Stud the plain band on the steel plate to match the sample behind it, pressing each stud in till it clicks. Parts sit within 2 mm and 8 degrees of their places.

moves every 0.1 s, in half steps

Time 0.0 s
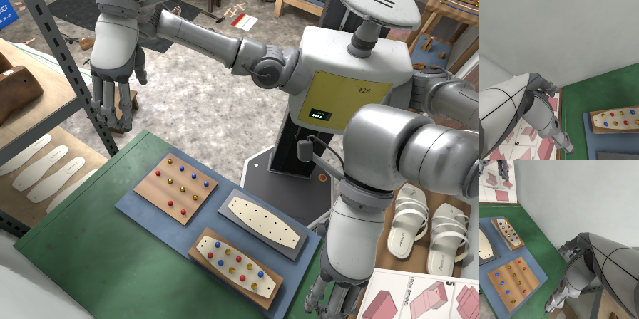C557 R454601346500600500483500402104t509490633i525612635m507613635r489613631e440608435 L537614274500600500517500598104t509510633i525388635m506387635r489387631e625581320

R504498503 L504498503
B496502500
B484507500
B470513500
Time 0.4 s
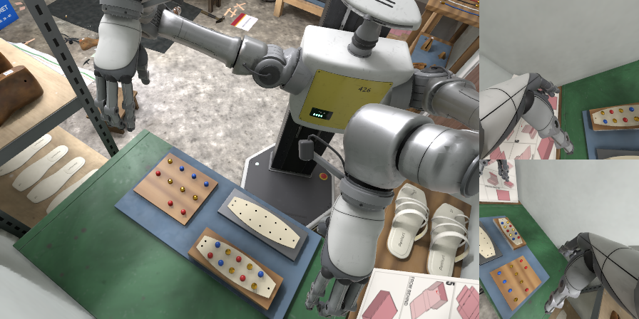C557 R456602349500600501483501402104t509490633i525612635m507613635r489613631e442608437 L539615277501600501517499598104t509510633i525388635m506387635r489387631e627581323

B458518500
B452520499
B451521499
B457519500
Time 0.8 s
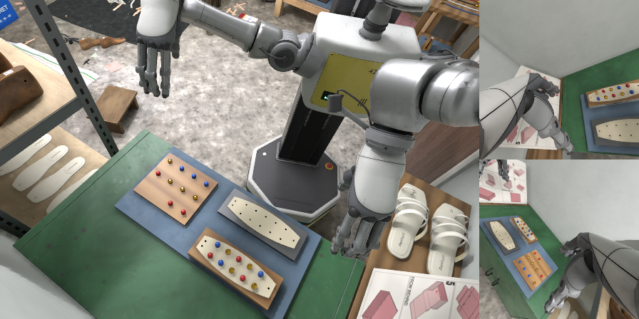C557 R470600370499600500483500402104t509490633i525612635m507613635r489613631e453608455 L552613298500600500518500598104t509510633i525388635m506387635r489387631e639581340

B466515500
B480508499
hold
hold
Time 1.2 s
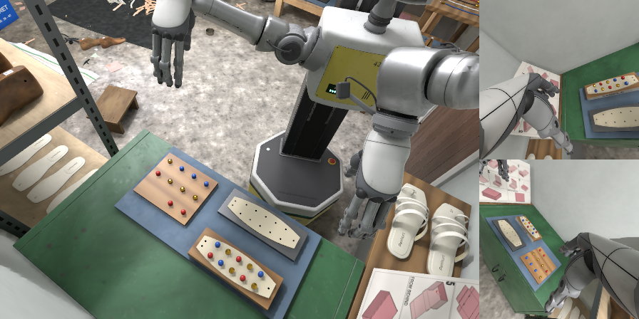C557 R473601376500600500482500402104t509490633i525612635m507613635r489613631e459608464 L556614303500600500518500598104t509510633i525388635m506387635r489387631e643582349

hold
hold
hold
hold
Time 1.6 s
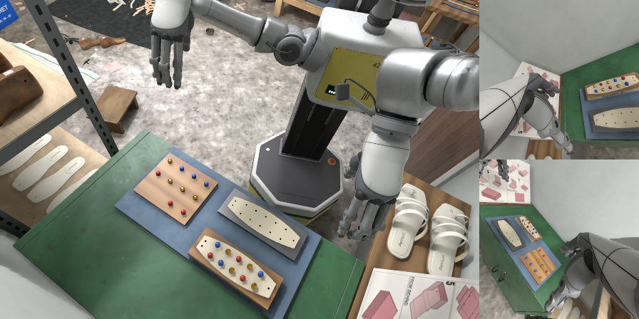C557 R474600376500600500482500402104t509490633i525612635m507613635r489613631e459608464 L556614303500600500518500598104t509510633i525388635m506387635r489387631e644581349

hold
hold
R502494500 L502496500
R506482503e500486500 L506482503e496488499
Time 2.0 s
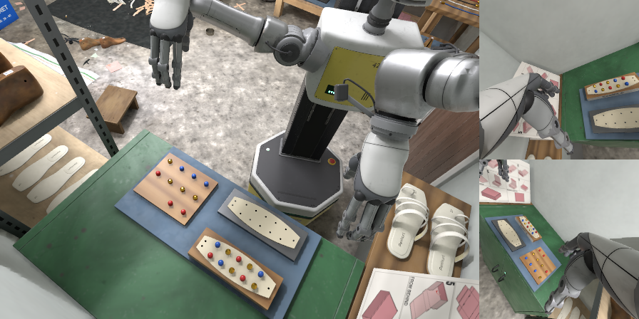C557 R473600376500600501482501402104t509490633i525612635m507613635r489613631e459608464 L556614303500600500518500598104t509510633i525388635m506387635r489387631e644581349

R505468505e498472500 L505466505e496472499
R503454505e500458500 L503454505e494460499
R502446502e504446503 L502448502e492456503
R502444502e506444503 L502446500e492456503
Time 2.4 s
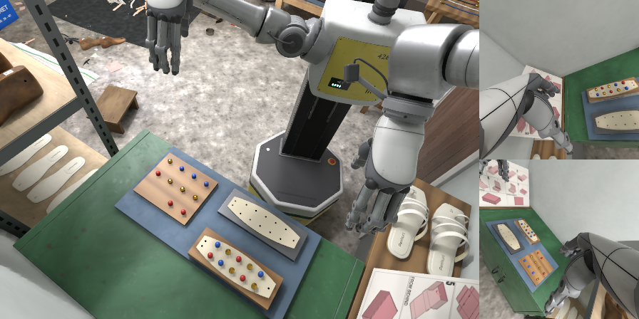C557 R473590376500600501482501402104t509490633i525612635m507613635r489613631e460599464 L556603303500600500518500598104t509510633i525388635m506387635r489387631e644573349

R504454503e502454500 L504454503e494460501
R504458503e500460500 L504458503e496462499
R502456500e500458500 L504456501e494462499
R502456502e500458500 L504456501e494462499
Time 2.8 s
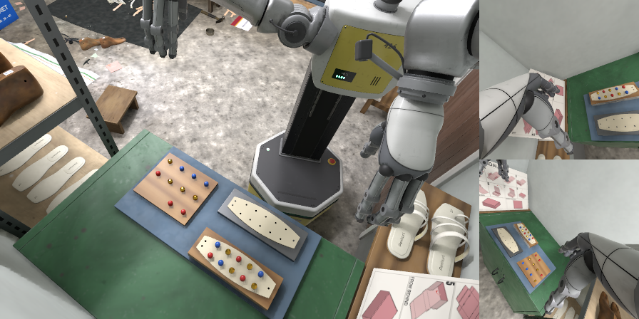C557 R473580376500600501482501402104t509490633i525612635m507613635r489613631e460589464 L556594303500600500518500598104t509510633i525388635m506387635r489387631e644563350

R504460503e500462500 L504460503e494462499
R504470503e496472499 L504470503e497468495
R504484503 L504484503e497482495
hold
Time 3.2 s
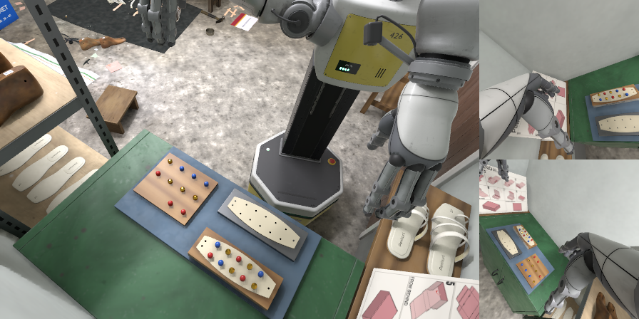C557 R473576376500600500482500402104t509490633i525612635m507613635r489613631e459584464 L556589303500600500518500598104t509510633i525388635m506387635r489387631e644556349

L502498502
hold
hold
hold
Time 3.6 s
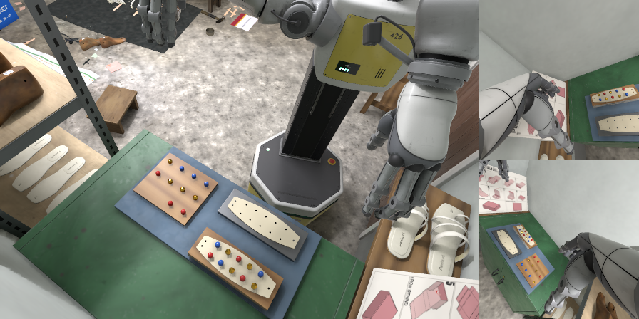C557 R473576376500600501482500402104t509490633i525612635m507613635r489613631e459584464 L556589303500600500518500598104t509510633i525388635m506387635r489387631e644556349

R504496503i499500500m500496500
Ri497500500m499475496r499483501
Ri494500500m499446477r499454491
Ri493500499m500444458r500435460
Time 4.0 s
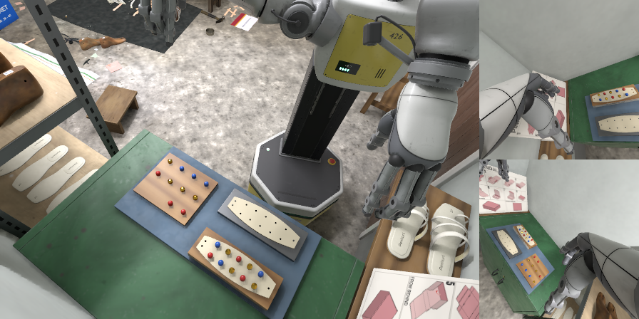C557 R473576376500600501482501402085t509490633i520612635m506569622r488578627e459583464 L556589303500600500518500598104t509510633i525388635m506387635r489387631e644556349

Rm501466455r501452443
Rm501488473r502480454
hold
Rm500499494r501500494
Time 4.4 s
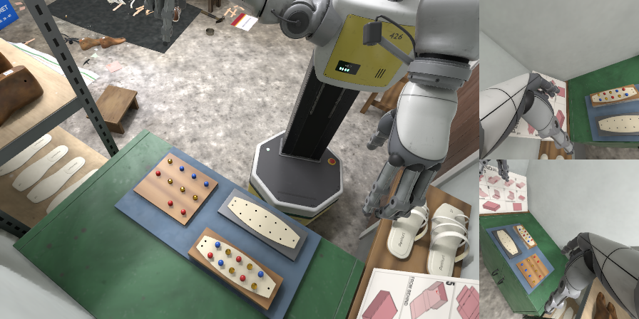C557 R473576376500600501482500402074t509490633i517612634m506547585r489543573e459583464 L556589303500600500518500598104t509510633i525388635m506387635r489387631e644556349

Rr500500498
hold
hold
R500510498t501505501i500492502
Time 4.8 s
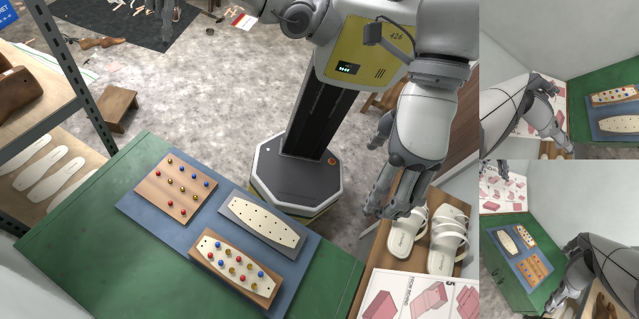C557 R473576376500600500482500402074t509490633i517612634m506547581r489543572e459583464 L556589303500600500518500598104t509510633i525388635m506387635r489387631e644556349

R495524491t501508501i499488502
R492540487498498500500t502510500i500487501
R488554482498496500500t502510500i500489499
R487570480498496500500t502510499i500490495
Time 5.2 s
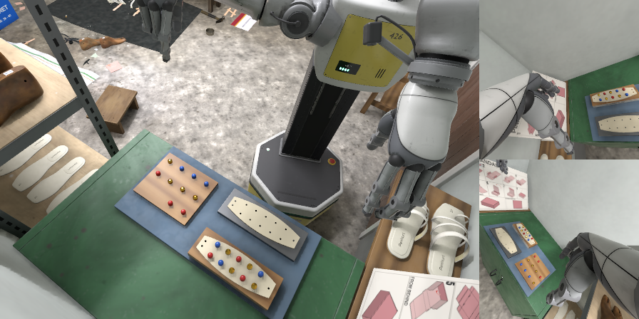C557 R470586372500600500484500401052t511503634i517595635m506547581r489543572e457590463 L556589303500600500518500598104t509510633i525388635m506387635r489387631e644556349

R485582476498496502500t502510496i500490492
R485588476t503510492i500490490
R487588478498496500500t502510490i500491493
R487588480496496499500t502509492i500491496
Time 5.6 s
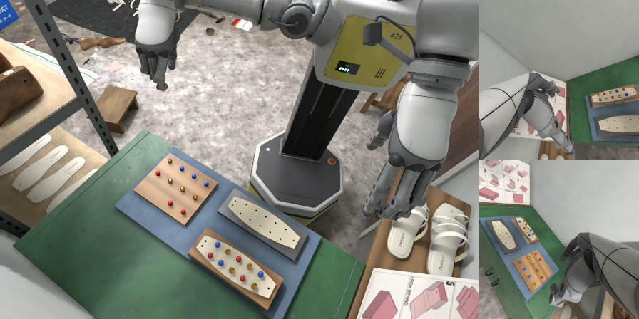C557 R467606366500600499487499401032t514517625i516581624m506547581r489543572e455605462 L556589303500600500518500598104t509510633i525388635m506387635r489387631e644556349

R487590480496496501500t502510496i501490499e499560510
R488590482t502508499i501495500e502554512
R490590484498496502500i501495500e503558507 Le494502499
R490590482t501504500i501496500
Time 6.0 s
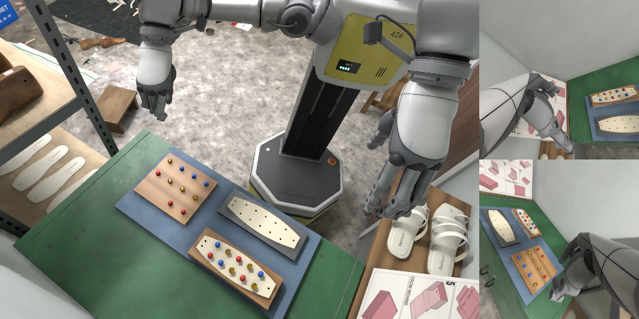C557 R464626362499600497490497401019t516526622i518574624m506547581r489543572e455618465 L556589303500600500518500598104t509510633i525388635m506387635r489387631e644555349

R490592484498496500500t500504500i500496500
R492590487496496499500t501504500
R494592489496496501500t500502499i500497499
R495590491t500507498i501492497m500500497r500500497
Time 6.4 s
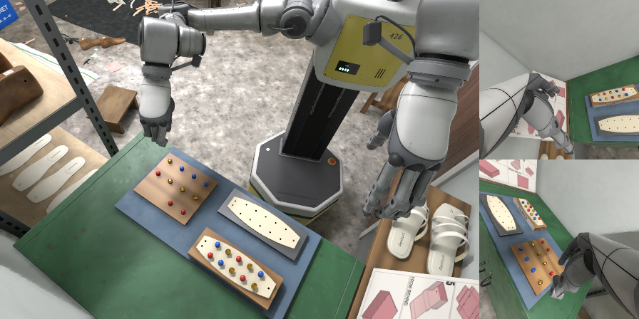C557 R461647358500600495493495400013t516530622i518570623m507547580r489543572e457631467 L556589303500600500518500598104t509510633i525388635m506387635r489387631e644556349

R495588493498498502500t500501500i500499500m500500499r500500499
R499576496498496500500t500504499i500497499m500500499r500500499
R500562498t499499501i499504501m500500502r500500501
R502544498498498502500r500500501
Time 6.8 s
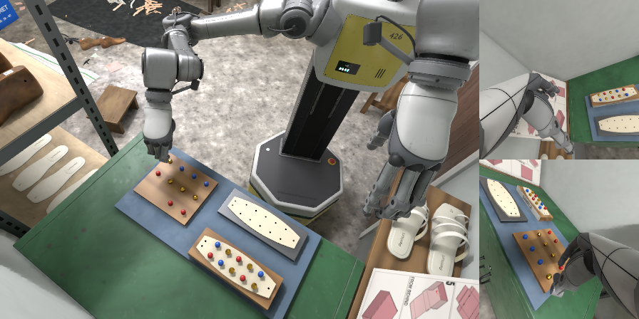C557 R460662357500600495495495400009t517532622i518569623m507547580r489543571e460640468 L556589303500600500518500598104t509510633i525388635m506387635r489387631e644556349

R502530500
R502514502
hold
hold
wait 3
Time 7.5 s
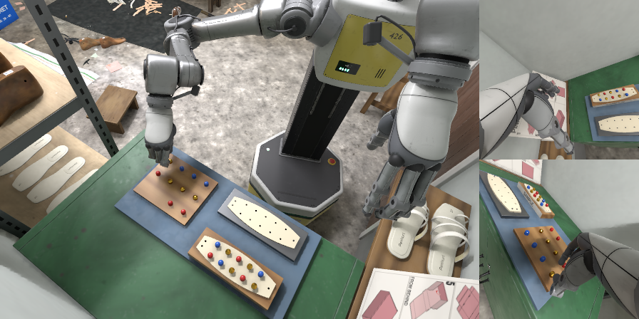C557 R460666357499600494495494400011t517532622i518570623m507547580r489543571e461643469 L556589303500600500518500598104t509510633i525388635m506387635r489387631e644556349

R506494503
R505494505
hold
hold
hold
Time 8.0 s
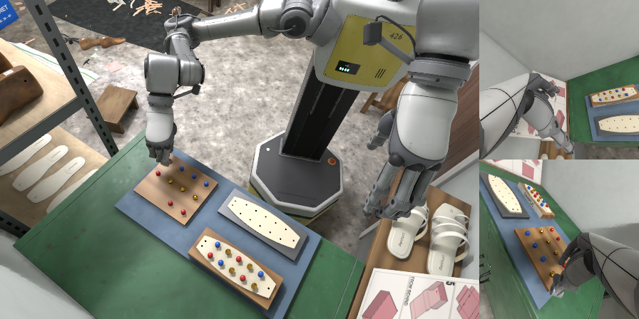C557 R461665357499600494495494400011t517532622i518570623m507547580r489543571e461643470 L556589303500600500518500598104t509510633i525388635m506387635r489387631e644556349

R500508500
R500518498
R500522498
R502522500
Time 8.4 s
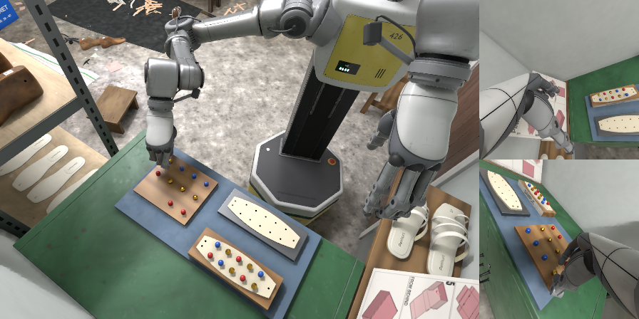C557 R460669357499600494495494400011t517532622i518570623m507547580r489543571e461645469 L556589303500600500518500598104t509510633i525388635m506387635r489387631e644556349

R502518502
R502510502
R502504502
hold
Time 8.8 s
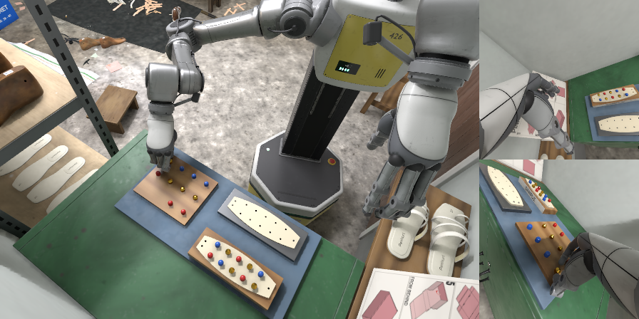C557 R460672357499600494495494400011t517532622i518570623m507547580r489543571e462646470 L556589303500600500518500598104t509510633i525388635m506387635r489387631e644556349

Rt500499500
hold
Rt500501500i500499500
Rt501504501i501496501
hold
Rt500504501i500495500
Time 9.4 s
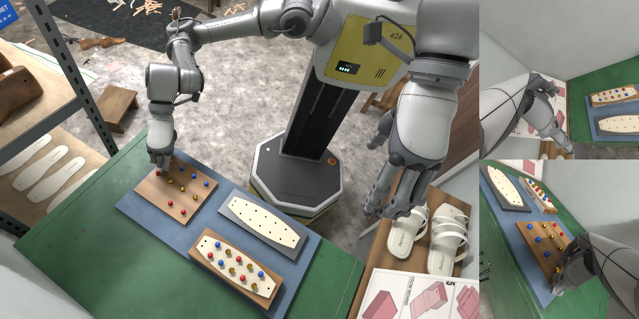C557 R460672357499600494495494400007t517534622i519567624m507547580r489543571e462646470 L556589303500600500518500598104t509510633i525388635m506387635r489387631e644556349

Rt501505500i500494500
Rt501505500i500494500
Rt501506500i501494500
Ri500499499
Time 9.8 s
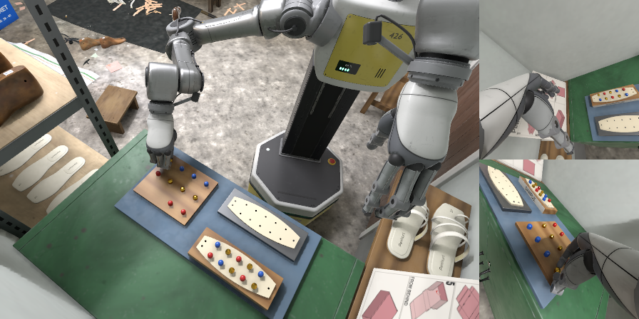C557 R460671357499600494495494400003t517535623i519562625m507547580r489543571e462646470 L556589303500600500518500598104t509510633i525388635m506387635r489387631e644556349

Rt501507499
Rt501504499
Rt501505498i501495498m500500499
Rt501507497i502492497m500500496r500500497
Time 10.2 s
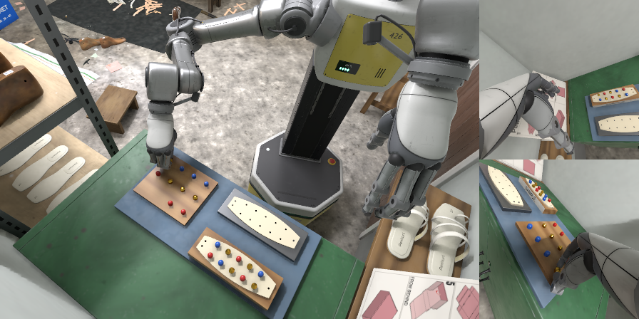C557 R460672357499600494495494400003t517536623i519562623m507547580r489543571e462646470 L556589303500600500518500598104t509510633i525388635m506387635r489387631e644556349

Rt501508498
R504496501t500506498i500495498m500500497r500500497
R504492503t500506499i500494498m500500497r500500497
R502486502i500495498m500500497r500500497
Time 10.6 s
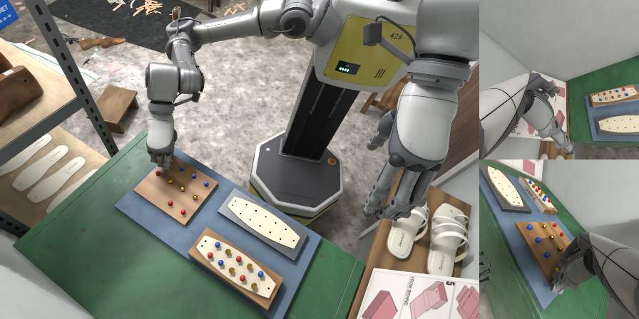C557 R460671357499600494495494400001t517537622i519561624m507547575r489543567e462646470 L556589303500600500518500598104t509510633i525388635m506387635r489387631e644556349

R502480502t500504499i500496499m500500497r500500497
R504476501m500500497r500501498
R511474496m500500499
R525474483t500504499i501496498r500501500
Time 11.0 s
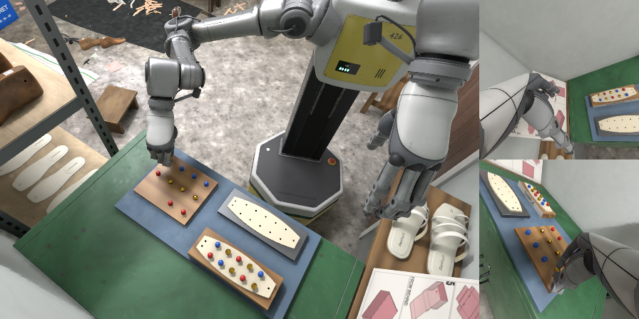C557 R462667356499600494495494400002t517537623i519561624m507547572r489544564e461644469 L556589303500600500518500598104t509510633i525388635m506387635r489387631e644556349

R543478472
R560480460
R572482452
R579486445
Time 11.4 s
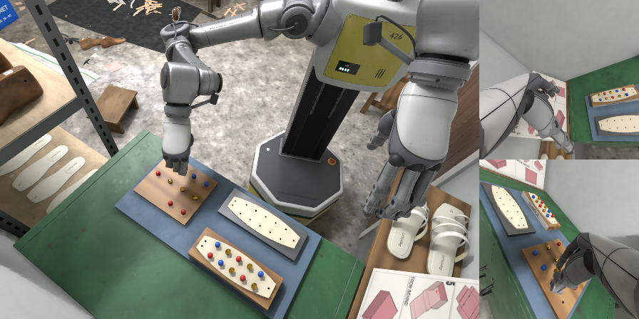C557 R474663346499600494495494400002t517537623i519561624m507547572r489544565e460643458 L556589303500600500518500598104t509510633i525388635m506387635r489387631e644556349

R581488443t500505499i500495498e506518416
R583490444t501506498i501494497m500501499r500501499e513524411
R583492444t500506498m500501498r500501498e519526410
R583494444t500507498i501493497m500501497r500501498
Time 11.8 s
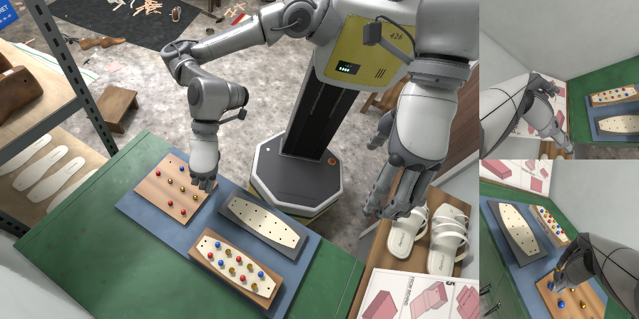C557 R492662333499600494495494400002t517537623i519561624m507548571r489545563e462647440 L556589303500600500518500598104t509510633i525388635m506387635r489387631e644556349

R583494444t500507498r500501498
R583496444t500507498m500500498r500501498
R583498444t500507498
R583500444
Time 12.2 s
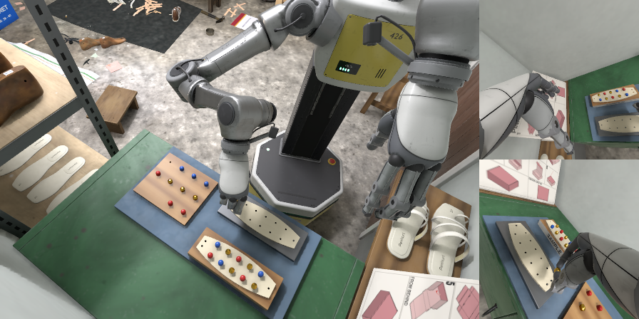C557 R510662321499600494495494400002t517537623i519561624m507548569r489547561e469651420 L556589303500600500518500598104t509510633i525388635m506387635r489387631e644556349

R583502444
R583502445t500506498i501494497
R581504445t500507498
R572506452t500507498
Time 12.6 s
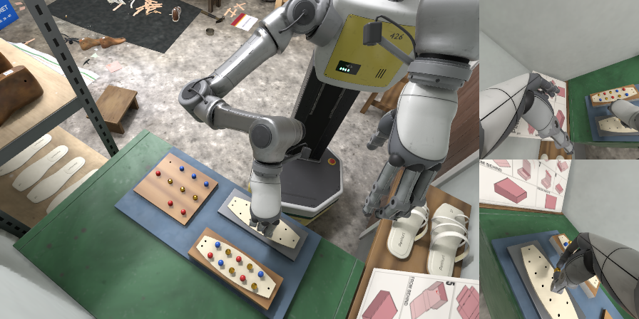C557 R527663308499600494495494400002t517537623i519561624m507548568r489547561e480653402 L556589303500600500518500598104t509510633i525388635m506387635r489387631e644556349

R558508460t500507498
R543508472t500506498r500500499
R531506482t500506498
R519504493t500505498i501495498r499500500
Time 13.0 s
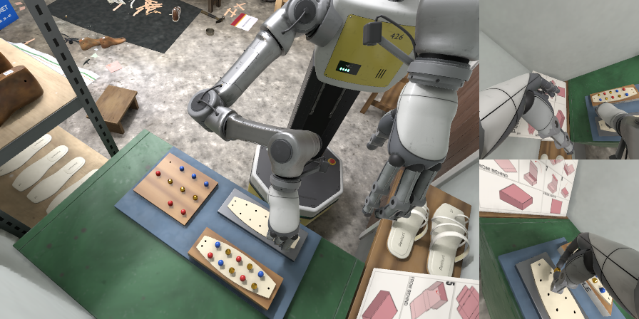C557 R535665302499600494495494400002t517537623i519561624m507548568r489547560e488655394 L556589303500600500518500598104t509510633i525388635m506387635r489387631e644556349

R506500499t500503499i501497499m500500501r500499502
Rt500503499m500500503r500499503
Rt500504499m500499504r500499503
R502500502t500504499i500496498r500499503
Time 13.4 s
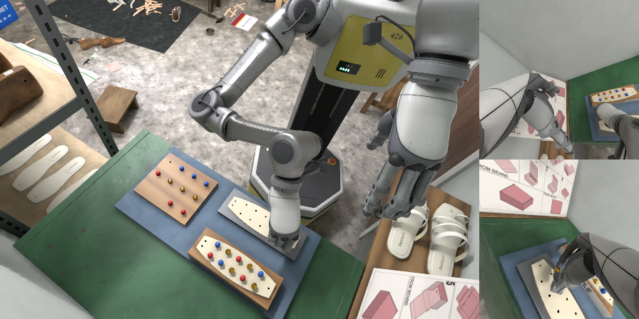C557 R535665302499600494495494400002t517537623i519561624m507547572r489545563e488655393 L556589303500600500518500598104t509510633i525388635m506387635r489387631e644556349

R504508501
R504516501
R504516503
R504512503
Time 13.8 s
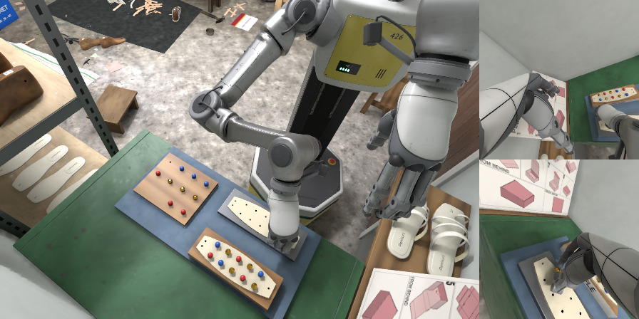C557 R536669302499600494495494400002t517537623i519561624m507547572r489545565e488657394 L556589303500600500518500598104t509510633i525388635m506387635r489387631e644556349

R502506500
R502504500
hold
hold
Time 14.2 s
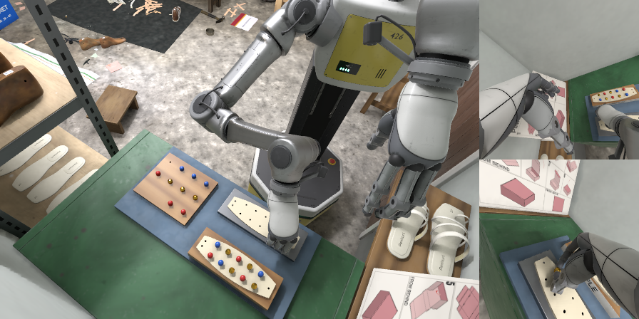C557 R535670302499600494495494400002t517537623i519561624m507547572r489545565e489657395 L556589303500600500518500598104t509510633i525388635m506387635r489387631e644556349

hold
Rt500502499i500498499
Rt500499500i500499500
Ri500501500
Rt500499500
Rt500499500i500501500
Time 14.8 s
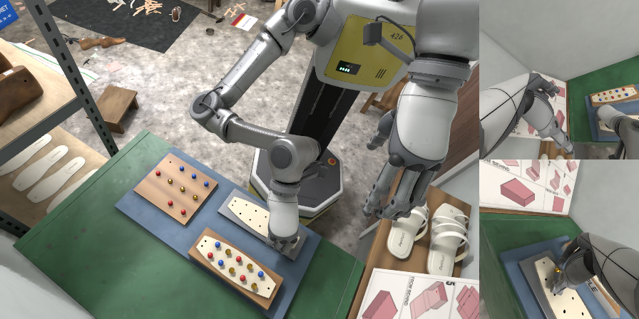C557 R535670302499600494495494400004t517535623i519563624m507547572r489545565e489657395 L556589303500600500518500598104t509510633i525388635m506387635r489387631e644556349

Rt500499500i500501500
Rt499496500i499505500
Rt499495499i499508499m500500502r500499503
Rt499497499i499506499m500501504r500499505
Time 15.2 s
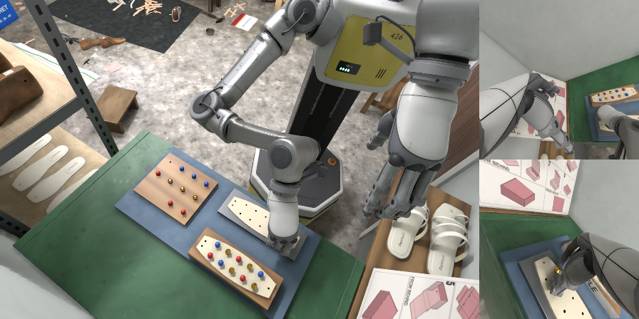C557 R535670302499600494495494400010t517532623i518567624m507547573r489544566e489657395 L556589303500600500518500598104t509510633i525388635m506387635r489387631e644556349

Rt500499500m500500506r500499505
Rm500500505
Rm500500502
R502490502m500500502r500500501
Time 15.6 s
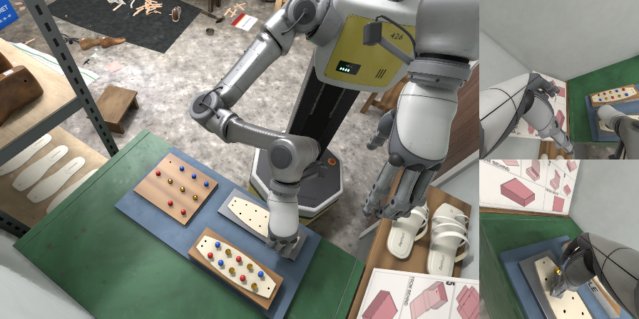C557 R535670302499600494495494400012t516531622i518571624m507547579r489543570e489657395 L556589303500600500518500598104t509510633i525388635m506387635r489387631e644556349

R502478502
R493470509
R479472521
R458476536
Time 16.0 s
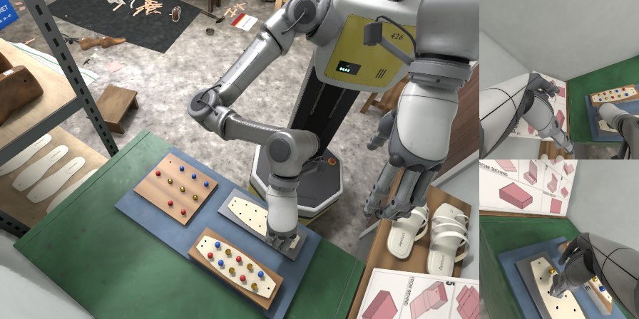C557 R533665304499600494495494400012t516531622i518571624m507547580r489543571e486655396 L556589303500600500518500598104t509510633i525388635m506387635r489387631e644556349

R440480548
R429486556
R422488563
R420492565
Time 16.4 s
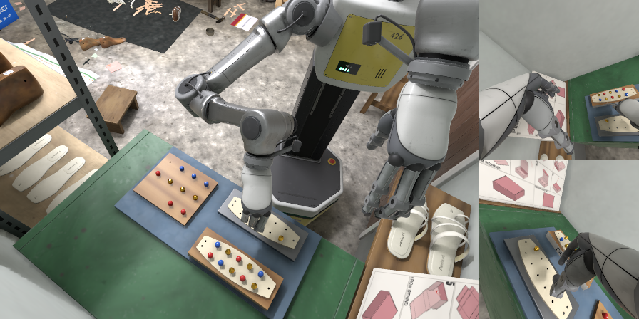C557 R518662315499600493495493400012t516531622i518571624m507547580r489543571e475653410 L556589303500600500518500598104t509510633i525388635m506387635r489387631e644556349

R417498567
R417502567
R417506567
R424510562
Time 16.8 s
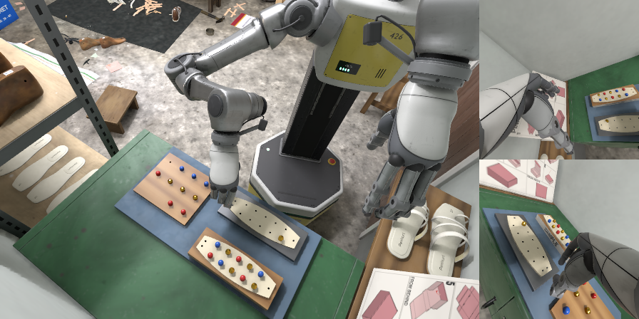C557 R500663330499600493495493400012t516531622i518571624m507547580r489543571e465650431 L556589303500600500518500598104t509510633i525388635m506387635r489387631e644556349

R436512551
R452514539
R465516529
R481512517
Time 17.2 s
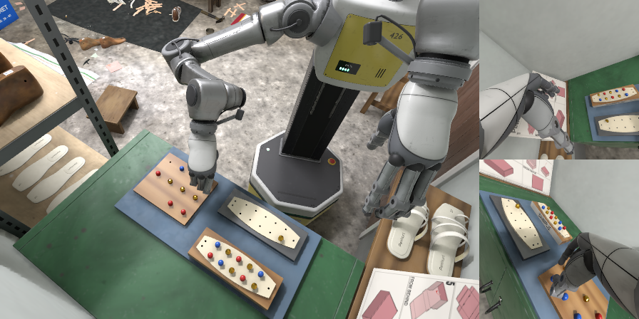C557 R488666338500600494495494400012t516531622i518571624m507547580r489543571e462648445 L556589303500600500518500598104t509510633i525388635m506387635r489387631e644556349

R493504507
R500500502500500500500
hold
hold
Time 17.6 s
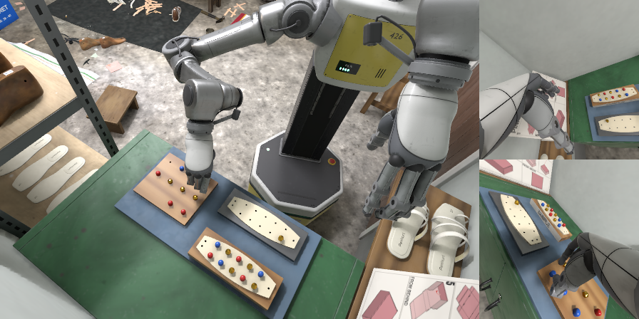C557 R487667339500600494495494400012t516531622i518571624m507547580r489543571e462649447 L556589303500600500518500598104t509510633i525388635m506387635r489387631e644556349

R504508503
R505518505
R503522505
R504518503
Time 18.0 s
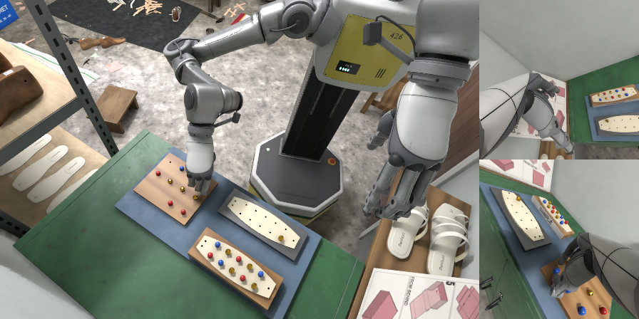C557 R487671340500600494495494400012t516531622i518571624m507547580r489543571e463650448 L556589303500600500518500598104t509510633i525388635m506387635r489387631e644556349

R504510501
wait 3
Rt500503500i500497500
Rt501505500i501495500
hold
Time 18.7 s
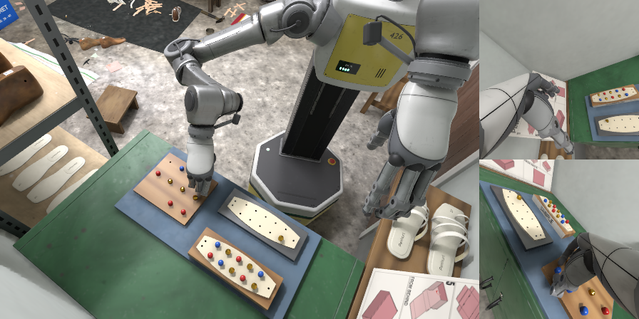C557 R487672340500600494495494400009t517533622i518568624m507547580r489543571e463651448 L556589303500600500518500598104t509510633i525388635m506387635r489387631e644556349

Rt501504500i501495500
Ri500495500
Rt501504500i500495500
Ri501495500
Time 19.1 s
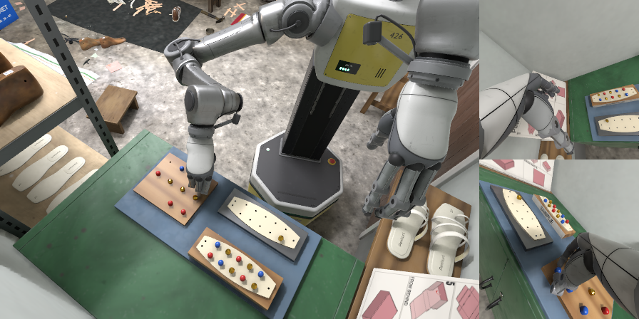C557 R487672340500600494495494400005t517534622i519563624m507547580r489543571e463651448 L556589303500600500518500598104t509510633i525388635m506387635r489387631e644556349

R502500500t501505500i500501500
hold
Rt500501500i500497499
Rt500502499i501493498m500500498r500500498
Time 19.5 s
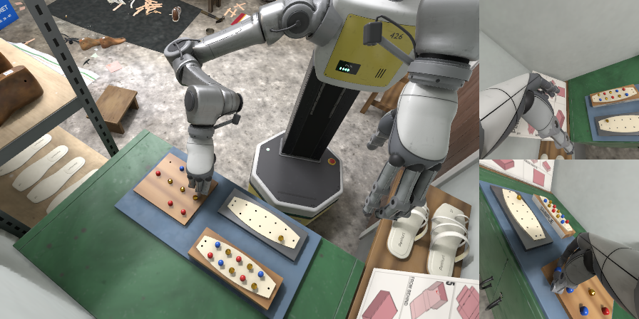C557 R487672339500600494495494400002t517537622i519563624m507547580r489543571e463651448 L556589303500600500518500598104t509510633i525388635m506387635r489387631e644556349

Rt500504499i501491497m500500496r500500497
R502498502t500505498r500500497
R502494502t500505498m500500497r500500497
R502488502t500505498m500500497r500500497
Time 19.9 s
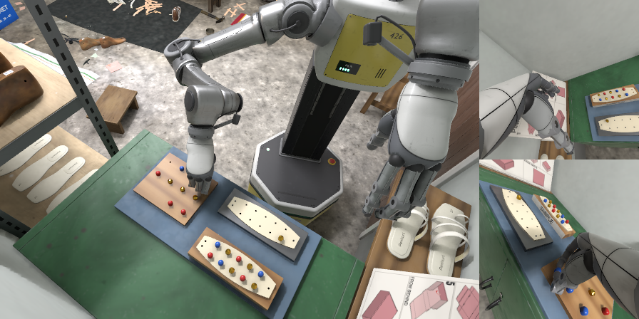C557 R487672339500600494495494400002t517536622i519561624m507547576r489543568e463651448 L556589303500600500518500598104t509510633i525388635m506387635r489387631e644556349

R502482502
R504478501t500505499m500500497r500501497
R508476499
R517474492t500506499m500500497r500501497
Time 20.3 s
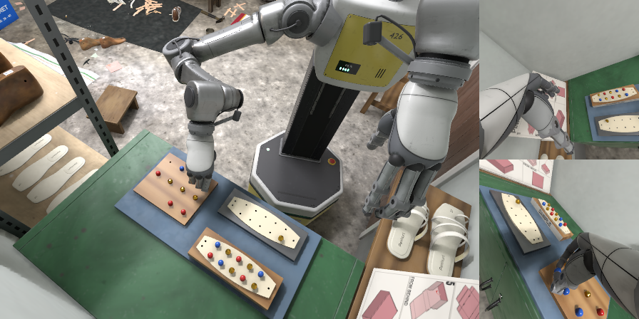C557 R488668339500600494495494400002t517536622i519560624m507547573r489544564e462649447 L556589303500600500518500598104t509510633i525388635m506387635r489387631e644556349

R533474483
R553476471t500506498i501495498m500500497r500501497
R571478460
R582482453t500506498m500501498r500501499
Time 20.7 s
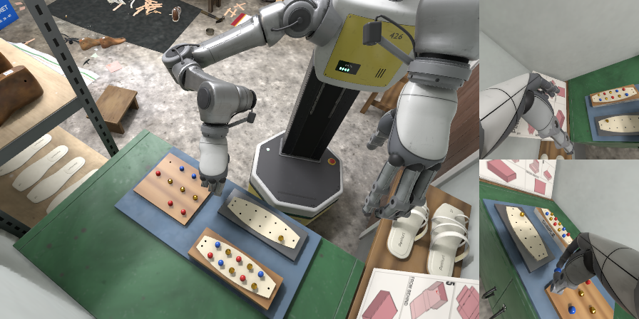C557 R498663333500600494495494400002t517536622i519560624m507547569r489545561e464649435 L556589303500600500518500598104t509510633i525388635m506387635r489387631e644556349

R588488452
R588492452
R588494450
R588498450
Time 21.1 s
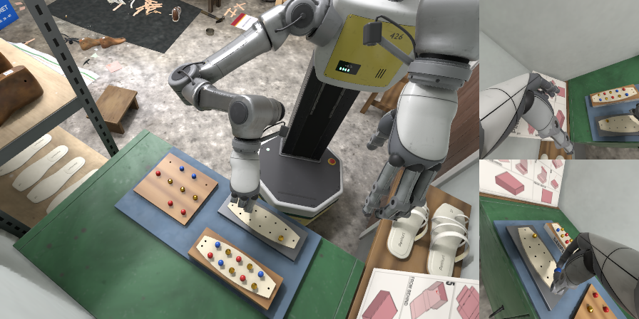C557 R516662322499600494495494400002t517536622i519560624m507548568r489546561e472652415 L556589303500600500518500598104t509510633i525388635m506387635r489387631e644556349

R588502450
R583506456
R572508462
R555510472
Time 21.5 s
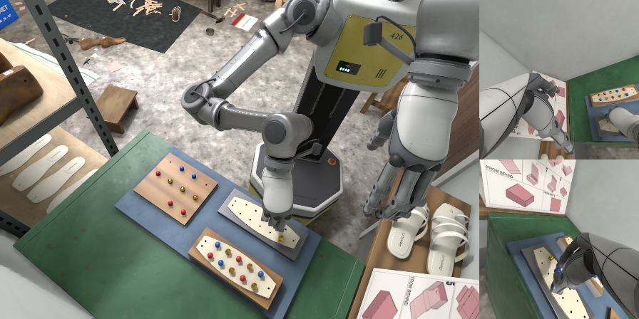C557 R533663312499600494495494400002t517536622i519560624m507548568r489546561e483655399 L556589303500600500518500598104t509510633i525388635m506387635r489387631e644556349

R539510480
R524508489
hold
R504500501
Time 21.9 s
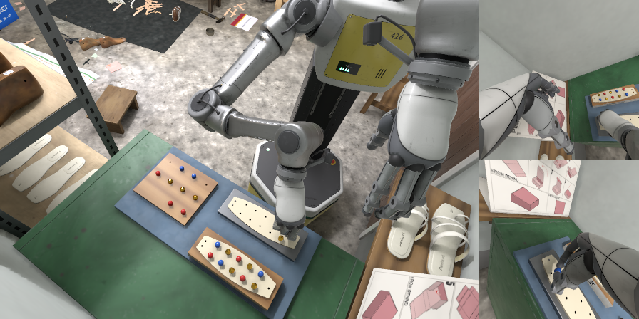C557 R539665309500600494495494400002t517536622i519560624m507548568r489546561e487656395 L556589303500600500518500598104t509510633i525388635m506387635r489387631e644556349

hold
Rt500506498m500500499r500501499
Rt500506498
Rt500506498
R504506501t500506498
R508516501t500506498
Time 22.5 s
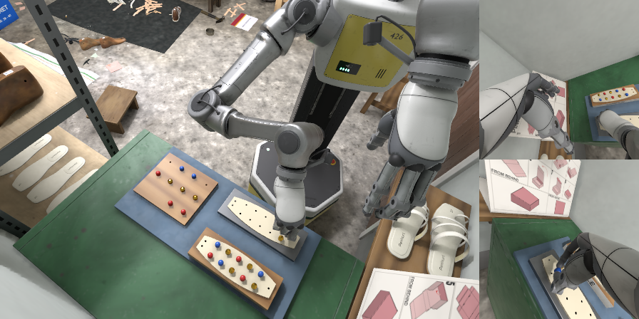C557 R539666308500600494495494400002t517536622i519560624m507548567r489547560e487657396 L556589303500600500518500598104t509510633i525388635m506387635r489387631e644556349

R506516501t500506498
R504512501t500506498
R502506502t500506498
R502502502t500506498
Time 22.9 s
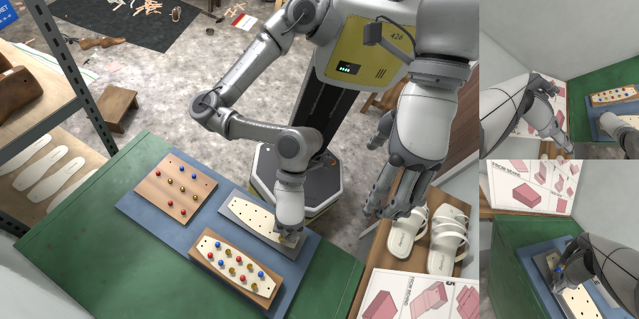C557 R540669308500600494495494400002t517536622i519561624m507548567r489547560e488659397 L556589303500600500518500598104t509510633i525388635m506387635r489387631e644556349

Rt500506498
Rt500506498
R504498503t500506498
Rt500506498
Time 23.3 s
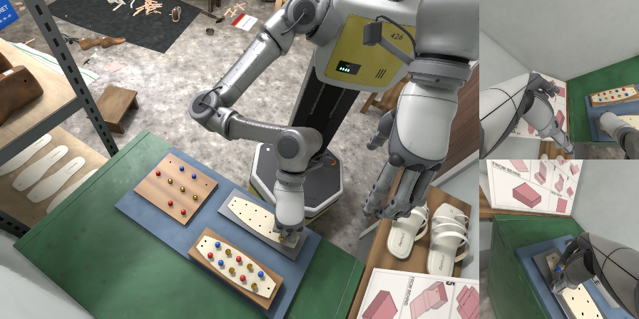C557 R540670308500600494495494400002t517536622i519561624m507548567r489547560e488659397 L556589303500600500518500598104t509510633i525388635m506387635r489387631e644556349

Rt500506498
Rt500505498
Rt500503499i501497499
R502498502t500500501i500499500
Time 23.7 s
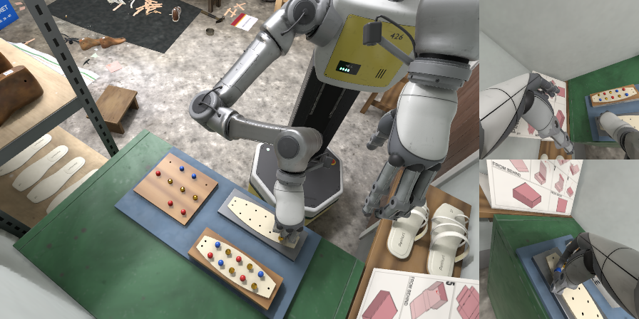C557 R540670308500600494495494400002t517536622i519561624m507548567r489547560e488659397 L556589303500600500518500598104t509510633i525388635m506387635r489387631e644556349

Rt500499500i500501500
hold
Rt500499499i500501499
Rt500499500
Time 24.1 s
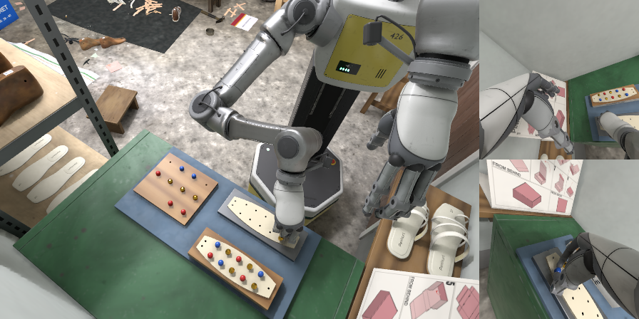C557 R540670308500600494495494400005t517535622i519563624m507548567r489547560e488659397 L556589303500600500518500598104t509510633i525388635m506387635r489387631e644556349

Rt499495500i499505499m500500501r500500501
Rt499495500i499508500m500499506r500498505
Rm500498508r500499505
Rt500499500m499498508r500499506
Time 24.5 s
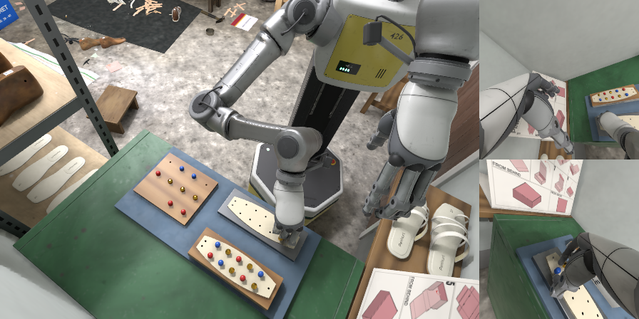C557 R540670308500600494495494400012t516530622i518570624m507547574r489545565e488659397 L556589303500600500518500598104t509510633i525388635m506387635r489387631e644556349

R502490500t500501500m499500506r500499506
R502478500m500501504
R493472507i500499500m500501503r500499504
R473476516r500499502
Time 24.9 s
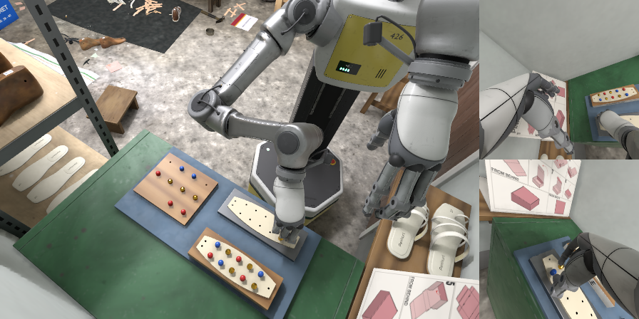C557 R538666309500600493495493400012t516531622i518571624m507547580r489544571e487657396 L556589303500600500518500598104t509510633i525388635m506387635r489387631e644556349

R450480525
R433484533
R420486537
R413488542
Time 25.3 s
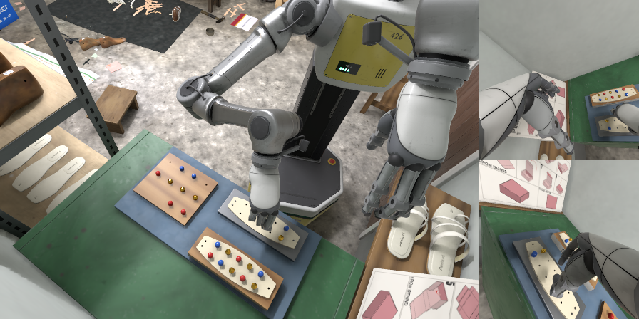C557 R522663316500600493495493400012t516531622i518570624m507547580r489543571e478655406 L556589303500600500518500598104t509510633i525388635m506387635r489387631e644556349

R409490543
R407492543
R407494543
R404496545
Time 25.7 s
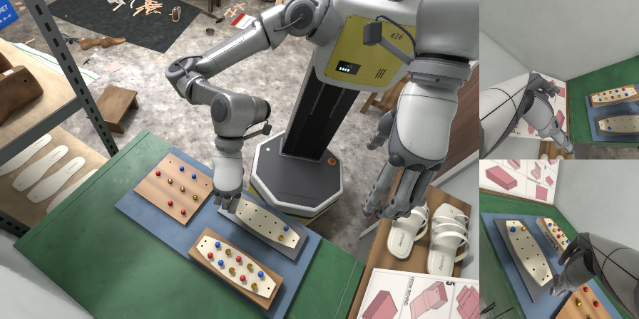C557 R502662325500600493495493400011t516531622i518570624m507547580r489543571e467650423 L556589303500600500518500598104t509510633i525388635m506387635r489387631e644556349

R404498545
R407500543
R409502543
R406502545
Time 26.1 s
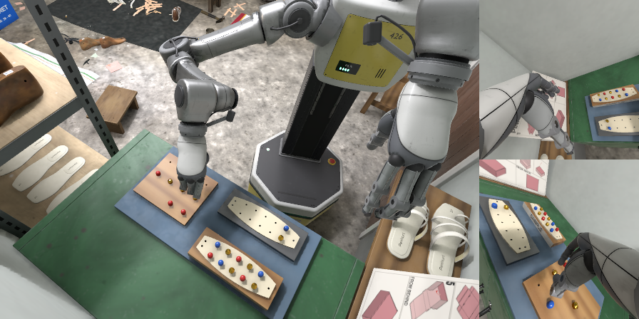C557 R481662334500600493495493400011t516531622i518570624m507547580r489543571e461645441 L556589303500600500518500598104t509510633i525388635m506387635r489387631e644556349

R406504545
R407508543
R413510540
R428512536
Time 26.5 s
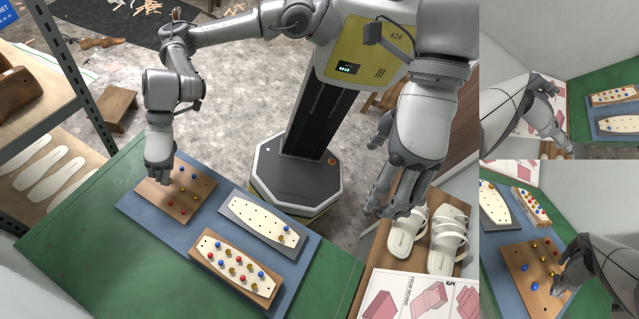C557 R461664343500600493496493400011t516531622i518570624m507547580r489543571e459640455 L556589303500600500518500598104t509510633i525388635m506387635r489387631e644556349

R445512528
R461512520
R476508513
hold
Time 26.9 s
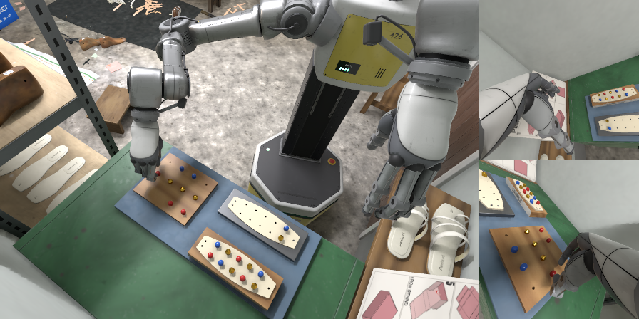C557 R453667346500600494495494400011t516531622i518570624m507547580r489543571e459640460 L556589303500600500518500598104t509510633i525388635m506387635r489387631e644556349

R500498502
hold
hold
R506508503
R506518501
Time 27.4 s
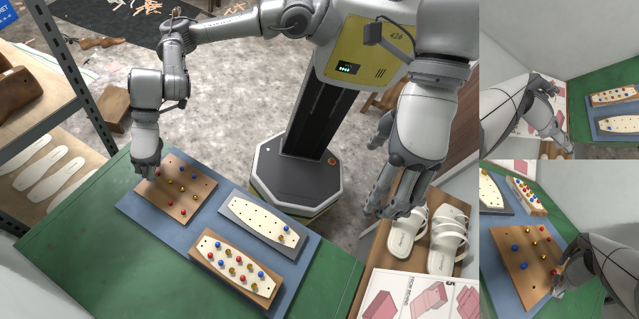C557 R453669346500600494495494400011t516531622i518570624m507547580r489543571e459640460 L556589303500600500518500598104t509510633i525388635m506387635r489387631e644556349

R504522501
R504518503
R504510503
hold
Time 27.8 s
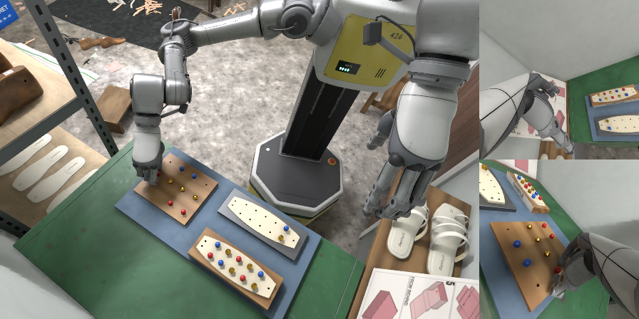C557 R453672346500600494495494400011t517531622i518570624m507547580r489543571e460642461 L556589303500600500518500598104t509510633i525388635m506387635r489387631e644556349

hold
Rt500500501
Ri500498500
Rt500504501i500495500
Ri501495500
Rt501504501i501494500
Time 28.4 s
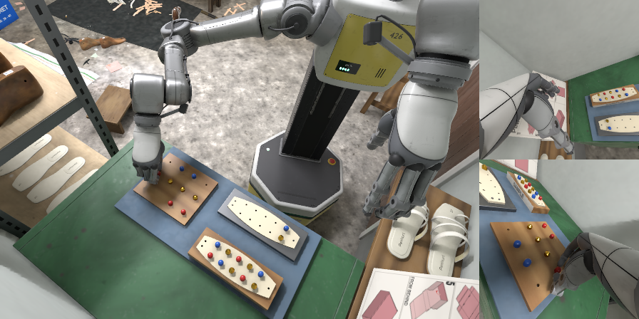C557 R453672346500600494495494400007t517534622i519566624m507547580r489543571e460642460 L556589303500600500518500598104t509510633i525388635m506387635r489387631e644556349

Rt501505500i501494500
Ri500494500
Rt501505500i500497500
Rt501506500i500500499
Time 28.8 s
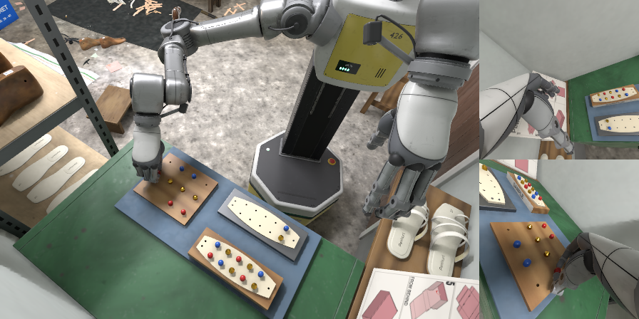C557 R453671346500600494495494400004t517535623i519562625m507547580r489543571e460642460 L556589303500600500518500598104t509510633i525388635m506387635r489387631e644556349

hold
Rt501507499
Rt500503499i500497499
Rt501506498i501494498m500500497r500500498
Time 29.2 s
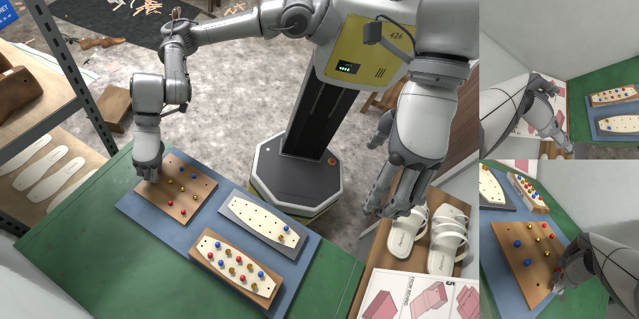C557 R453671347500600494495494400003t517535623i519562624m507547580r489543571e460642460 L556589303500600500518500598104t509510633i525388635m506387635r489387631e644556349

Rt501507497i501493497r500500497
R502498500t501508498i501494498m500500496r500500497
R502494500t501507498m500500497r500500497
R502486502m500500497r500500497
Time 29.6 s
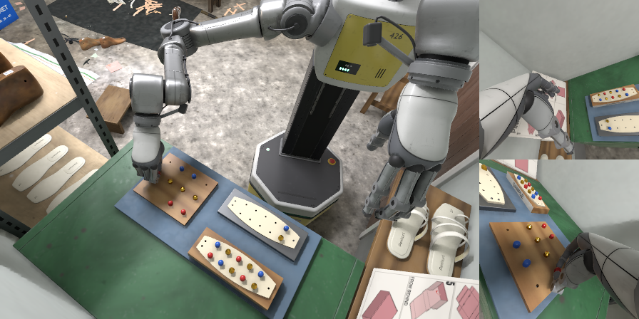C557 R453671346500600494495494400001t517537622i519561624m507547575r489543567e459642460 L556589303500600500518500598104t509510633i525388635m506387635r489387631e644556349

R504480503t500504499i500496498m500500497r500500497
R506476501t500503499i500497498m500500497r500501497
R510474497t500503499i500497499
R528474488t500503499r500501500
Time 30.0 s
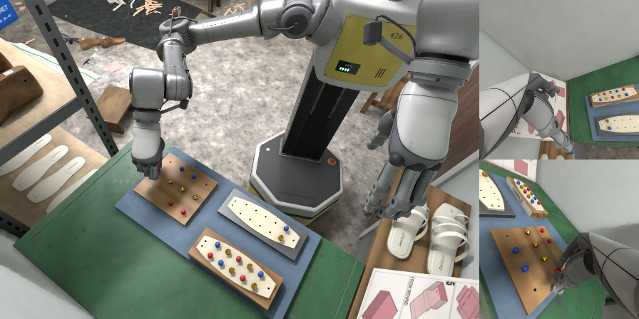C557 R455667346500600494495494400002t517536622i519562624m507547572r489544564e459640460 L556589303500600500518500598104t509510633i525388635m506387635r489387631e644556349

R548476477m500500501
R568478466
R581482459
R589486457t500504499i501496498
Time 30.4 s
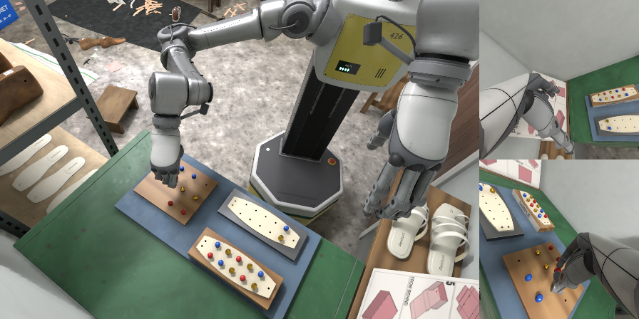C557 R469663338499600494495494400002t517536622i519562624m507547573r489545565e459640451 L556589303500600500518500598104t509510633i525388635m506387635r489387631e644556349

R592488455t500505498i501495497m500500499r500500499
R594490453t500505498i501494497m500501498r500501498
R594492451t500506498m500501497
R596496453t500506498r500501498
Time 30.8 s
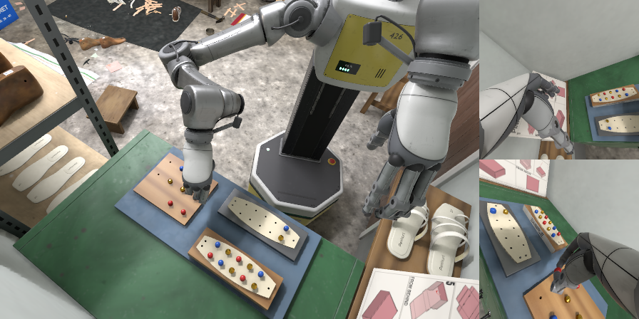C557 R489662327499600494495494400002t517537622i519561624m507548570r489546563e462644435 L556589303500600500518500598104t509510633i525388635m506387635r489387631e644556349

R594498453t500506498m500500498r500501498
R594498453t500506498m500500498
R594500453
R594502453
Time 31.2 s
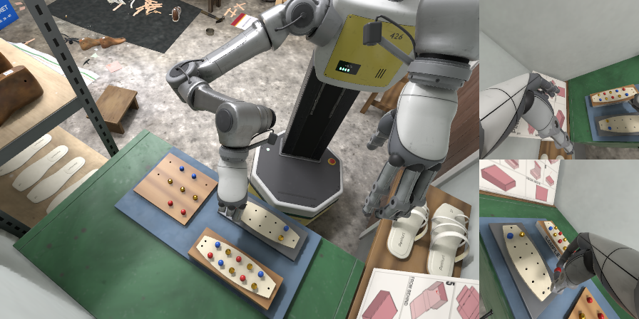C557 R509662316499600494495494400002t517537622i519561624m507548568r489547561e469649417 L556589303500600500518500598104t509510633i525388635m506387635r489387631e644556349

R592504455
R580506461
R567508467t500505499r500500499
R550508477t500504499i501495498
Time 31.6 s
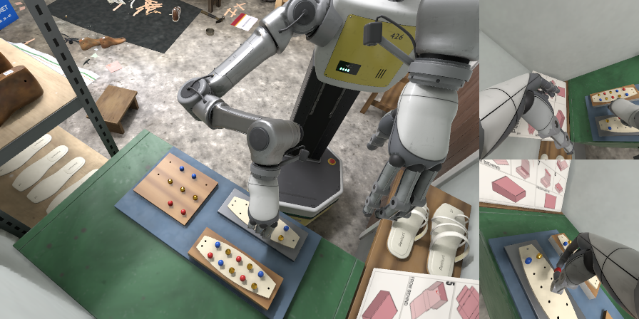C557 R525664308500600494495494400002t517537622i519561624m507548568r489547561e479653402 L556589303500600500518500598104t509510633i525388635m506387635r489387631e644556349

R537508485t500503500i501497499m500500502r500499501
R519504493t500503499m500500503r500499503
Rt500503499m500499504r500499504
R502498502t500503499r500499503
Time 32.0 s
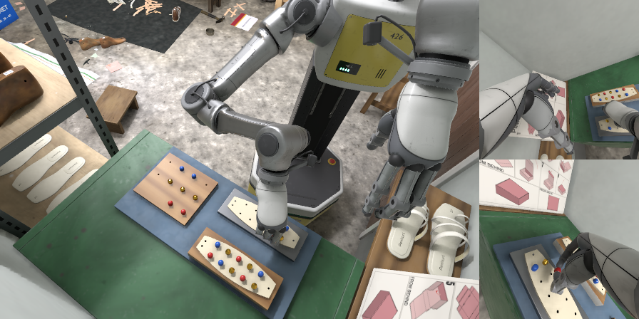C557 R529665306500600494495494400002t517536622i519561624m507547572r489545564e482654399 L556589303500600500518500598104t509510633i525388635m506387635r489387631e644556349

hold
hold
hold
R504508503
R506516503
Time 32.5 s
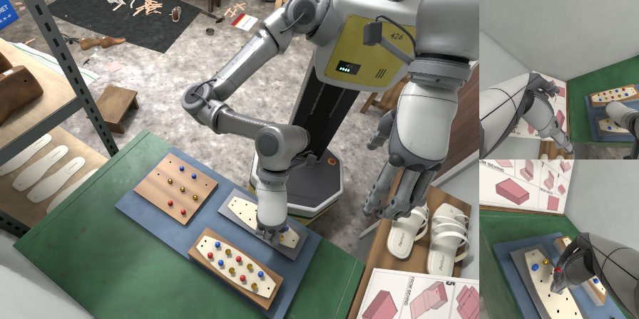C557 R529666306500600494495494400002t517536622i519561624m507547572r489545565e482654400 L556589303500600500518500598104t509510633i525388635m506387635r489387631e644556349

R506516501
R504512501
R504508503
R504504503
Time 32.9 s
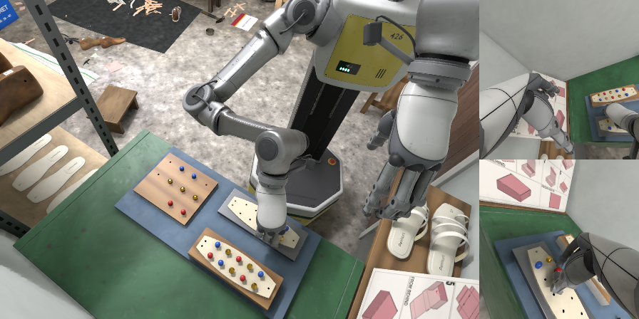C557 R529669306500600494495494400002t517536622i519561624m507547572r489545565e483656400 L556589303500600500518500598104t509510633i525388635m506387635r489387631e644556349

hold
hold
hold
Rt500502500i500498499
R502498502t500499500i500499500
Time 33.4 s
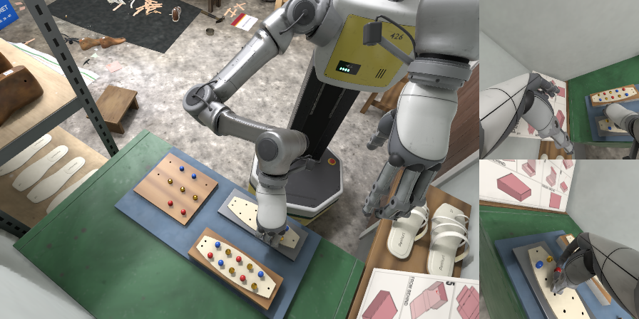C557 R529670306500600494495494400002t517536623i519562624m507547572r489545565e483656401 L556589303500600500518500598104t509510633i525388635m506387635r489387631e644556349

Ri500501500
hold
Rt500499500i500501500
Rt500498500i500501500
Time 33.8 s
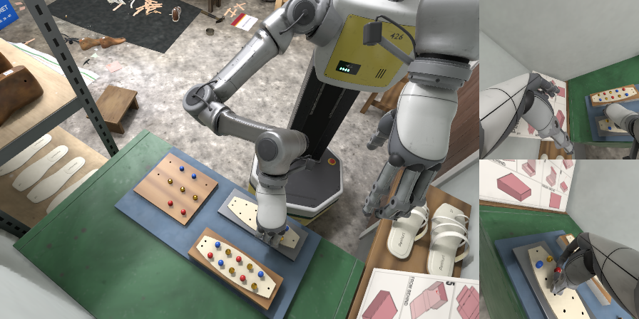C557 R529670306500600494495494400004t517535623i519563624m507547572r489545565e483656401 L556589303500600500518500598104t509510633i525388635m506387635r489387631e644556349

Rt499495500i499506500
Ri499507499m500500504r500499503
Rm500500506r500499505
Rt500499500m500500506r500499505
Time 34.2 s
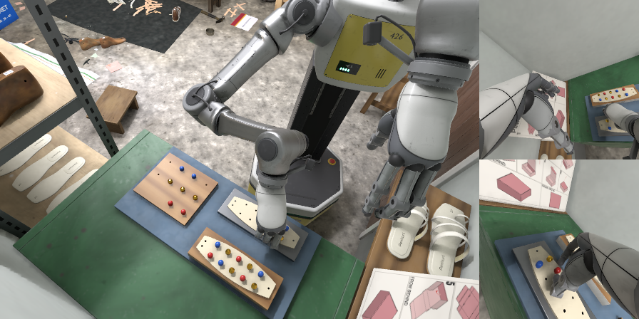C557 R529670306500600494495494400012t516531623i518570624m507547576r489544567e483656401 L556589303500600500518500598104t509510633i525388635m506387635r489387631e644556349

R502490502
R502476502t500501500r500500502
R493470507m500500501
R478474515
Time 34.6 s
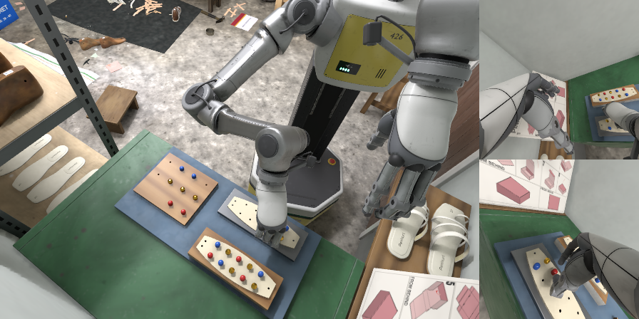C557 R528666307500600493495493400012t516531623i518571624m507547579r489543571e482655400 L556589303500600500518500598104t509510633i525388635m506387635r489387631e644556349

R458480524
R443484532
R430486538
R423488541
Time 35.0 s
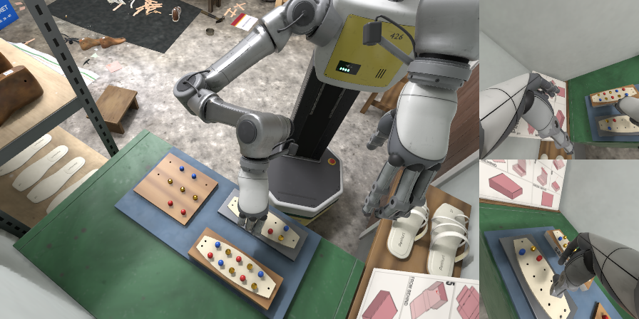C557 R516663313500600493495493400011t516531623i518571624m507547580r489544571e475652409 L556589303500600500518500598104t509510633i525388635m506387635r489387631e644556349

R419490545
R419492545
R417496544
R417498544
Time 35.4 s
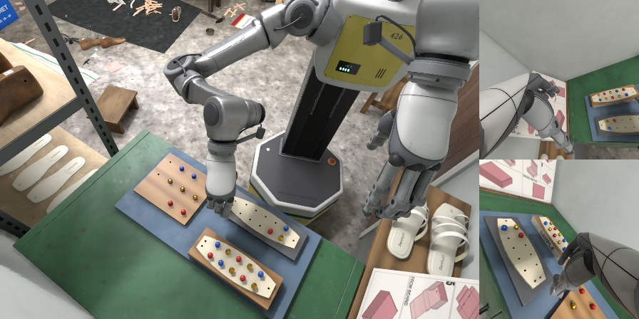C557 R498662322500600493495493400011t516531623i518571624m507547580r489544571e466648425 L556589303500600500518500598104t509510633i525388635m506387635r489387631e644556349

R417500544
R417502544
R418504547
R418506547
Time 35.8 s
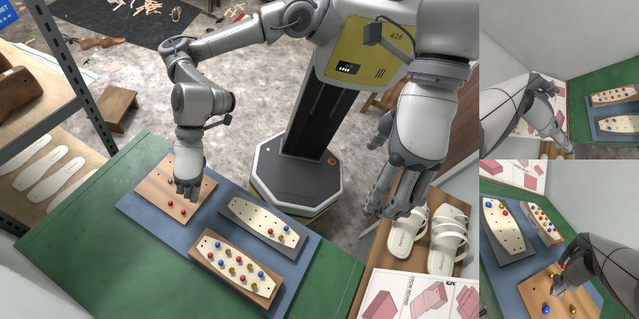C557 R479662332500600493495493400011t516531623i518571624m507547580r489544571e460643441 L556589303500600500518500598104t509510633i525388635m506387635r489387631e644556349

R425510542
R436512535
R452514527
R465514519
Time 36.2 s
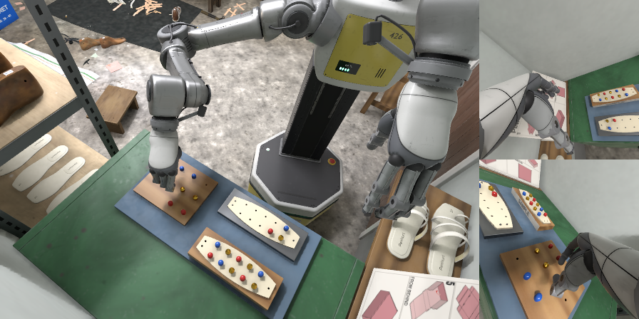C557 R465665339500600493495493400011t516531623i518571624m507547580r489544571e459640452 L556589303500600500518500598104t509510633i525388635m506387635r489387631e644556349

R480510513
R493502507
hold
hold
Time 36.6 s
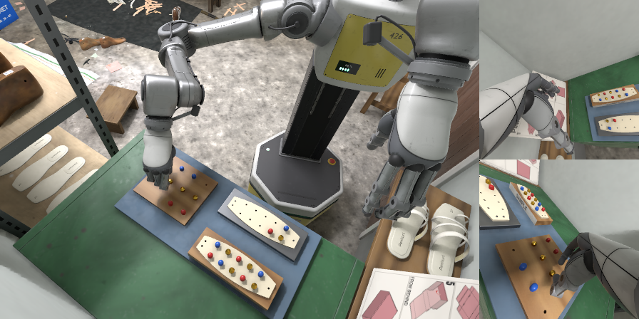C557 R462667340500600494495494400011t516531623i518571624m507547580r489544571e459640454 L556589303500600500518500598104t509510633i525388635m506387635r489387631e644556349

R506508501
R506520501
R504522503
R504516503
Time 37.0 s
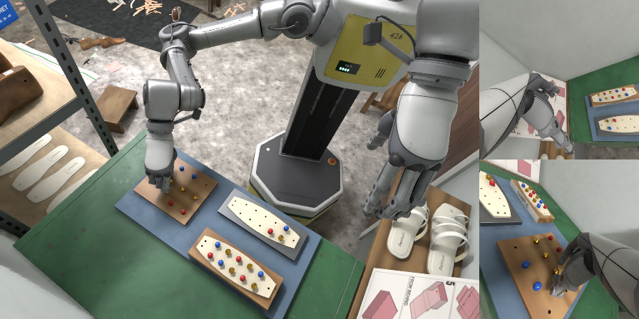C557 R462671340500600494495494400011t516531623i518571624m507547580r489544571e459642455 L556589303500600500518500598104t509510633i525388635m506387635r489387631e644556349

R504508503
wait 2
Rt500499500
Rt500501500i499499500
Rt501505500i500495500
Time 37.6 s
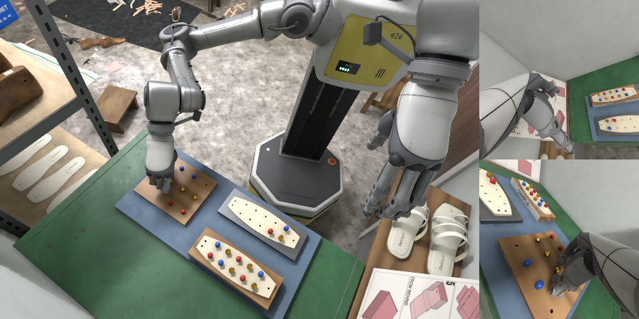C557 R462672340500600494495494400011t517532622i518570624m507547580r489544571e459642455 L556589303500600500518500598104t509510633i525388635m506387635r489387631e644556349

Rt500504500
Rt501504500i501495500
R502500500t501505500i501495500
Ri501495500
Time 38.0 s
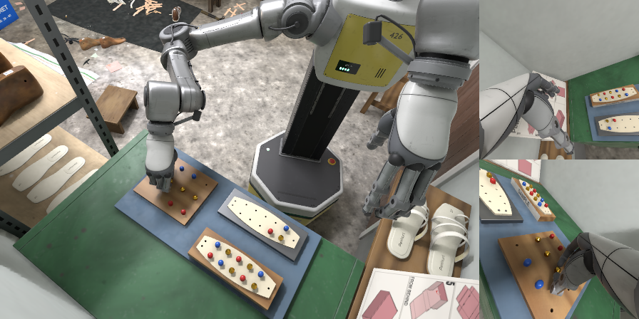C557 R462672341500600494495494400005t517534622i519564624m507547580r489544571e459642455 L556589303500600500518500598104t509510633i525388635m506387635r489387631e644556349

Ri500495500
Rt501505500i499500500
hold
Rt501506500
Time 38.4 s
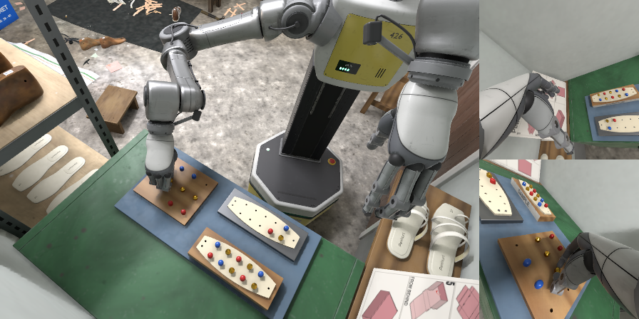C557 R462671341500600494495494400004t517535623i519563624m507547580r489544571e459642455 L556589303500600500518500598104t509510633i525388635m506387635r489387631e644556349

hold
Rt501506500
Rt501504499
Rt501505498i501496498
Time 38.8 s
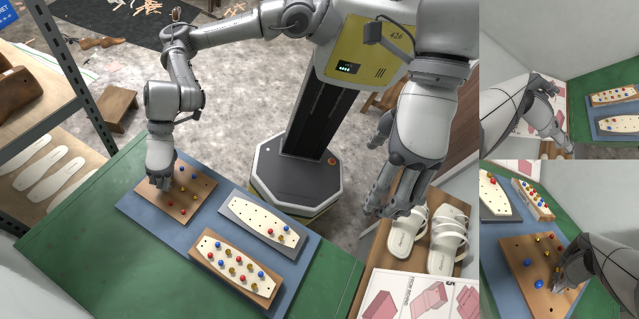C557 R462671341500600494495494400003t517536623i519563624m507547580r489544571e459642455 L556589303500600500518500598104t509510633i525388635m506387635r489387631e644556349

Rt501508497i501493497m500500497r500500497
Rt501508497
Ri501496499m500500496r500500497
R502496500t501506499i501496498m500500497r500500497
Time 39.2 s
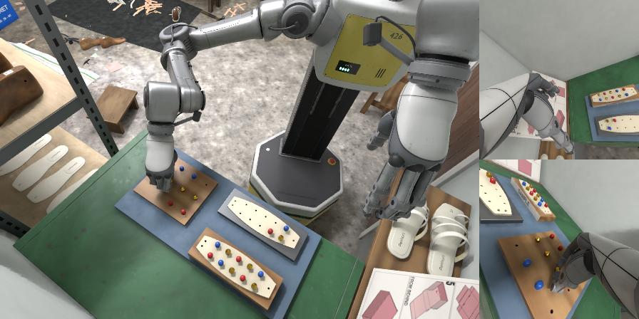C557 R462672340500600494495494400001t518537622i519561623m507547577r489544568e459642455 L556589303500600500518500598104t509510633i525388635m506387635r489387631e644556349

R502490502i501495498m500500497r500500497
R502484502t500505499i500496498m500500497r500500497
R504480501t500503499i500497499m500500497r500501497
R506476501i500498499m500501498
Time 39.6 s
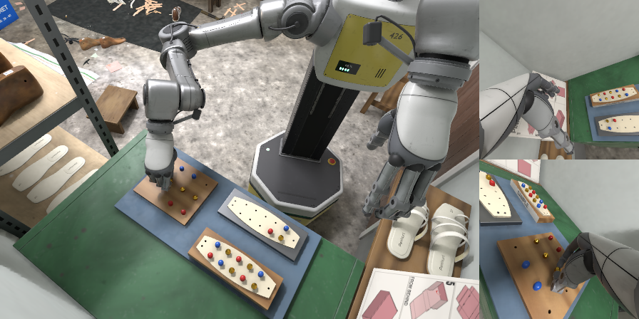C557 R462670340500600494495494400001t517537622i519562624m507547573r489544564e459641455 L556589303500600500518500598104t509510633i525388635m506387635r489387631e644556349

R510474499r500501500
R530474490m500500501
R551476481
R573478474
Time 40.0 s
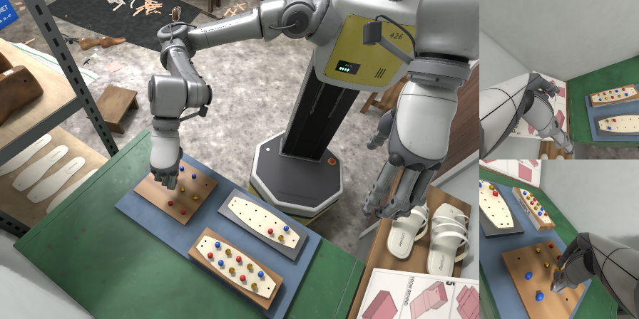C557 R468665338500600494495494400002t517537622i519563624m507547573r489545564e459640451 L556589303500600500518500598104t509510633i525388635m506387635r489387631e644556349

R586480468
R596484464t500504499i501496498
R601490462i501495498m500500499
R601492462t500505499m500501498r500500499
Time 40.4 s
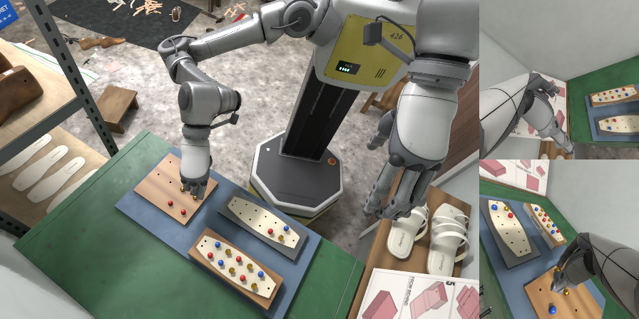C557 R488662330499600494495494400001t517537622i519562624m507547573r489545564e461643437 L556589303500600500518500598104t509510633i525388635m506387635r489387631e644556349

R601494462t500506498i501494497m500501497r500501498
R603496463t500506498
R602500465t500506498m500500498r500501498
R600502464t500506498m500500498r500501498
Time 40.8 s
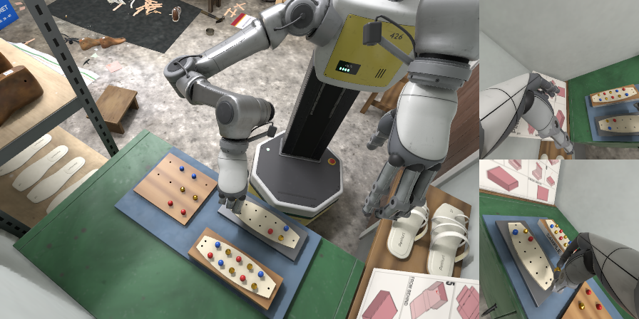C557 R509662322499600494495494400001t518538622i519562623m507548570r489546562e468649419 L556589303500600500518500598104t509510633i525388635m506387635r489387631e644556349

R596504464
R588508468
R573510474
R553508482
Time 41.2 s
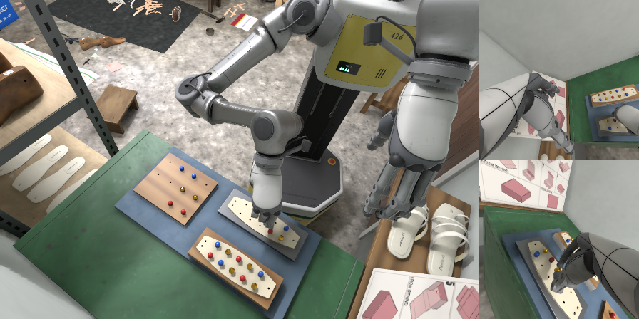C557 R528664314499600494495494400001t518538622i519562623m507548568r489547561e478653405 L556589303500600500518500598104t509510633i525388635m506387635r489387631e644556349

R538508489t500505499i501495498
R521504495t500503499i500497499m500500501r500499501
Rm499500503r500499502
Rt500503499m499499504r500499503
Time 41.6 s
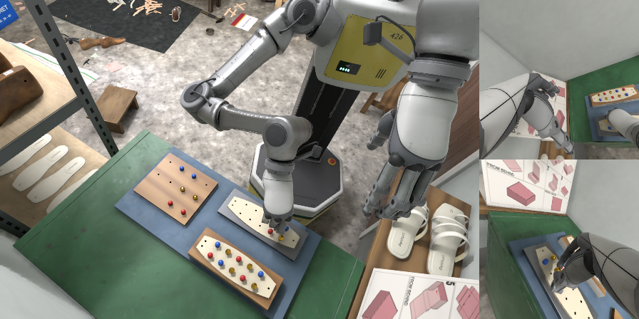C557 R533665313499600494495494400002t517537622i519562624m507548569r489546562e481655401 L556589303500600500518500598104t509510633i525388635m506387635r489387631e644556349

Rt500503499r500499503
R504500503
R506508503
R508518503
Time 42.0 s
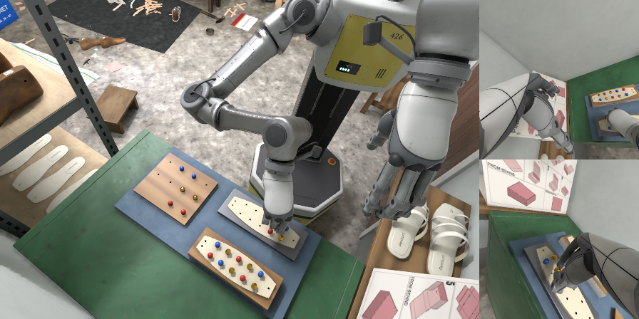C557 R533666313500600494495494400001t517537622i519562624m507547572r489545564e481655402 L556589303500600500518500598104t509510633i525388635m506387635r489387631e644556349

R506518503
R504510503t500503499m500500502r500500501
R504506503
R502504502
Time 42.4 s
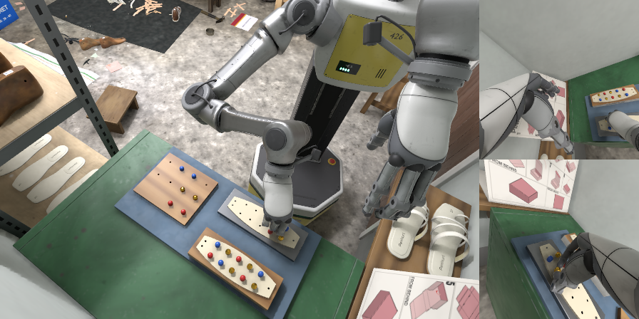C557 R533669313500600494495494400001t517537622i519562624m507547573r489545565e482657403 L556589303500600500518500598104t509510633i525388635m506387635r489387631e644556349

hold
hold
hold
hold
Rt500502500i501497499
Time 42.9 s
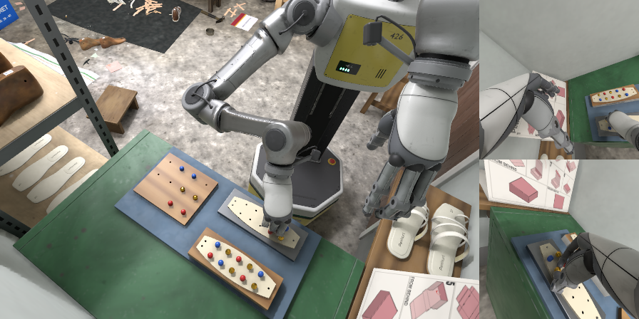C557 R533670313500600494495494400001t518538622i519563624m507547573r489545565e482657403 L556589303500600500518500598104t509510633i525388635m506387635r489387631e644556349

Rt500501500i500499500
Rt500499500i500501500
hold
Rt500498500
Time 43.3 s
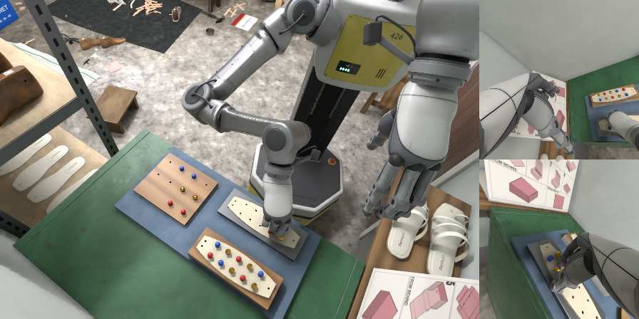C557 R533670313500600494495494400003t517537622i519564624m507547574r489545565e482657403 L556589303500600500518500598104t509510633i525388635m506387635r489387631e644556349

Ri500501500
Rt499497500i499503500
Rt499495500i499507499m500500502r500499502
Ri499505499m500499503r500499504
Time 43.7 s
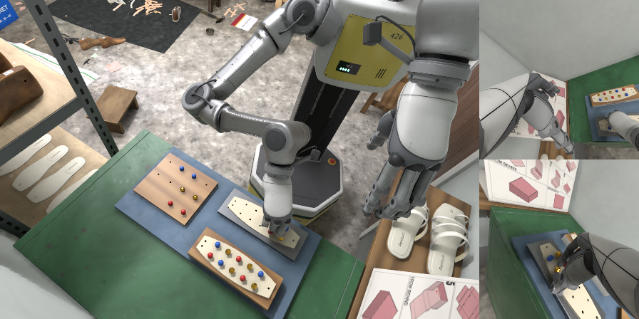C557 R533670313500600494495494400008t517534622i518568624m507547574r489545566e482657403 L556589303500600500518500598104t509510633i525388635m506387635r489387631e644556349

Rm500499504r500499504
R504496501m500500502r500500503
R504484501m500500502r500500502
R500472502m500501502
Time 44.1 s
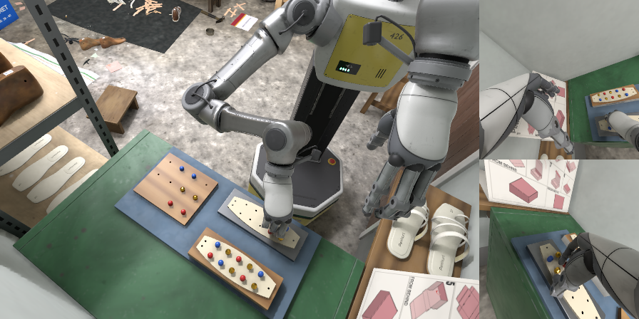C557 R534669313500600494495494400011t516531622i518571623m507546578r489544570e482657402 L556589303500600500518500598104t509510633i525388635m506387635r489387631e644556349

R483470508
R464474513m500501502
R444480520
R430482524
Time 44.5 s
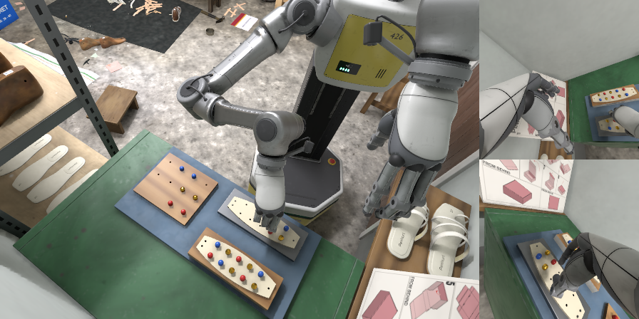C557 R526663315500600493495493400012t516531622i518571623m507547580r489544571e477653406 L556589303500600500518500598104t509510633i525388635m506387635r489387631e644556349

R419486527
R411490529
R409494529
R409500529
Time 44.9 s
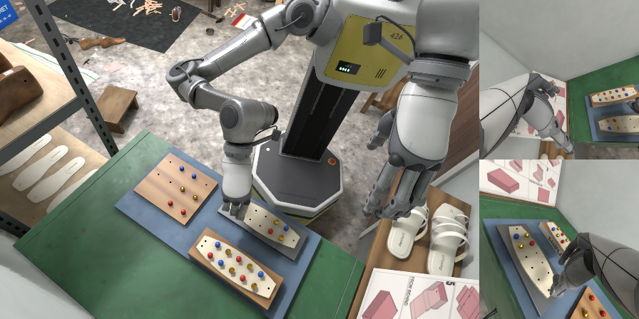C557 R507662321500600494495494400012t516531622i518571623m507547580r489544571e468649420 L556589303500600500518500598104t509510633i525388635m506387635r489387631e644556349

R409504529
R411508529
R423510527
R436514521
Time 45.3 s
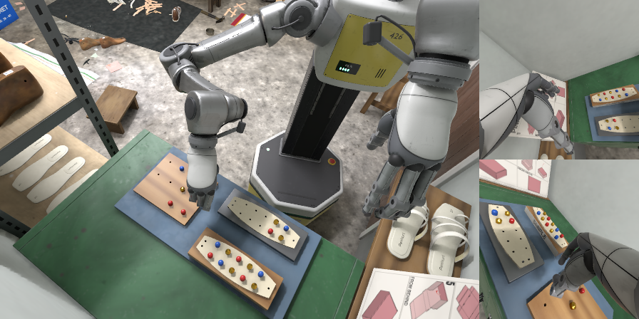C557 R488664327500600494495494400012t516531622i518571623m507547580r489544571e462645434 L556589303500600500518500598104t509510633i525388635m506387635r489387631e644556349

R455516516
R470514512
R487508506
hold
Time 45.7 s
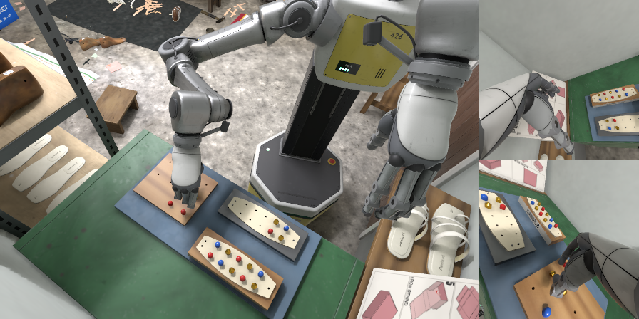C557 R480667329500600494495494400012t516531622i518571623m507547580r489544571e461644439 L556589303500600500518500598104t509510633i525388635m506387635r489387631e644556349

hold
hold
R504508503
R506520503
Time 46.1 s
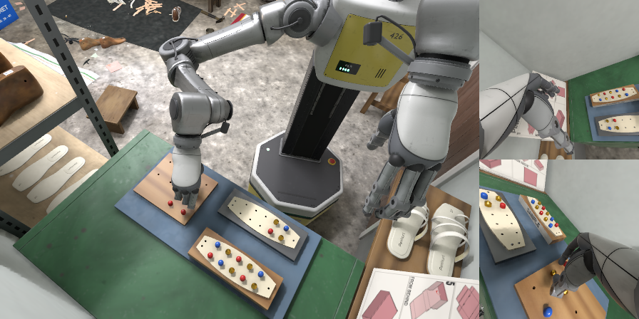C557 R480668329500600494495494400012t516531622i518571623m507547580r489544571e461645440 L556589303500600500518500598104t509510633i525388635m506387635r489387631e644556349

R506522503
R504518503
R502508502
hold
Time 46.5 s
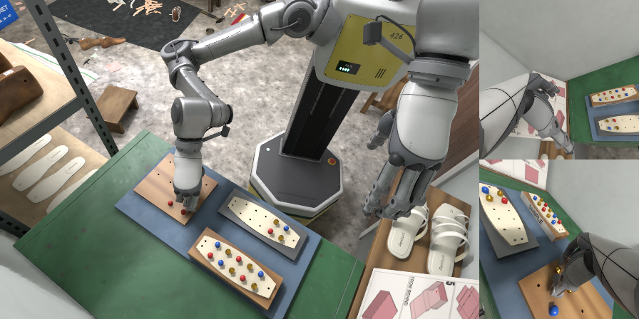C557 R480672329500600494495494400012t517531622i518571623m507547580r489544571e462647440 L556589303500600500518500598104t509510633i525388635m506387635r489387631e644556349

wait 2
Rt500503500i500497500
Rt501504500i501495500
hold
Rt501504500i501495500
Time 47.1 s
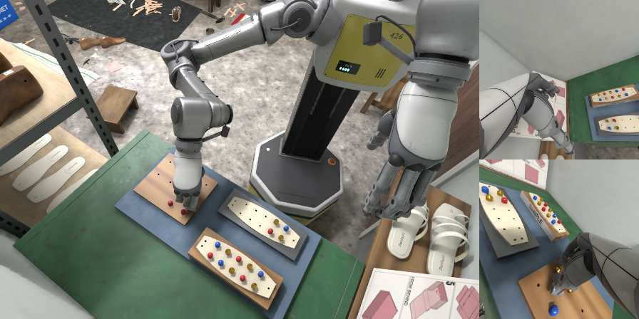C557 R480672329500600494495494400008t517534622i519567624m507547580r489544571e462647440 L556589303500600500518500598104t509510633i525388635m506387635r489387631e644556349

R502500500i500495500
Rt501504500i500495500
Ri500495500
Rt501504500i500500499
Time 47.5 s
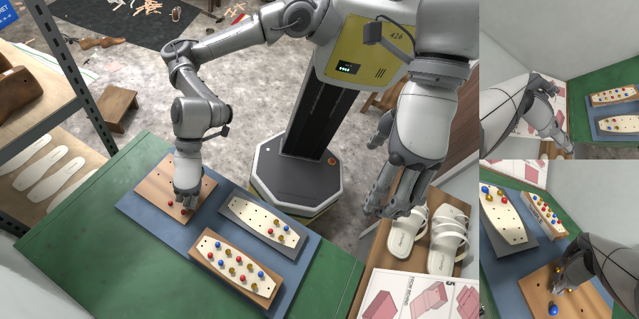C557 R480672329500600494495494400004t517534622i519563624m507547580r489544571e462647440 L556589303500600500518500598104t509510633i525388635m506387635r489387631e644556349

Rt501505500i500501500
hold
Rt501505500
Rt501506500
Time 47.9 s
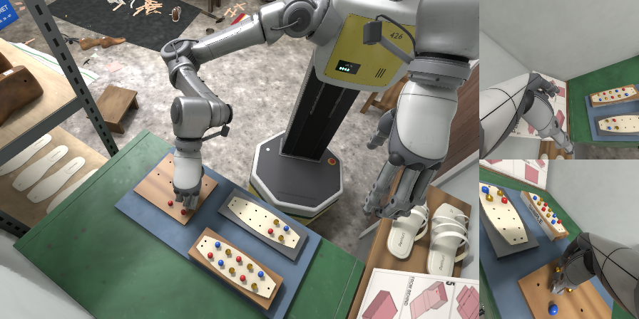C557 R480672329500600494495494400004t517535623i519564624m507547580r489544571e462647440 L556589303500600500518500598104t509510633i525388635m506387635r489387631e644556349

hold
hold
Rt501506500
Rt501507499
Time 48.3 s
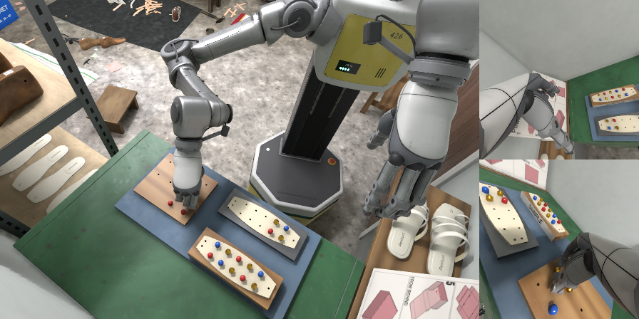C557 R480671329500600494495494400004t517536623i519564624m507547580r489544571e462647440 L556589303500600500518500598104t509510633i525388635m506387635r489387631e644556349

hold
Rt501507499
hold
hold
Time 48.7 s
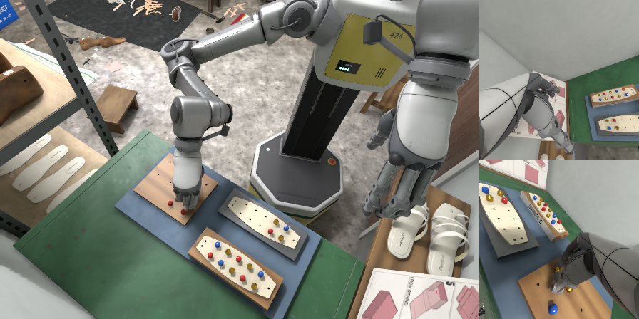C557 R480671329500600494495494400003t517536623i519564624m507547580r489544571e462647440 L556589303500600500518500598104t509510633i525388635m506387635r489387631e644556349

Rt501505498i501497498m500500499
Rt501508497i501494497m500500497r500500497
R504500499t501509497i501494497m500500496
R504496499t501509498i500496499r500500497
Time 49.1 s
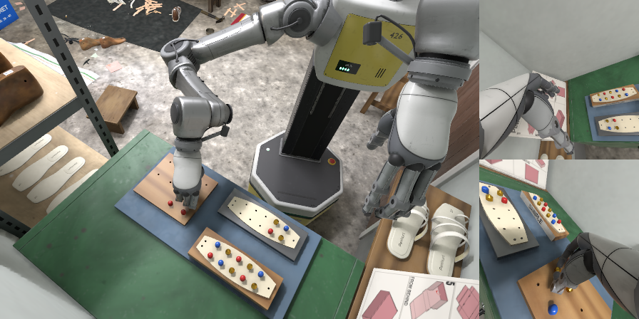C557 R480672329500600494495494400001t518538622i519562623m507547578r489544569e462647440 L556589303500600500518500598104t509510633i525388635m506387635r489387631e644556349

R502490500t500506498m500500497r500500497
R502484502t501506498m500500497r500500497
R504478503m500500497r500500497
R508474501t500503499i500497498m500500497r500501497
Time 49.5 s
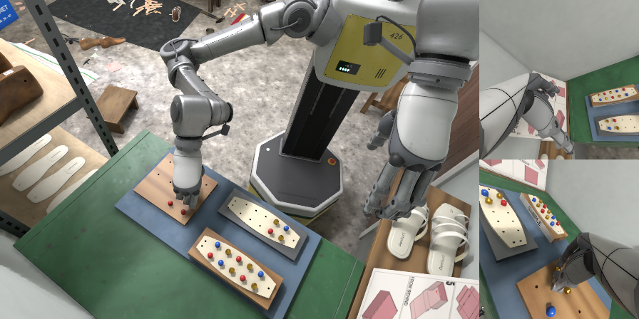C557 R480669329500600494495494400000t518539622i519563624m507547574r489544565e461646440 L556589303500600500518500598104t509510633i525388635m506387635r489387631e644556349

R517472494
R532472487r500501500
R552474479m500500501
R571476472
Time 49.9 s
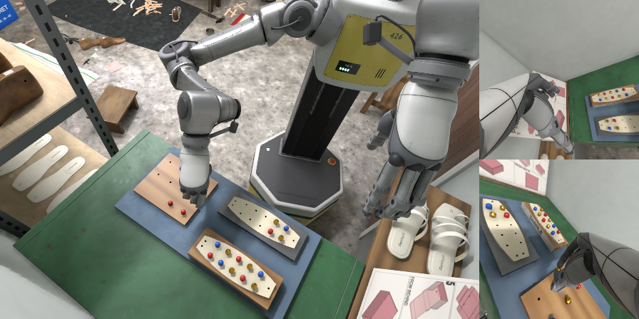C557 R487664326500600494495494400001t518538622i519563623m507547572r489545564e462645434 L556589303500600500518500598104t509510633i525388635m506387635r489387631e644556349

R582482468
R586488464
R588496464t500504499i501495498
R588500464t500505499m500500499
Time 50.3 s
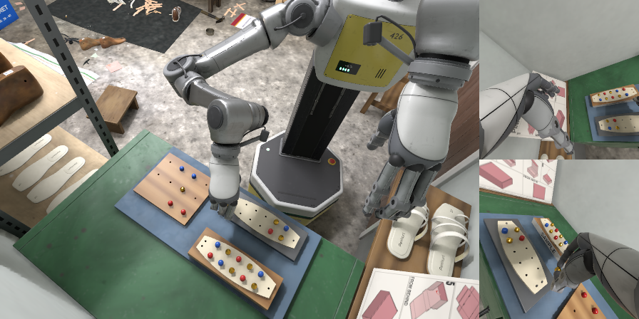C557 R504662318499600494495494400001t518538622i519563623m507547573r489545564e468648419 L556589303500600500518500598104t509510633i525388635m506387635r489387631e644556349

R582504466t500505499i501494498m500501498r500500499
R571508472t500506498m500500497r500501498
R556510480t500505498m500501497
R538512487t500503499i501497499m500500499
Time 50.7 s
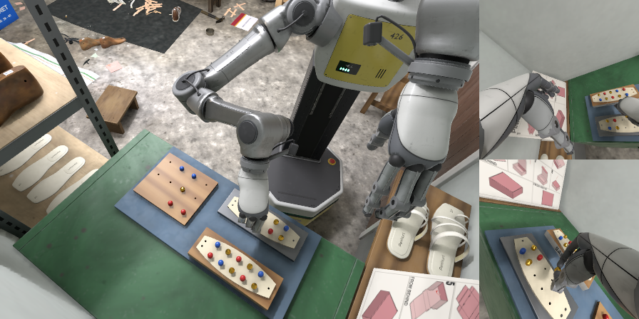C557 R520664312500600494495494400001t518539622i519563624m507548570r489546562e476651407 L556589303500600500518500598104t509510633i525388635m506387635r489387631e644556349

R523510493t500503499m500500502r500499501
Rt500503499r500499502
R504498501t500503499m500500503r500499502
hold
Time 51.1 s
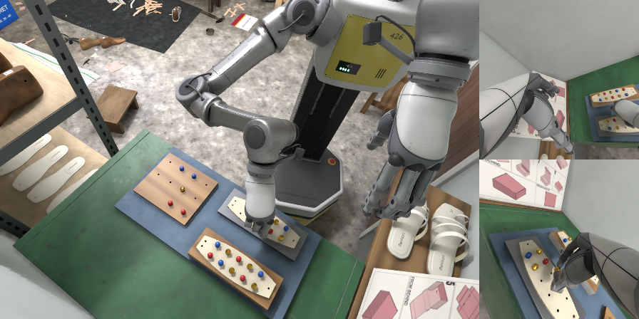C557 R522665310500600494495494400001t518538622i519563624m507548572r489545564e477653405 L556589303500600500518500598104t509510633i525388635m506387635r489387631e644556349

hold
R506508503
R508518503
R506518503
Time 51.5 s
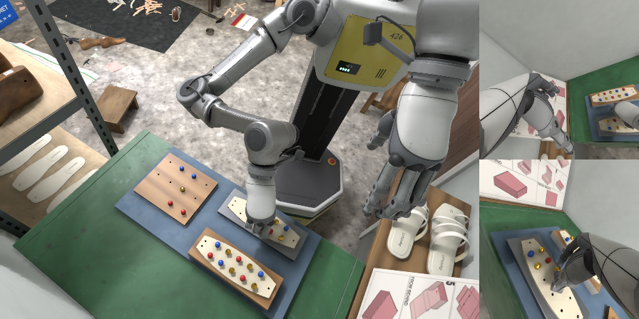C557 R523668311500600494495494400001t518538623i519563624m507548573r489545564e478654406 L556589303500600500518500598104t509510633i525388635m506387635r489387631e644556349

R502512502
R502506502
hold
R504500501
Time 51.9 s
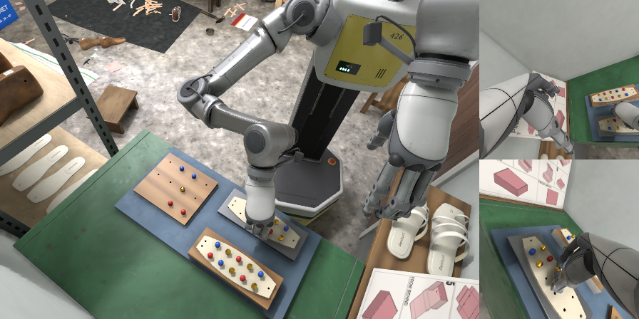C557 R523670311500600494495494400001t518538622i519563624m507548573r489545564e478655407 L556589303500600500518500598104t509510633i525388635m506387635r489387631e644556349

hold
R502498502
hold
hold
hold
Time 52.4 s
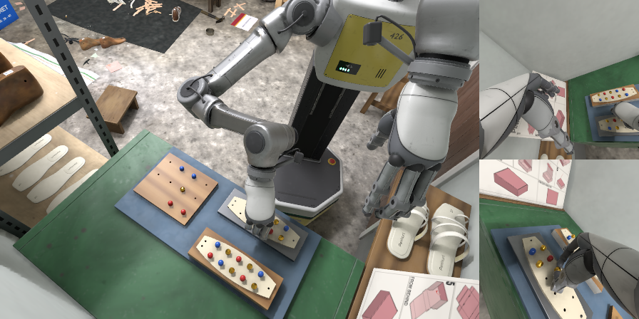C557 R523670311500600494495494400001t518538622i519563624m507548573r489545564e478655407 L556589303500600500518500598104t509510633i525388635m506387635r489387631e644556349

Rt500501500i500498499
Rt500501500i500499500
Rt500499500i500501500
hold
Rt500499500i500501500
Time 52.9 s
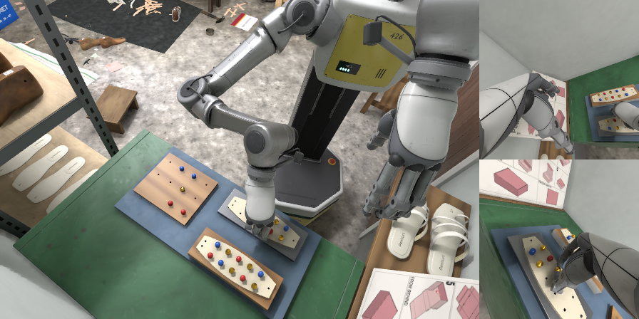C557 R523670311500600494495494400003t517537623i519565624m507548573r489545564e478655407 L556589303500600500518500598104t509510633i525388635m506387635r489387631e644556349

Rt500498500i500501500
Rt499495500i499505500
Rt499494500i499506500m500499503r500499503
Rt499496500m500499505r500499505
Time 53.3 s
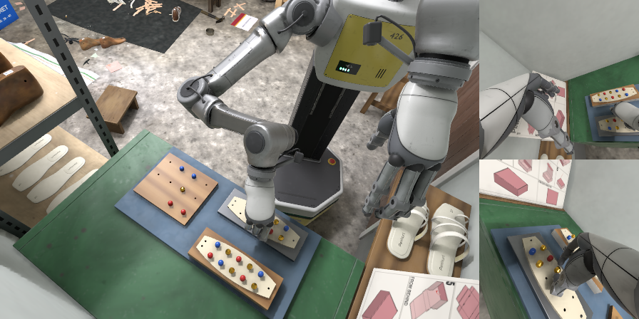C557 R523670311500600494495494400011t517532623i518570624m507547575r489544566e478655407 L556589303500600500518500598104t509510633i525388635m506387635r489387631e644556349

Rm500500505r500499505
Ri500500499m500500504r500500504
hold
R504490503
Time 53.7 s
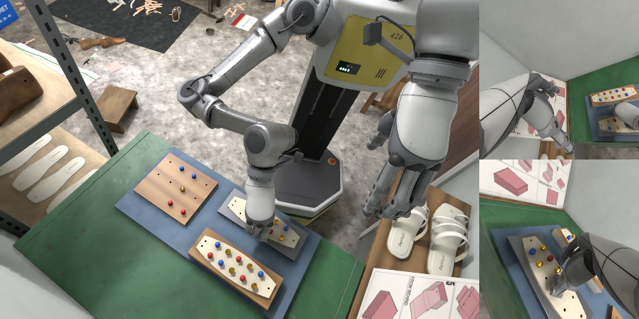C557 R523670311500600494495494400012t516531623i518570623m507547580r489544571e478655407 L556589303500600500518500598104t509510633i525388635m506387635r489387631e644556349

R504476503
R492470503
R471472508
R447476514
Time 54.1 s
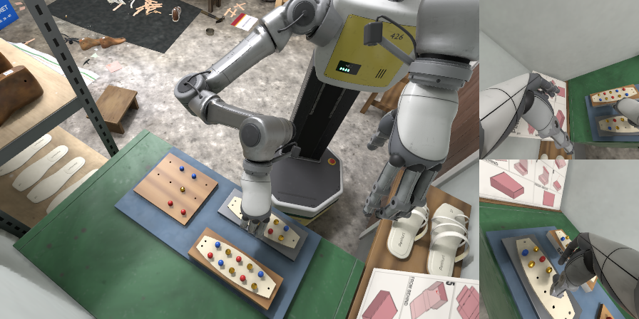C557 R519664312500600494495494400012t516531623i518570623m507547580r489544571e476652407 L556589303500600500518500598104t509510633i525388635m506387635r489387631e644556349

R430482520
R416484522
R405488524
R401494524
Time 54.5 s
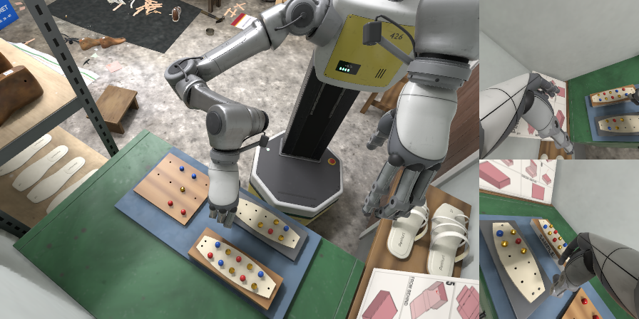C557 R499662316500600494495494400012t516531623i518570623m507547580r489544571e468647418 L556589303500600500518500598104t509510633i525388635m506387635r489387631e644556349

R399498526
R399502526
R401504526
R410508523
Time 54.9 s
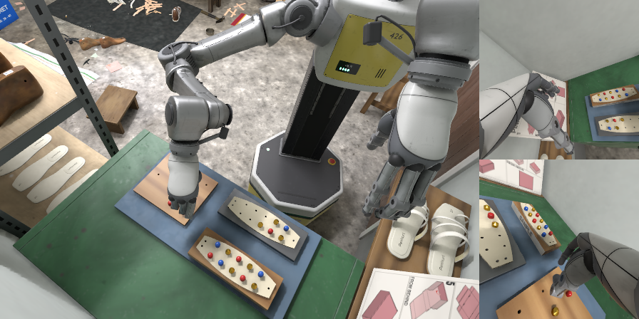C557 R477663321500600494495494400012t516531623i518570623m507547580r489544571e462643431 L556589303500600500518500598104t509510633i525388635m506387635r489387631e644556349

R422512521
R439514515
R458516512
R476512509
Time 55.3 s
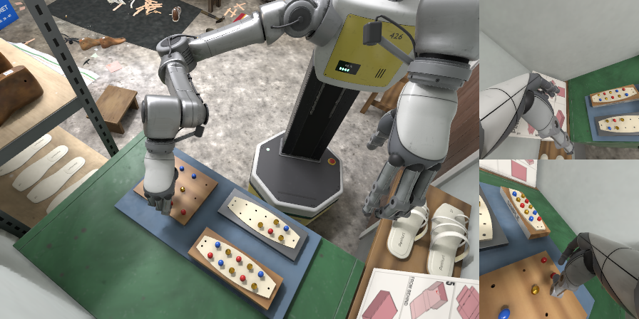C557 R465667324500600494495494400012t516531623i518570623m507547580r489544571e460641437 L556589303500600500518500598104t509510633i525388635m506387635r489387631e644556349

hold
hold
hold
hold
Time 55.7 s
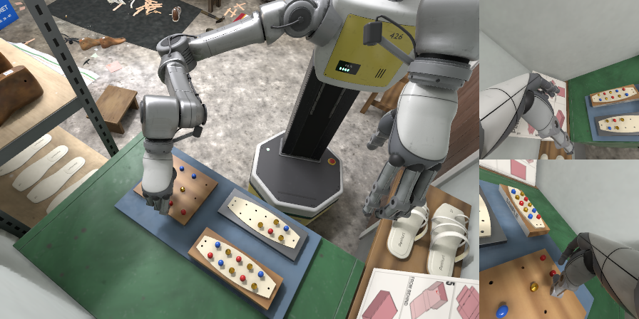C557 R464667324500600494495494400012t516531623i518570623m507547580r489544571e460641438 L556589303500600500518500598104t509510633i525388635m506387635r489387631e644556349

R504508501
R504520501
R504522503
R504518503
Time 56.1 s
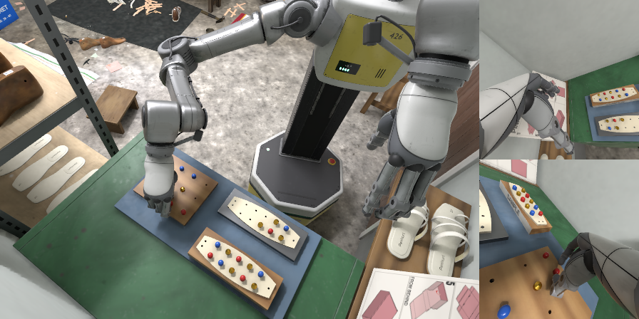C557 R464671324500600494495494400012t516531623i518570623m507547580r489544571e461643438 L556589303500600500518500598104t509510633i525388635m506387635r489387631e644556349

R504510503
hold
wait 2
Rt501503500i500497500
Rt501505500i500496500
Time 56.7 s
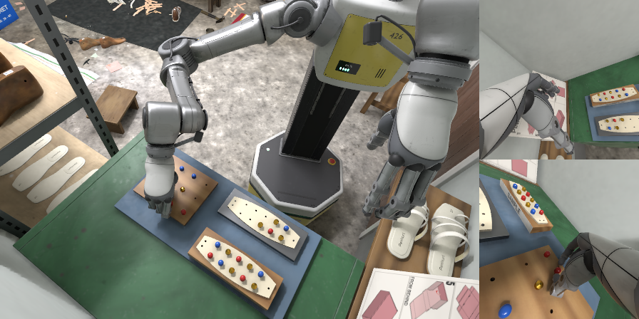C557 R465672324500600494495494400009t517533622i518569623m507547580r489544571e461643438 L556589303500600500518500598104t509510633i525388635m506387635r489387631e644556349

Ri500496500
Rt500504500i500496500
R502500500t501505500i501496500
Ri501496500
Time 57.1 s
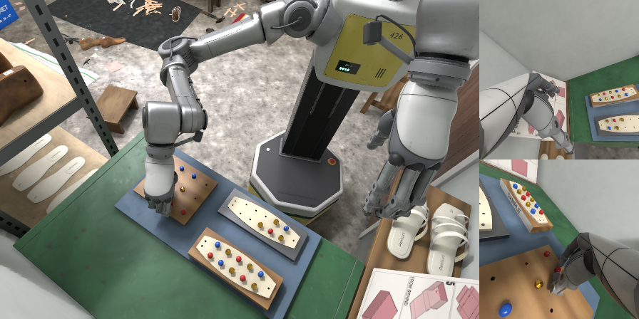C557 R464672324500600494495494400005t517535622i519564624m507547580r489544571e461643438 L556589303500600500518500598104t509510633i525388635m506387635r489387631e644556349

Rt501505500i501495500
Rt501505500i500496500
Rt501506500i499501500
hold
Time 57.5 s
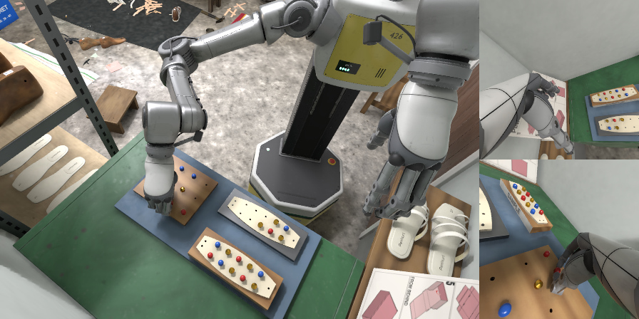C557 R464671324500600494495494400003t517535623i519563624m507547580r489544571e461643438 L556589303500600500518500598104t509510633i525388635m506387635r489387631e644556349

Rt500504498i500496498
Rt501507497i501493497m500500497r500500497
R504500499t501507497i501493497
R504494501t500505499i501495499m500500496r500500497
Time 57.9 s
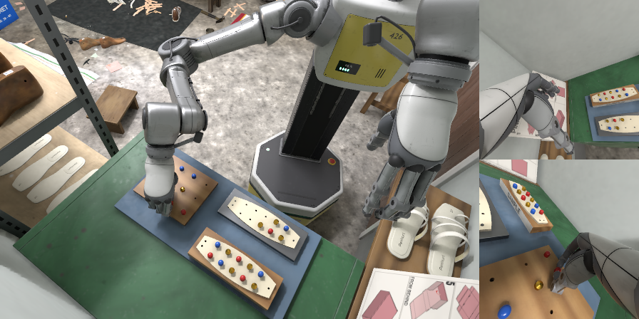C557 R465672324500600494495494400001t517537622i519561623m507547577r489544568e461644438 L556589303500600500518500598104t509510633i525388635m506387635r489387631e644556349

R504488503t500504499m500500497r500500497
R501482504t500503499i500497499m500500497r500500497
R504478503m500500497r500501497
R506474501r500501499
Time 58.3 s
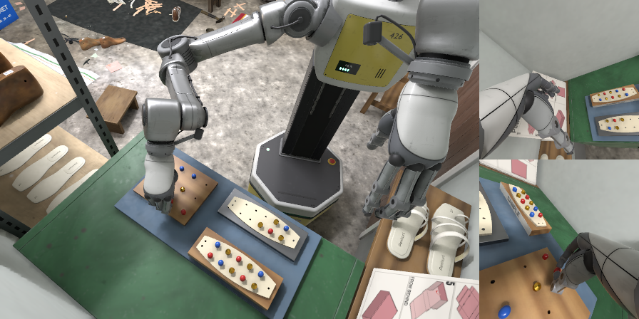C557 R465669324500600494495494400002t517537622i519562624m507547573r489545565e461642438 L556589303500600500518500598104t509510633i525388635m506387635r489387631e644556349

R518472499t500503500m500500499
R541472496
R566476493
R584480492
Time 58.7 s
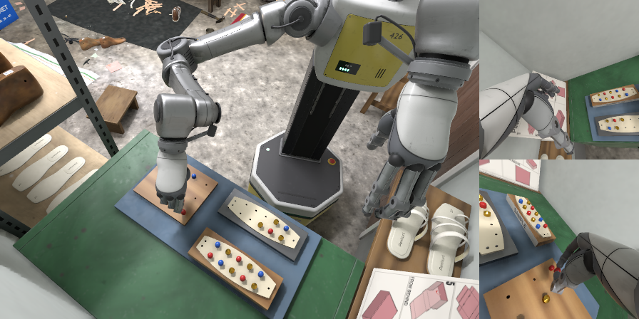C557 R475664323499600494495494400002t517537623i519562624m507547573r489545565e461641435 L556589303500600500518500598104t509510633i525388635m506387635r489387631e644556349

R596482490i501496498
R603488489t500504499i501495498
R603492489t500505498i501495497m500501499r500500499
R605496489i501494497m500501498r500501498
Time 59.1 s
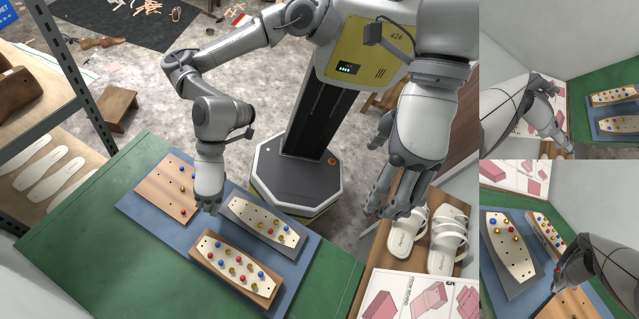C557 R496662320499600493495493400002t517537622i519561624m507548572r489545564e464645426 L556589303500600500518500598104t509510633i525388635m506387635r489387631e644556349

R607498489t500506498m500501497r500501497
R607502489
R598506490m500500498r500501498
R584508492m500500498
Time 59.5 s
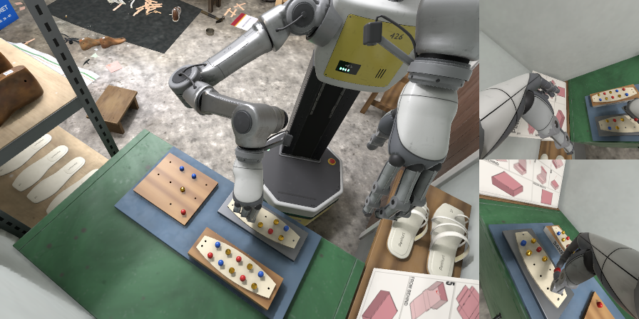C557 R518663318499600493495493400002t517537622i519561624m507548569r489546561e472650413 L556589303500600500518500598104t509510633i525388635m506387635r489387631e644556349

R566510493
R547510497
R528508500
R512502500t501504499i501496498m500500501
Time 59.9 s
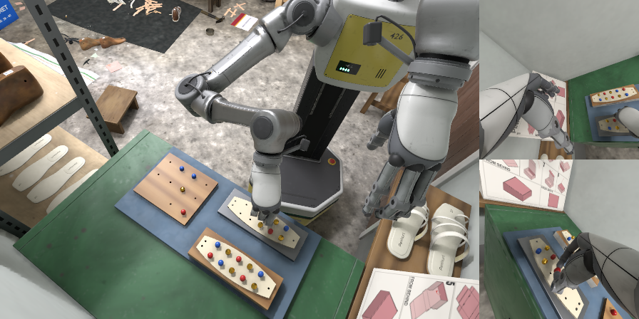C557 R526665317499600494495494400002t517537622i519561624m507548568r489547561e477654408 L556589303500600500518500598104t509510633i525388635m506387635r489387631e644556349

Rt500503500i500497499m500500502r500499501
Rm500499504r500498503
R504498503t500503499
Ri501496498m500500503r500499503
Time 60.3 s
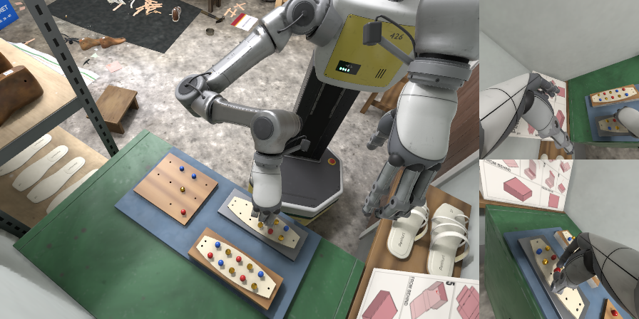C557 R526665317500600494495494400002t517537623i519562624m507547572r489545564e477654407 L556589303500600500518500598104t509510633i525388635m506387635r489387631e644556349

hold
R502500502
hold
hold
hold
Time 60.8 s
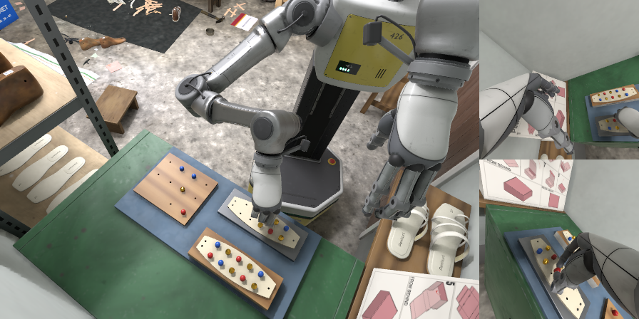C557 R526665317500600494495494400002t517536623i519561624m507548573r489545565e477654408 L556589303500600500518500598104t509510633i525388635m506387635r489387631e644556349

R506506501
R506514499
R506516501
R504512503
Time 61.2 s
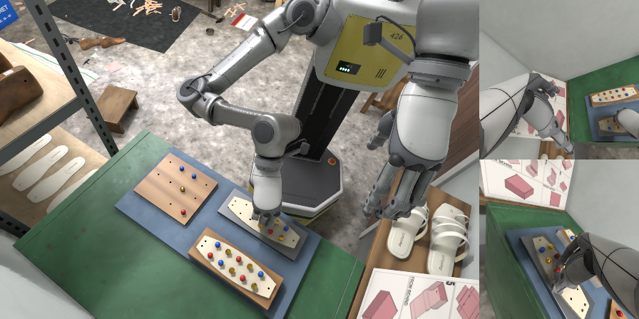C557 R527669316500600494495494400002t517536623i519561624m507548573r489545565e478656408 L556589303500600500518500598104t509510633i525388635m506387635r489387631e644556349

R502506502
R502502500
hold
R502498502
R502498502
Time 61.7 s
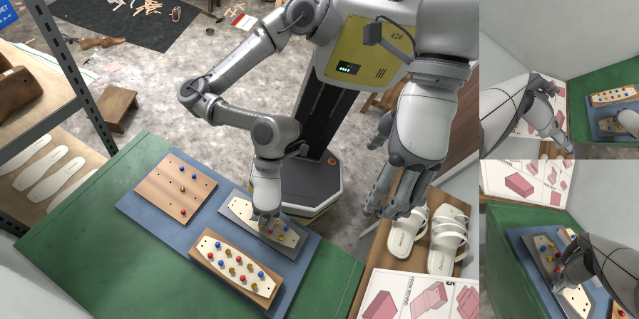C557 R527670316500600494495494400002t517536623i519561624m507548573r489545565e478656408 L556589303500600500518500598104t509510633i525388635m506387635r489387631e644556349

hold
Rt500502500i500497499
Rt500501500i500499500
Rt500499500i500501500
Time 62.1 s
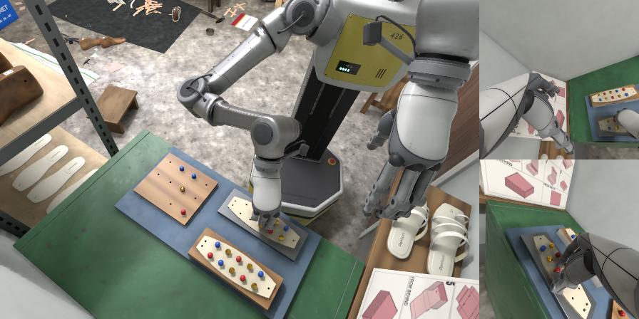C557 R527670316500600494495494400004t517535623i519562624m507548573r489545565e478656408 L556589303500600500518500598104t509510633i525388635m506387635r489387631e644556349

hold
Rt500499500i500501500
Rt500499500i500501500
Rt500497500i500503500
Rt499494500i499507500m500500502r500500502
Rt499496500m500499505r500499504
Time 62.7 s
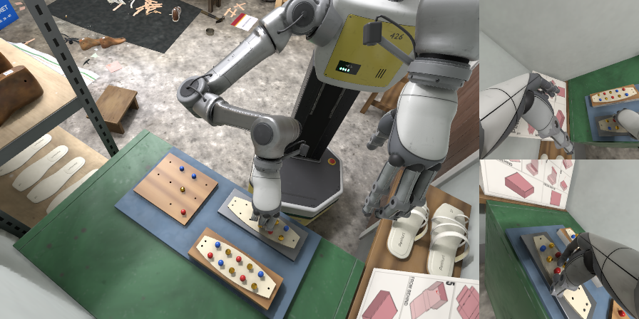C557 R527670316500600494495494400011t516531623i519568624m507548574r489544566e478656408 L556589303500600500518500598104t509510633i525388635m506387635r489387631e644556349

Rt500499500m499499505r500499505
R502496502m499500504
R502484502m500500503r500500502
R499472504m500500502r500500501
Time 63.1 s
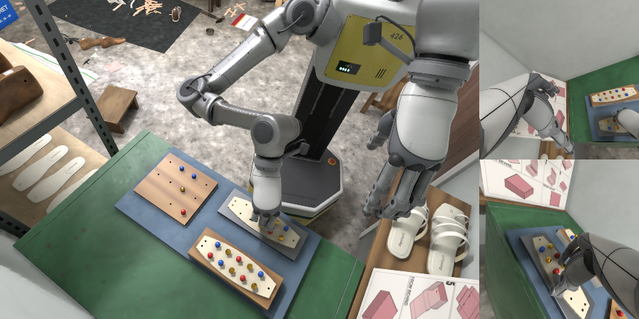C557 R527668316500600493495493400012t516531623i518570624m507547579r489544571e478656408 L556589303500600500518500598104t509510633i525388635m506387635r489387631e644556349

R486470512
R469476522
R449480533
R435482541
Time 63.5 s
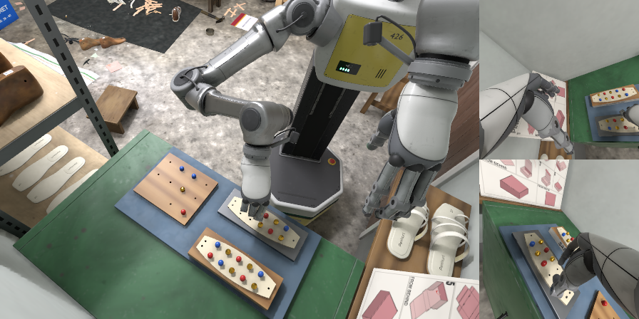C557 R518663322500600493495493400011t516531623i518570624m507547580r489544571e473652413 L556589303500600500518500598104t509510633i525388635m506387635r489387631e644556349

R424488547
R420492551
R416496550
R416498550
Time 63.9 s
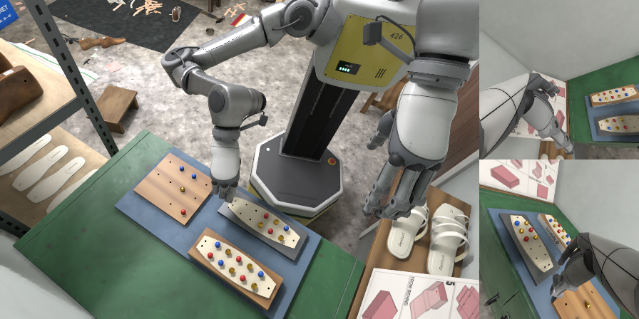C557 R500662332500600493495493400011t516531623i518570624m507547580r489544571e464647431 L556589303500600500518500598104t509510633i525388635m506387635r489387631e644556349

R415502552
R420508551
R429512544
R440514538
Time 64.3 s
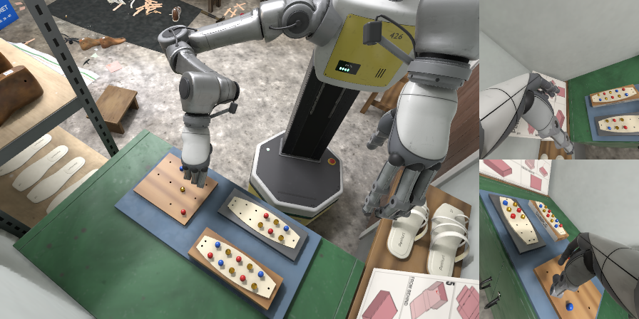C557 R483664342500600493495493400011t516531623i518570624m507547580r489544571e459642450 L556589303500600500518500598104t509510633i525388635m506387635r489387631e644556349

R458516526
R473514518
R488508510
hold
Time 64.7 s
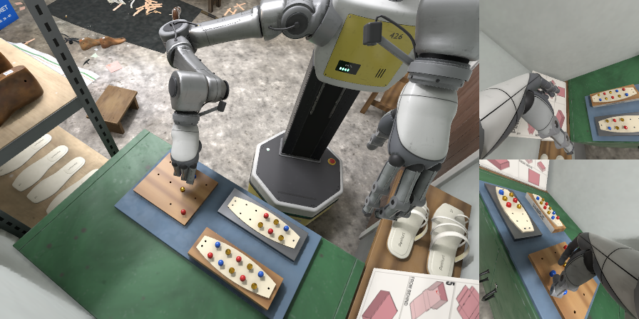C557 R478667345500600494495494400011t516531623i518570624m507547580r489544571e459641457 L556589303500600500518500598104t509510633i525388635m506387635r489387631e644556349

hold
hold
R504508503
R504520503
R504522501
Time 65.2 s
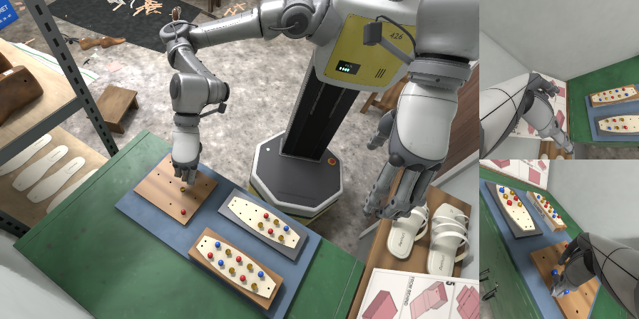C557 R478669345500600494495494400011t516531623i518570624m507547580r489544571e459642457 L556589303500600500518500598104t509510633i525388635m506387635r489387631e644556349

R504518501
R504510503
hold
hold
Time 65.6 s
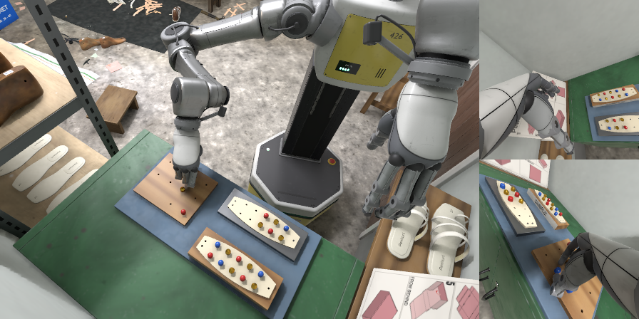C557 R478672345500600494495494400011t517532622i518570624m507547580r489544571e460644458 L556589303500600500518500598104t509510633i525388635m506387635r489387631e644556349

Rt500499500
Rt500501500i500497499
Rt501504500i501494499
hold
R502500500t500504500i500495500
R502500500t501504500i500496500
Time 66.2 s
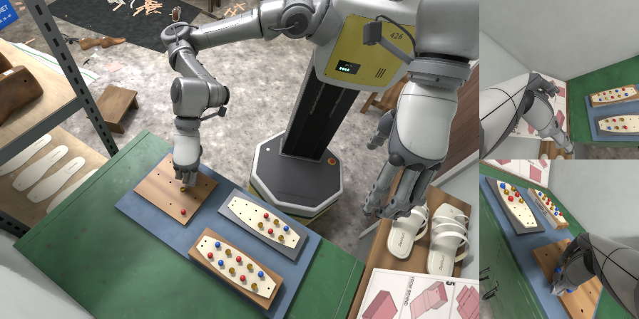C557 R478672345500600494495494400005t517534622i519565623m507547580r489544571e460644458 L556589303500600500518500598104t509510633i525388635m506387635r489387631e644556349

Rt501504500i500496500
Rt501504500i501495500
Rt501505500i500501500
Ri500501500
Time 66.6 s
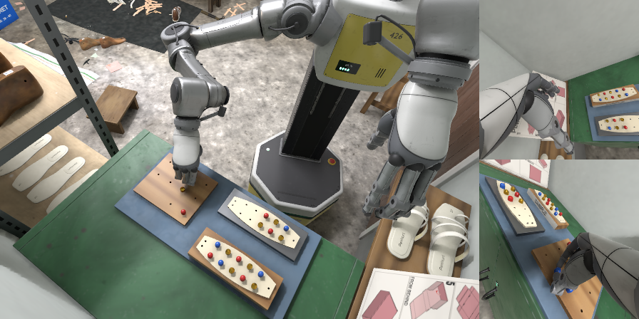C557 R478672345500600494495494400004t517535622i519562624m507547580r489544571e460644458 L556589303500600500518500598104t509510633i525388635m506387635r489387631e644556349

hold
Rt501506500
hold
hold
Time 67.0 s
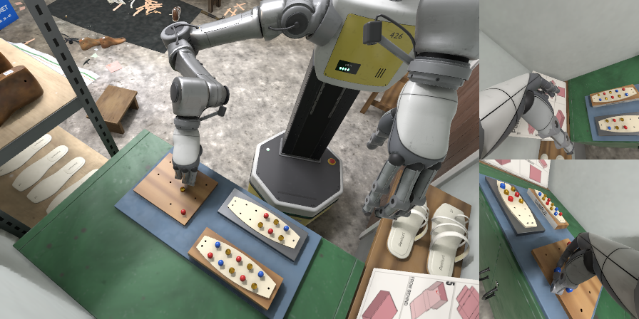C557 R478671345499600494495494400003t517536623i519563624m507547580r489544571e460644458 L556589303500600500518500598104t509510633i525388635m506387635r489387631e644556349

Rt500502499i500498499
Rt501505498i501495498m500500499r500500499
Rt501508497i501493497m500500496r500500497
Rt501508498i501495498
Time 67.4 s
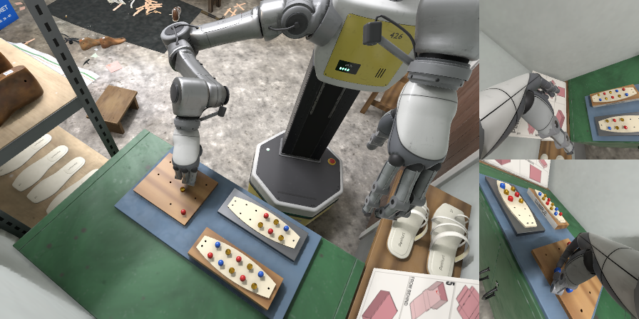C557 R478672345500600494495494400002t517536622i519561623m507547578r489544570e460644457 L556589303500600500518500598104t509510633i525388635m506387635r489387631e644556349

R504496501m500500497r500500497
R504492503t500506499m500500497r500500497
R502486502i500496498m500500497r500500497
R502480502t500503499i500498499m500500497r500500497
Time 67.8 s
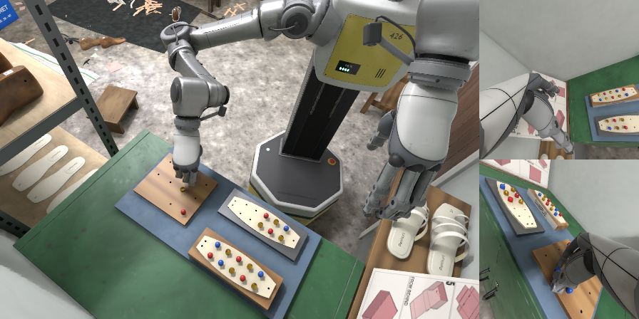C557 R478671345500600494495494400001t518538622i519562624m507547574r489544566e460643457 L556589303500600500518500598104t509510633i525388635m506387635r489387631e644556349

R506476499m500501497r500501498
R509474495m500501499
R522472485r500501501
R538470473
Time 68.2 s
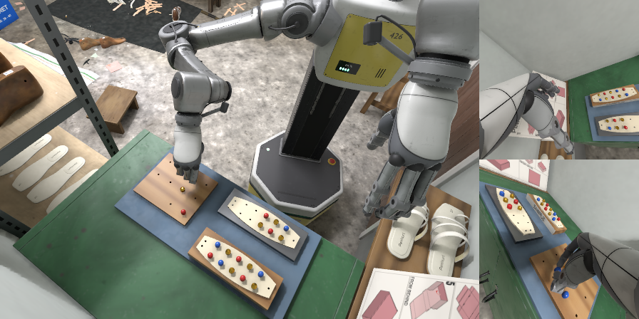C557 R480666343500600494495494400002t517537622i519563624m507548572r489545564e459641454 L556589303500600500518500598104t509510633i525388635m506387635r489387631e644556349

R555476458
R568480447t500503499m500499501
R577486441
R580490439
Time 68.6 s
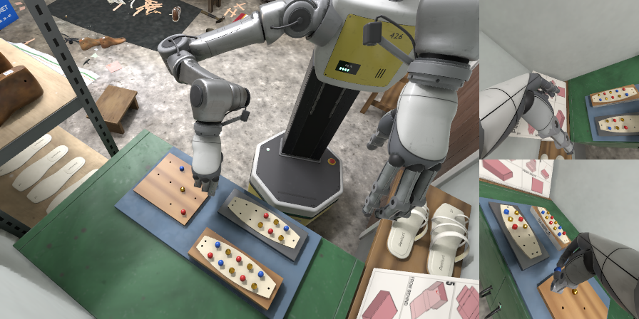C557 R494662332499600494495494400001t517537622i519563624m507547573r489545565e461643437 L556589303500600500518500598104t509510633i525388635m506387635r489387631e644556349

R580496439t500504499i500496498r500500499
R577502443t500505499i500495498m500501499
R568506449i501495498m500501498r500501498
R557510458t500506498i501494497m500500497r500501498
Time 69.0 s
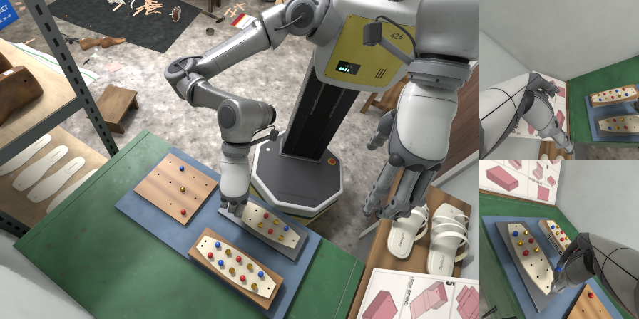C557 R509663320499600494495494400001t518538623i519562624m507548572r489545564e469648418 L556589303500600500518500598104t509510633i525388635m506387635r489387631e644556349

R543512470t500505498i501495498m500500497r500501498
R529510480t500503499i501497499m500500499r500500499
R515506492t500502499m500500502r500499501
Rt500502499i500497499r500499502
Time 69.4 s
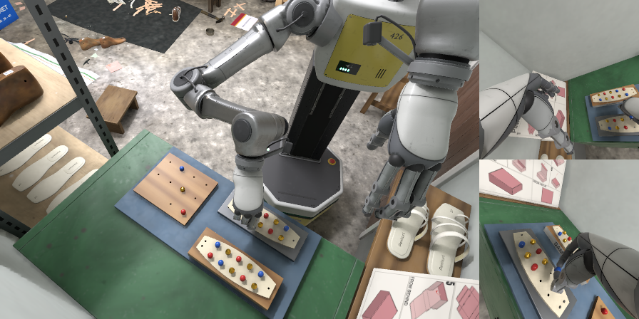C557 R516665314499600494495494400002t517537622i519563624m507548570r489546562e473651411 L556589303500600500518500598104t509510633i525388635m506387635r489387631e644556349

Rt500503499m500500503r500499502
hold
hold
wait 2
R502496500
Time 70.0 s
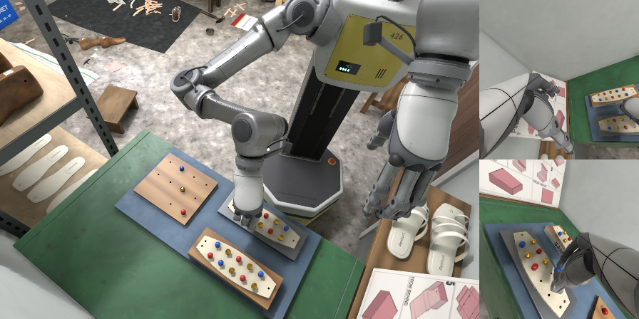C557 R516665314500600494495494400002t517537622i519563624m507548573r489545564e473651412 L556589303500600500518500598104t509510633i525388635m506387635r489387631e644556349

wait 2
R502498502
hold
R504504503
R508512503
R508516503
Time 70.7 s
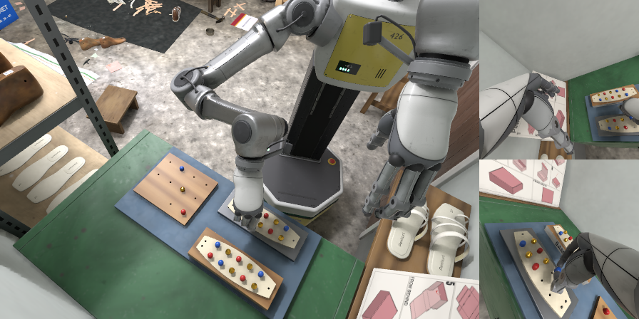C557 R516667314500600494495494400002t517537622i519563624m507548573r489545564e473652412 L556589303500600500518500598104t509510633i525388635m506387635r489387631e644556349

R506514503
R502510502
R502506502
hold
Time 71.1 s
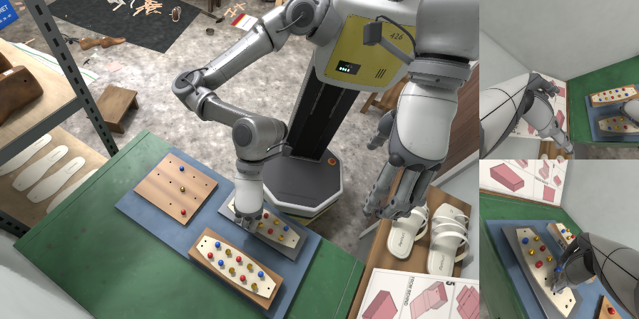C557 R517669314500600494495494400002t517537622i519563624m507548573r489545564e474653413 L556589303500600500518500598104t509510633i525388635m506387635r489387631e644556349

hold
hold
Rt500501499i501498499
Rt500499500i500499500
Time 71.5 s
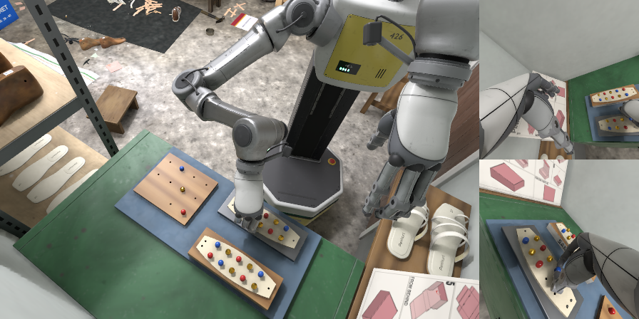C557 R517670315500600494495494400002t517537622i519563624m507548573r489545564e474654413 L556589303500600500518500598104t509510633i525388635m506387635r489387631e644556349

Ri500501500
Rt500499500
Rt500499500i500501500
Rt500498500i500501500
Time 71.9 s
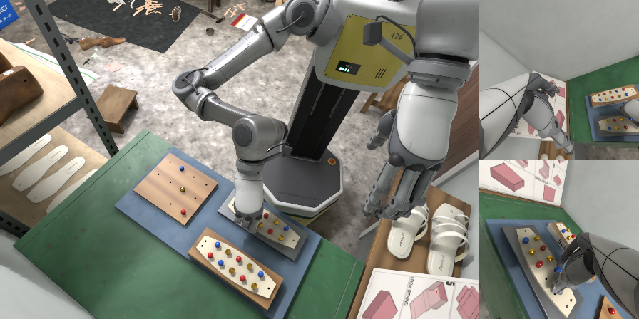C557 R517670315500600494495494400004t517536622i519564624m507548573r489545564e474654413 L556589303500600500518500598104t509510633i525388635m506387635r489387631e644556349

Rt499495500i499505500
Ri499506499m500500502r500499503
Rr500499505
Rm500499506r500499505
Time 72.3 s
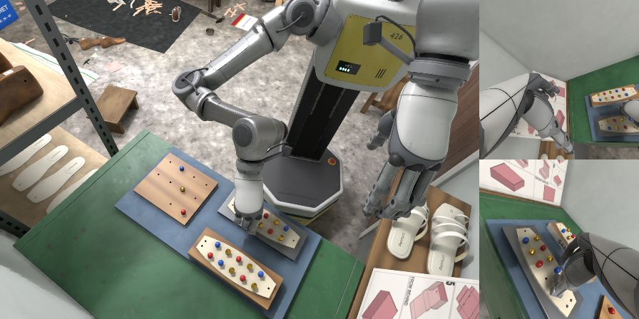C557 R517670315500600494495494400012t516531622i518570623m507548575r489544568e474654413 L556589303500600500518500598104t509510633i525388635m506387635r489387631e644556349

R502492500r500500504
R502478500
R495470505
R480472513m500501501
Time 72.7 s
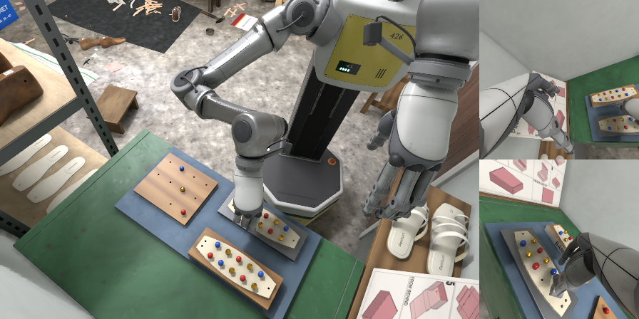C557 R515665315500600493495493400012t516531622i518571623m507546579r489544571e473652412 L556589303500600500518500598104t509510633i525388635m506387635r489387631e644556349

R461476520
R446480526
R435484531
R426490536
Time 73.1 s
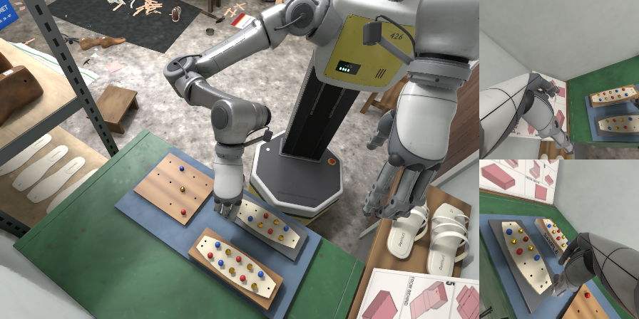C557 R502662321500600493495493400012t516531622i518571623m507547580r489544571e467647421 L556589303500600500518500598104t509510633i525388635m506387635r489387631e644556349

R424494537
R422496537
R422500537
R422506537
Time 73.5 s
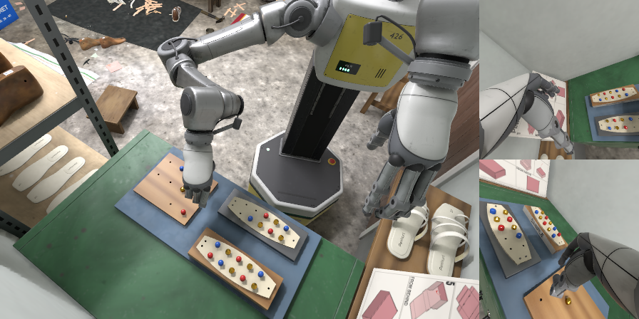C557 R485662328500600493495493400012t516531622i518571623m507547580r489544571e461642435 L556589303500600500518500598104t509510633i525388635m506387635r489387631e644556349

R428510534
R439512529
R454514524
R469516516
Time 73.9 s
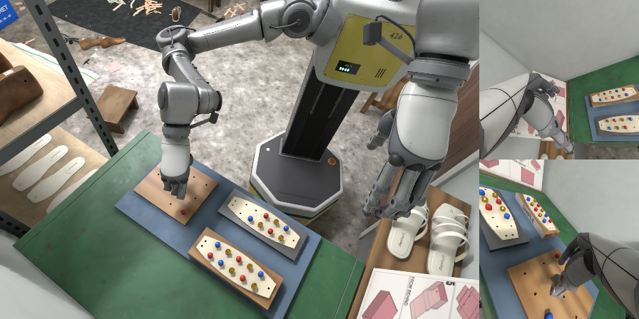C557 R473666334500600494495494400012t516531622i518571623m507547580r489544571e459639446 L556589303500600500518500598104t509510633i525388635m506387635r489387631e644556349

R482512510
hold
hold
hold
hold
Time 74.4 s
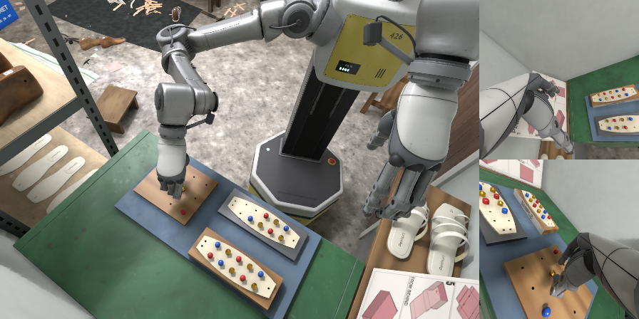C557 R471667335500600494495494400012t516531622i518571623m507547580r489544571e459639448 L556589303500600500518500598104t509510633i525388635m506387635r489387631e644556349

R504508503
R506520503
R504522503
R504518503
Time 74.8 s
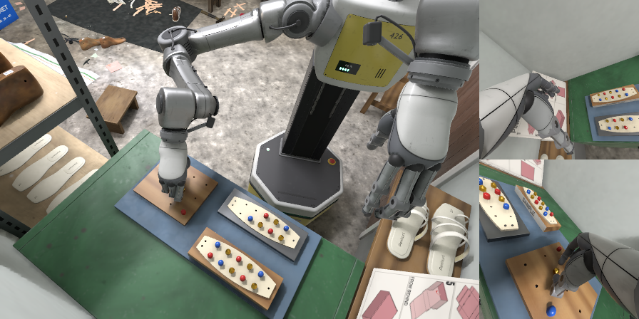C557 R471671335500600494495494400012t516531622i518571623m507547580r489544571e459642448 L556589303500600500518500598104t509510633i525388635m506387635r489387631e644556349

R504510503
hold
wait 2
Rt500503500i500497500
Rt501504500i501496500
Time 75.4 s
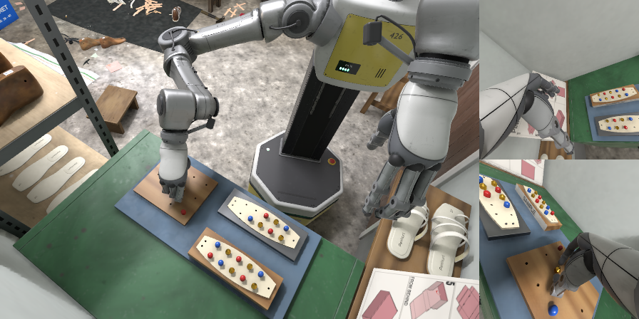C557 R471672335500600494495494400010t517532622i518569623m507547580r489544571e459642449 L556589303500600500518500598104t509510633i525388635m506387635r489387631e644556349

Ri501496500
Rt501504500i501495500
Rt500504501
Ri500496500
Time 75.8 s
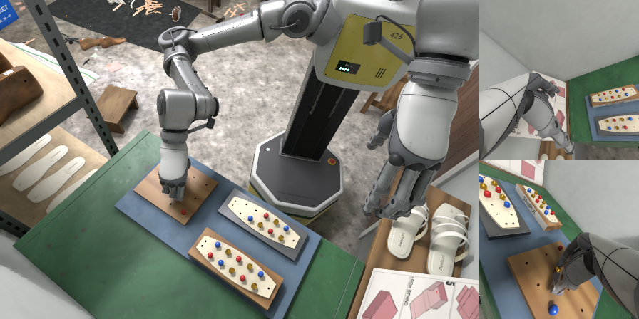C557 R471672335500600494495494400005t517535622i519564624m507547580r489544571e459642449 L556589303500600500518500598104t509510633i525388635m506387635r489387631e644556349

Rt501504500i500495500
Rt501505500
Rt501506500i500501500
hold
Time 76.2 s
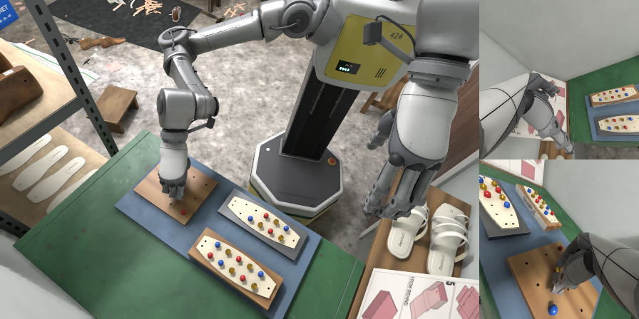C557 R471671335500600494495494400004t517536623i519563624m507547580r489544571e459642449 L556589303500600500518500598104t509510633i525388635m506387635r489387631e644556349

Rt500502499i500498499
Rt501504498i501494498m500500499r500500499
Rt500507497i501491497m500500496r500500497
Rt501508498i501493498
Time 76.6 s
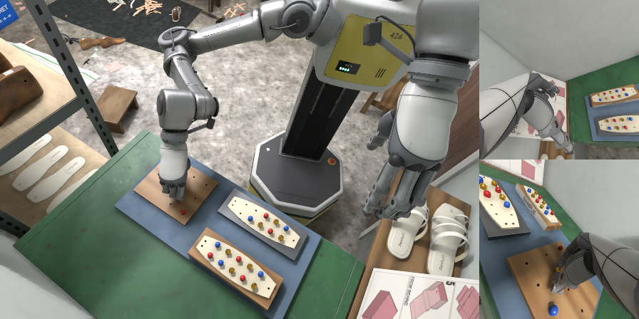C557 R471672335500600494495494400002t517536622i519561623m507547577r489544569e459642449 L556589303500600500518500598104t509510633i525388635m506387635r489387631e644556349

R502498500t501507499m500500497r500500497
R502494502t501506499i501495498m500500497r500500497
R502490502m500500497r500500497
R502484500t500504499i500496498m500500497r500500497
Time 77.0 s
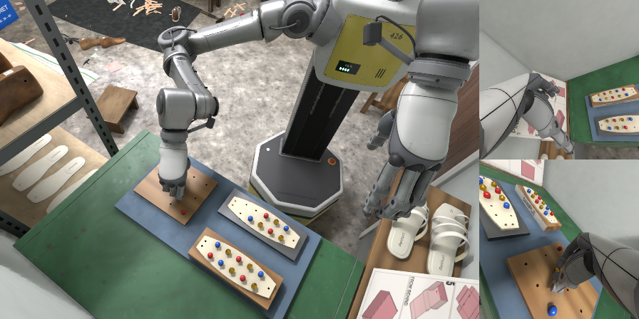C557 R471671335500600494495494400002t517537623i519561624m507548574r489544565e459642449 L556589303500600500518500598104t509510633i525388635m506387635r489387631e644556349

R504478501t500503499i500497499m500500497r500501498
R508474501
R520472499m499500500r500501500
R538470491i501497498r500500501
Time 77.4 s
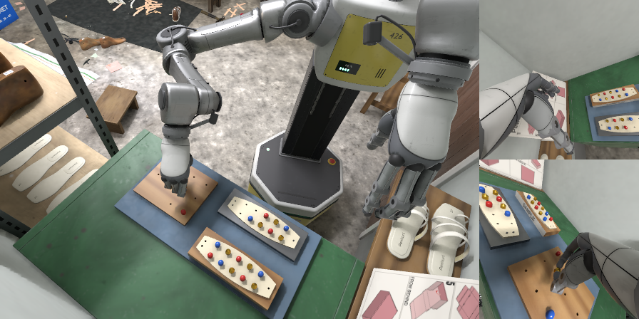C557 R474666334500600494495494400002t517537623i519562624m507548572r489545564e459640447 L556589303500600500518500598104t509510633i525388635m506387635r489387631e644556349

R559474484
R580478479
R593484475e518526434
R599488472t500504499i500495498
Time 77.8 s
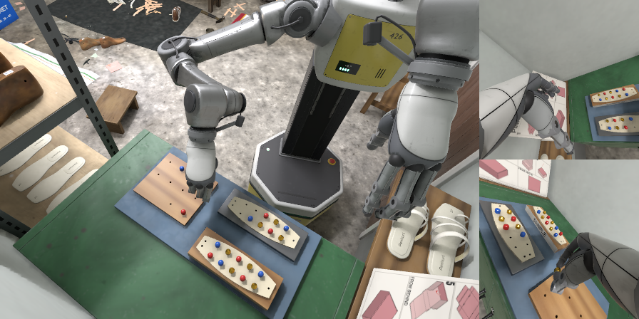C557 R491662329499600494495494400002t517537623i519562624m506548572r489545565e461642437 L556589303500600500518500598104t509510633i525388635m506387635r489387631e644556349

R603494473t500505498m500500499r500501499
R601498474t501506498i501494497m501500498r500501498
R595504476m500501497r500501497
R582508480t500506498
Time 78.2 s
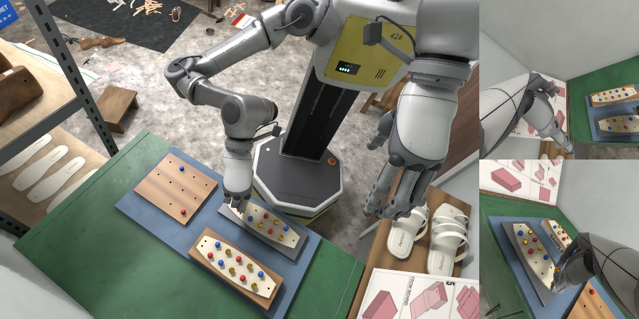C557 R512663323499600494495494400002t517537622i519561624m507548570r489546562e467648421 L556589303500600500518500598104t509510633i525388635m506387635r489387631e644556349

R563510485t500506498m500501498r500501498
R544512488t500506498
R527510494t500505499
R514504500t500503499i500497499m500499501r500499501
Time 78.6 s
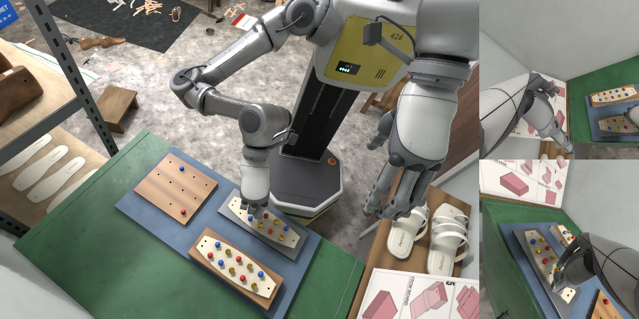C557 R520665321499600494495494400002t517537622i519561624m507549568r489547561e472652414 L556589303500600500518500598104t509510633i525388635m506387635r489387631e644556349

Rt500503499m500499503r500499502
Rt500503499r500499503
Rm500500503r500499503
R502502500
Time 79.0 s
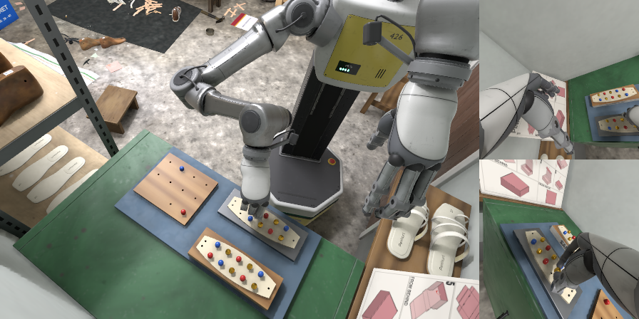C557 R520665321500600494495494400002t517536622i519562624m507548572r489545564e472652414 L556589303500600500518500598104t509510633i525388635m506387635r489387631e644556349

R506512499
R508518501
R504514501
R502508502
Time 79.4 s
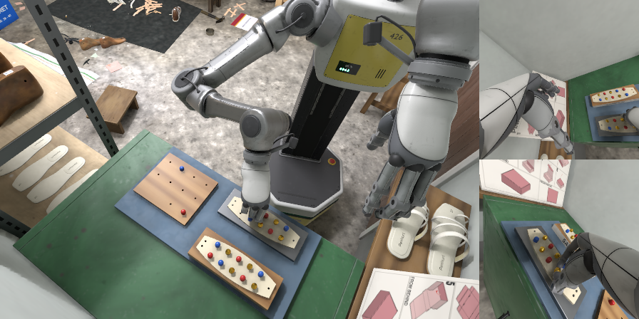C557 R521669320500600494495494400002t517536622i519562624m507548572r489545565e473654415 L556589303500600500518500598104t509510633i525388635m506387635r489387631e644556349

R502506502
hold
hold
hold
Rt500502499i500498499
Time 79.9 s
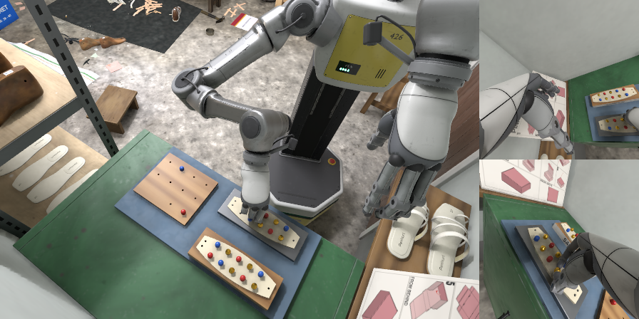C557 R521670321500600494495494400002t517537622i519562624m507548572r489545565e473655415 L556589303500600500518500598104t509510633i525388635m506387635r489387631e644556349

Rt500501500i500499500
Rt500499500i500501500
hold
Rt500498500i500501500
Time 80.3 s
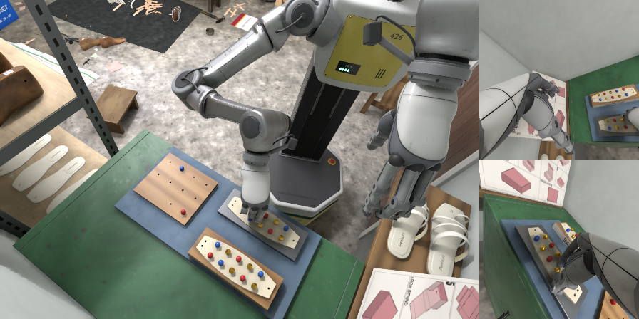C557 R521670321500600494495494400004t517535622i519563624m507548572r489545565e473655415 L556589303500600500518500598104t509510633i525388635m506387635r489387631e644556349

Ri500501500
Rt499495500i499505500
Ri499507499m500499503r500499503
Rm500499505r500499505
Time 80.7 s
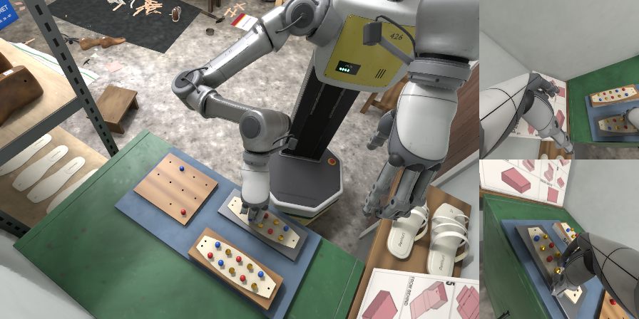C557 R521670321500600494495494400010t517531622i518568624m507548573r489544565e473655415 L556589303500600500518500598104t509510633i525388635m506387635r489387631e644556349

Rt500499500m500500505r500499505
R504490503m500500504
R504478503t500501500r500500502
R492470501m500500502
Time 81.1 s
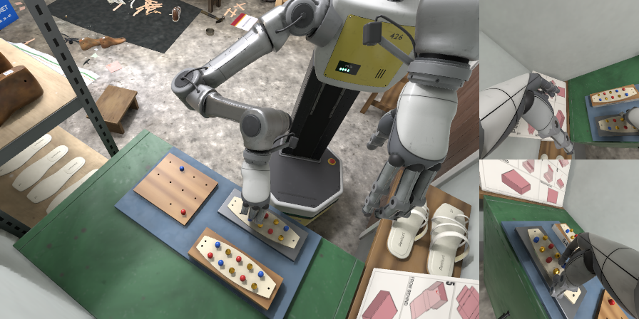C557 R521668321500600494495494400012t516531622i518571623m507547579r489543570e473654414 L556589303500600500518500598104t509510633i525388635m506387635r489387631e644556349

R472470500
R450474499
R430480498
R415486498
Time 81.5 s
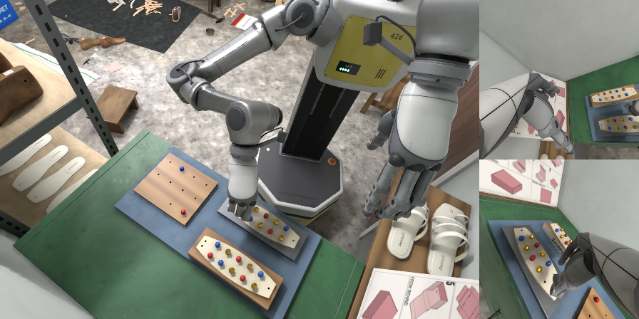C557 R510663320500600494495494400012t516531622i518571623m507547580r489544571e469649418 L556589303500600500518500598104t509510633i525388635m506387635r489387631e644556349

R405490498
R399496497
R399502497
R407508498
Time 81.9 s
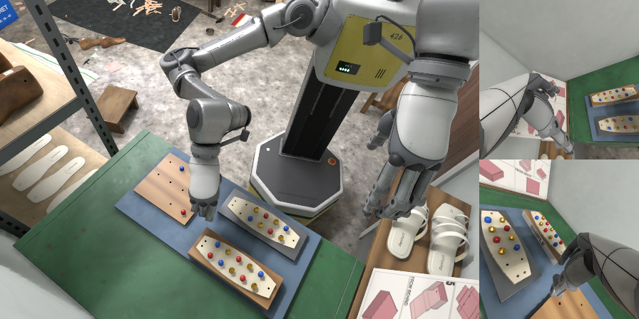C557 R489662319500600494495494400012t516531622i518571623m507547580r489544571e463643426 L556589303500600500518500598104t509510633i525388635m506387635r489387631e644556349

R421514499
R439516499
R460516500
R478512501
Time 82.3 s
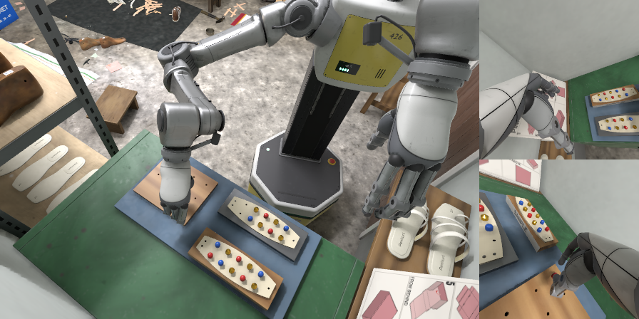C557 R474666318500600494495494400012t516531622i518571623m507547580r489544571e462642430 L556589303500600500518500598104t509510633i525388635m506387635r489387631e644556349

hold
hold
hold
hold
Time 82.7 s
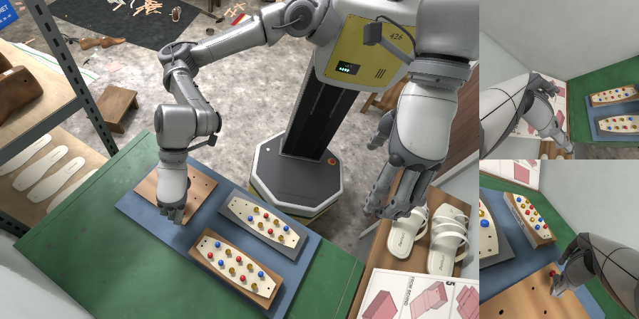C557 R473667318500600494495494400012t516531622i518571623m507547580r489544571e462642431 L556589303500600500518500598104t509510633i525388635m506387635r489387631e644556349

R504508503
R504520503
R504522503
R504518503
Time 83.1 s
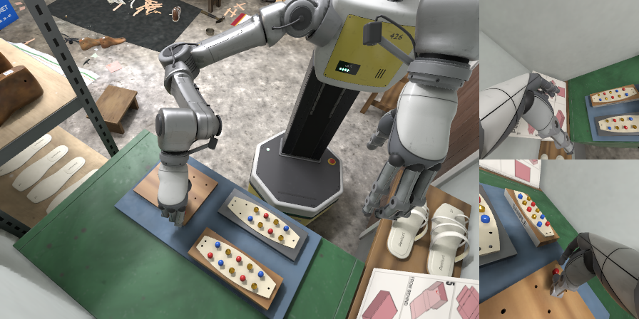C557 R473670318500600494495494400012t516531622i518571623m507547580r489544571e462644431 L556589303500600500518500598104t509510633i525388635m506387635r489387631e644556349

R504510503
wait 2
R502500500t500499500
Rt500501500i500499500
Rt501504500i501495500
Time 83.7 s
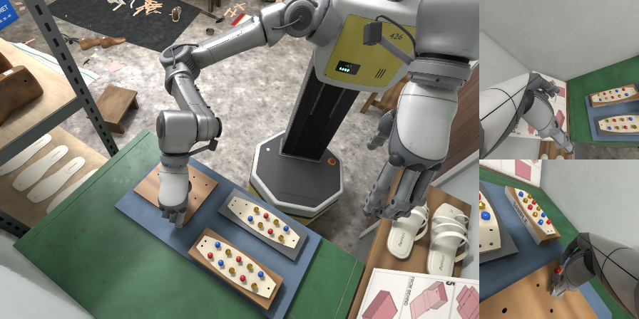C557 R473672318500600494495494400011t517531622i518571623m507547580r489544571e463645432 L556589303500600500518500598104t509510633i525388635m506387635r489387631e644556349

hold
Rt501504500i501495500
Rt500504500i500495500
Ri500495500
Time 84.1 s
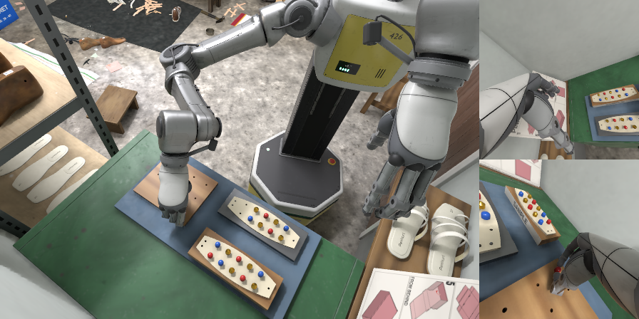C557 R473672319500600494495494400005t517535622i519564624m507547580r489544571e463645432 L556589303500600500518500598104t509510633i525388635m506387635r489387631e644556349

Ri500495500
Rt501504500i500501500
R504500501t500501500i500499499
Rt500503499i501496498m500500498r500500498
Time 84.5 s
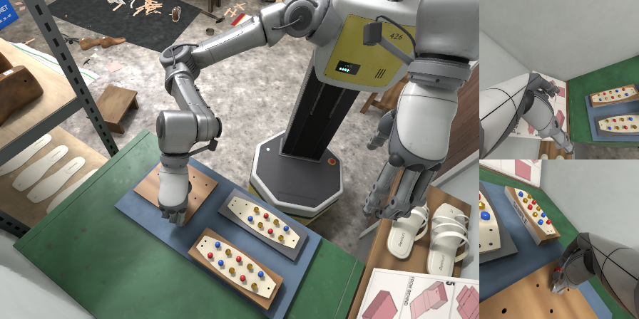C557 R473672318500600494495494400002t517537622i519563624m507547580r489544571e463645432 L556589303500600500518500598104t509510633i525388635m506387635r489387631e644556349

Rt500504498i501493497m500500496r500500497
R502496502t500504499r500500497
R502492502t500505499i501495498m500500497r500500497
R502486502t500505499m500500497r500500497
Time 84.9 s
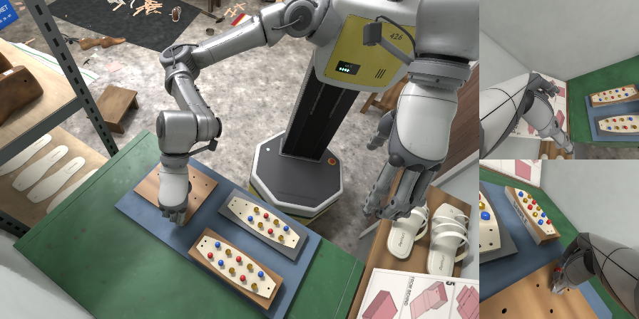C557 R473672318500600494495494400002t517537622i519561623m507547576r489544568e463645432 L556589303500600500518500598104t509510633i525388635m506387635r489387631e644556349

R504480501t500505498m500500497r500500497
R506476501t500505498m500500497r500500497
R510472501t500505498m500500497r500501497
R526470502
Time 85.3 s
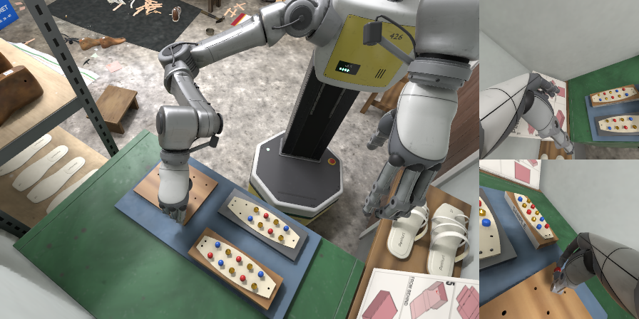C557 R474667318500600494495494400001t517537622i519562623m507547572r489544564e462643431 L556589303500600500518500598104t509510633i525388635m506387635r489387631e644556349

R544468502t500505499m500500497r500501497
R566472502
R585480502
R597490502m500501498r500502499
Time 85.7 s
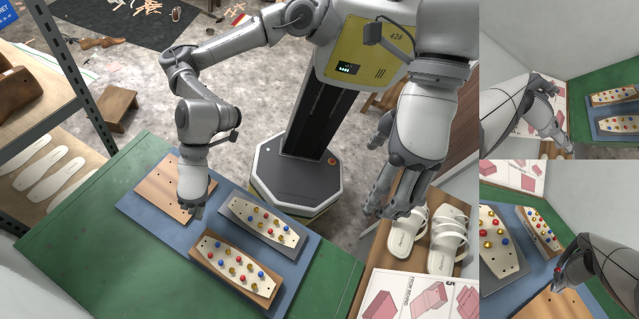C557 R487662318499600493495493400001t517537622i519562623m507547569r489545561e463643426 L556589303500600500518500598104t509510633i525388635m506387635r489387631e644556349

R595498502
R585506502
R570508502
R552512502
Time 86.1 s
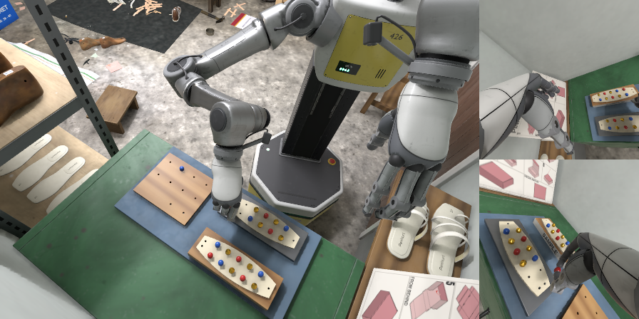C557 R505663319499600493495493400002t517537622i519562623m507548568r489547560e468648420 L556589303500600500518500598104t509510633i525388635m506387635r489387631e644556349

R534514501
R518508501
hold
R504498503
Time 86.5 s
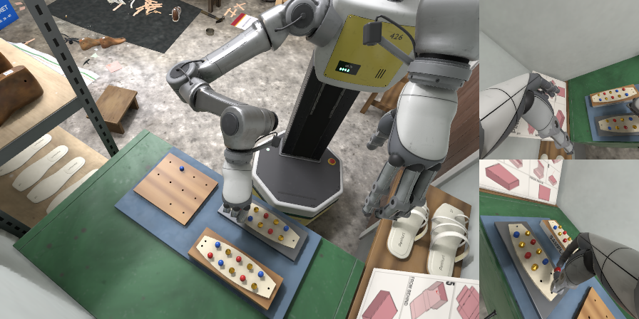C557 R510665318500600494495494400002t517537622i519562623m507548568r489547560e469650418 L556589303500600500518500598104t509510633i525388635m506387635r489387631e644556349

hold
hold
R504506503
R506516503
R506516503
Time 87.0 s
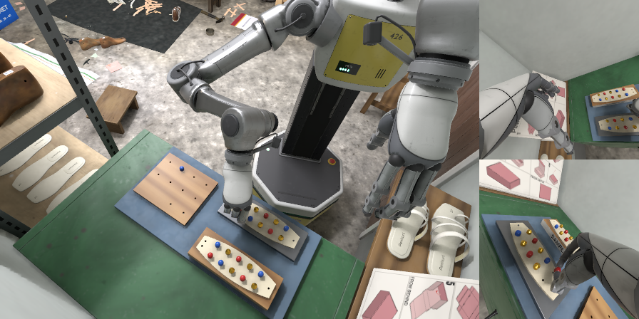C557 R510667319500600494495494400002t517537622i519562623m507548568r489547560e470651418 L556589303500600500518500598104t509510633i525388635m506387635r489387631e644556349

R504512503
R502508502
hold
hold
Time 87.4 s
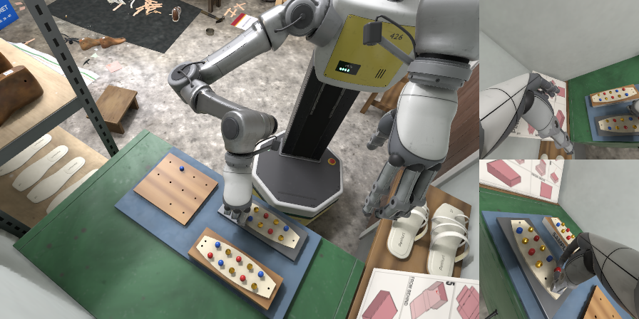C557 R510669319500600494495494400002t517537622i519562623m507548568r489547560e470652419 L556589303500600500518500598104t509510633i525388635m506387635r489387631e644556349

R504500501
hold
hold
Rt500503499i500496499
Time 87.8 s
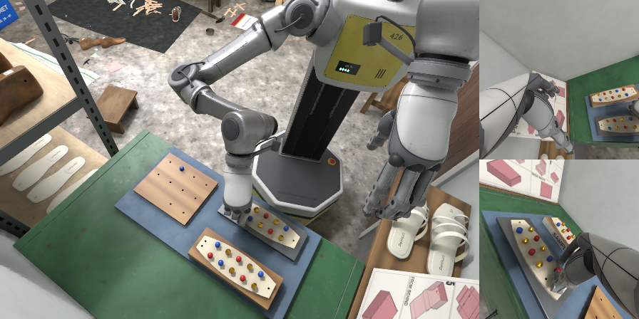C557 R510670318500600494495494400002t517537622i519562623m507548568r489547560e470652419 L556589303500600500518500598104t509510633i525388635m506387635r489387631e644556349

Rt500501500i500499500
Rt500499500i500501500
R502498502
Rt500499500
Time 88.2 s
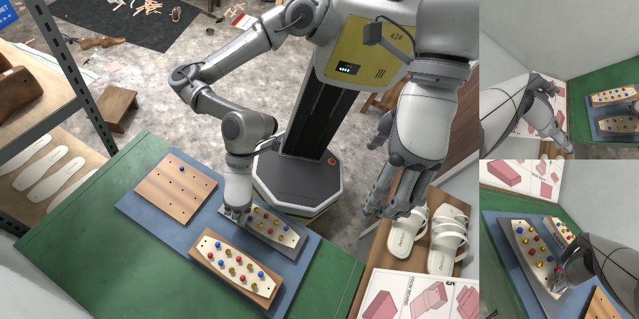C557 R510670319500600494495494400004t517536622i519564624m507548568r489547560e470652419 L556589303500600500518500598104t509510633i525388635m506387635r489387631e644556349

Rt500499500i500501500
Rt500497500i500503500
Rt499495500i499507499m500499504r500499503
Rm500499506r500497506
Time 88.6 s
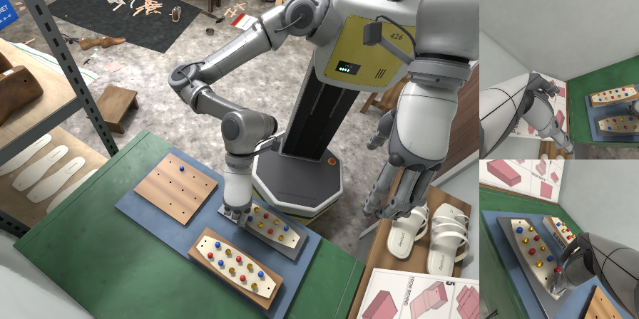C557 R510670319500600494495494400008t517533622i519567624m507548568r489546561e470652419 L556589303500600500518500598104t509510633i525388635m506387635r489387631e644556349

Ri499503500m500500506r500497507
R502494502m499500507r500498507
R502484502m499500506
R499472504m500500505r500500503
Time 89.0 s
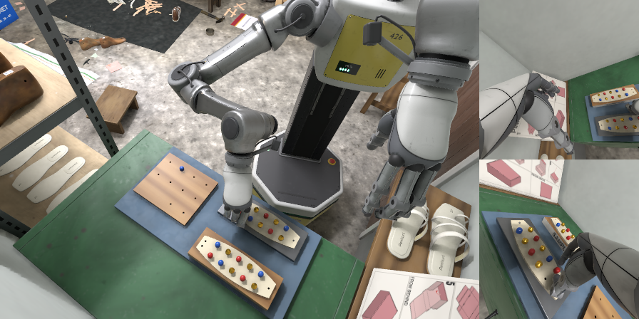C557 R510669319500600494495494400012t516531622i518570624m507547577r489543570e470652419 L556589303500600500518500598104t509510633i525388635m506387635r489387631e644556349

R488470512
R474474524r500500501
R458480536
R445482546
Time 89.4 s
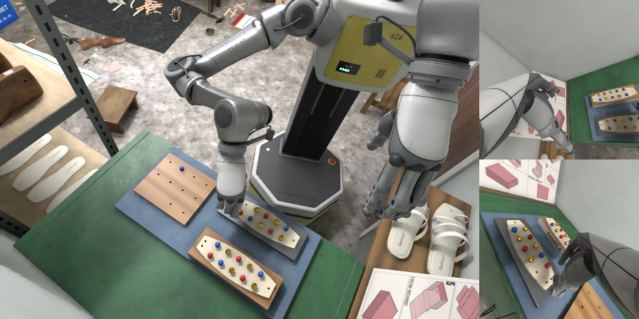C557 R505663323500600493495493400012t516531622i518570624m507547580r489543571e466648424 L556589303500600500518500598104t509510633i525388635m506387635r489387631e644556349

R436486553
R431490557
R429496558
R429500558
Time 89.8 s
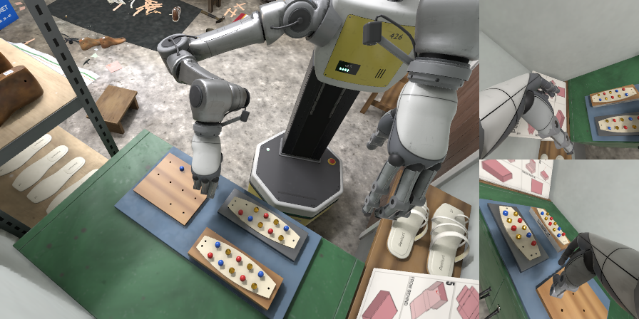C557 R489662335500600493495493400012t516531622i518570624m507547580r489543571e460641442 L556589303500600500518500598104t509510633i525388635m506387635r489387631e644556349

R429504558
R431508557
R440512550
R451514541
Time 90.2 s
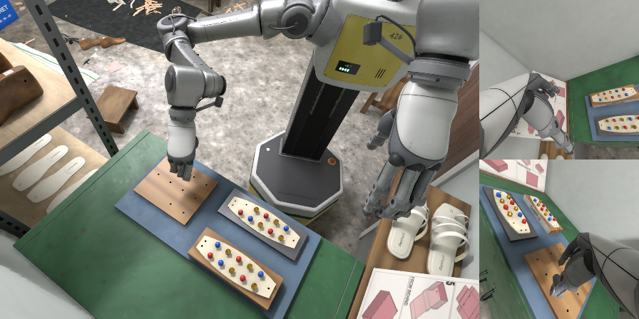C557 R474664347500600493495493400012t516531622i518570624m507547580r489543571e458636459 L556589303500600500518500598104t509510633i525388635m506387635r489387631e644556349

R467514530
R479514519
R490508511
hold
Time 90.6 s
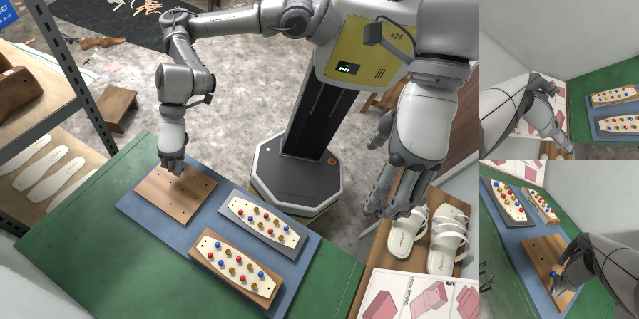C557 R469667351500600493495493400012t516531622i518570624m507547580r489543571e458636465 L556589303500600500518500598104t509510633i525388635m506387635r489387631e644556349

R502498502
hold
R504500503
R504510503
R506520503
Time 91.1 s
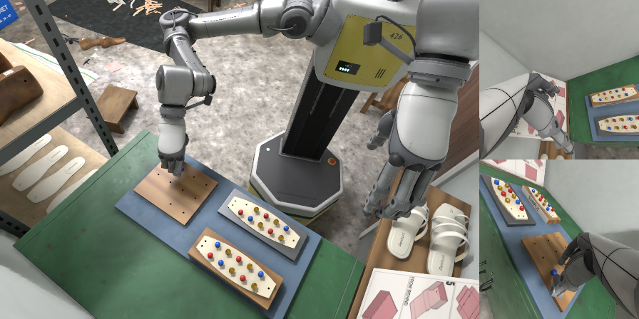C557 R469669351500600494495494400012t516531622i518570624m507547580r489543571e458637465 L556589303500600500518500598104t509510633i525388635m506387635r489387631e644556349

R504520501
R504516501
R504510503
hold
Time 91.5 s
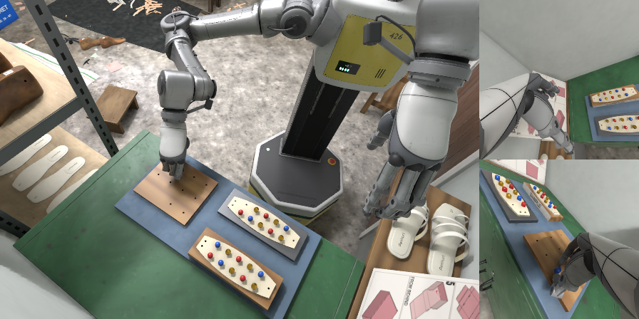C557 R469672351500600494495494400011t517531622i518570624m507547580r489543571e459639466 L556589303500600500518500598104t509510633i525388635m506387635r489387631e644556349

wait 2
Rt500500501i500498500
Rt501504501i501495500
hold
Ri501495500
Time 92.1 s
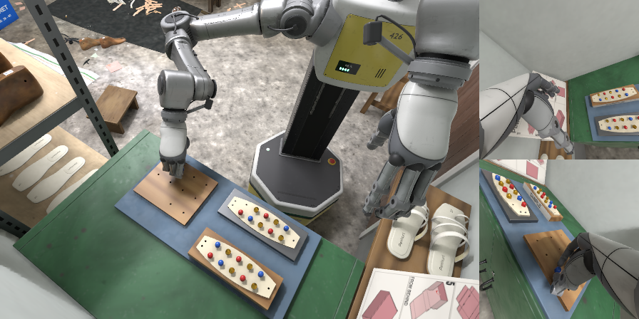C557 R469672351500600494495494400007t517534622i519566624m507547580r489543571e459639466 L556589303500600500518500598104t509510633i525388635m506387635r489387631e644556349

Rt500504500i500495500
Rt501504500i500495500
Rt501505500i500497500
R502502500i500501500
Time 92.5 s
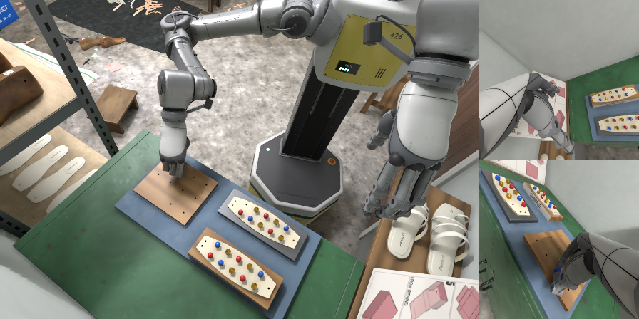C557 R469672351500600494495494400004t517535623i519563624m507547580r489543571e459639466 L556589303500600500518500598104t509510633i525388635m506387635r489387631e644556349

Rt501505500
Rt501506500
hold
Ri500499500
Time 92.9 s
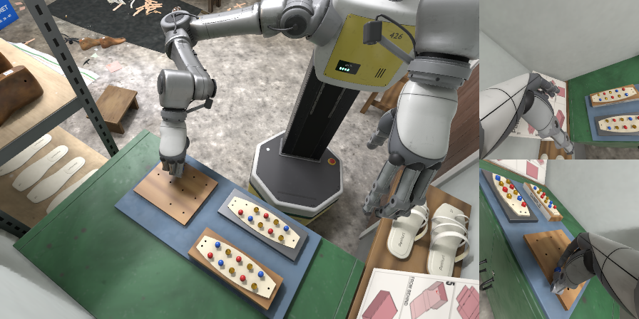C557 R469672351500600494495494400004t517536623i519564624m507547580r489543571e459639466 L556589303500600500518500598104t509510633i525388635m506387635r489387631e644556349

Rt501506500
hold
hold
Rt501507499
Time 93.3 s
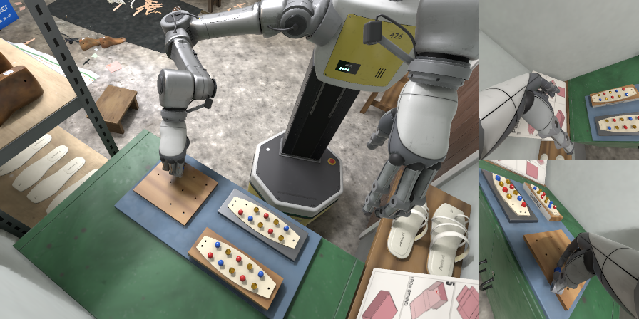C557 R469671351500600494495494400003t517536623i519564624m507547580r489543571e459639466 L556589303500600500518500598104t509510633i525388635m506387635r489387631e644556349

hold
Rt500503499i500498499
Rt501506498i501495498m500500499r500500499
Rt501509497i501493497m500500496r500500497
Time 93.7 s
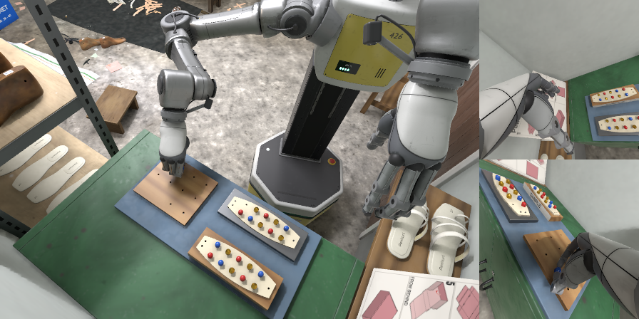C557 R469672351500600494495494400003t517536623i519562624m507547579r489543570e459639466 L556589303500600500518500598104t509510633i525388635m506387635r489387631e644556349

Rt501509497
R504500499m500500497r500500497
R504496499i501496498m500500497r500500497
R502488502m500500497r500500497
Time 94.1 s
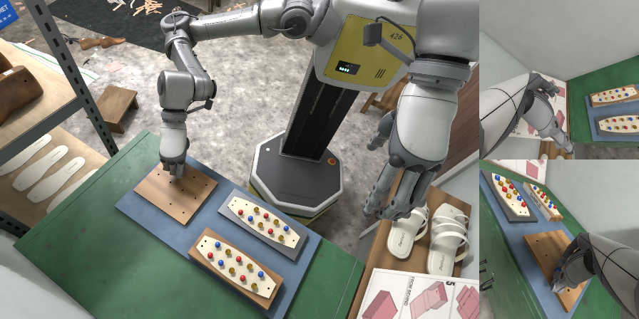C557 R469672351500600494495494400001t518538622i519562624m507548574r489543566e459639465 L556589303500600500518500598104t509510633i525388635m506387635r489387631e644556349

R502480502t500505499i500497498m500500497r500500497
R506476501t500504500i500497499m500500497r500501498
R510474497m500500499
R526470488r500501500
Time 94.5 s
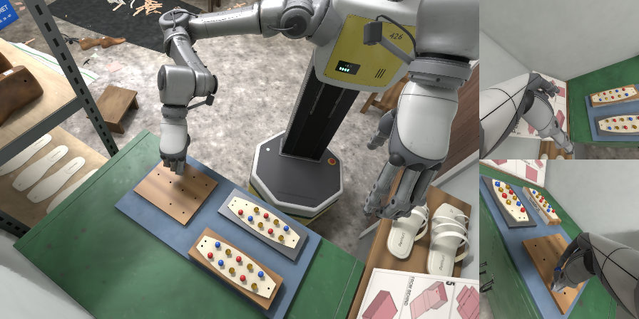C557 R471667350500600494495494400001t518538623i519563624m507548572r489544564e458637465 L556589303500600500518500598104t509510633i525388635m506387635r489387631e644556349

R544470476m500500501r500501501
R564476465
R581480455
R590486451t500504498i501495498e509528412
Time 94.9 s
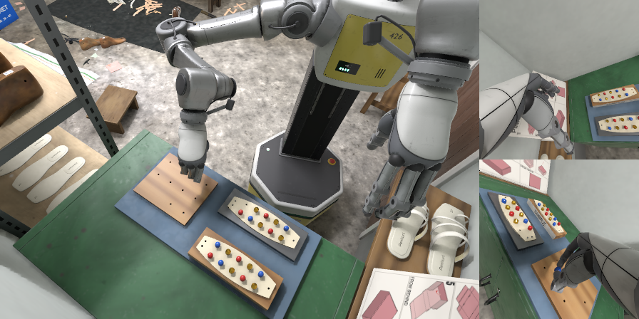C557 R485662342499600494495494400001t518538623i519563624m507548572r489545565e458637453 L556589303500600500518500598104t509510633i525388635m506387635r489387631e644556349

R592490449t500505498i501494497r500500499e518538406
R593496447m500500499r500500498
R592502451t500506498i501493497m500501498r500501498
R583506458t500506498m500500497r500501498
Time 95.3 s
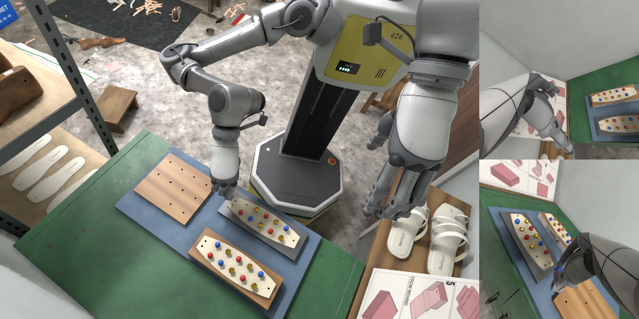C557 R504663330499600494495494400001t518538623i519563624m507548571r489546563e463645432 L556589303500600500518500598104t509510633i525388635m506387635r489387631e644556349

R568508466t500506498m500501497r500501498
R548512475t500506498
R535512483t500505498i501495497
R517506492t500504499i501496499m500500501
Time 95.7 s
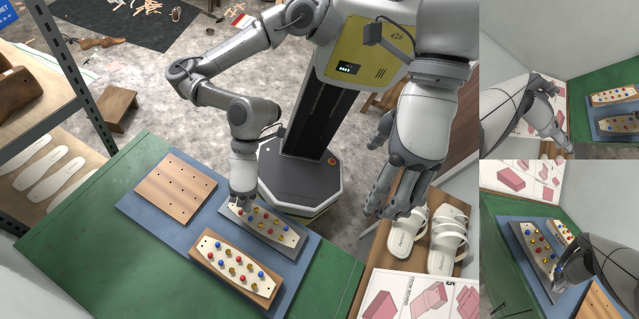C557 R514665325500600494495494400001t518538623i519563624m507549568r489546561e468649422 L556589303500600500518500598104t509510633i525388635m506387635r489387631e644556349

R506500499t500503499i501497499m500499503r500499502
Rt500503499r500499503
Rt500503499m500499503
R504500503
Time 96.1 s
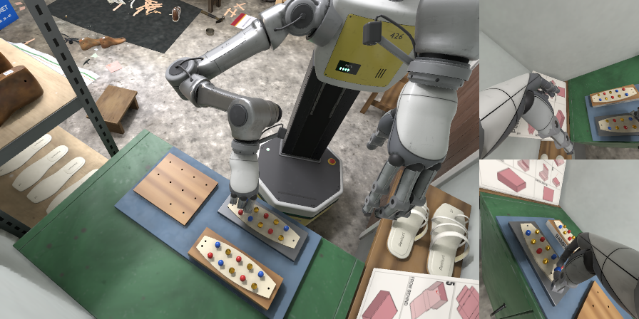C557 R514665325500600494495494400001t518538623i519563624m507547572r489545564e468650421 L556589303500600500518500598104t509510633i525388635m506387635r489387631e644556349

R506508503
R508516503
R506516503
R504512503
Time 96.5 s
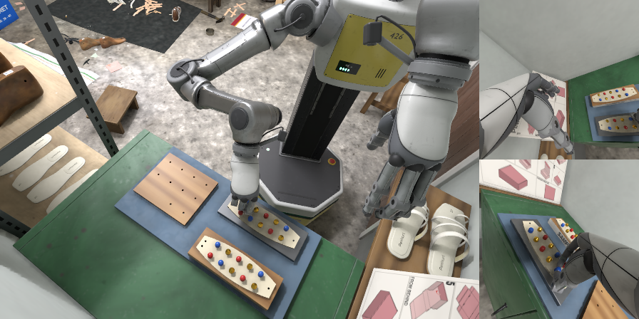C557 R514669325500600494495494400001t518538623i519563624m507547573r489545564e469652422 L556589303500600500518500598104t509510633i525388635m506387635r489387631e644556349

R502506500i500496498m500500501r500499501
R502504500
hold
hold
hold
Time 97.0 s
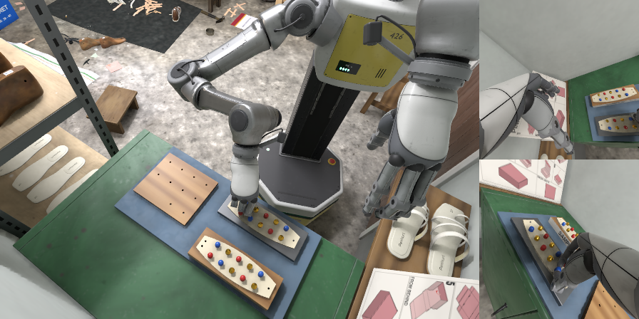C557 R514670325500600494495494400001t518538623i519563624m507547573r489544565e469653422 L556589303500600500518500598104t509510633i525388635m506387635r489387631e644556349

Rt500502499i500498499
Rt500499500i500499500
Ri500501500
Rt500499500
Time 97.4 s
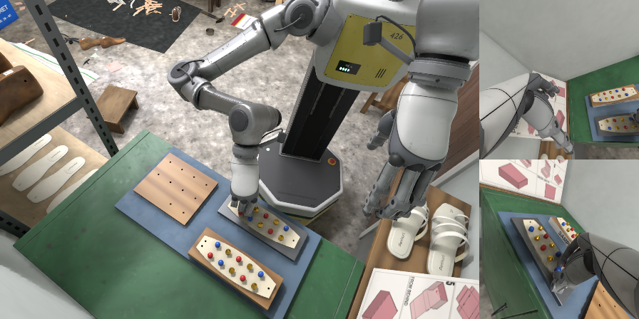C557 R514670325500600494495494400002t517537622i519564624m507547573r489544565e469653422 L556589303500600500518500598104t509510633i525388635m506387635r489387631e644556349

Rt500499500i500501500
Rt500498500i500501500
Rt499495500i499505500
Rt499495500i499506500m500500503r500499503
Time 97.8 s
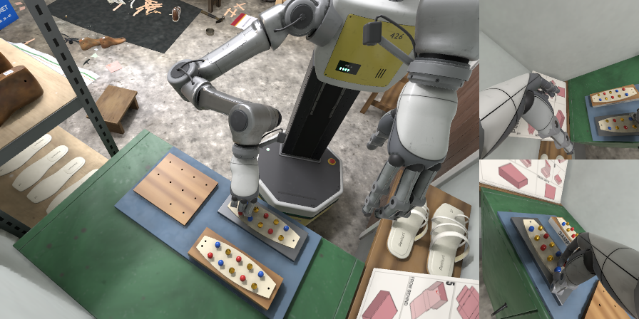C557 R514670325500600494495494400006t517535622i518566624m507547573r489544565e469653422 L556589303500600500518500598104t509510633i525388635m506387635r489387631e644556349

Rm499500505r500499505
Rm499500505
Rr500500503
Rm500500502
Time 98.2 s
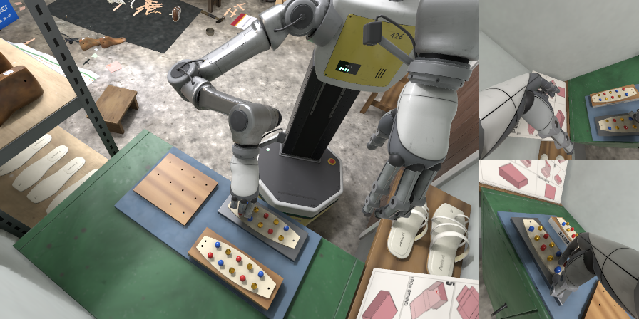C557 R514670325500600494495494400012t516531622i518571624m506547579r489543570e469653422 L556589303500600500518500598104t509510633i525388635m506387635r489387631e644556349

R502490502r500500501
R502476502i500499499
R507468497498500500500
R516468488496500501500
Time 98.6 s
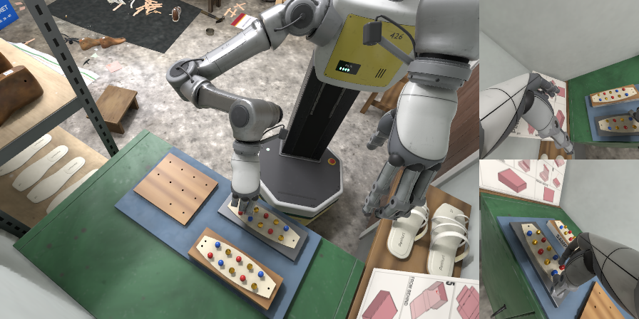C557 R515665324500600493495493400012t516531622i518571624m507547580r489543571e469651421 L556589303500600500518500598104t509510633i525388635m506387635r489387631e644556349

R530468476492500501500
R539472465490500501500
R549476455488500502500
R556484448486500502500
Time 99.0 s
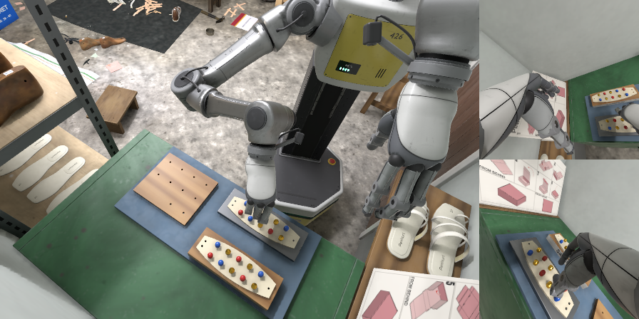C557 R524660315499599485495485401012t516531622i518571624m507547580r489543571e473652411 L556589303500600500518500598104t509510633i525388635m506387635r489387631e644556349

R556490448484500500500
R553496453486500500500
R544500462488500500500
R533504470490500501500
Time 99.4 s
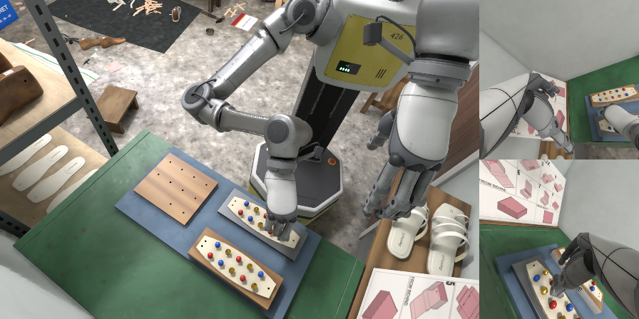C557 R534660305499597476495476403012t516531622i518571624m507547580r489543571e482656401 L556589303500600500518500598104t509510633i525388635m506387635r489387631e644556349

R521504481
R511502494
hold
hold
hold
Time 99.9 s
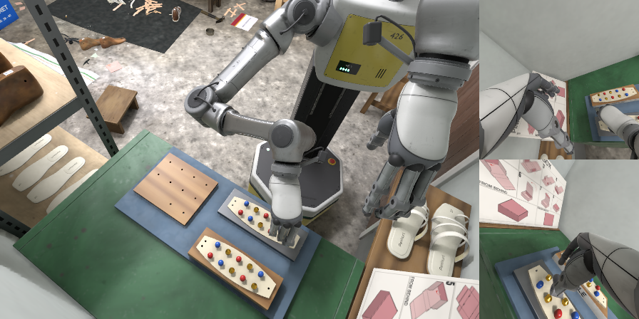C557 R536660303499597474495474403012t516531622i518571624m507547580r489543571e484657400 L556589303500600500518500598104t509510633i525388635m506387635r489387631e644556349

Rt500502500i500503501m500500502
Rt503519502i498525506m499500515r500499508
Rt508547497i502555501m497531549r498508536
Rt511561485i509571484m497588547r494553557
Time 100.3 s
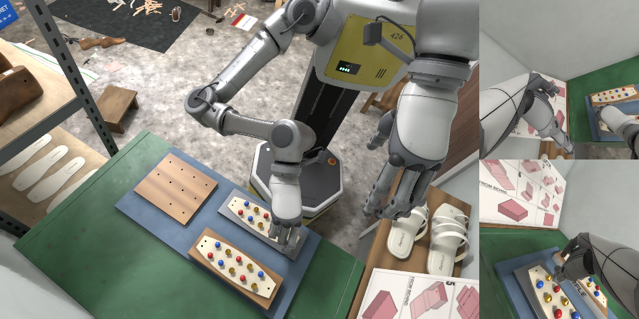C557 R536660303499597474495474403008t521562625i517613629m505560618r489545597e484657400 L556589303500600500518500598104t509510633i525388635m506387635r489387631e644556349

Rt510550479i510550481m499609515r491601533
Rt507529481i508522486m501581484r492597499
Rt503513489i504510491r499556479
Rt501505495i501502498m500506494
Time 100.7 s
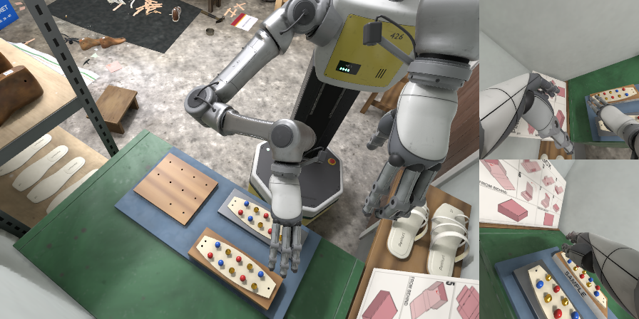C557 R536660303499597474495474403038t530602604i528652608m505660616r481650612e484657400 L556589303500600500518500598104t509510633i525388635m506387635r489387631e644556349

Rt499495500i494479517m499477514r502494504
Rt497479499i490442530m499426516r502451519
Rt494459491i492414523m501397480r506406498
Rt494452485i497430508m503419450r507409457
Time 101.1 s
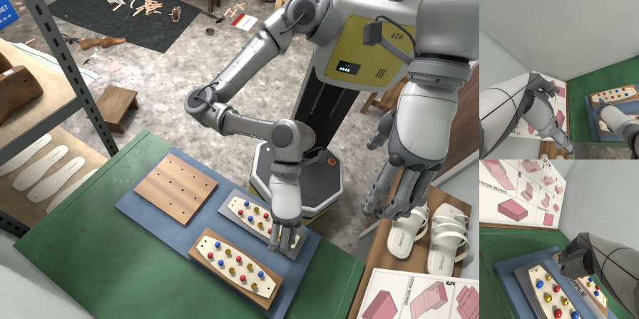C557 R536660303499597474495474403000t525571603i517585639m505564617r486573622e484657400 L556589303500600500518500598104t509510633i525388635m506387635r489387631e644556349

Rt496467484i501454497m502465450r505447448
Rt499486488r502487467
Rt500496498i501493498
Rt500498499i500497499r500500494
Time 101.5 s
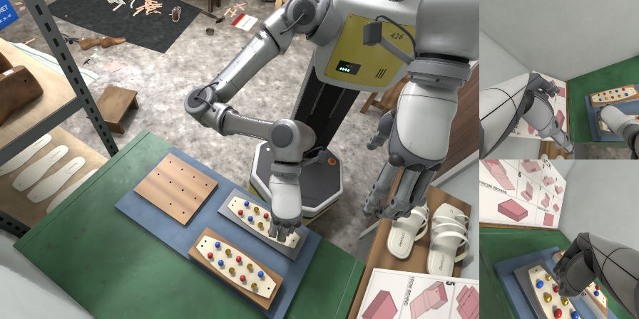C557 R536660303499597474495474403000t523549588i519552635m506548580r489543576e484657400 L556589303500600500518500598104t509510633i525388635m506387635r489387631e644556349

R502502500t500499499r500500495
R504510501
R504514503
R502514502i500501500
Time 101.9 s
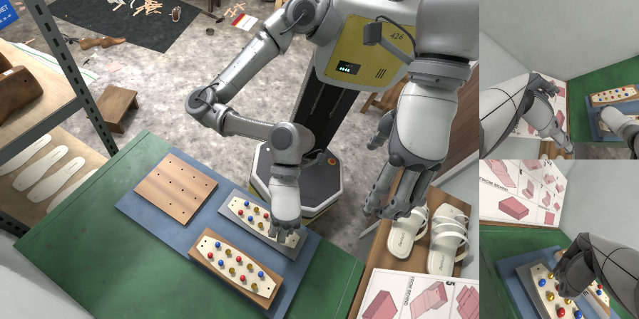C557 R536663303499597474495474403000t522548587i519551634m507548580r489543572e485658400 L556589303500600500518500598104t509510633i525388635m506387635r489387631e644556349

R502514502
R502514500
R502516500
R502518500i500502501
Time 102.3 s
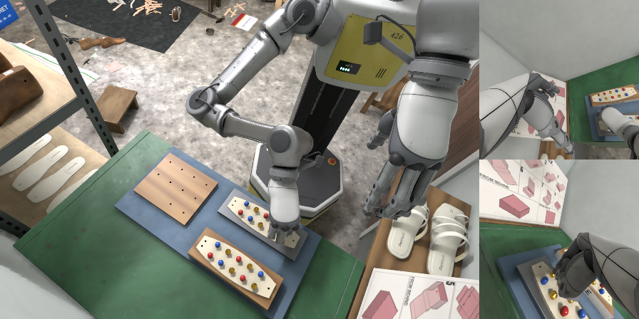C557 R536665303499596474495474404000t522547587i519549634m507548580r489543572e485660401 L556589303500600500518500598104t509510633i525388635m506387635r489387631e644556349

R502522500
Ri499503501
R502520500502500500500i499503501
hold
hold
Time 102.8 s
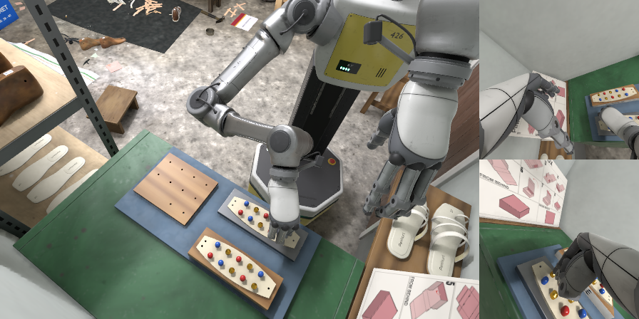C557 R536665303499596473495473404000t522548587i519551634m507548580r489543572e485660402 L556589303500600500518500598104t509510633i525388635m506387635r489387631e644556349

R502504500i499503501
R502490500
R504484503i499503501
R508482511
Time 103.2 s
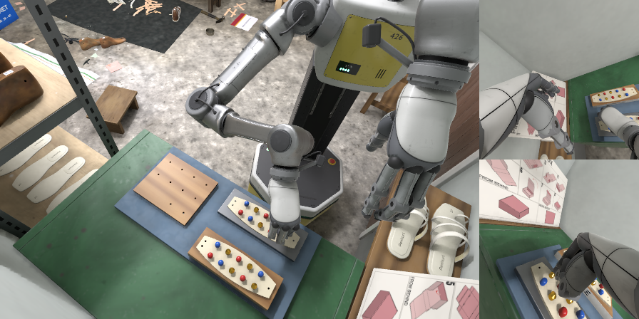C557 R536664303499597474495474404000t523548587i518553635m507548580r489543572e485659401 L556589303500600500518500598104t509510633i525388635m506387635r489387631e644556349

R520486531i500499500
R528494545e497506508
R520504531
R508510511
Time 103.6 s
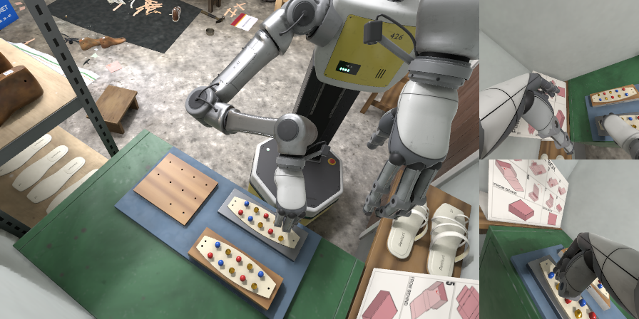C557 R540663309499596474495474404000t523548587i518552635m507548580r489543572e484660402 L556589303500600500518500598104t509510633i525388635m506387635r489387631e644556349

R504514501
R502514498
R502516500i500499500
R502522500
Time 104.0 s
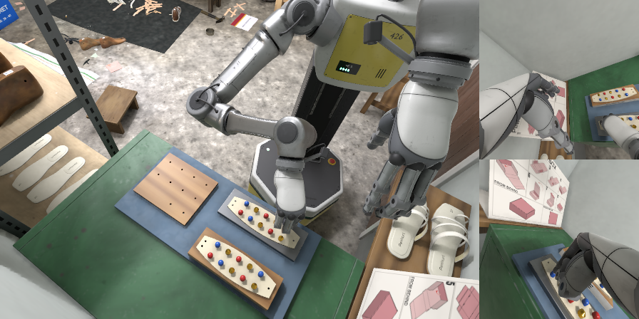C557 R540665309499596473495473404000t523548587i518552635m507548580r489543572e485662403 L556589303500600500518500598104t509510633i525388635m506387635r489387631e644556349

hold
hold
hold
hold
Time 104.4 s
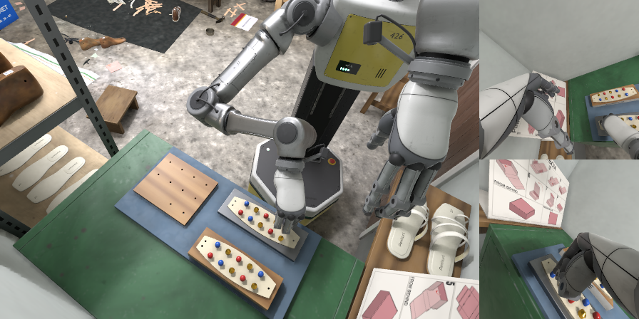C557 R540665309499596473495473404000t523548587i519551634m507548580r489543572e485662403 L556589303500600500518500598104t509510633i525388635m506387635r489387631e644556349

R502504502
R502490502i500501500
R497484504
R493482509i500502501
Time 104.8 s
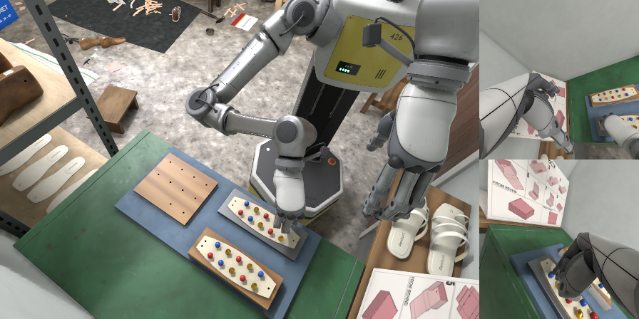C557 R539664309499597474495474404000t522547587i519549634m507548580r489543572e485661402 L556589303500600500518500598104t509510633i525388635m506387635r489387631e644556349

R477488521i500502501
R465496531
R474504523
R491508509
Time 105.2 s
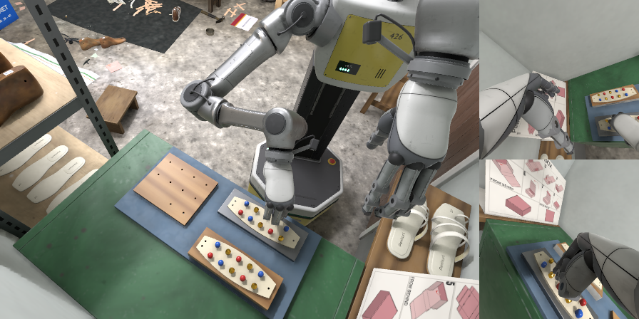C557 R533664314499597474495474404000t523548587i519551634m507548580r489543572e480660408 L556589303500600500518500598104t509510633i525388635m506387635r489387631e644556349

R502512500
R504514499
R504516501
R502520500i499501500
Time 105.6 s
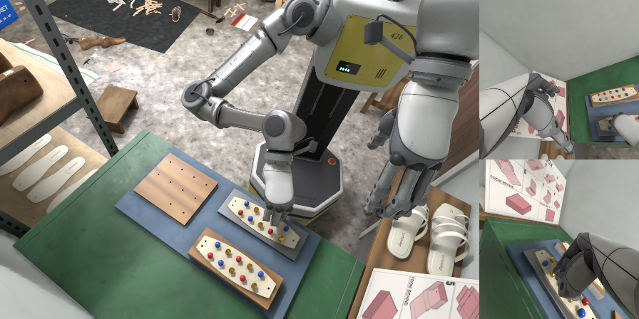C557 R533665313499596473495473404000t523548587i519551634m507548580r489543572e480661409 L556589303500600500518500598104t509510633i525388635m506387635r489387631e644556349

R502522500
hold
Ri500499500
Ri500499500
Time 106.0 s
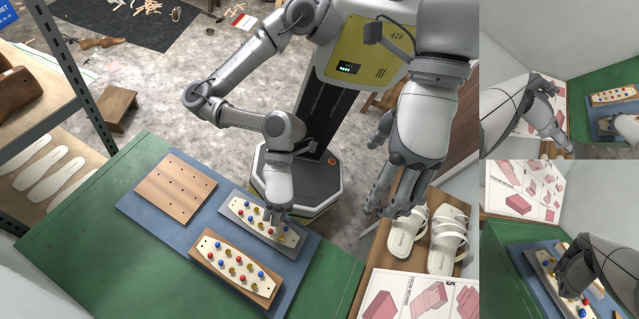C557 R533665313499596473495473404000t523548587i519551634m507548580r489543572e481662410 L556589303500600500518500598104t509510633i525388635m506387635r489387631e644556349

R502516500i500499500
R502504500i500501500
R502490500
R500484498
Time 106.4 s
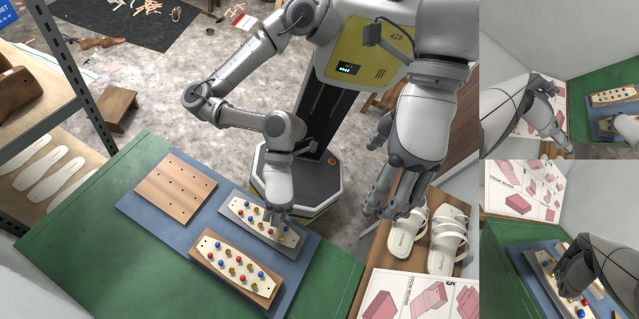C557 R533664313499597474495474404000t523548587i519551634m507548580r489543572e480661409 L556589303500600500518500598104t509510633i525388635m506387635r489387631e644556349

R495482493i499503501
R485488478i500500501e495482491
R479496467
R485504476
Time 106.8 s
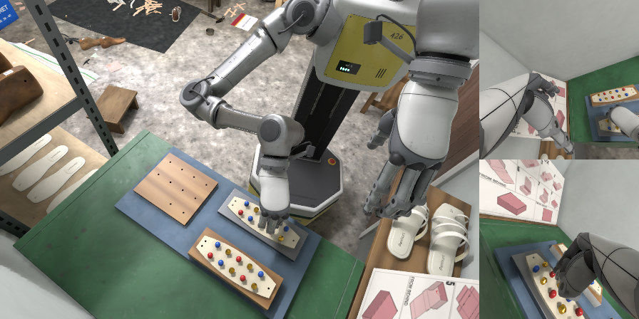C557 R530663308499597474495474403000t523548587i519552634m507548580r489543572e480658407 L556589303500600500518500598104t509510633i525388635m506387635r489387631e644556349

R495508491
R502512500
R504512503
R502516502
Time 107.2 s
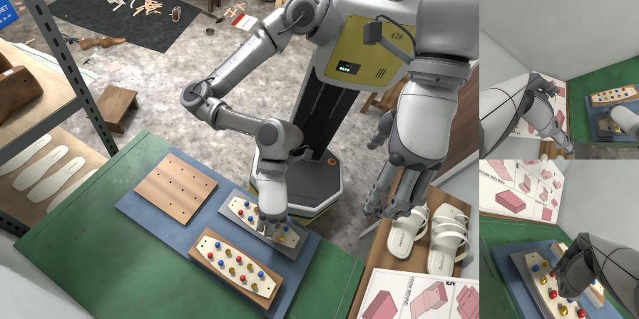C557 R529665307499596474495474404000t523548587i519551634m507548580r489543572e480659407 L556589303500600500518500598104t509510633i525388635m506387635r489387631e644556349

R502522500
hold
R502520500
hold
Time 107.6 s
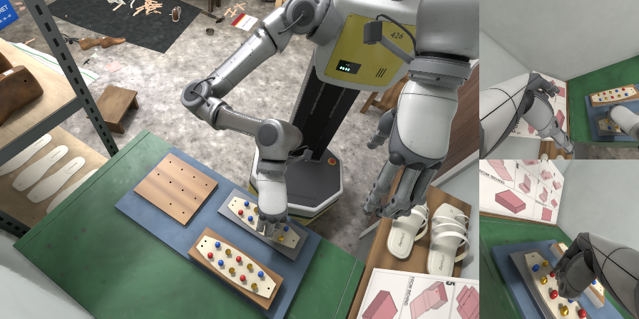C557 R529665307499596473495473404000t523548587i519551634m507548580r489543572e480659408 L556589303500600500518500598104t509510633i525388635m506387635r489387631e644556349

hold
R502504502
R502490502i499501500
R498484502
R493482509i499502501
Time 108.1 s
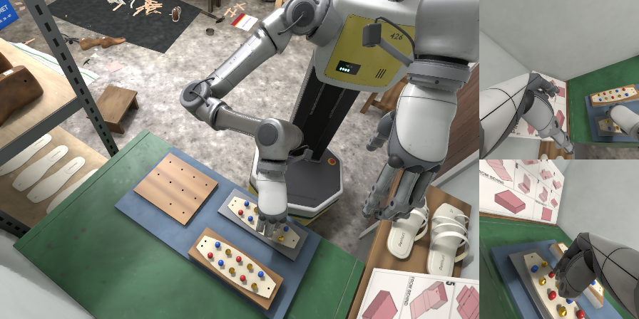C557 R529664307499597474495474404000t522548587i519550634m507548580r489543572e480658407 L556589303500600500518500598104t509510633i525388635m506387635r489387631e644556349

R478488523i500502501
R465496531
R475504521
R493508507
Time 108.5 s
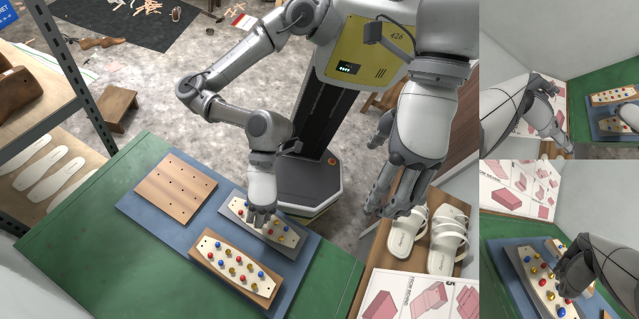C557 R523663311499597474495474404000t523548587i519552634m507548580r489543572e476657413 L556589303500600500518500598104t509510633i525388635m506387635r489387631e644556349

R502512500
R504514499
R502516500
R502520502
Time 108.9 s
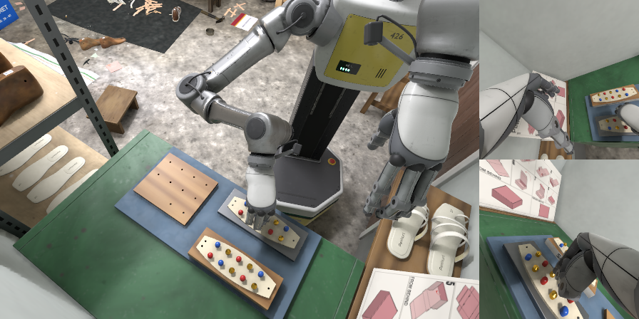C557 R523665311499596473495473404000t523548587i519551634m507548580r489543572e476658414 L556589303500600500518500598104t509510633i525388635m506387635r489387631e644556349

R502522500
Ri499501500
hold
hold
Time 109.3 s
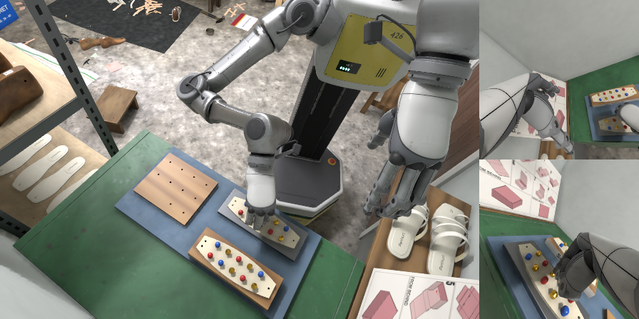C557 R523665311499596473495473404000t522548587i519550634m507548580r489543572e476659414 L556589303500600500518500598104t509510633i525388635m506387635r489387631e644556349

R502504502i499503501
R502490502
R503484505i499503501
R508482511
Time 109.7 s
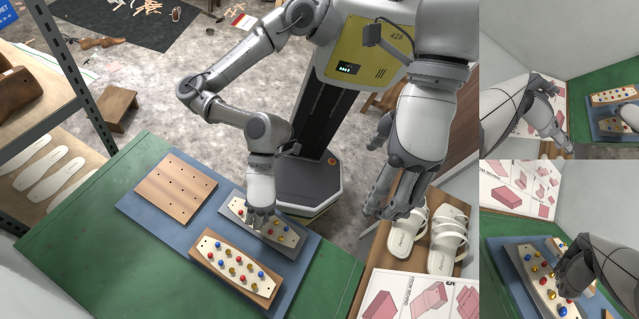C557 R523664311499597474495474404000t523548587i518552635m507548580r489543572e476658413 L556589303500600500518500598104t509510633i525388635m506387635r489387631e644556349

R522486531i499500500
R528496545i500499500e496504512
R520504531
R508510511i500499500
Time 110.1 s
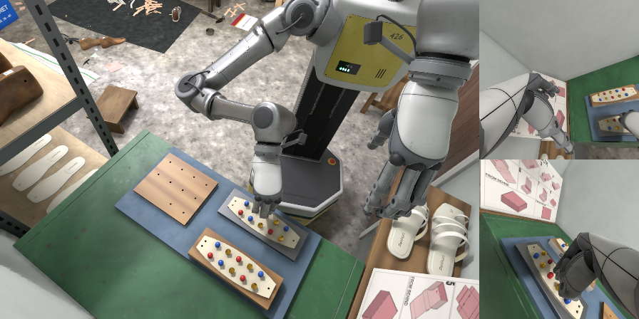C557 R527663318499596474495474404000t523548587i518552635m507548580r489543572e475658415 L556589303500600500518500598104t509510633i525388635m506387635r489387631e644556349

R504514501
R502514498
R502516500
R502522500
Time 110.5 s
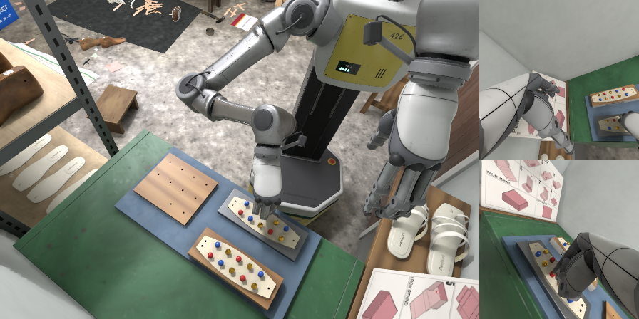C557 R527665317499596473495473404000t523548587i519551634m507548580r489543572e476660416 L556589303500600500518500598104t509510633i525388635m506387635r489387631e644556349

hold
R502520500
Ri500501500
hold
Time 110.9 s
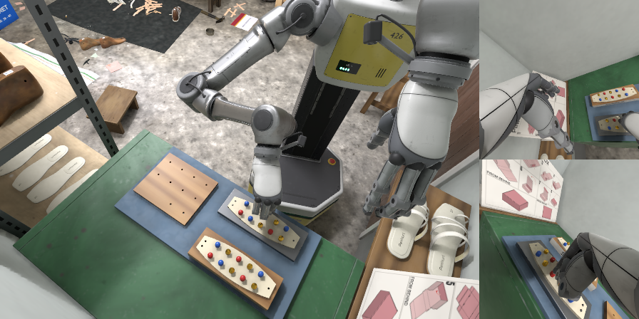C557 R527665317499596473495473404000t523548587i519551634m507548580r489543572e476660416 L556589303500600500518500598104t509510633i525388635m506387635r489387631e644556349

R502516500i500502501
R502504500i500501500
R502490502i499503501
R497484504
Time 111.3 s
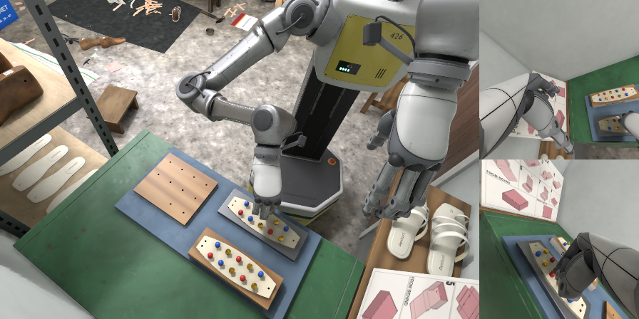C557 R527665317499597474495474404000t522548587i519550634m507548580r489543572e476659415 L556589303500600500518500598104t509510633i525388635m506387635r489387631e644556349

R493482509
R479488521i500501500
R465496529i500499500
R474504523i500499500
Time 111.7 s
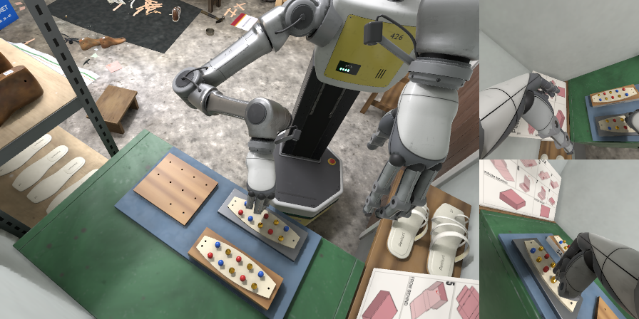C557 R522663321499597474495474404000t523548587i519551634m507548580r489543572e472657421 L556589303500600500518500598104t509510633i525388635m506387635r489387631e644556349

R493508509
R500512500
R502514498
R504516501
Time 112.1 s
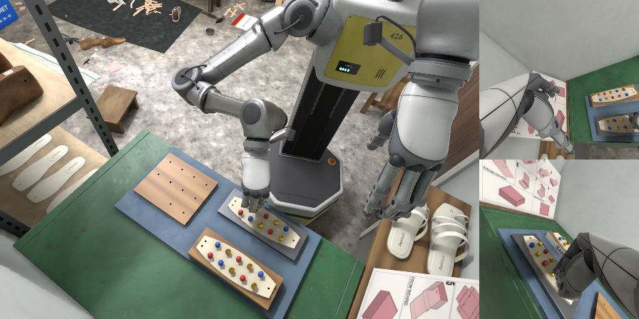C557 R521665321499597474495474404000t523548587i519550634m507548580r489543572e472658423 L556589303500600500518500598104t509510633i525388635m506387635r489387631e644556349

R504522501
R502522500i500502501
hold
hold
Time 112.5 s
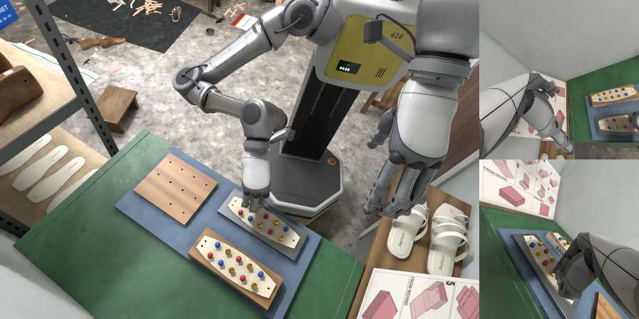C557 R521665322499596473495473404000t523548587i519551634m507548580r489543572e472659423 L556589304500600500518500598104t509510633i525388635m506387635r489387631e644556349

R502504500
R502490500
R499484496
R497482492
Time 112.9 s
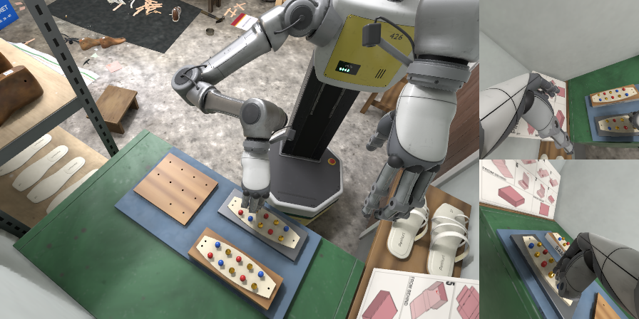C557 R520664321499597474495474404000t523548587i519552635m507548580r489543572e472657422 L556589303500600500518500598104t509510633i525388635m506387635r489387631e644556349

R487488480
R479496467i500499500
R483504475
R495508491
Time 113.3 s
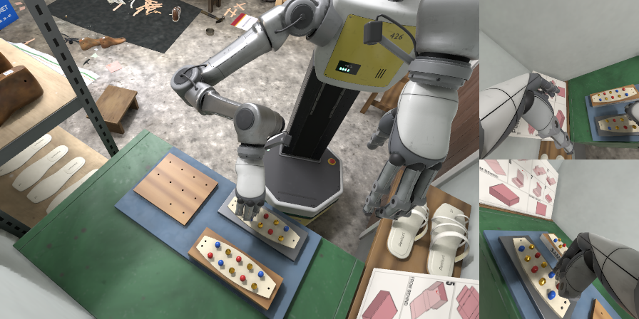C557 R517663315499597475495474403000t523548587i519551634m507548580r489543572e472656420 L556589303500600500518500598104t509510633i525388635m506387635r489387631e644556349

R502512500
R504514503
R504516503
R504522501
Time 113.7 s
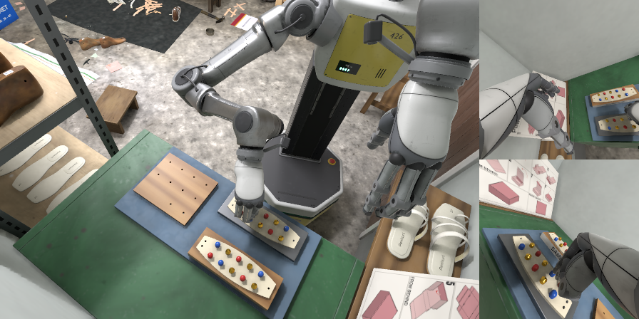C557 R517665315499596473495473404000t523548587i519552634m507548580r489543572e472657420 L556589304500600500518500598104t509510633i525388635m506387635r489387631e644556349

hold
R502520500
Ri500501500
hold
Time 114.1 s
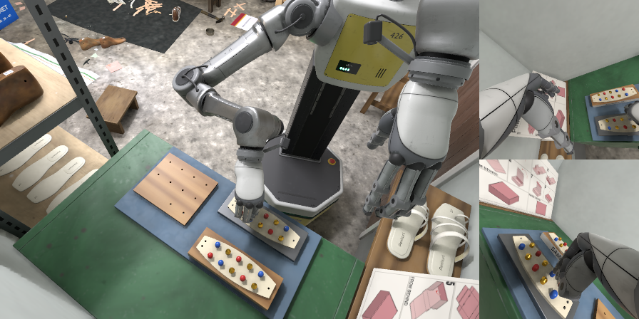C557 R517665315499596473495473404000t523548587i519551634m507548580r489543572e472658421 L556589303500600500518500598104t509510633i525388635m506387635r489387631e644556349

R502518500i499502501
R502504500
R502490502
R497484504e492484497
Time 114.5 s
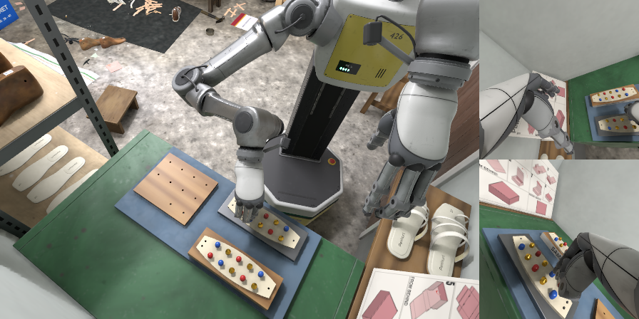C557 R516665315499597474495474404000t523548587i519552634m507548580r489543572e472657420 L556589303500600500518500598104t509510633i525388635m506387635r489387631e644556349

R493482509i499500500
R479488521i500499500
R467496530
R474504523
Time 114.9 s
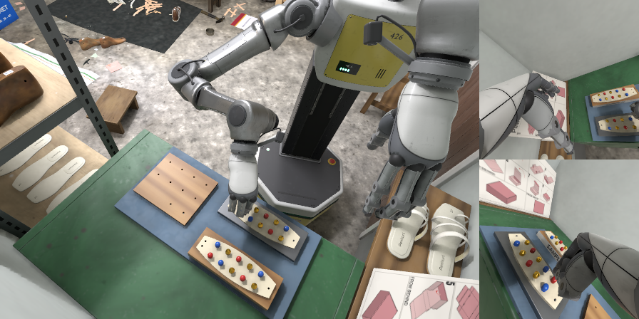C557 R512663318499597474495474404000t523548587i519552635m507548580r489543572e469654425 L556589303500600500518500598104t509510633i525388635m506387635r489387631e644556349

R491508509
R502512500
R504514499
R504516501
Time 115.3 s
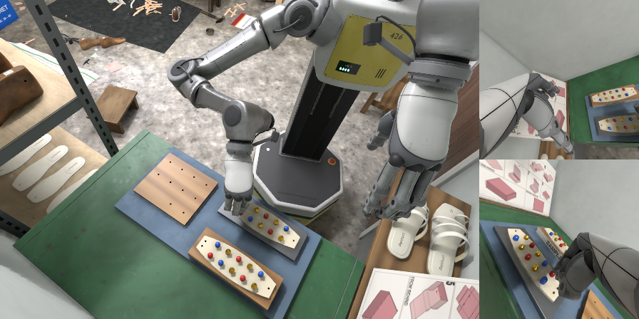C557 R510665319499596474495474404000t523548587i519552634m507548580r489543572e468654427 L556589303500600500518500598104t509510633i525388635m506387635r489387631e644556349

R502522500
hold
R502520500502500500500
hold
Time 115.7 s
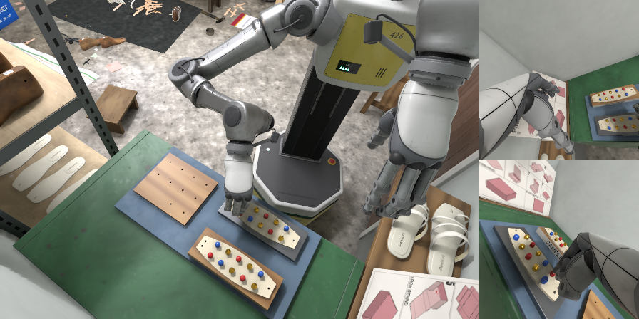C557 R510665319498596473495473404000t523548587i518552635m507548580r489543572e469655428 L556589303500600500518500598104t509510633i525388635m506387635r489387631e644556349

Ri500499500
R502516500
R502504500
R502490502
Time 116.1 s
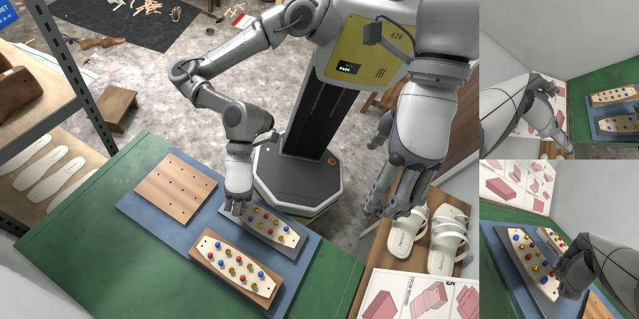C557 R510665319499596473495473404000t523548587i519551634m507548580r489543572e469655427 L556589303500600500518500598104t509510633i525388635m506387635r489387631e644556349

R503482505
R510482512
R522488531
R528498545
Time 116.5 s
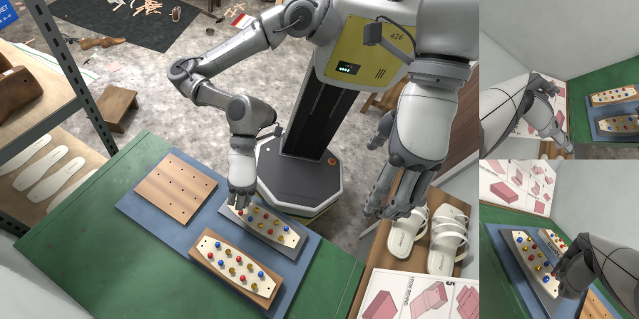C557 R513663323499596474495474404000t523548587i519550634m507548580r489543572e468654428 L556589303500600500518500598104t509510633i525388635m506387635r489387631e644556349

R520504531
R508508511
R504512501
R502516498
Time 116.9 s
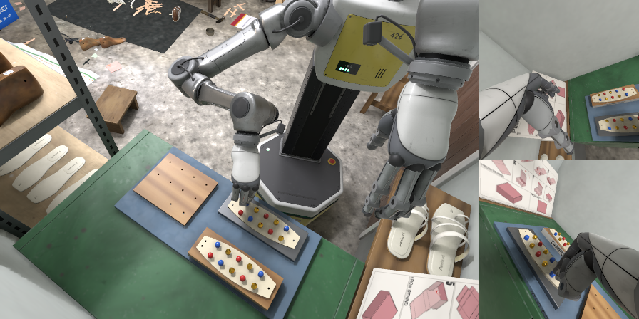C557 R515665325499596474495473404000t523548587i519550634m507548580r489543572e468656430 L556589303500600500518500598104t509510633i525388635m506387635r489387631e644556349

R502516500
R502522500i500502501
R500522500
hold
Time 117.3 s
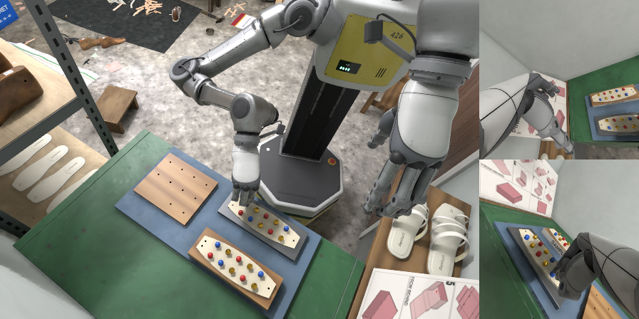C557 R515665326498596472495472404000t523548587i519552635m507548580r489543572e469657431 L556589304500600500518500598104t509510633i525388635m506387635r489387631e644556349

hold
hold
R500506500
R502492500
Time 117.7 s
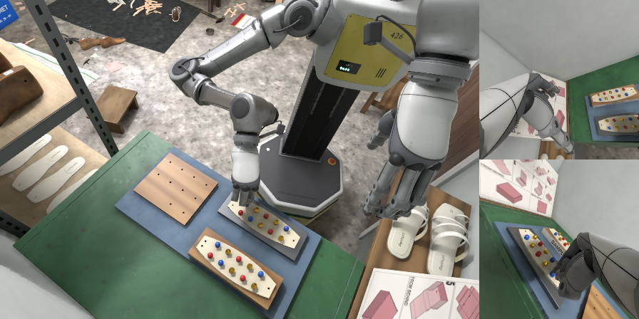C557 R515665325499596473495473404000t523548587i519552634m507548580r489543572e468656430 L556589303500600500518500598104t509510633i525388635m506387635r489387631e644556349

R502474500i499500500
R499458504
R483458518
R465468533i500499500
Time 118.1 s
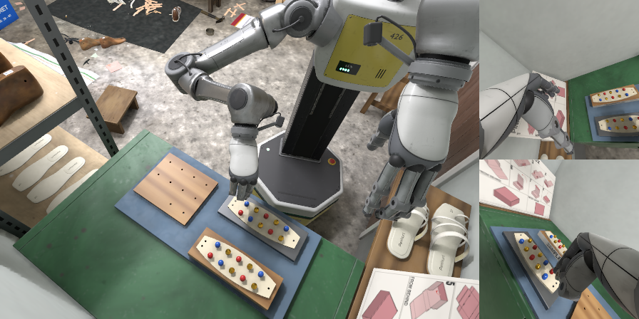C557 R512658327498596474495474404000t523548587i518552635m507548580r489543572e466652430 L556589303500600500518500598104t509510633i525388635m506387635r489387631e644556349

R442480548
R427488558e466454596
R422494563
R422498563
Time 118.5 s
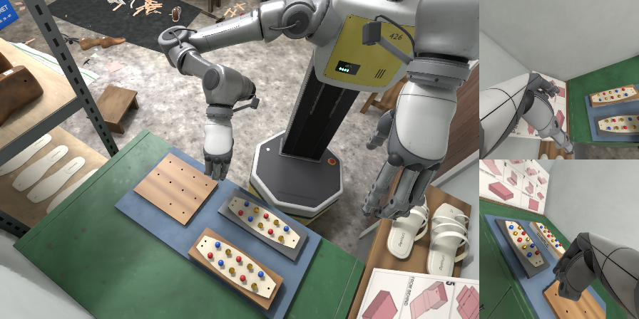C557 R496656340499596474495474404000t523548587i519551634m507548580r489543572e459642450 L556589303500600500518500598104t509510633i525388635m506387635r489387631e644556349

R422498563
R422500561
R429500556
R440500550
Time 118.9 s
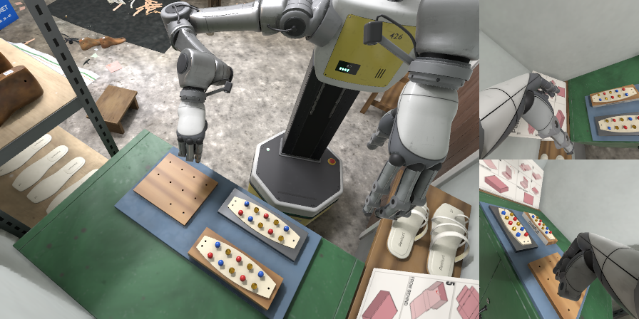C557 R479656352499596473496473404000t523548587i519551634m507548580r489543572e459635472 L556589303500600500518500598104t509510633i525388635m506387635r489387631e644556349

R454500538
R468500528
R484498516
R497498506
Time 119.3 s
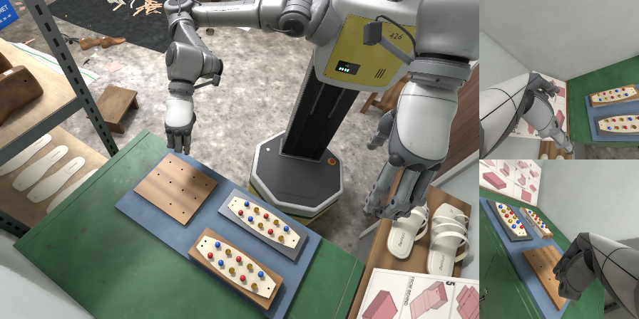C557 R473656357499596474496474404000t523548587i519551634m507548580r489543572e460633480 L556589303500600500518500598104t509510633i525388635m506387635r489387631e644556349

hold
hold
Ri500501500
Rt499500509i499509503m500499505r500500501
Rt496492531i500529505m499505524r500498514
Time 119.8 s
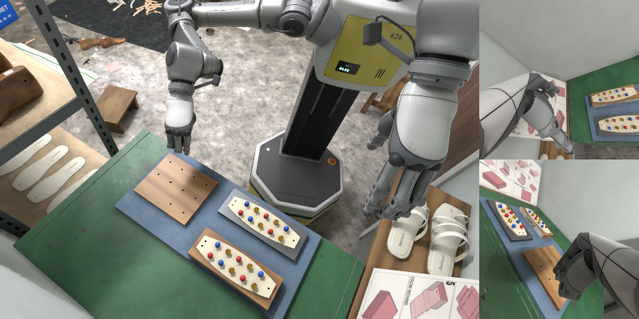C557 R473656357499597474495474404000t522548589i518554635m507547581r489543572e460633480 L556589303500600500518500598104t509510633i525388635m506387635r489387631e644556349

Rt490467545i501547503m499529547r498512541
Rt488448535i504544499m500557546r497542556
Rt491454516i506531496m501552528r499568542
Rt495473500i503516496m501536507r501550518
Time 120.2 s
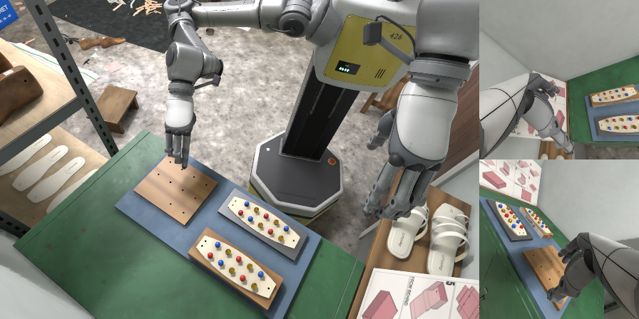C557 R473657357499597474496474404084t510501635i522605637m506597635r487582631e460633480 L556589303500600500518500598104t509510633i525388635m506387635r489387631e644556349

Rt498489498i503507498m501516500r502525501
Rr501512498
Rm500503500
Rr500505499
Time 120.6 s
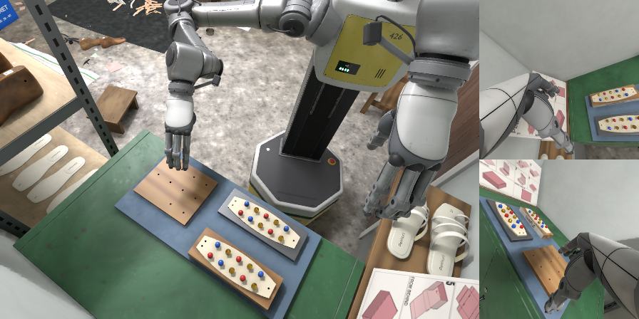C557 R473656357499597474496474404104t509490633i524610636m507612635r489612632e460633480 L556589303500600500518500598104t509510633i525388635m506387635r489387631e644556349

hold
hold
hold
hold
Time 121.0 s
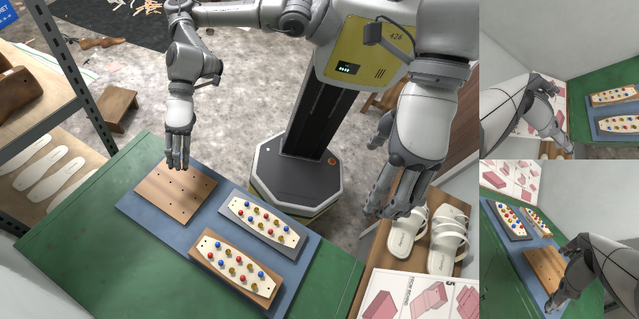C557 R473656357499597474495474404104t509490633i525610635m506613635r488613631e460633480 L556589303500600500518500598104t509510633i525388635m506387635r489387631e644556349

hold
hold
hold
hold
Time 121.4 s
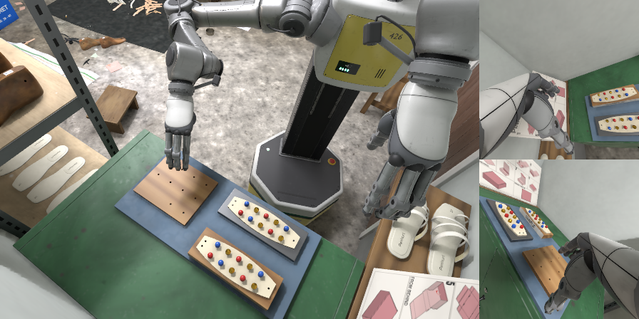C557 R473656357499597474495474404104t509490633i525610635m506613635r488613631e460633480 L556589303500600500518500598104t509510633i525388635m506387635r489387631e644556349

done
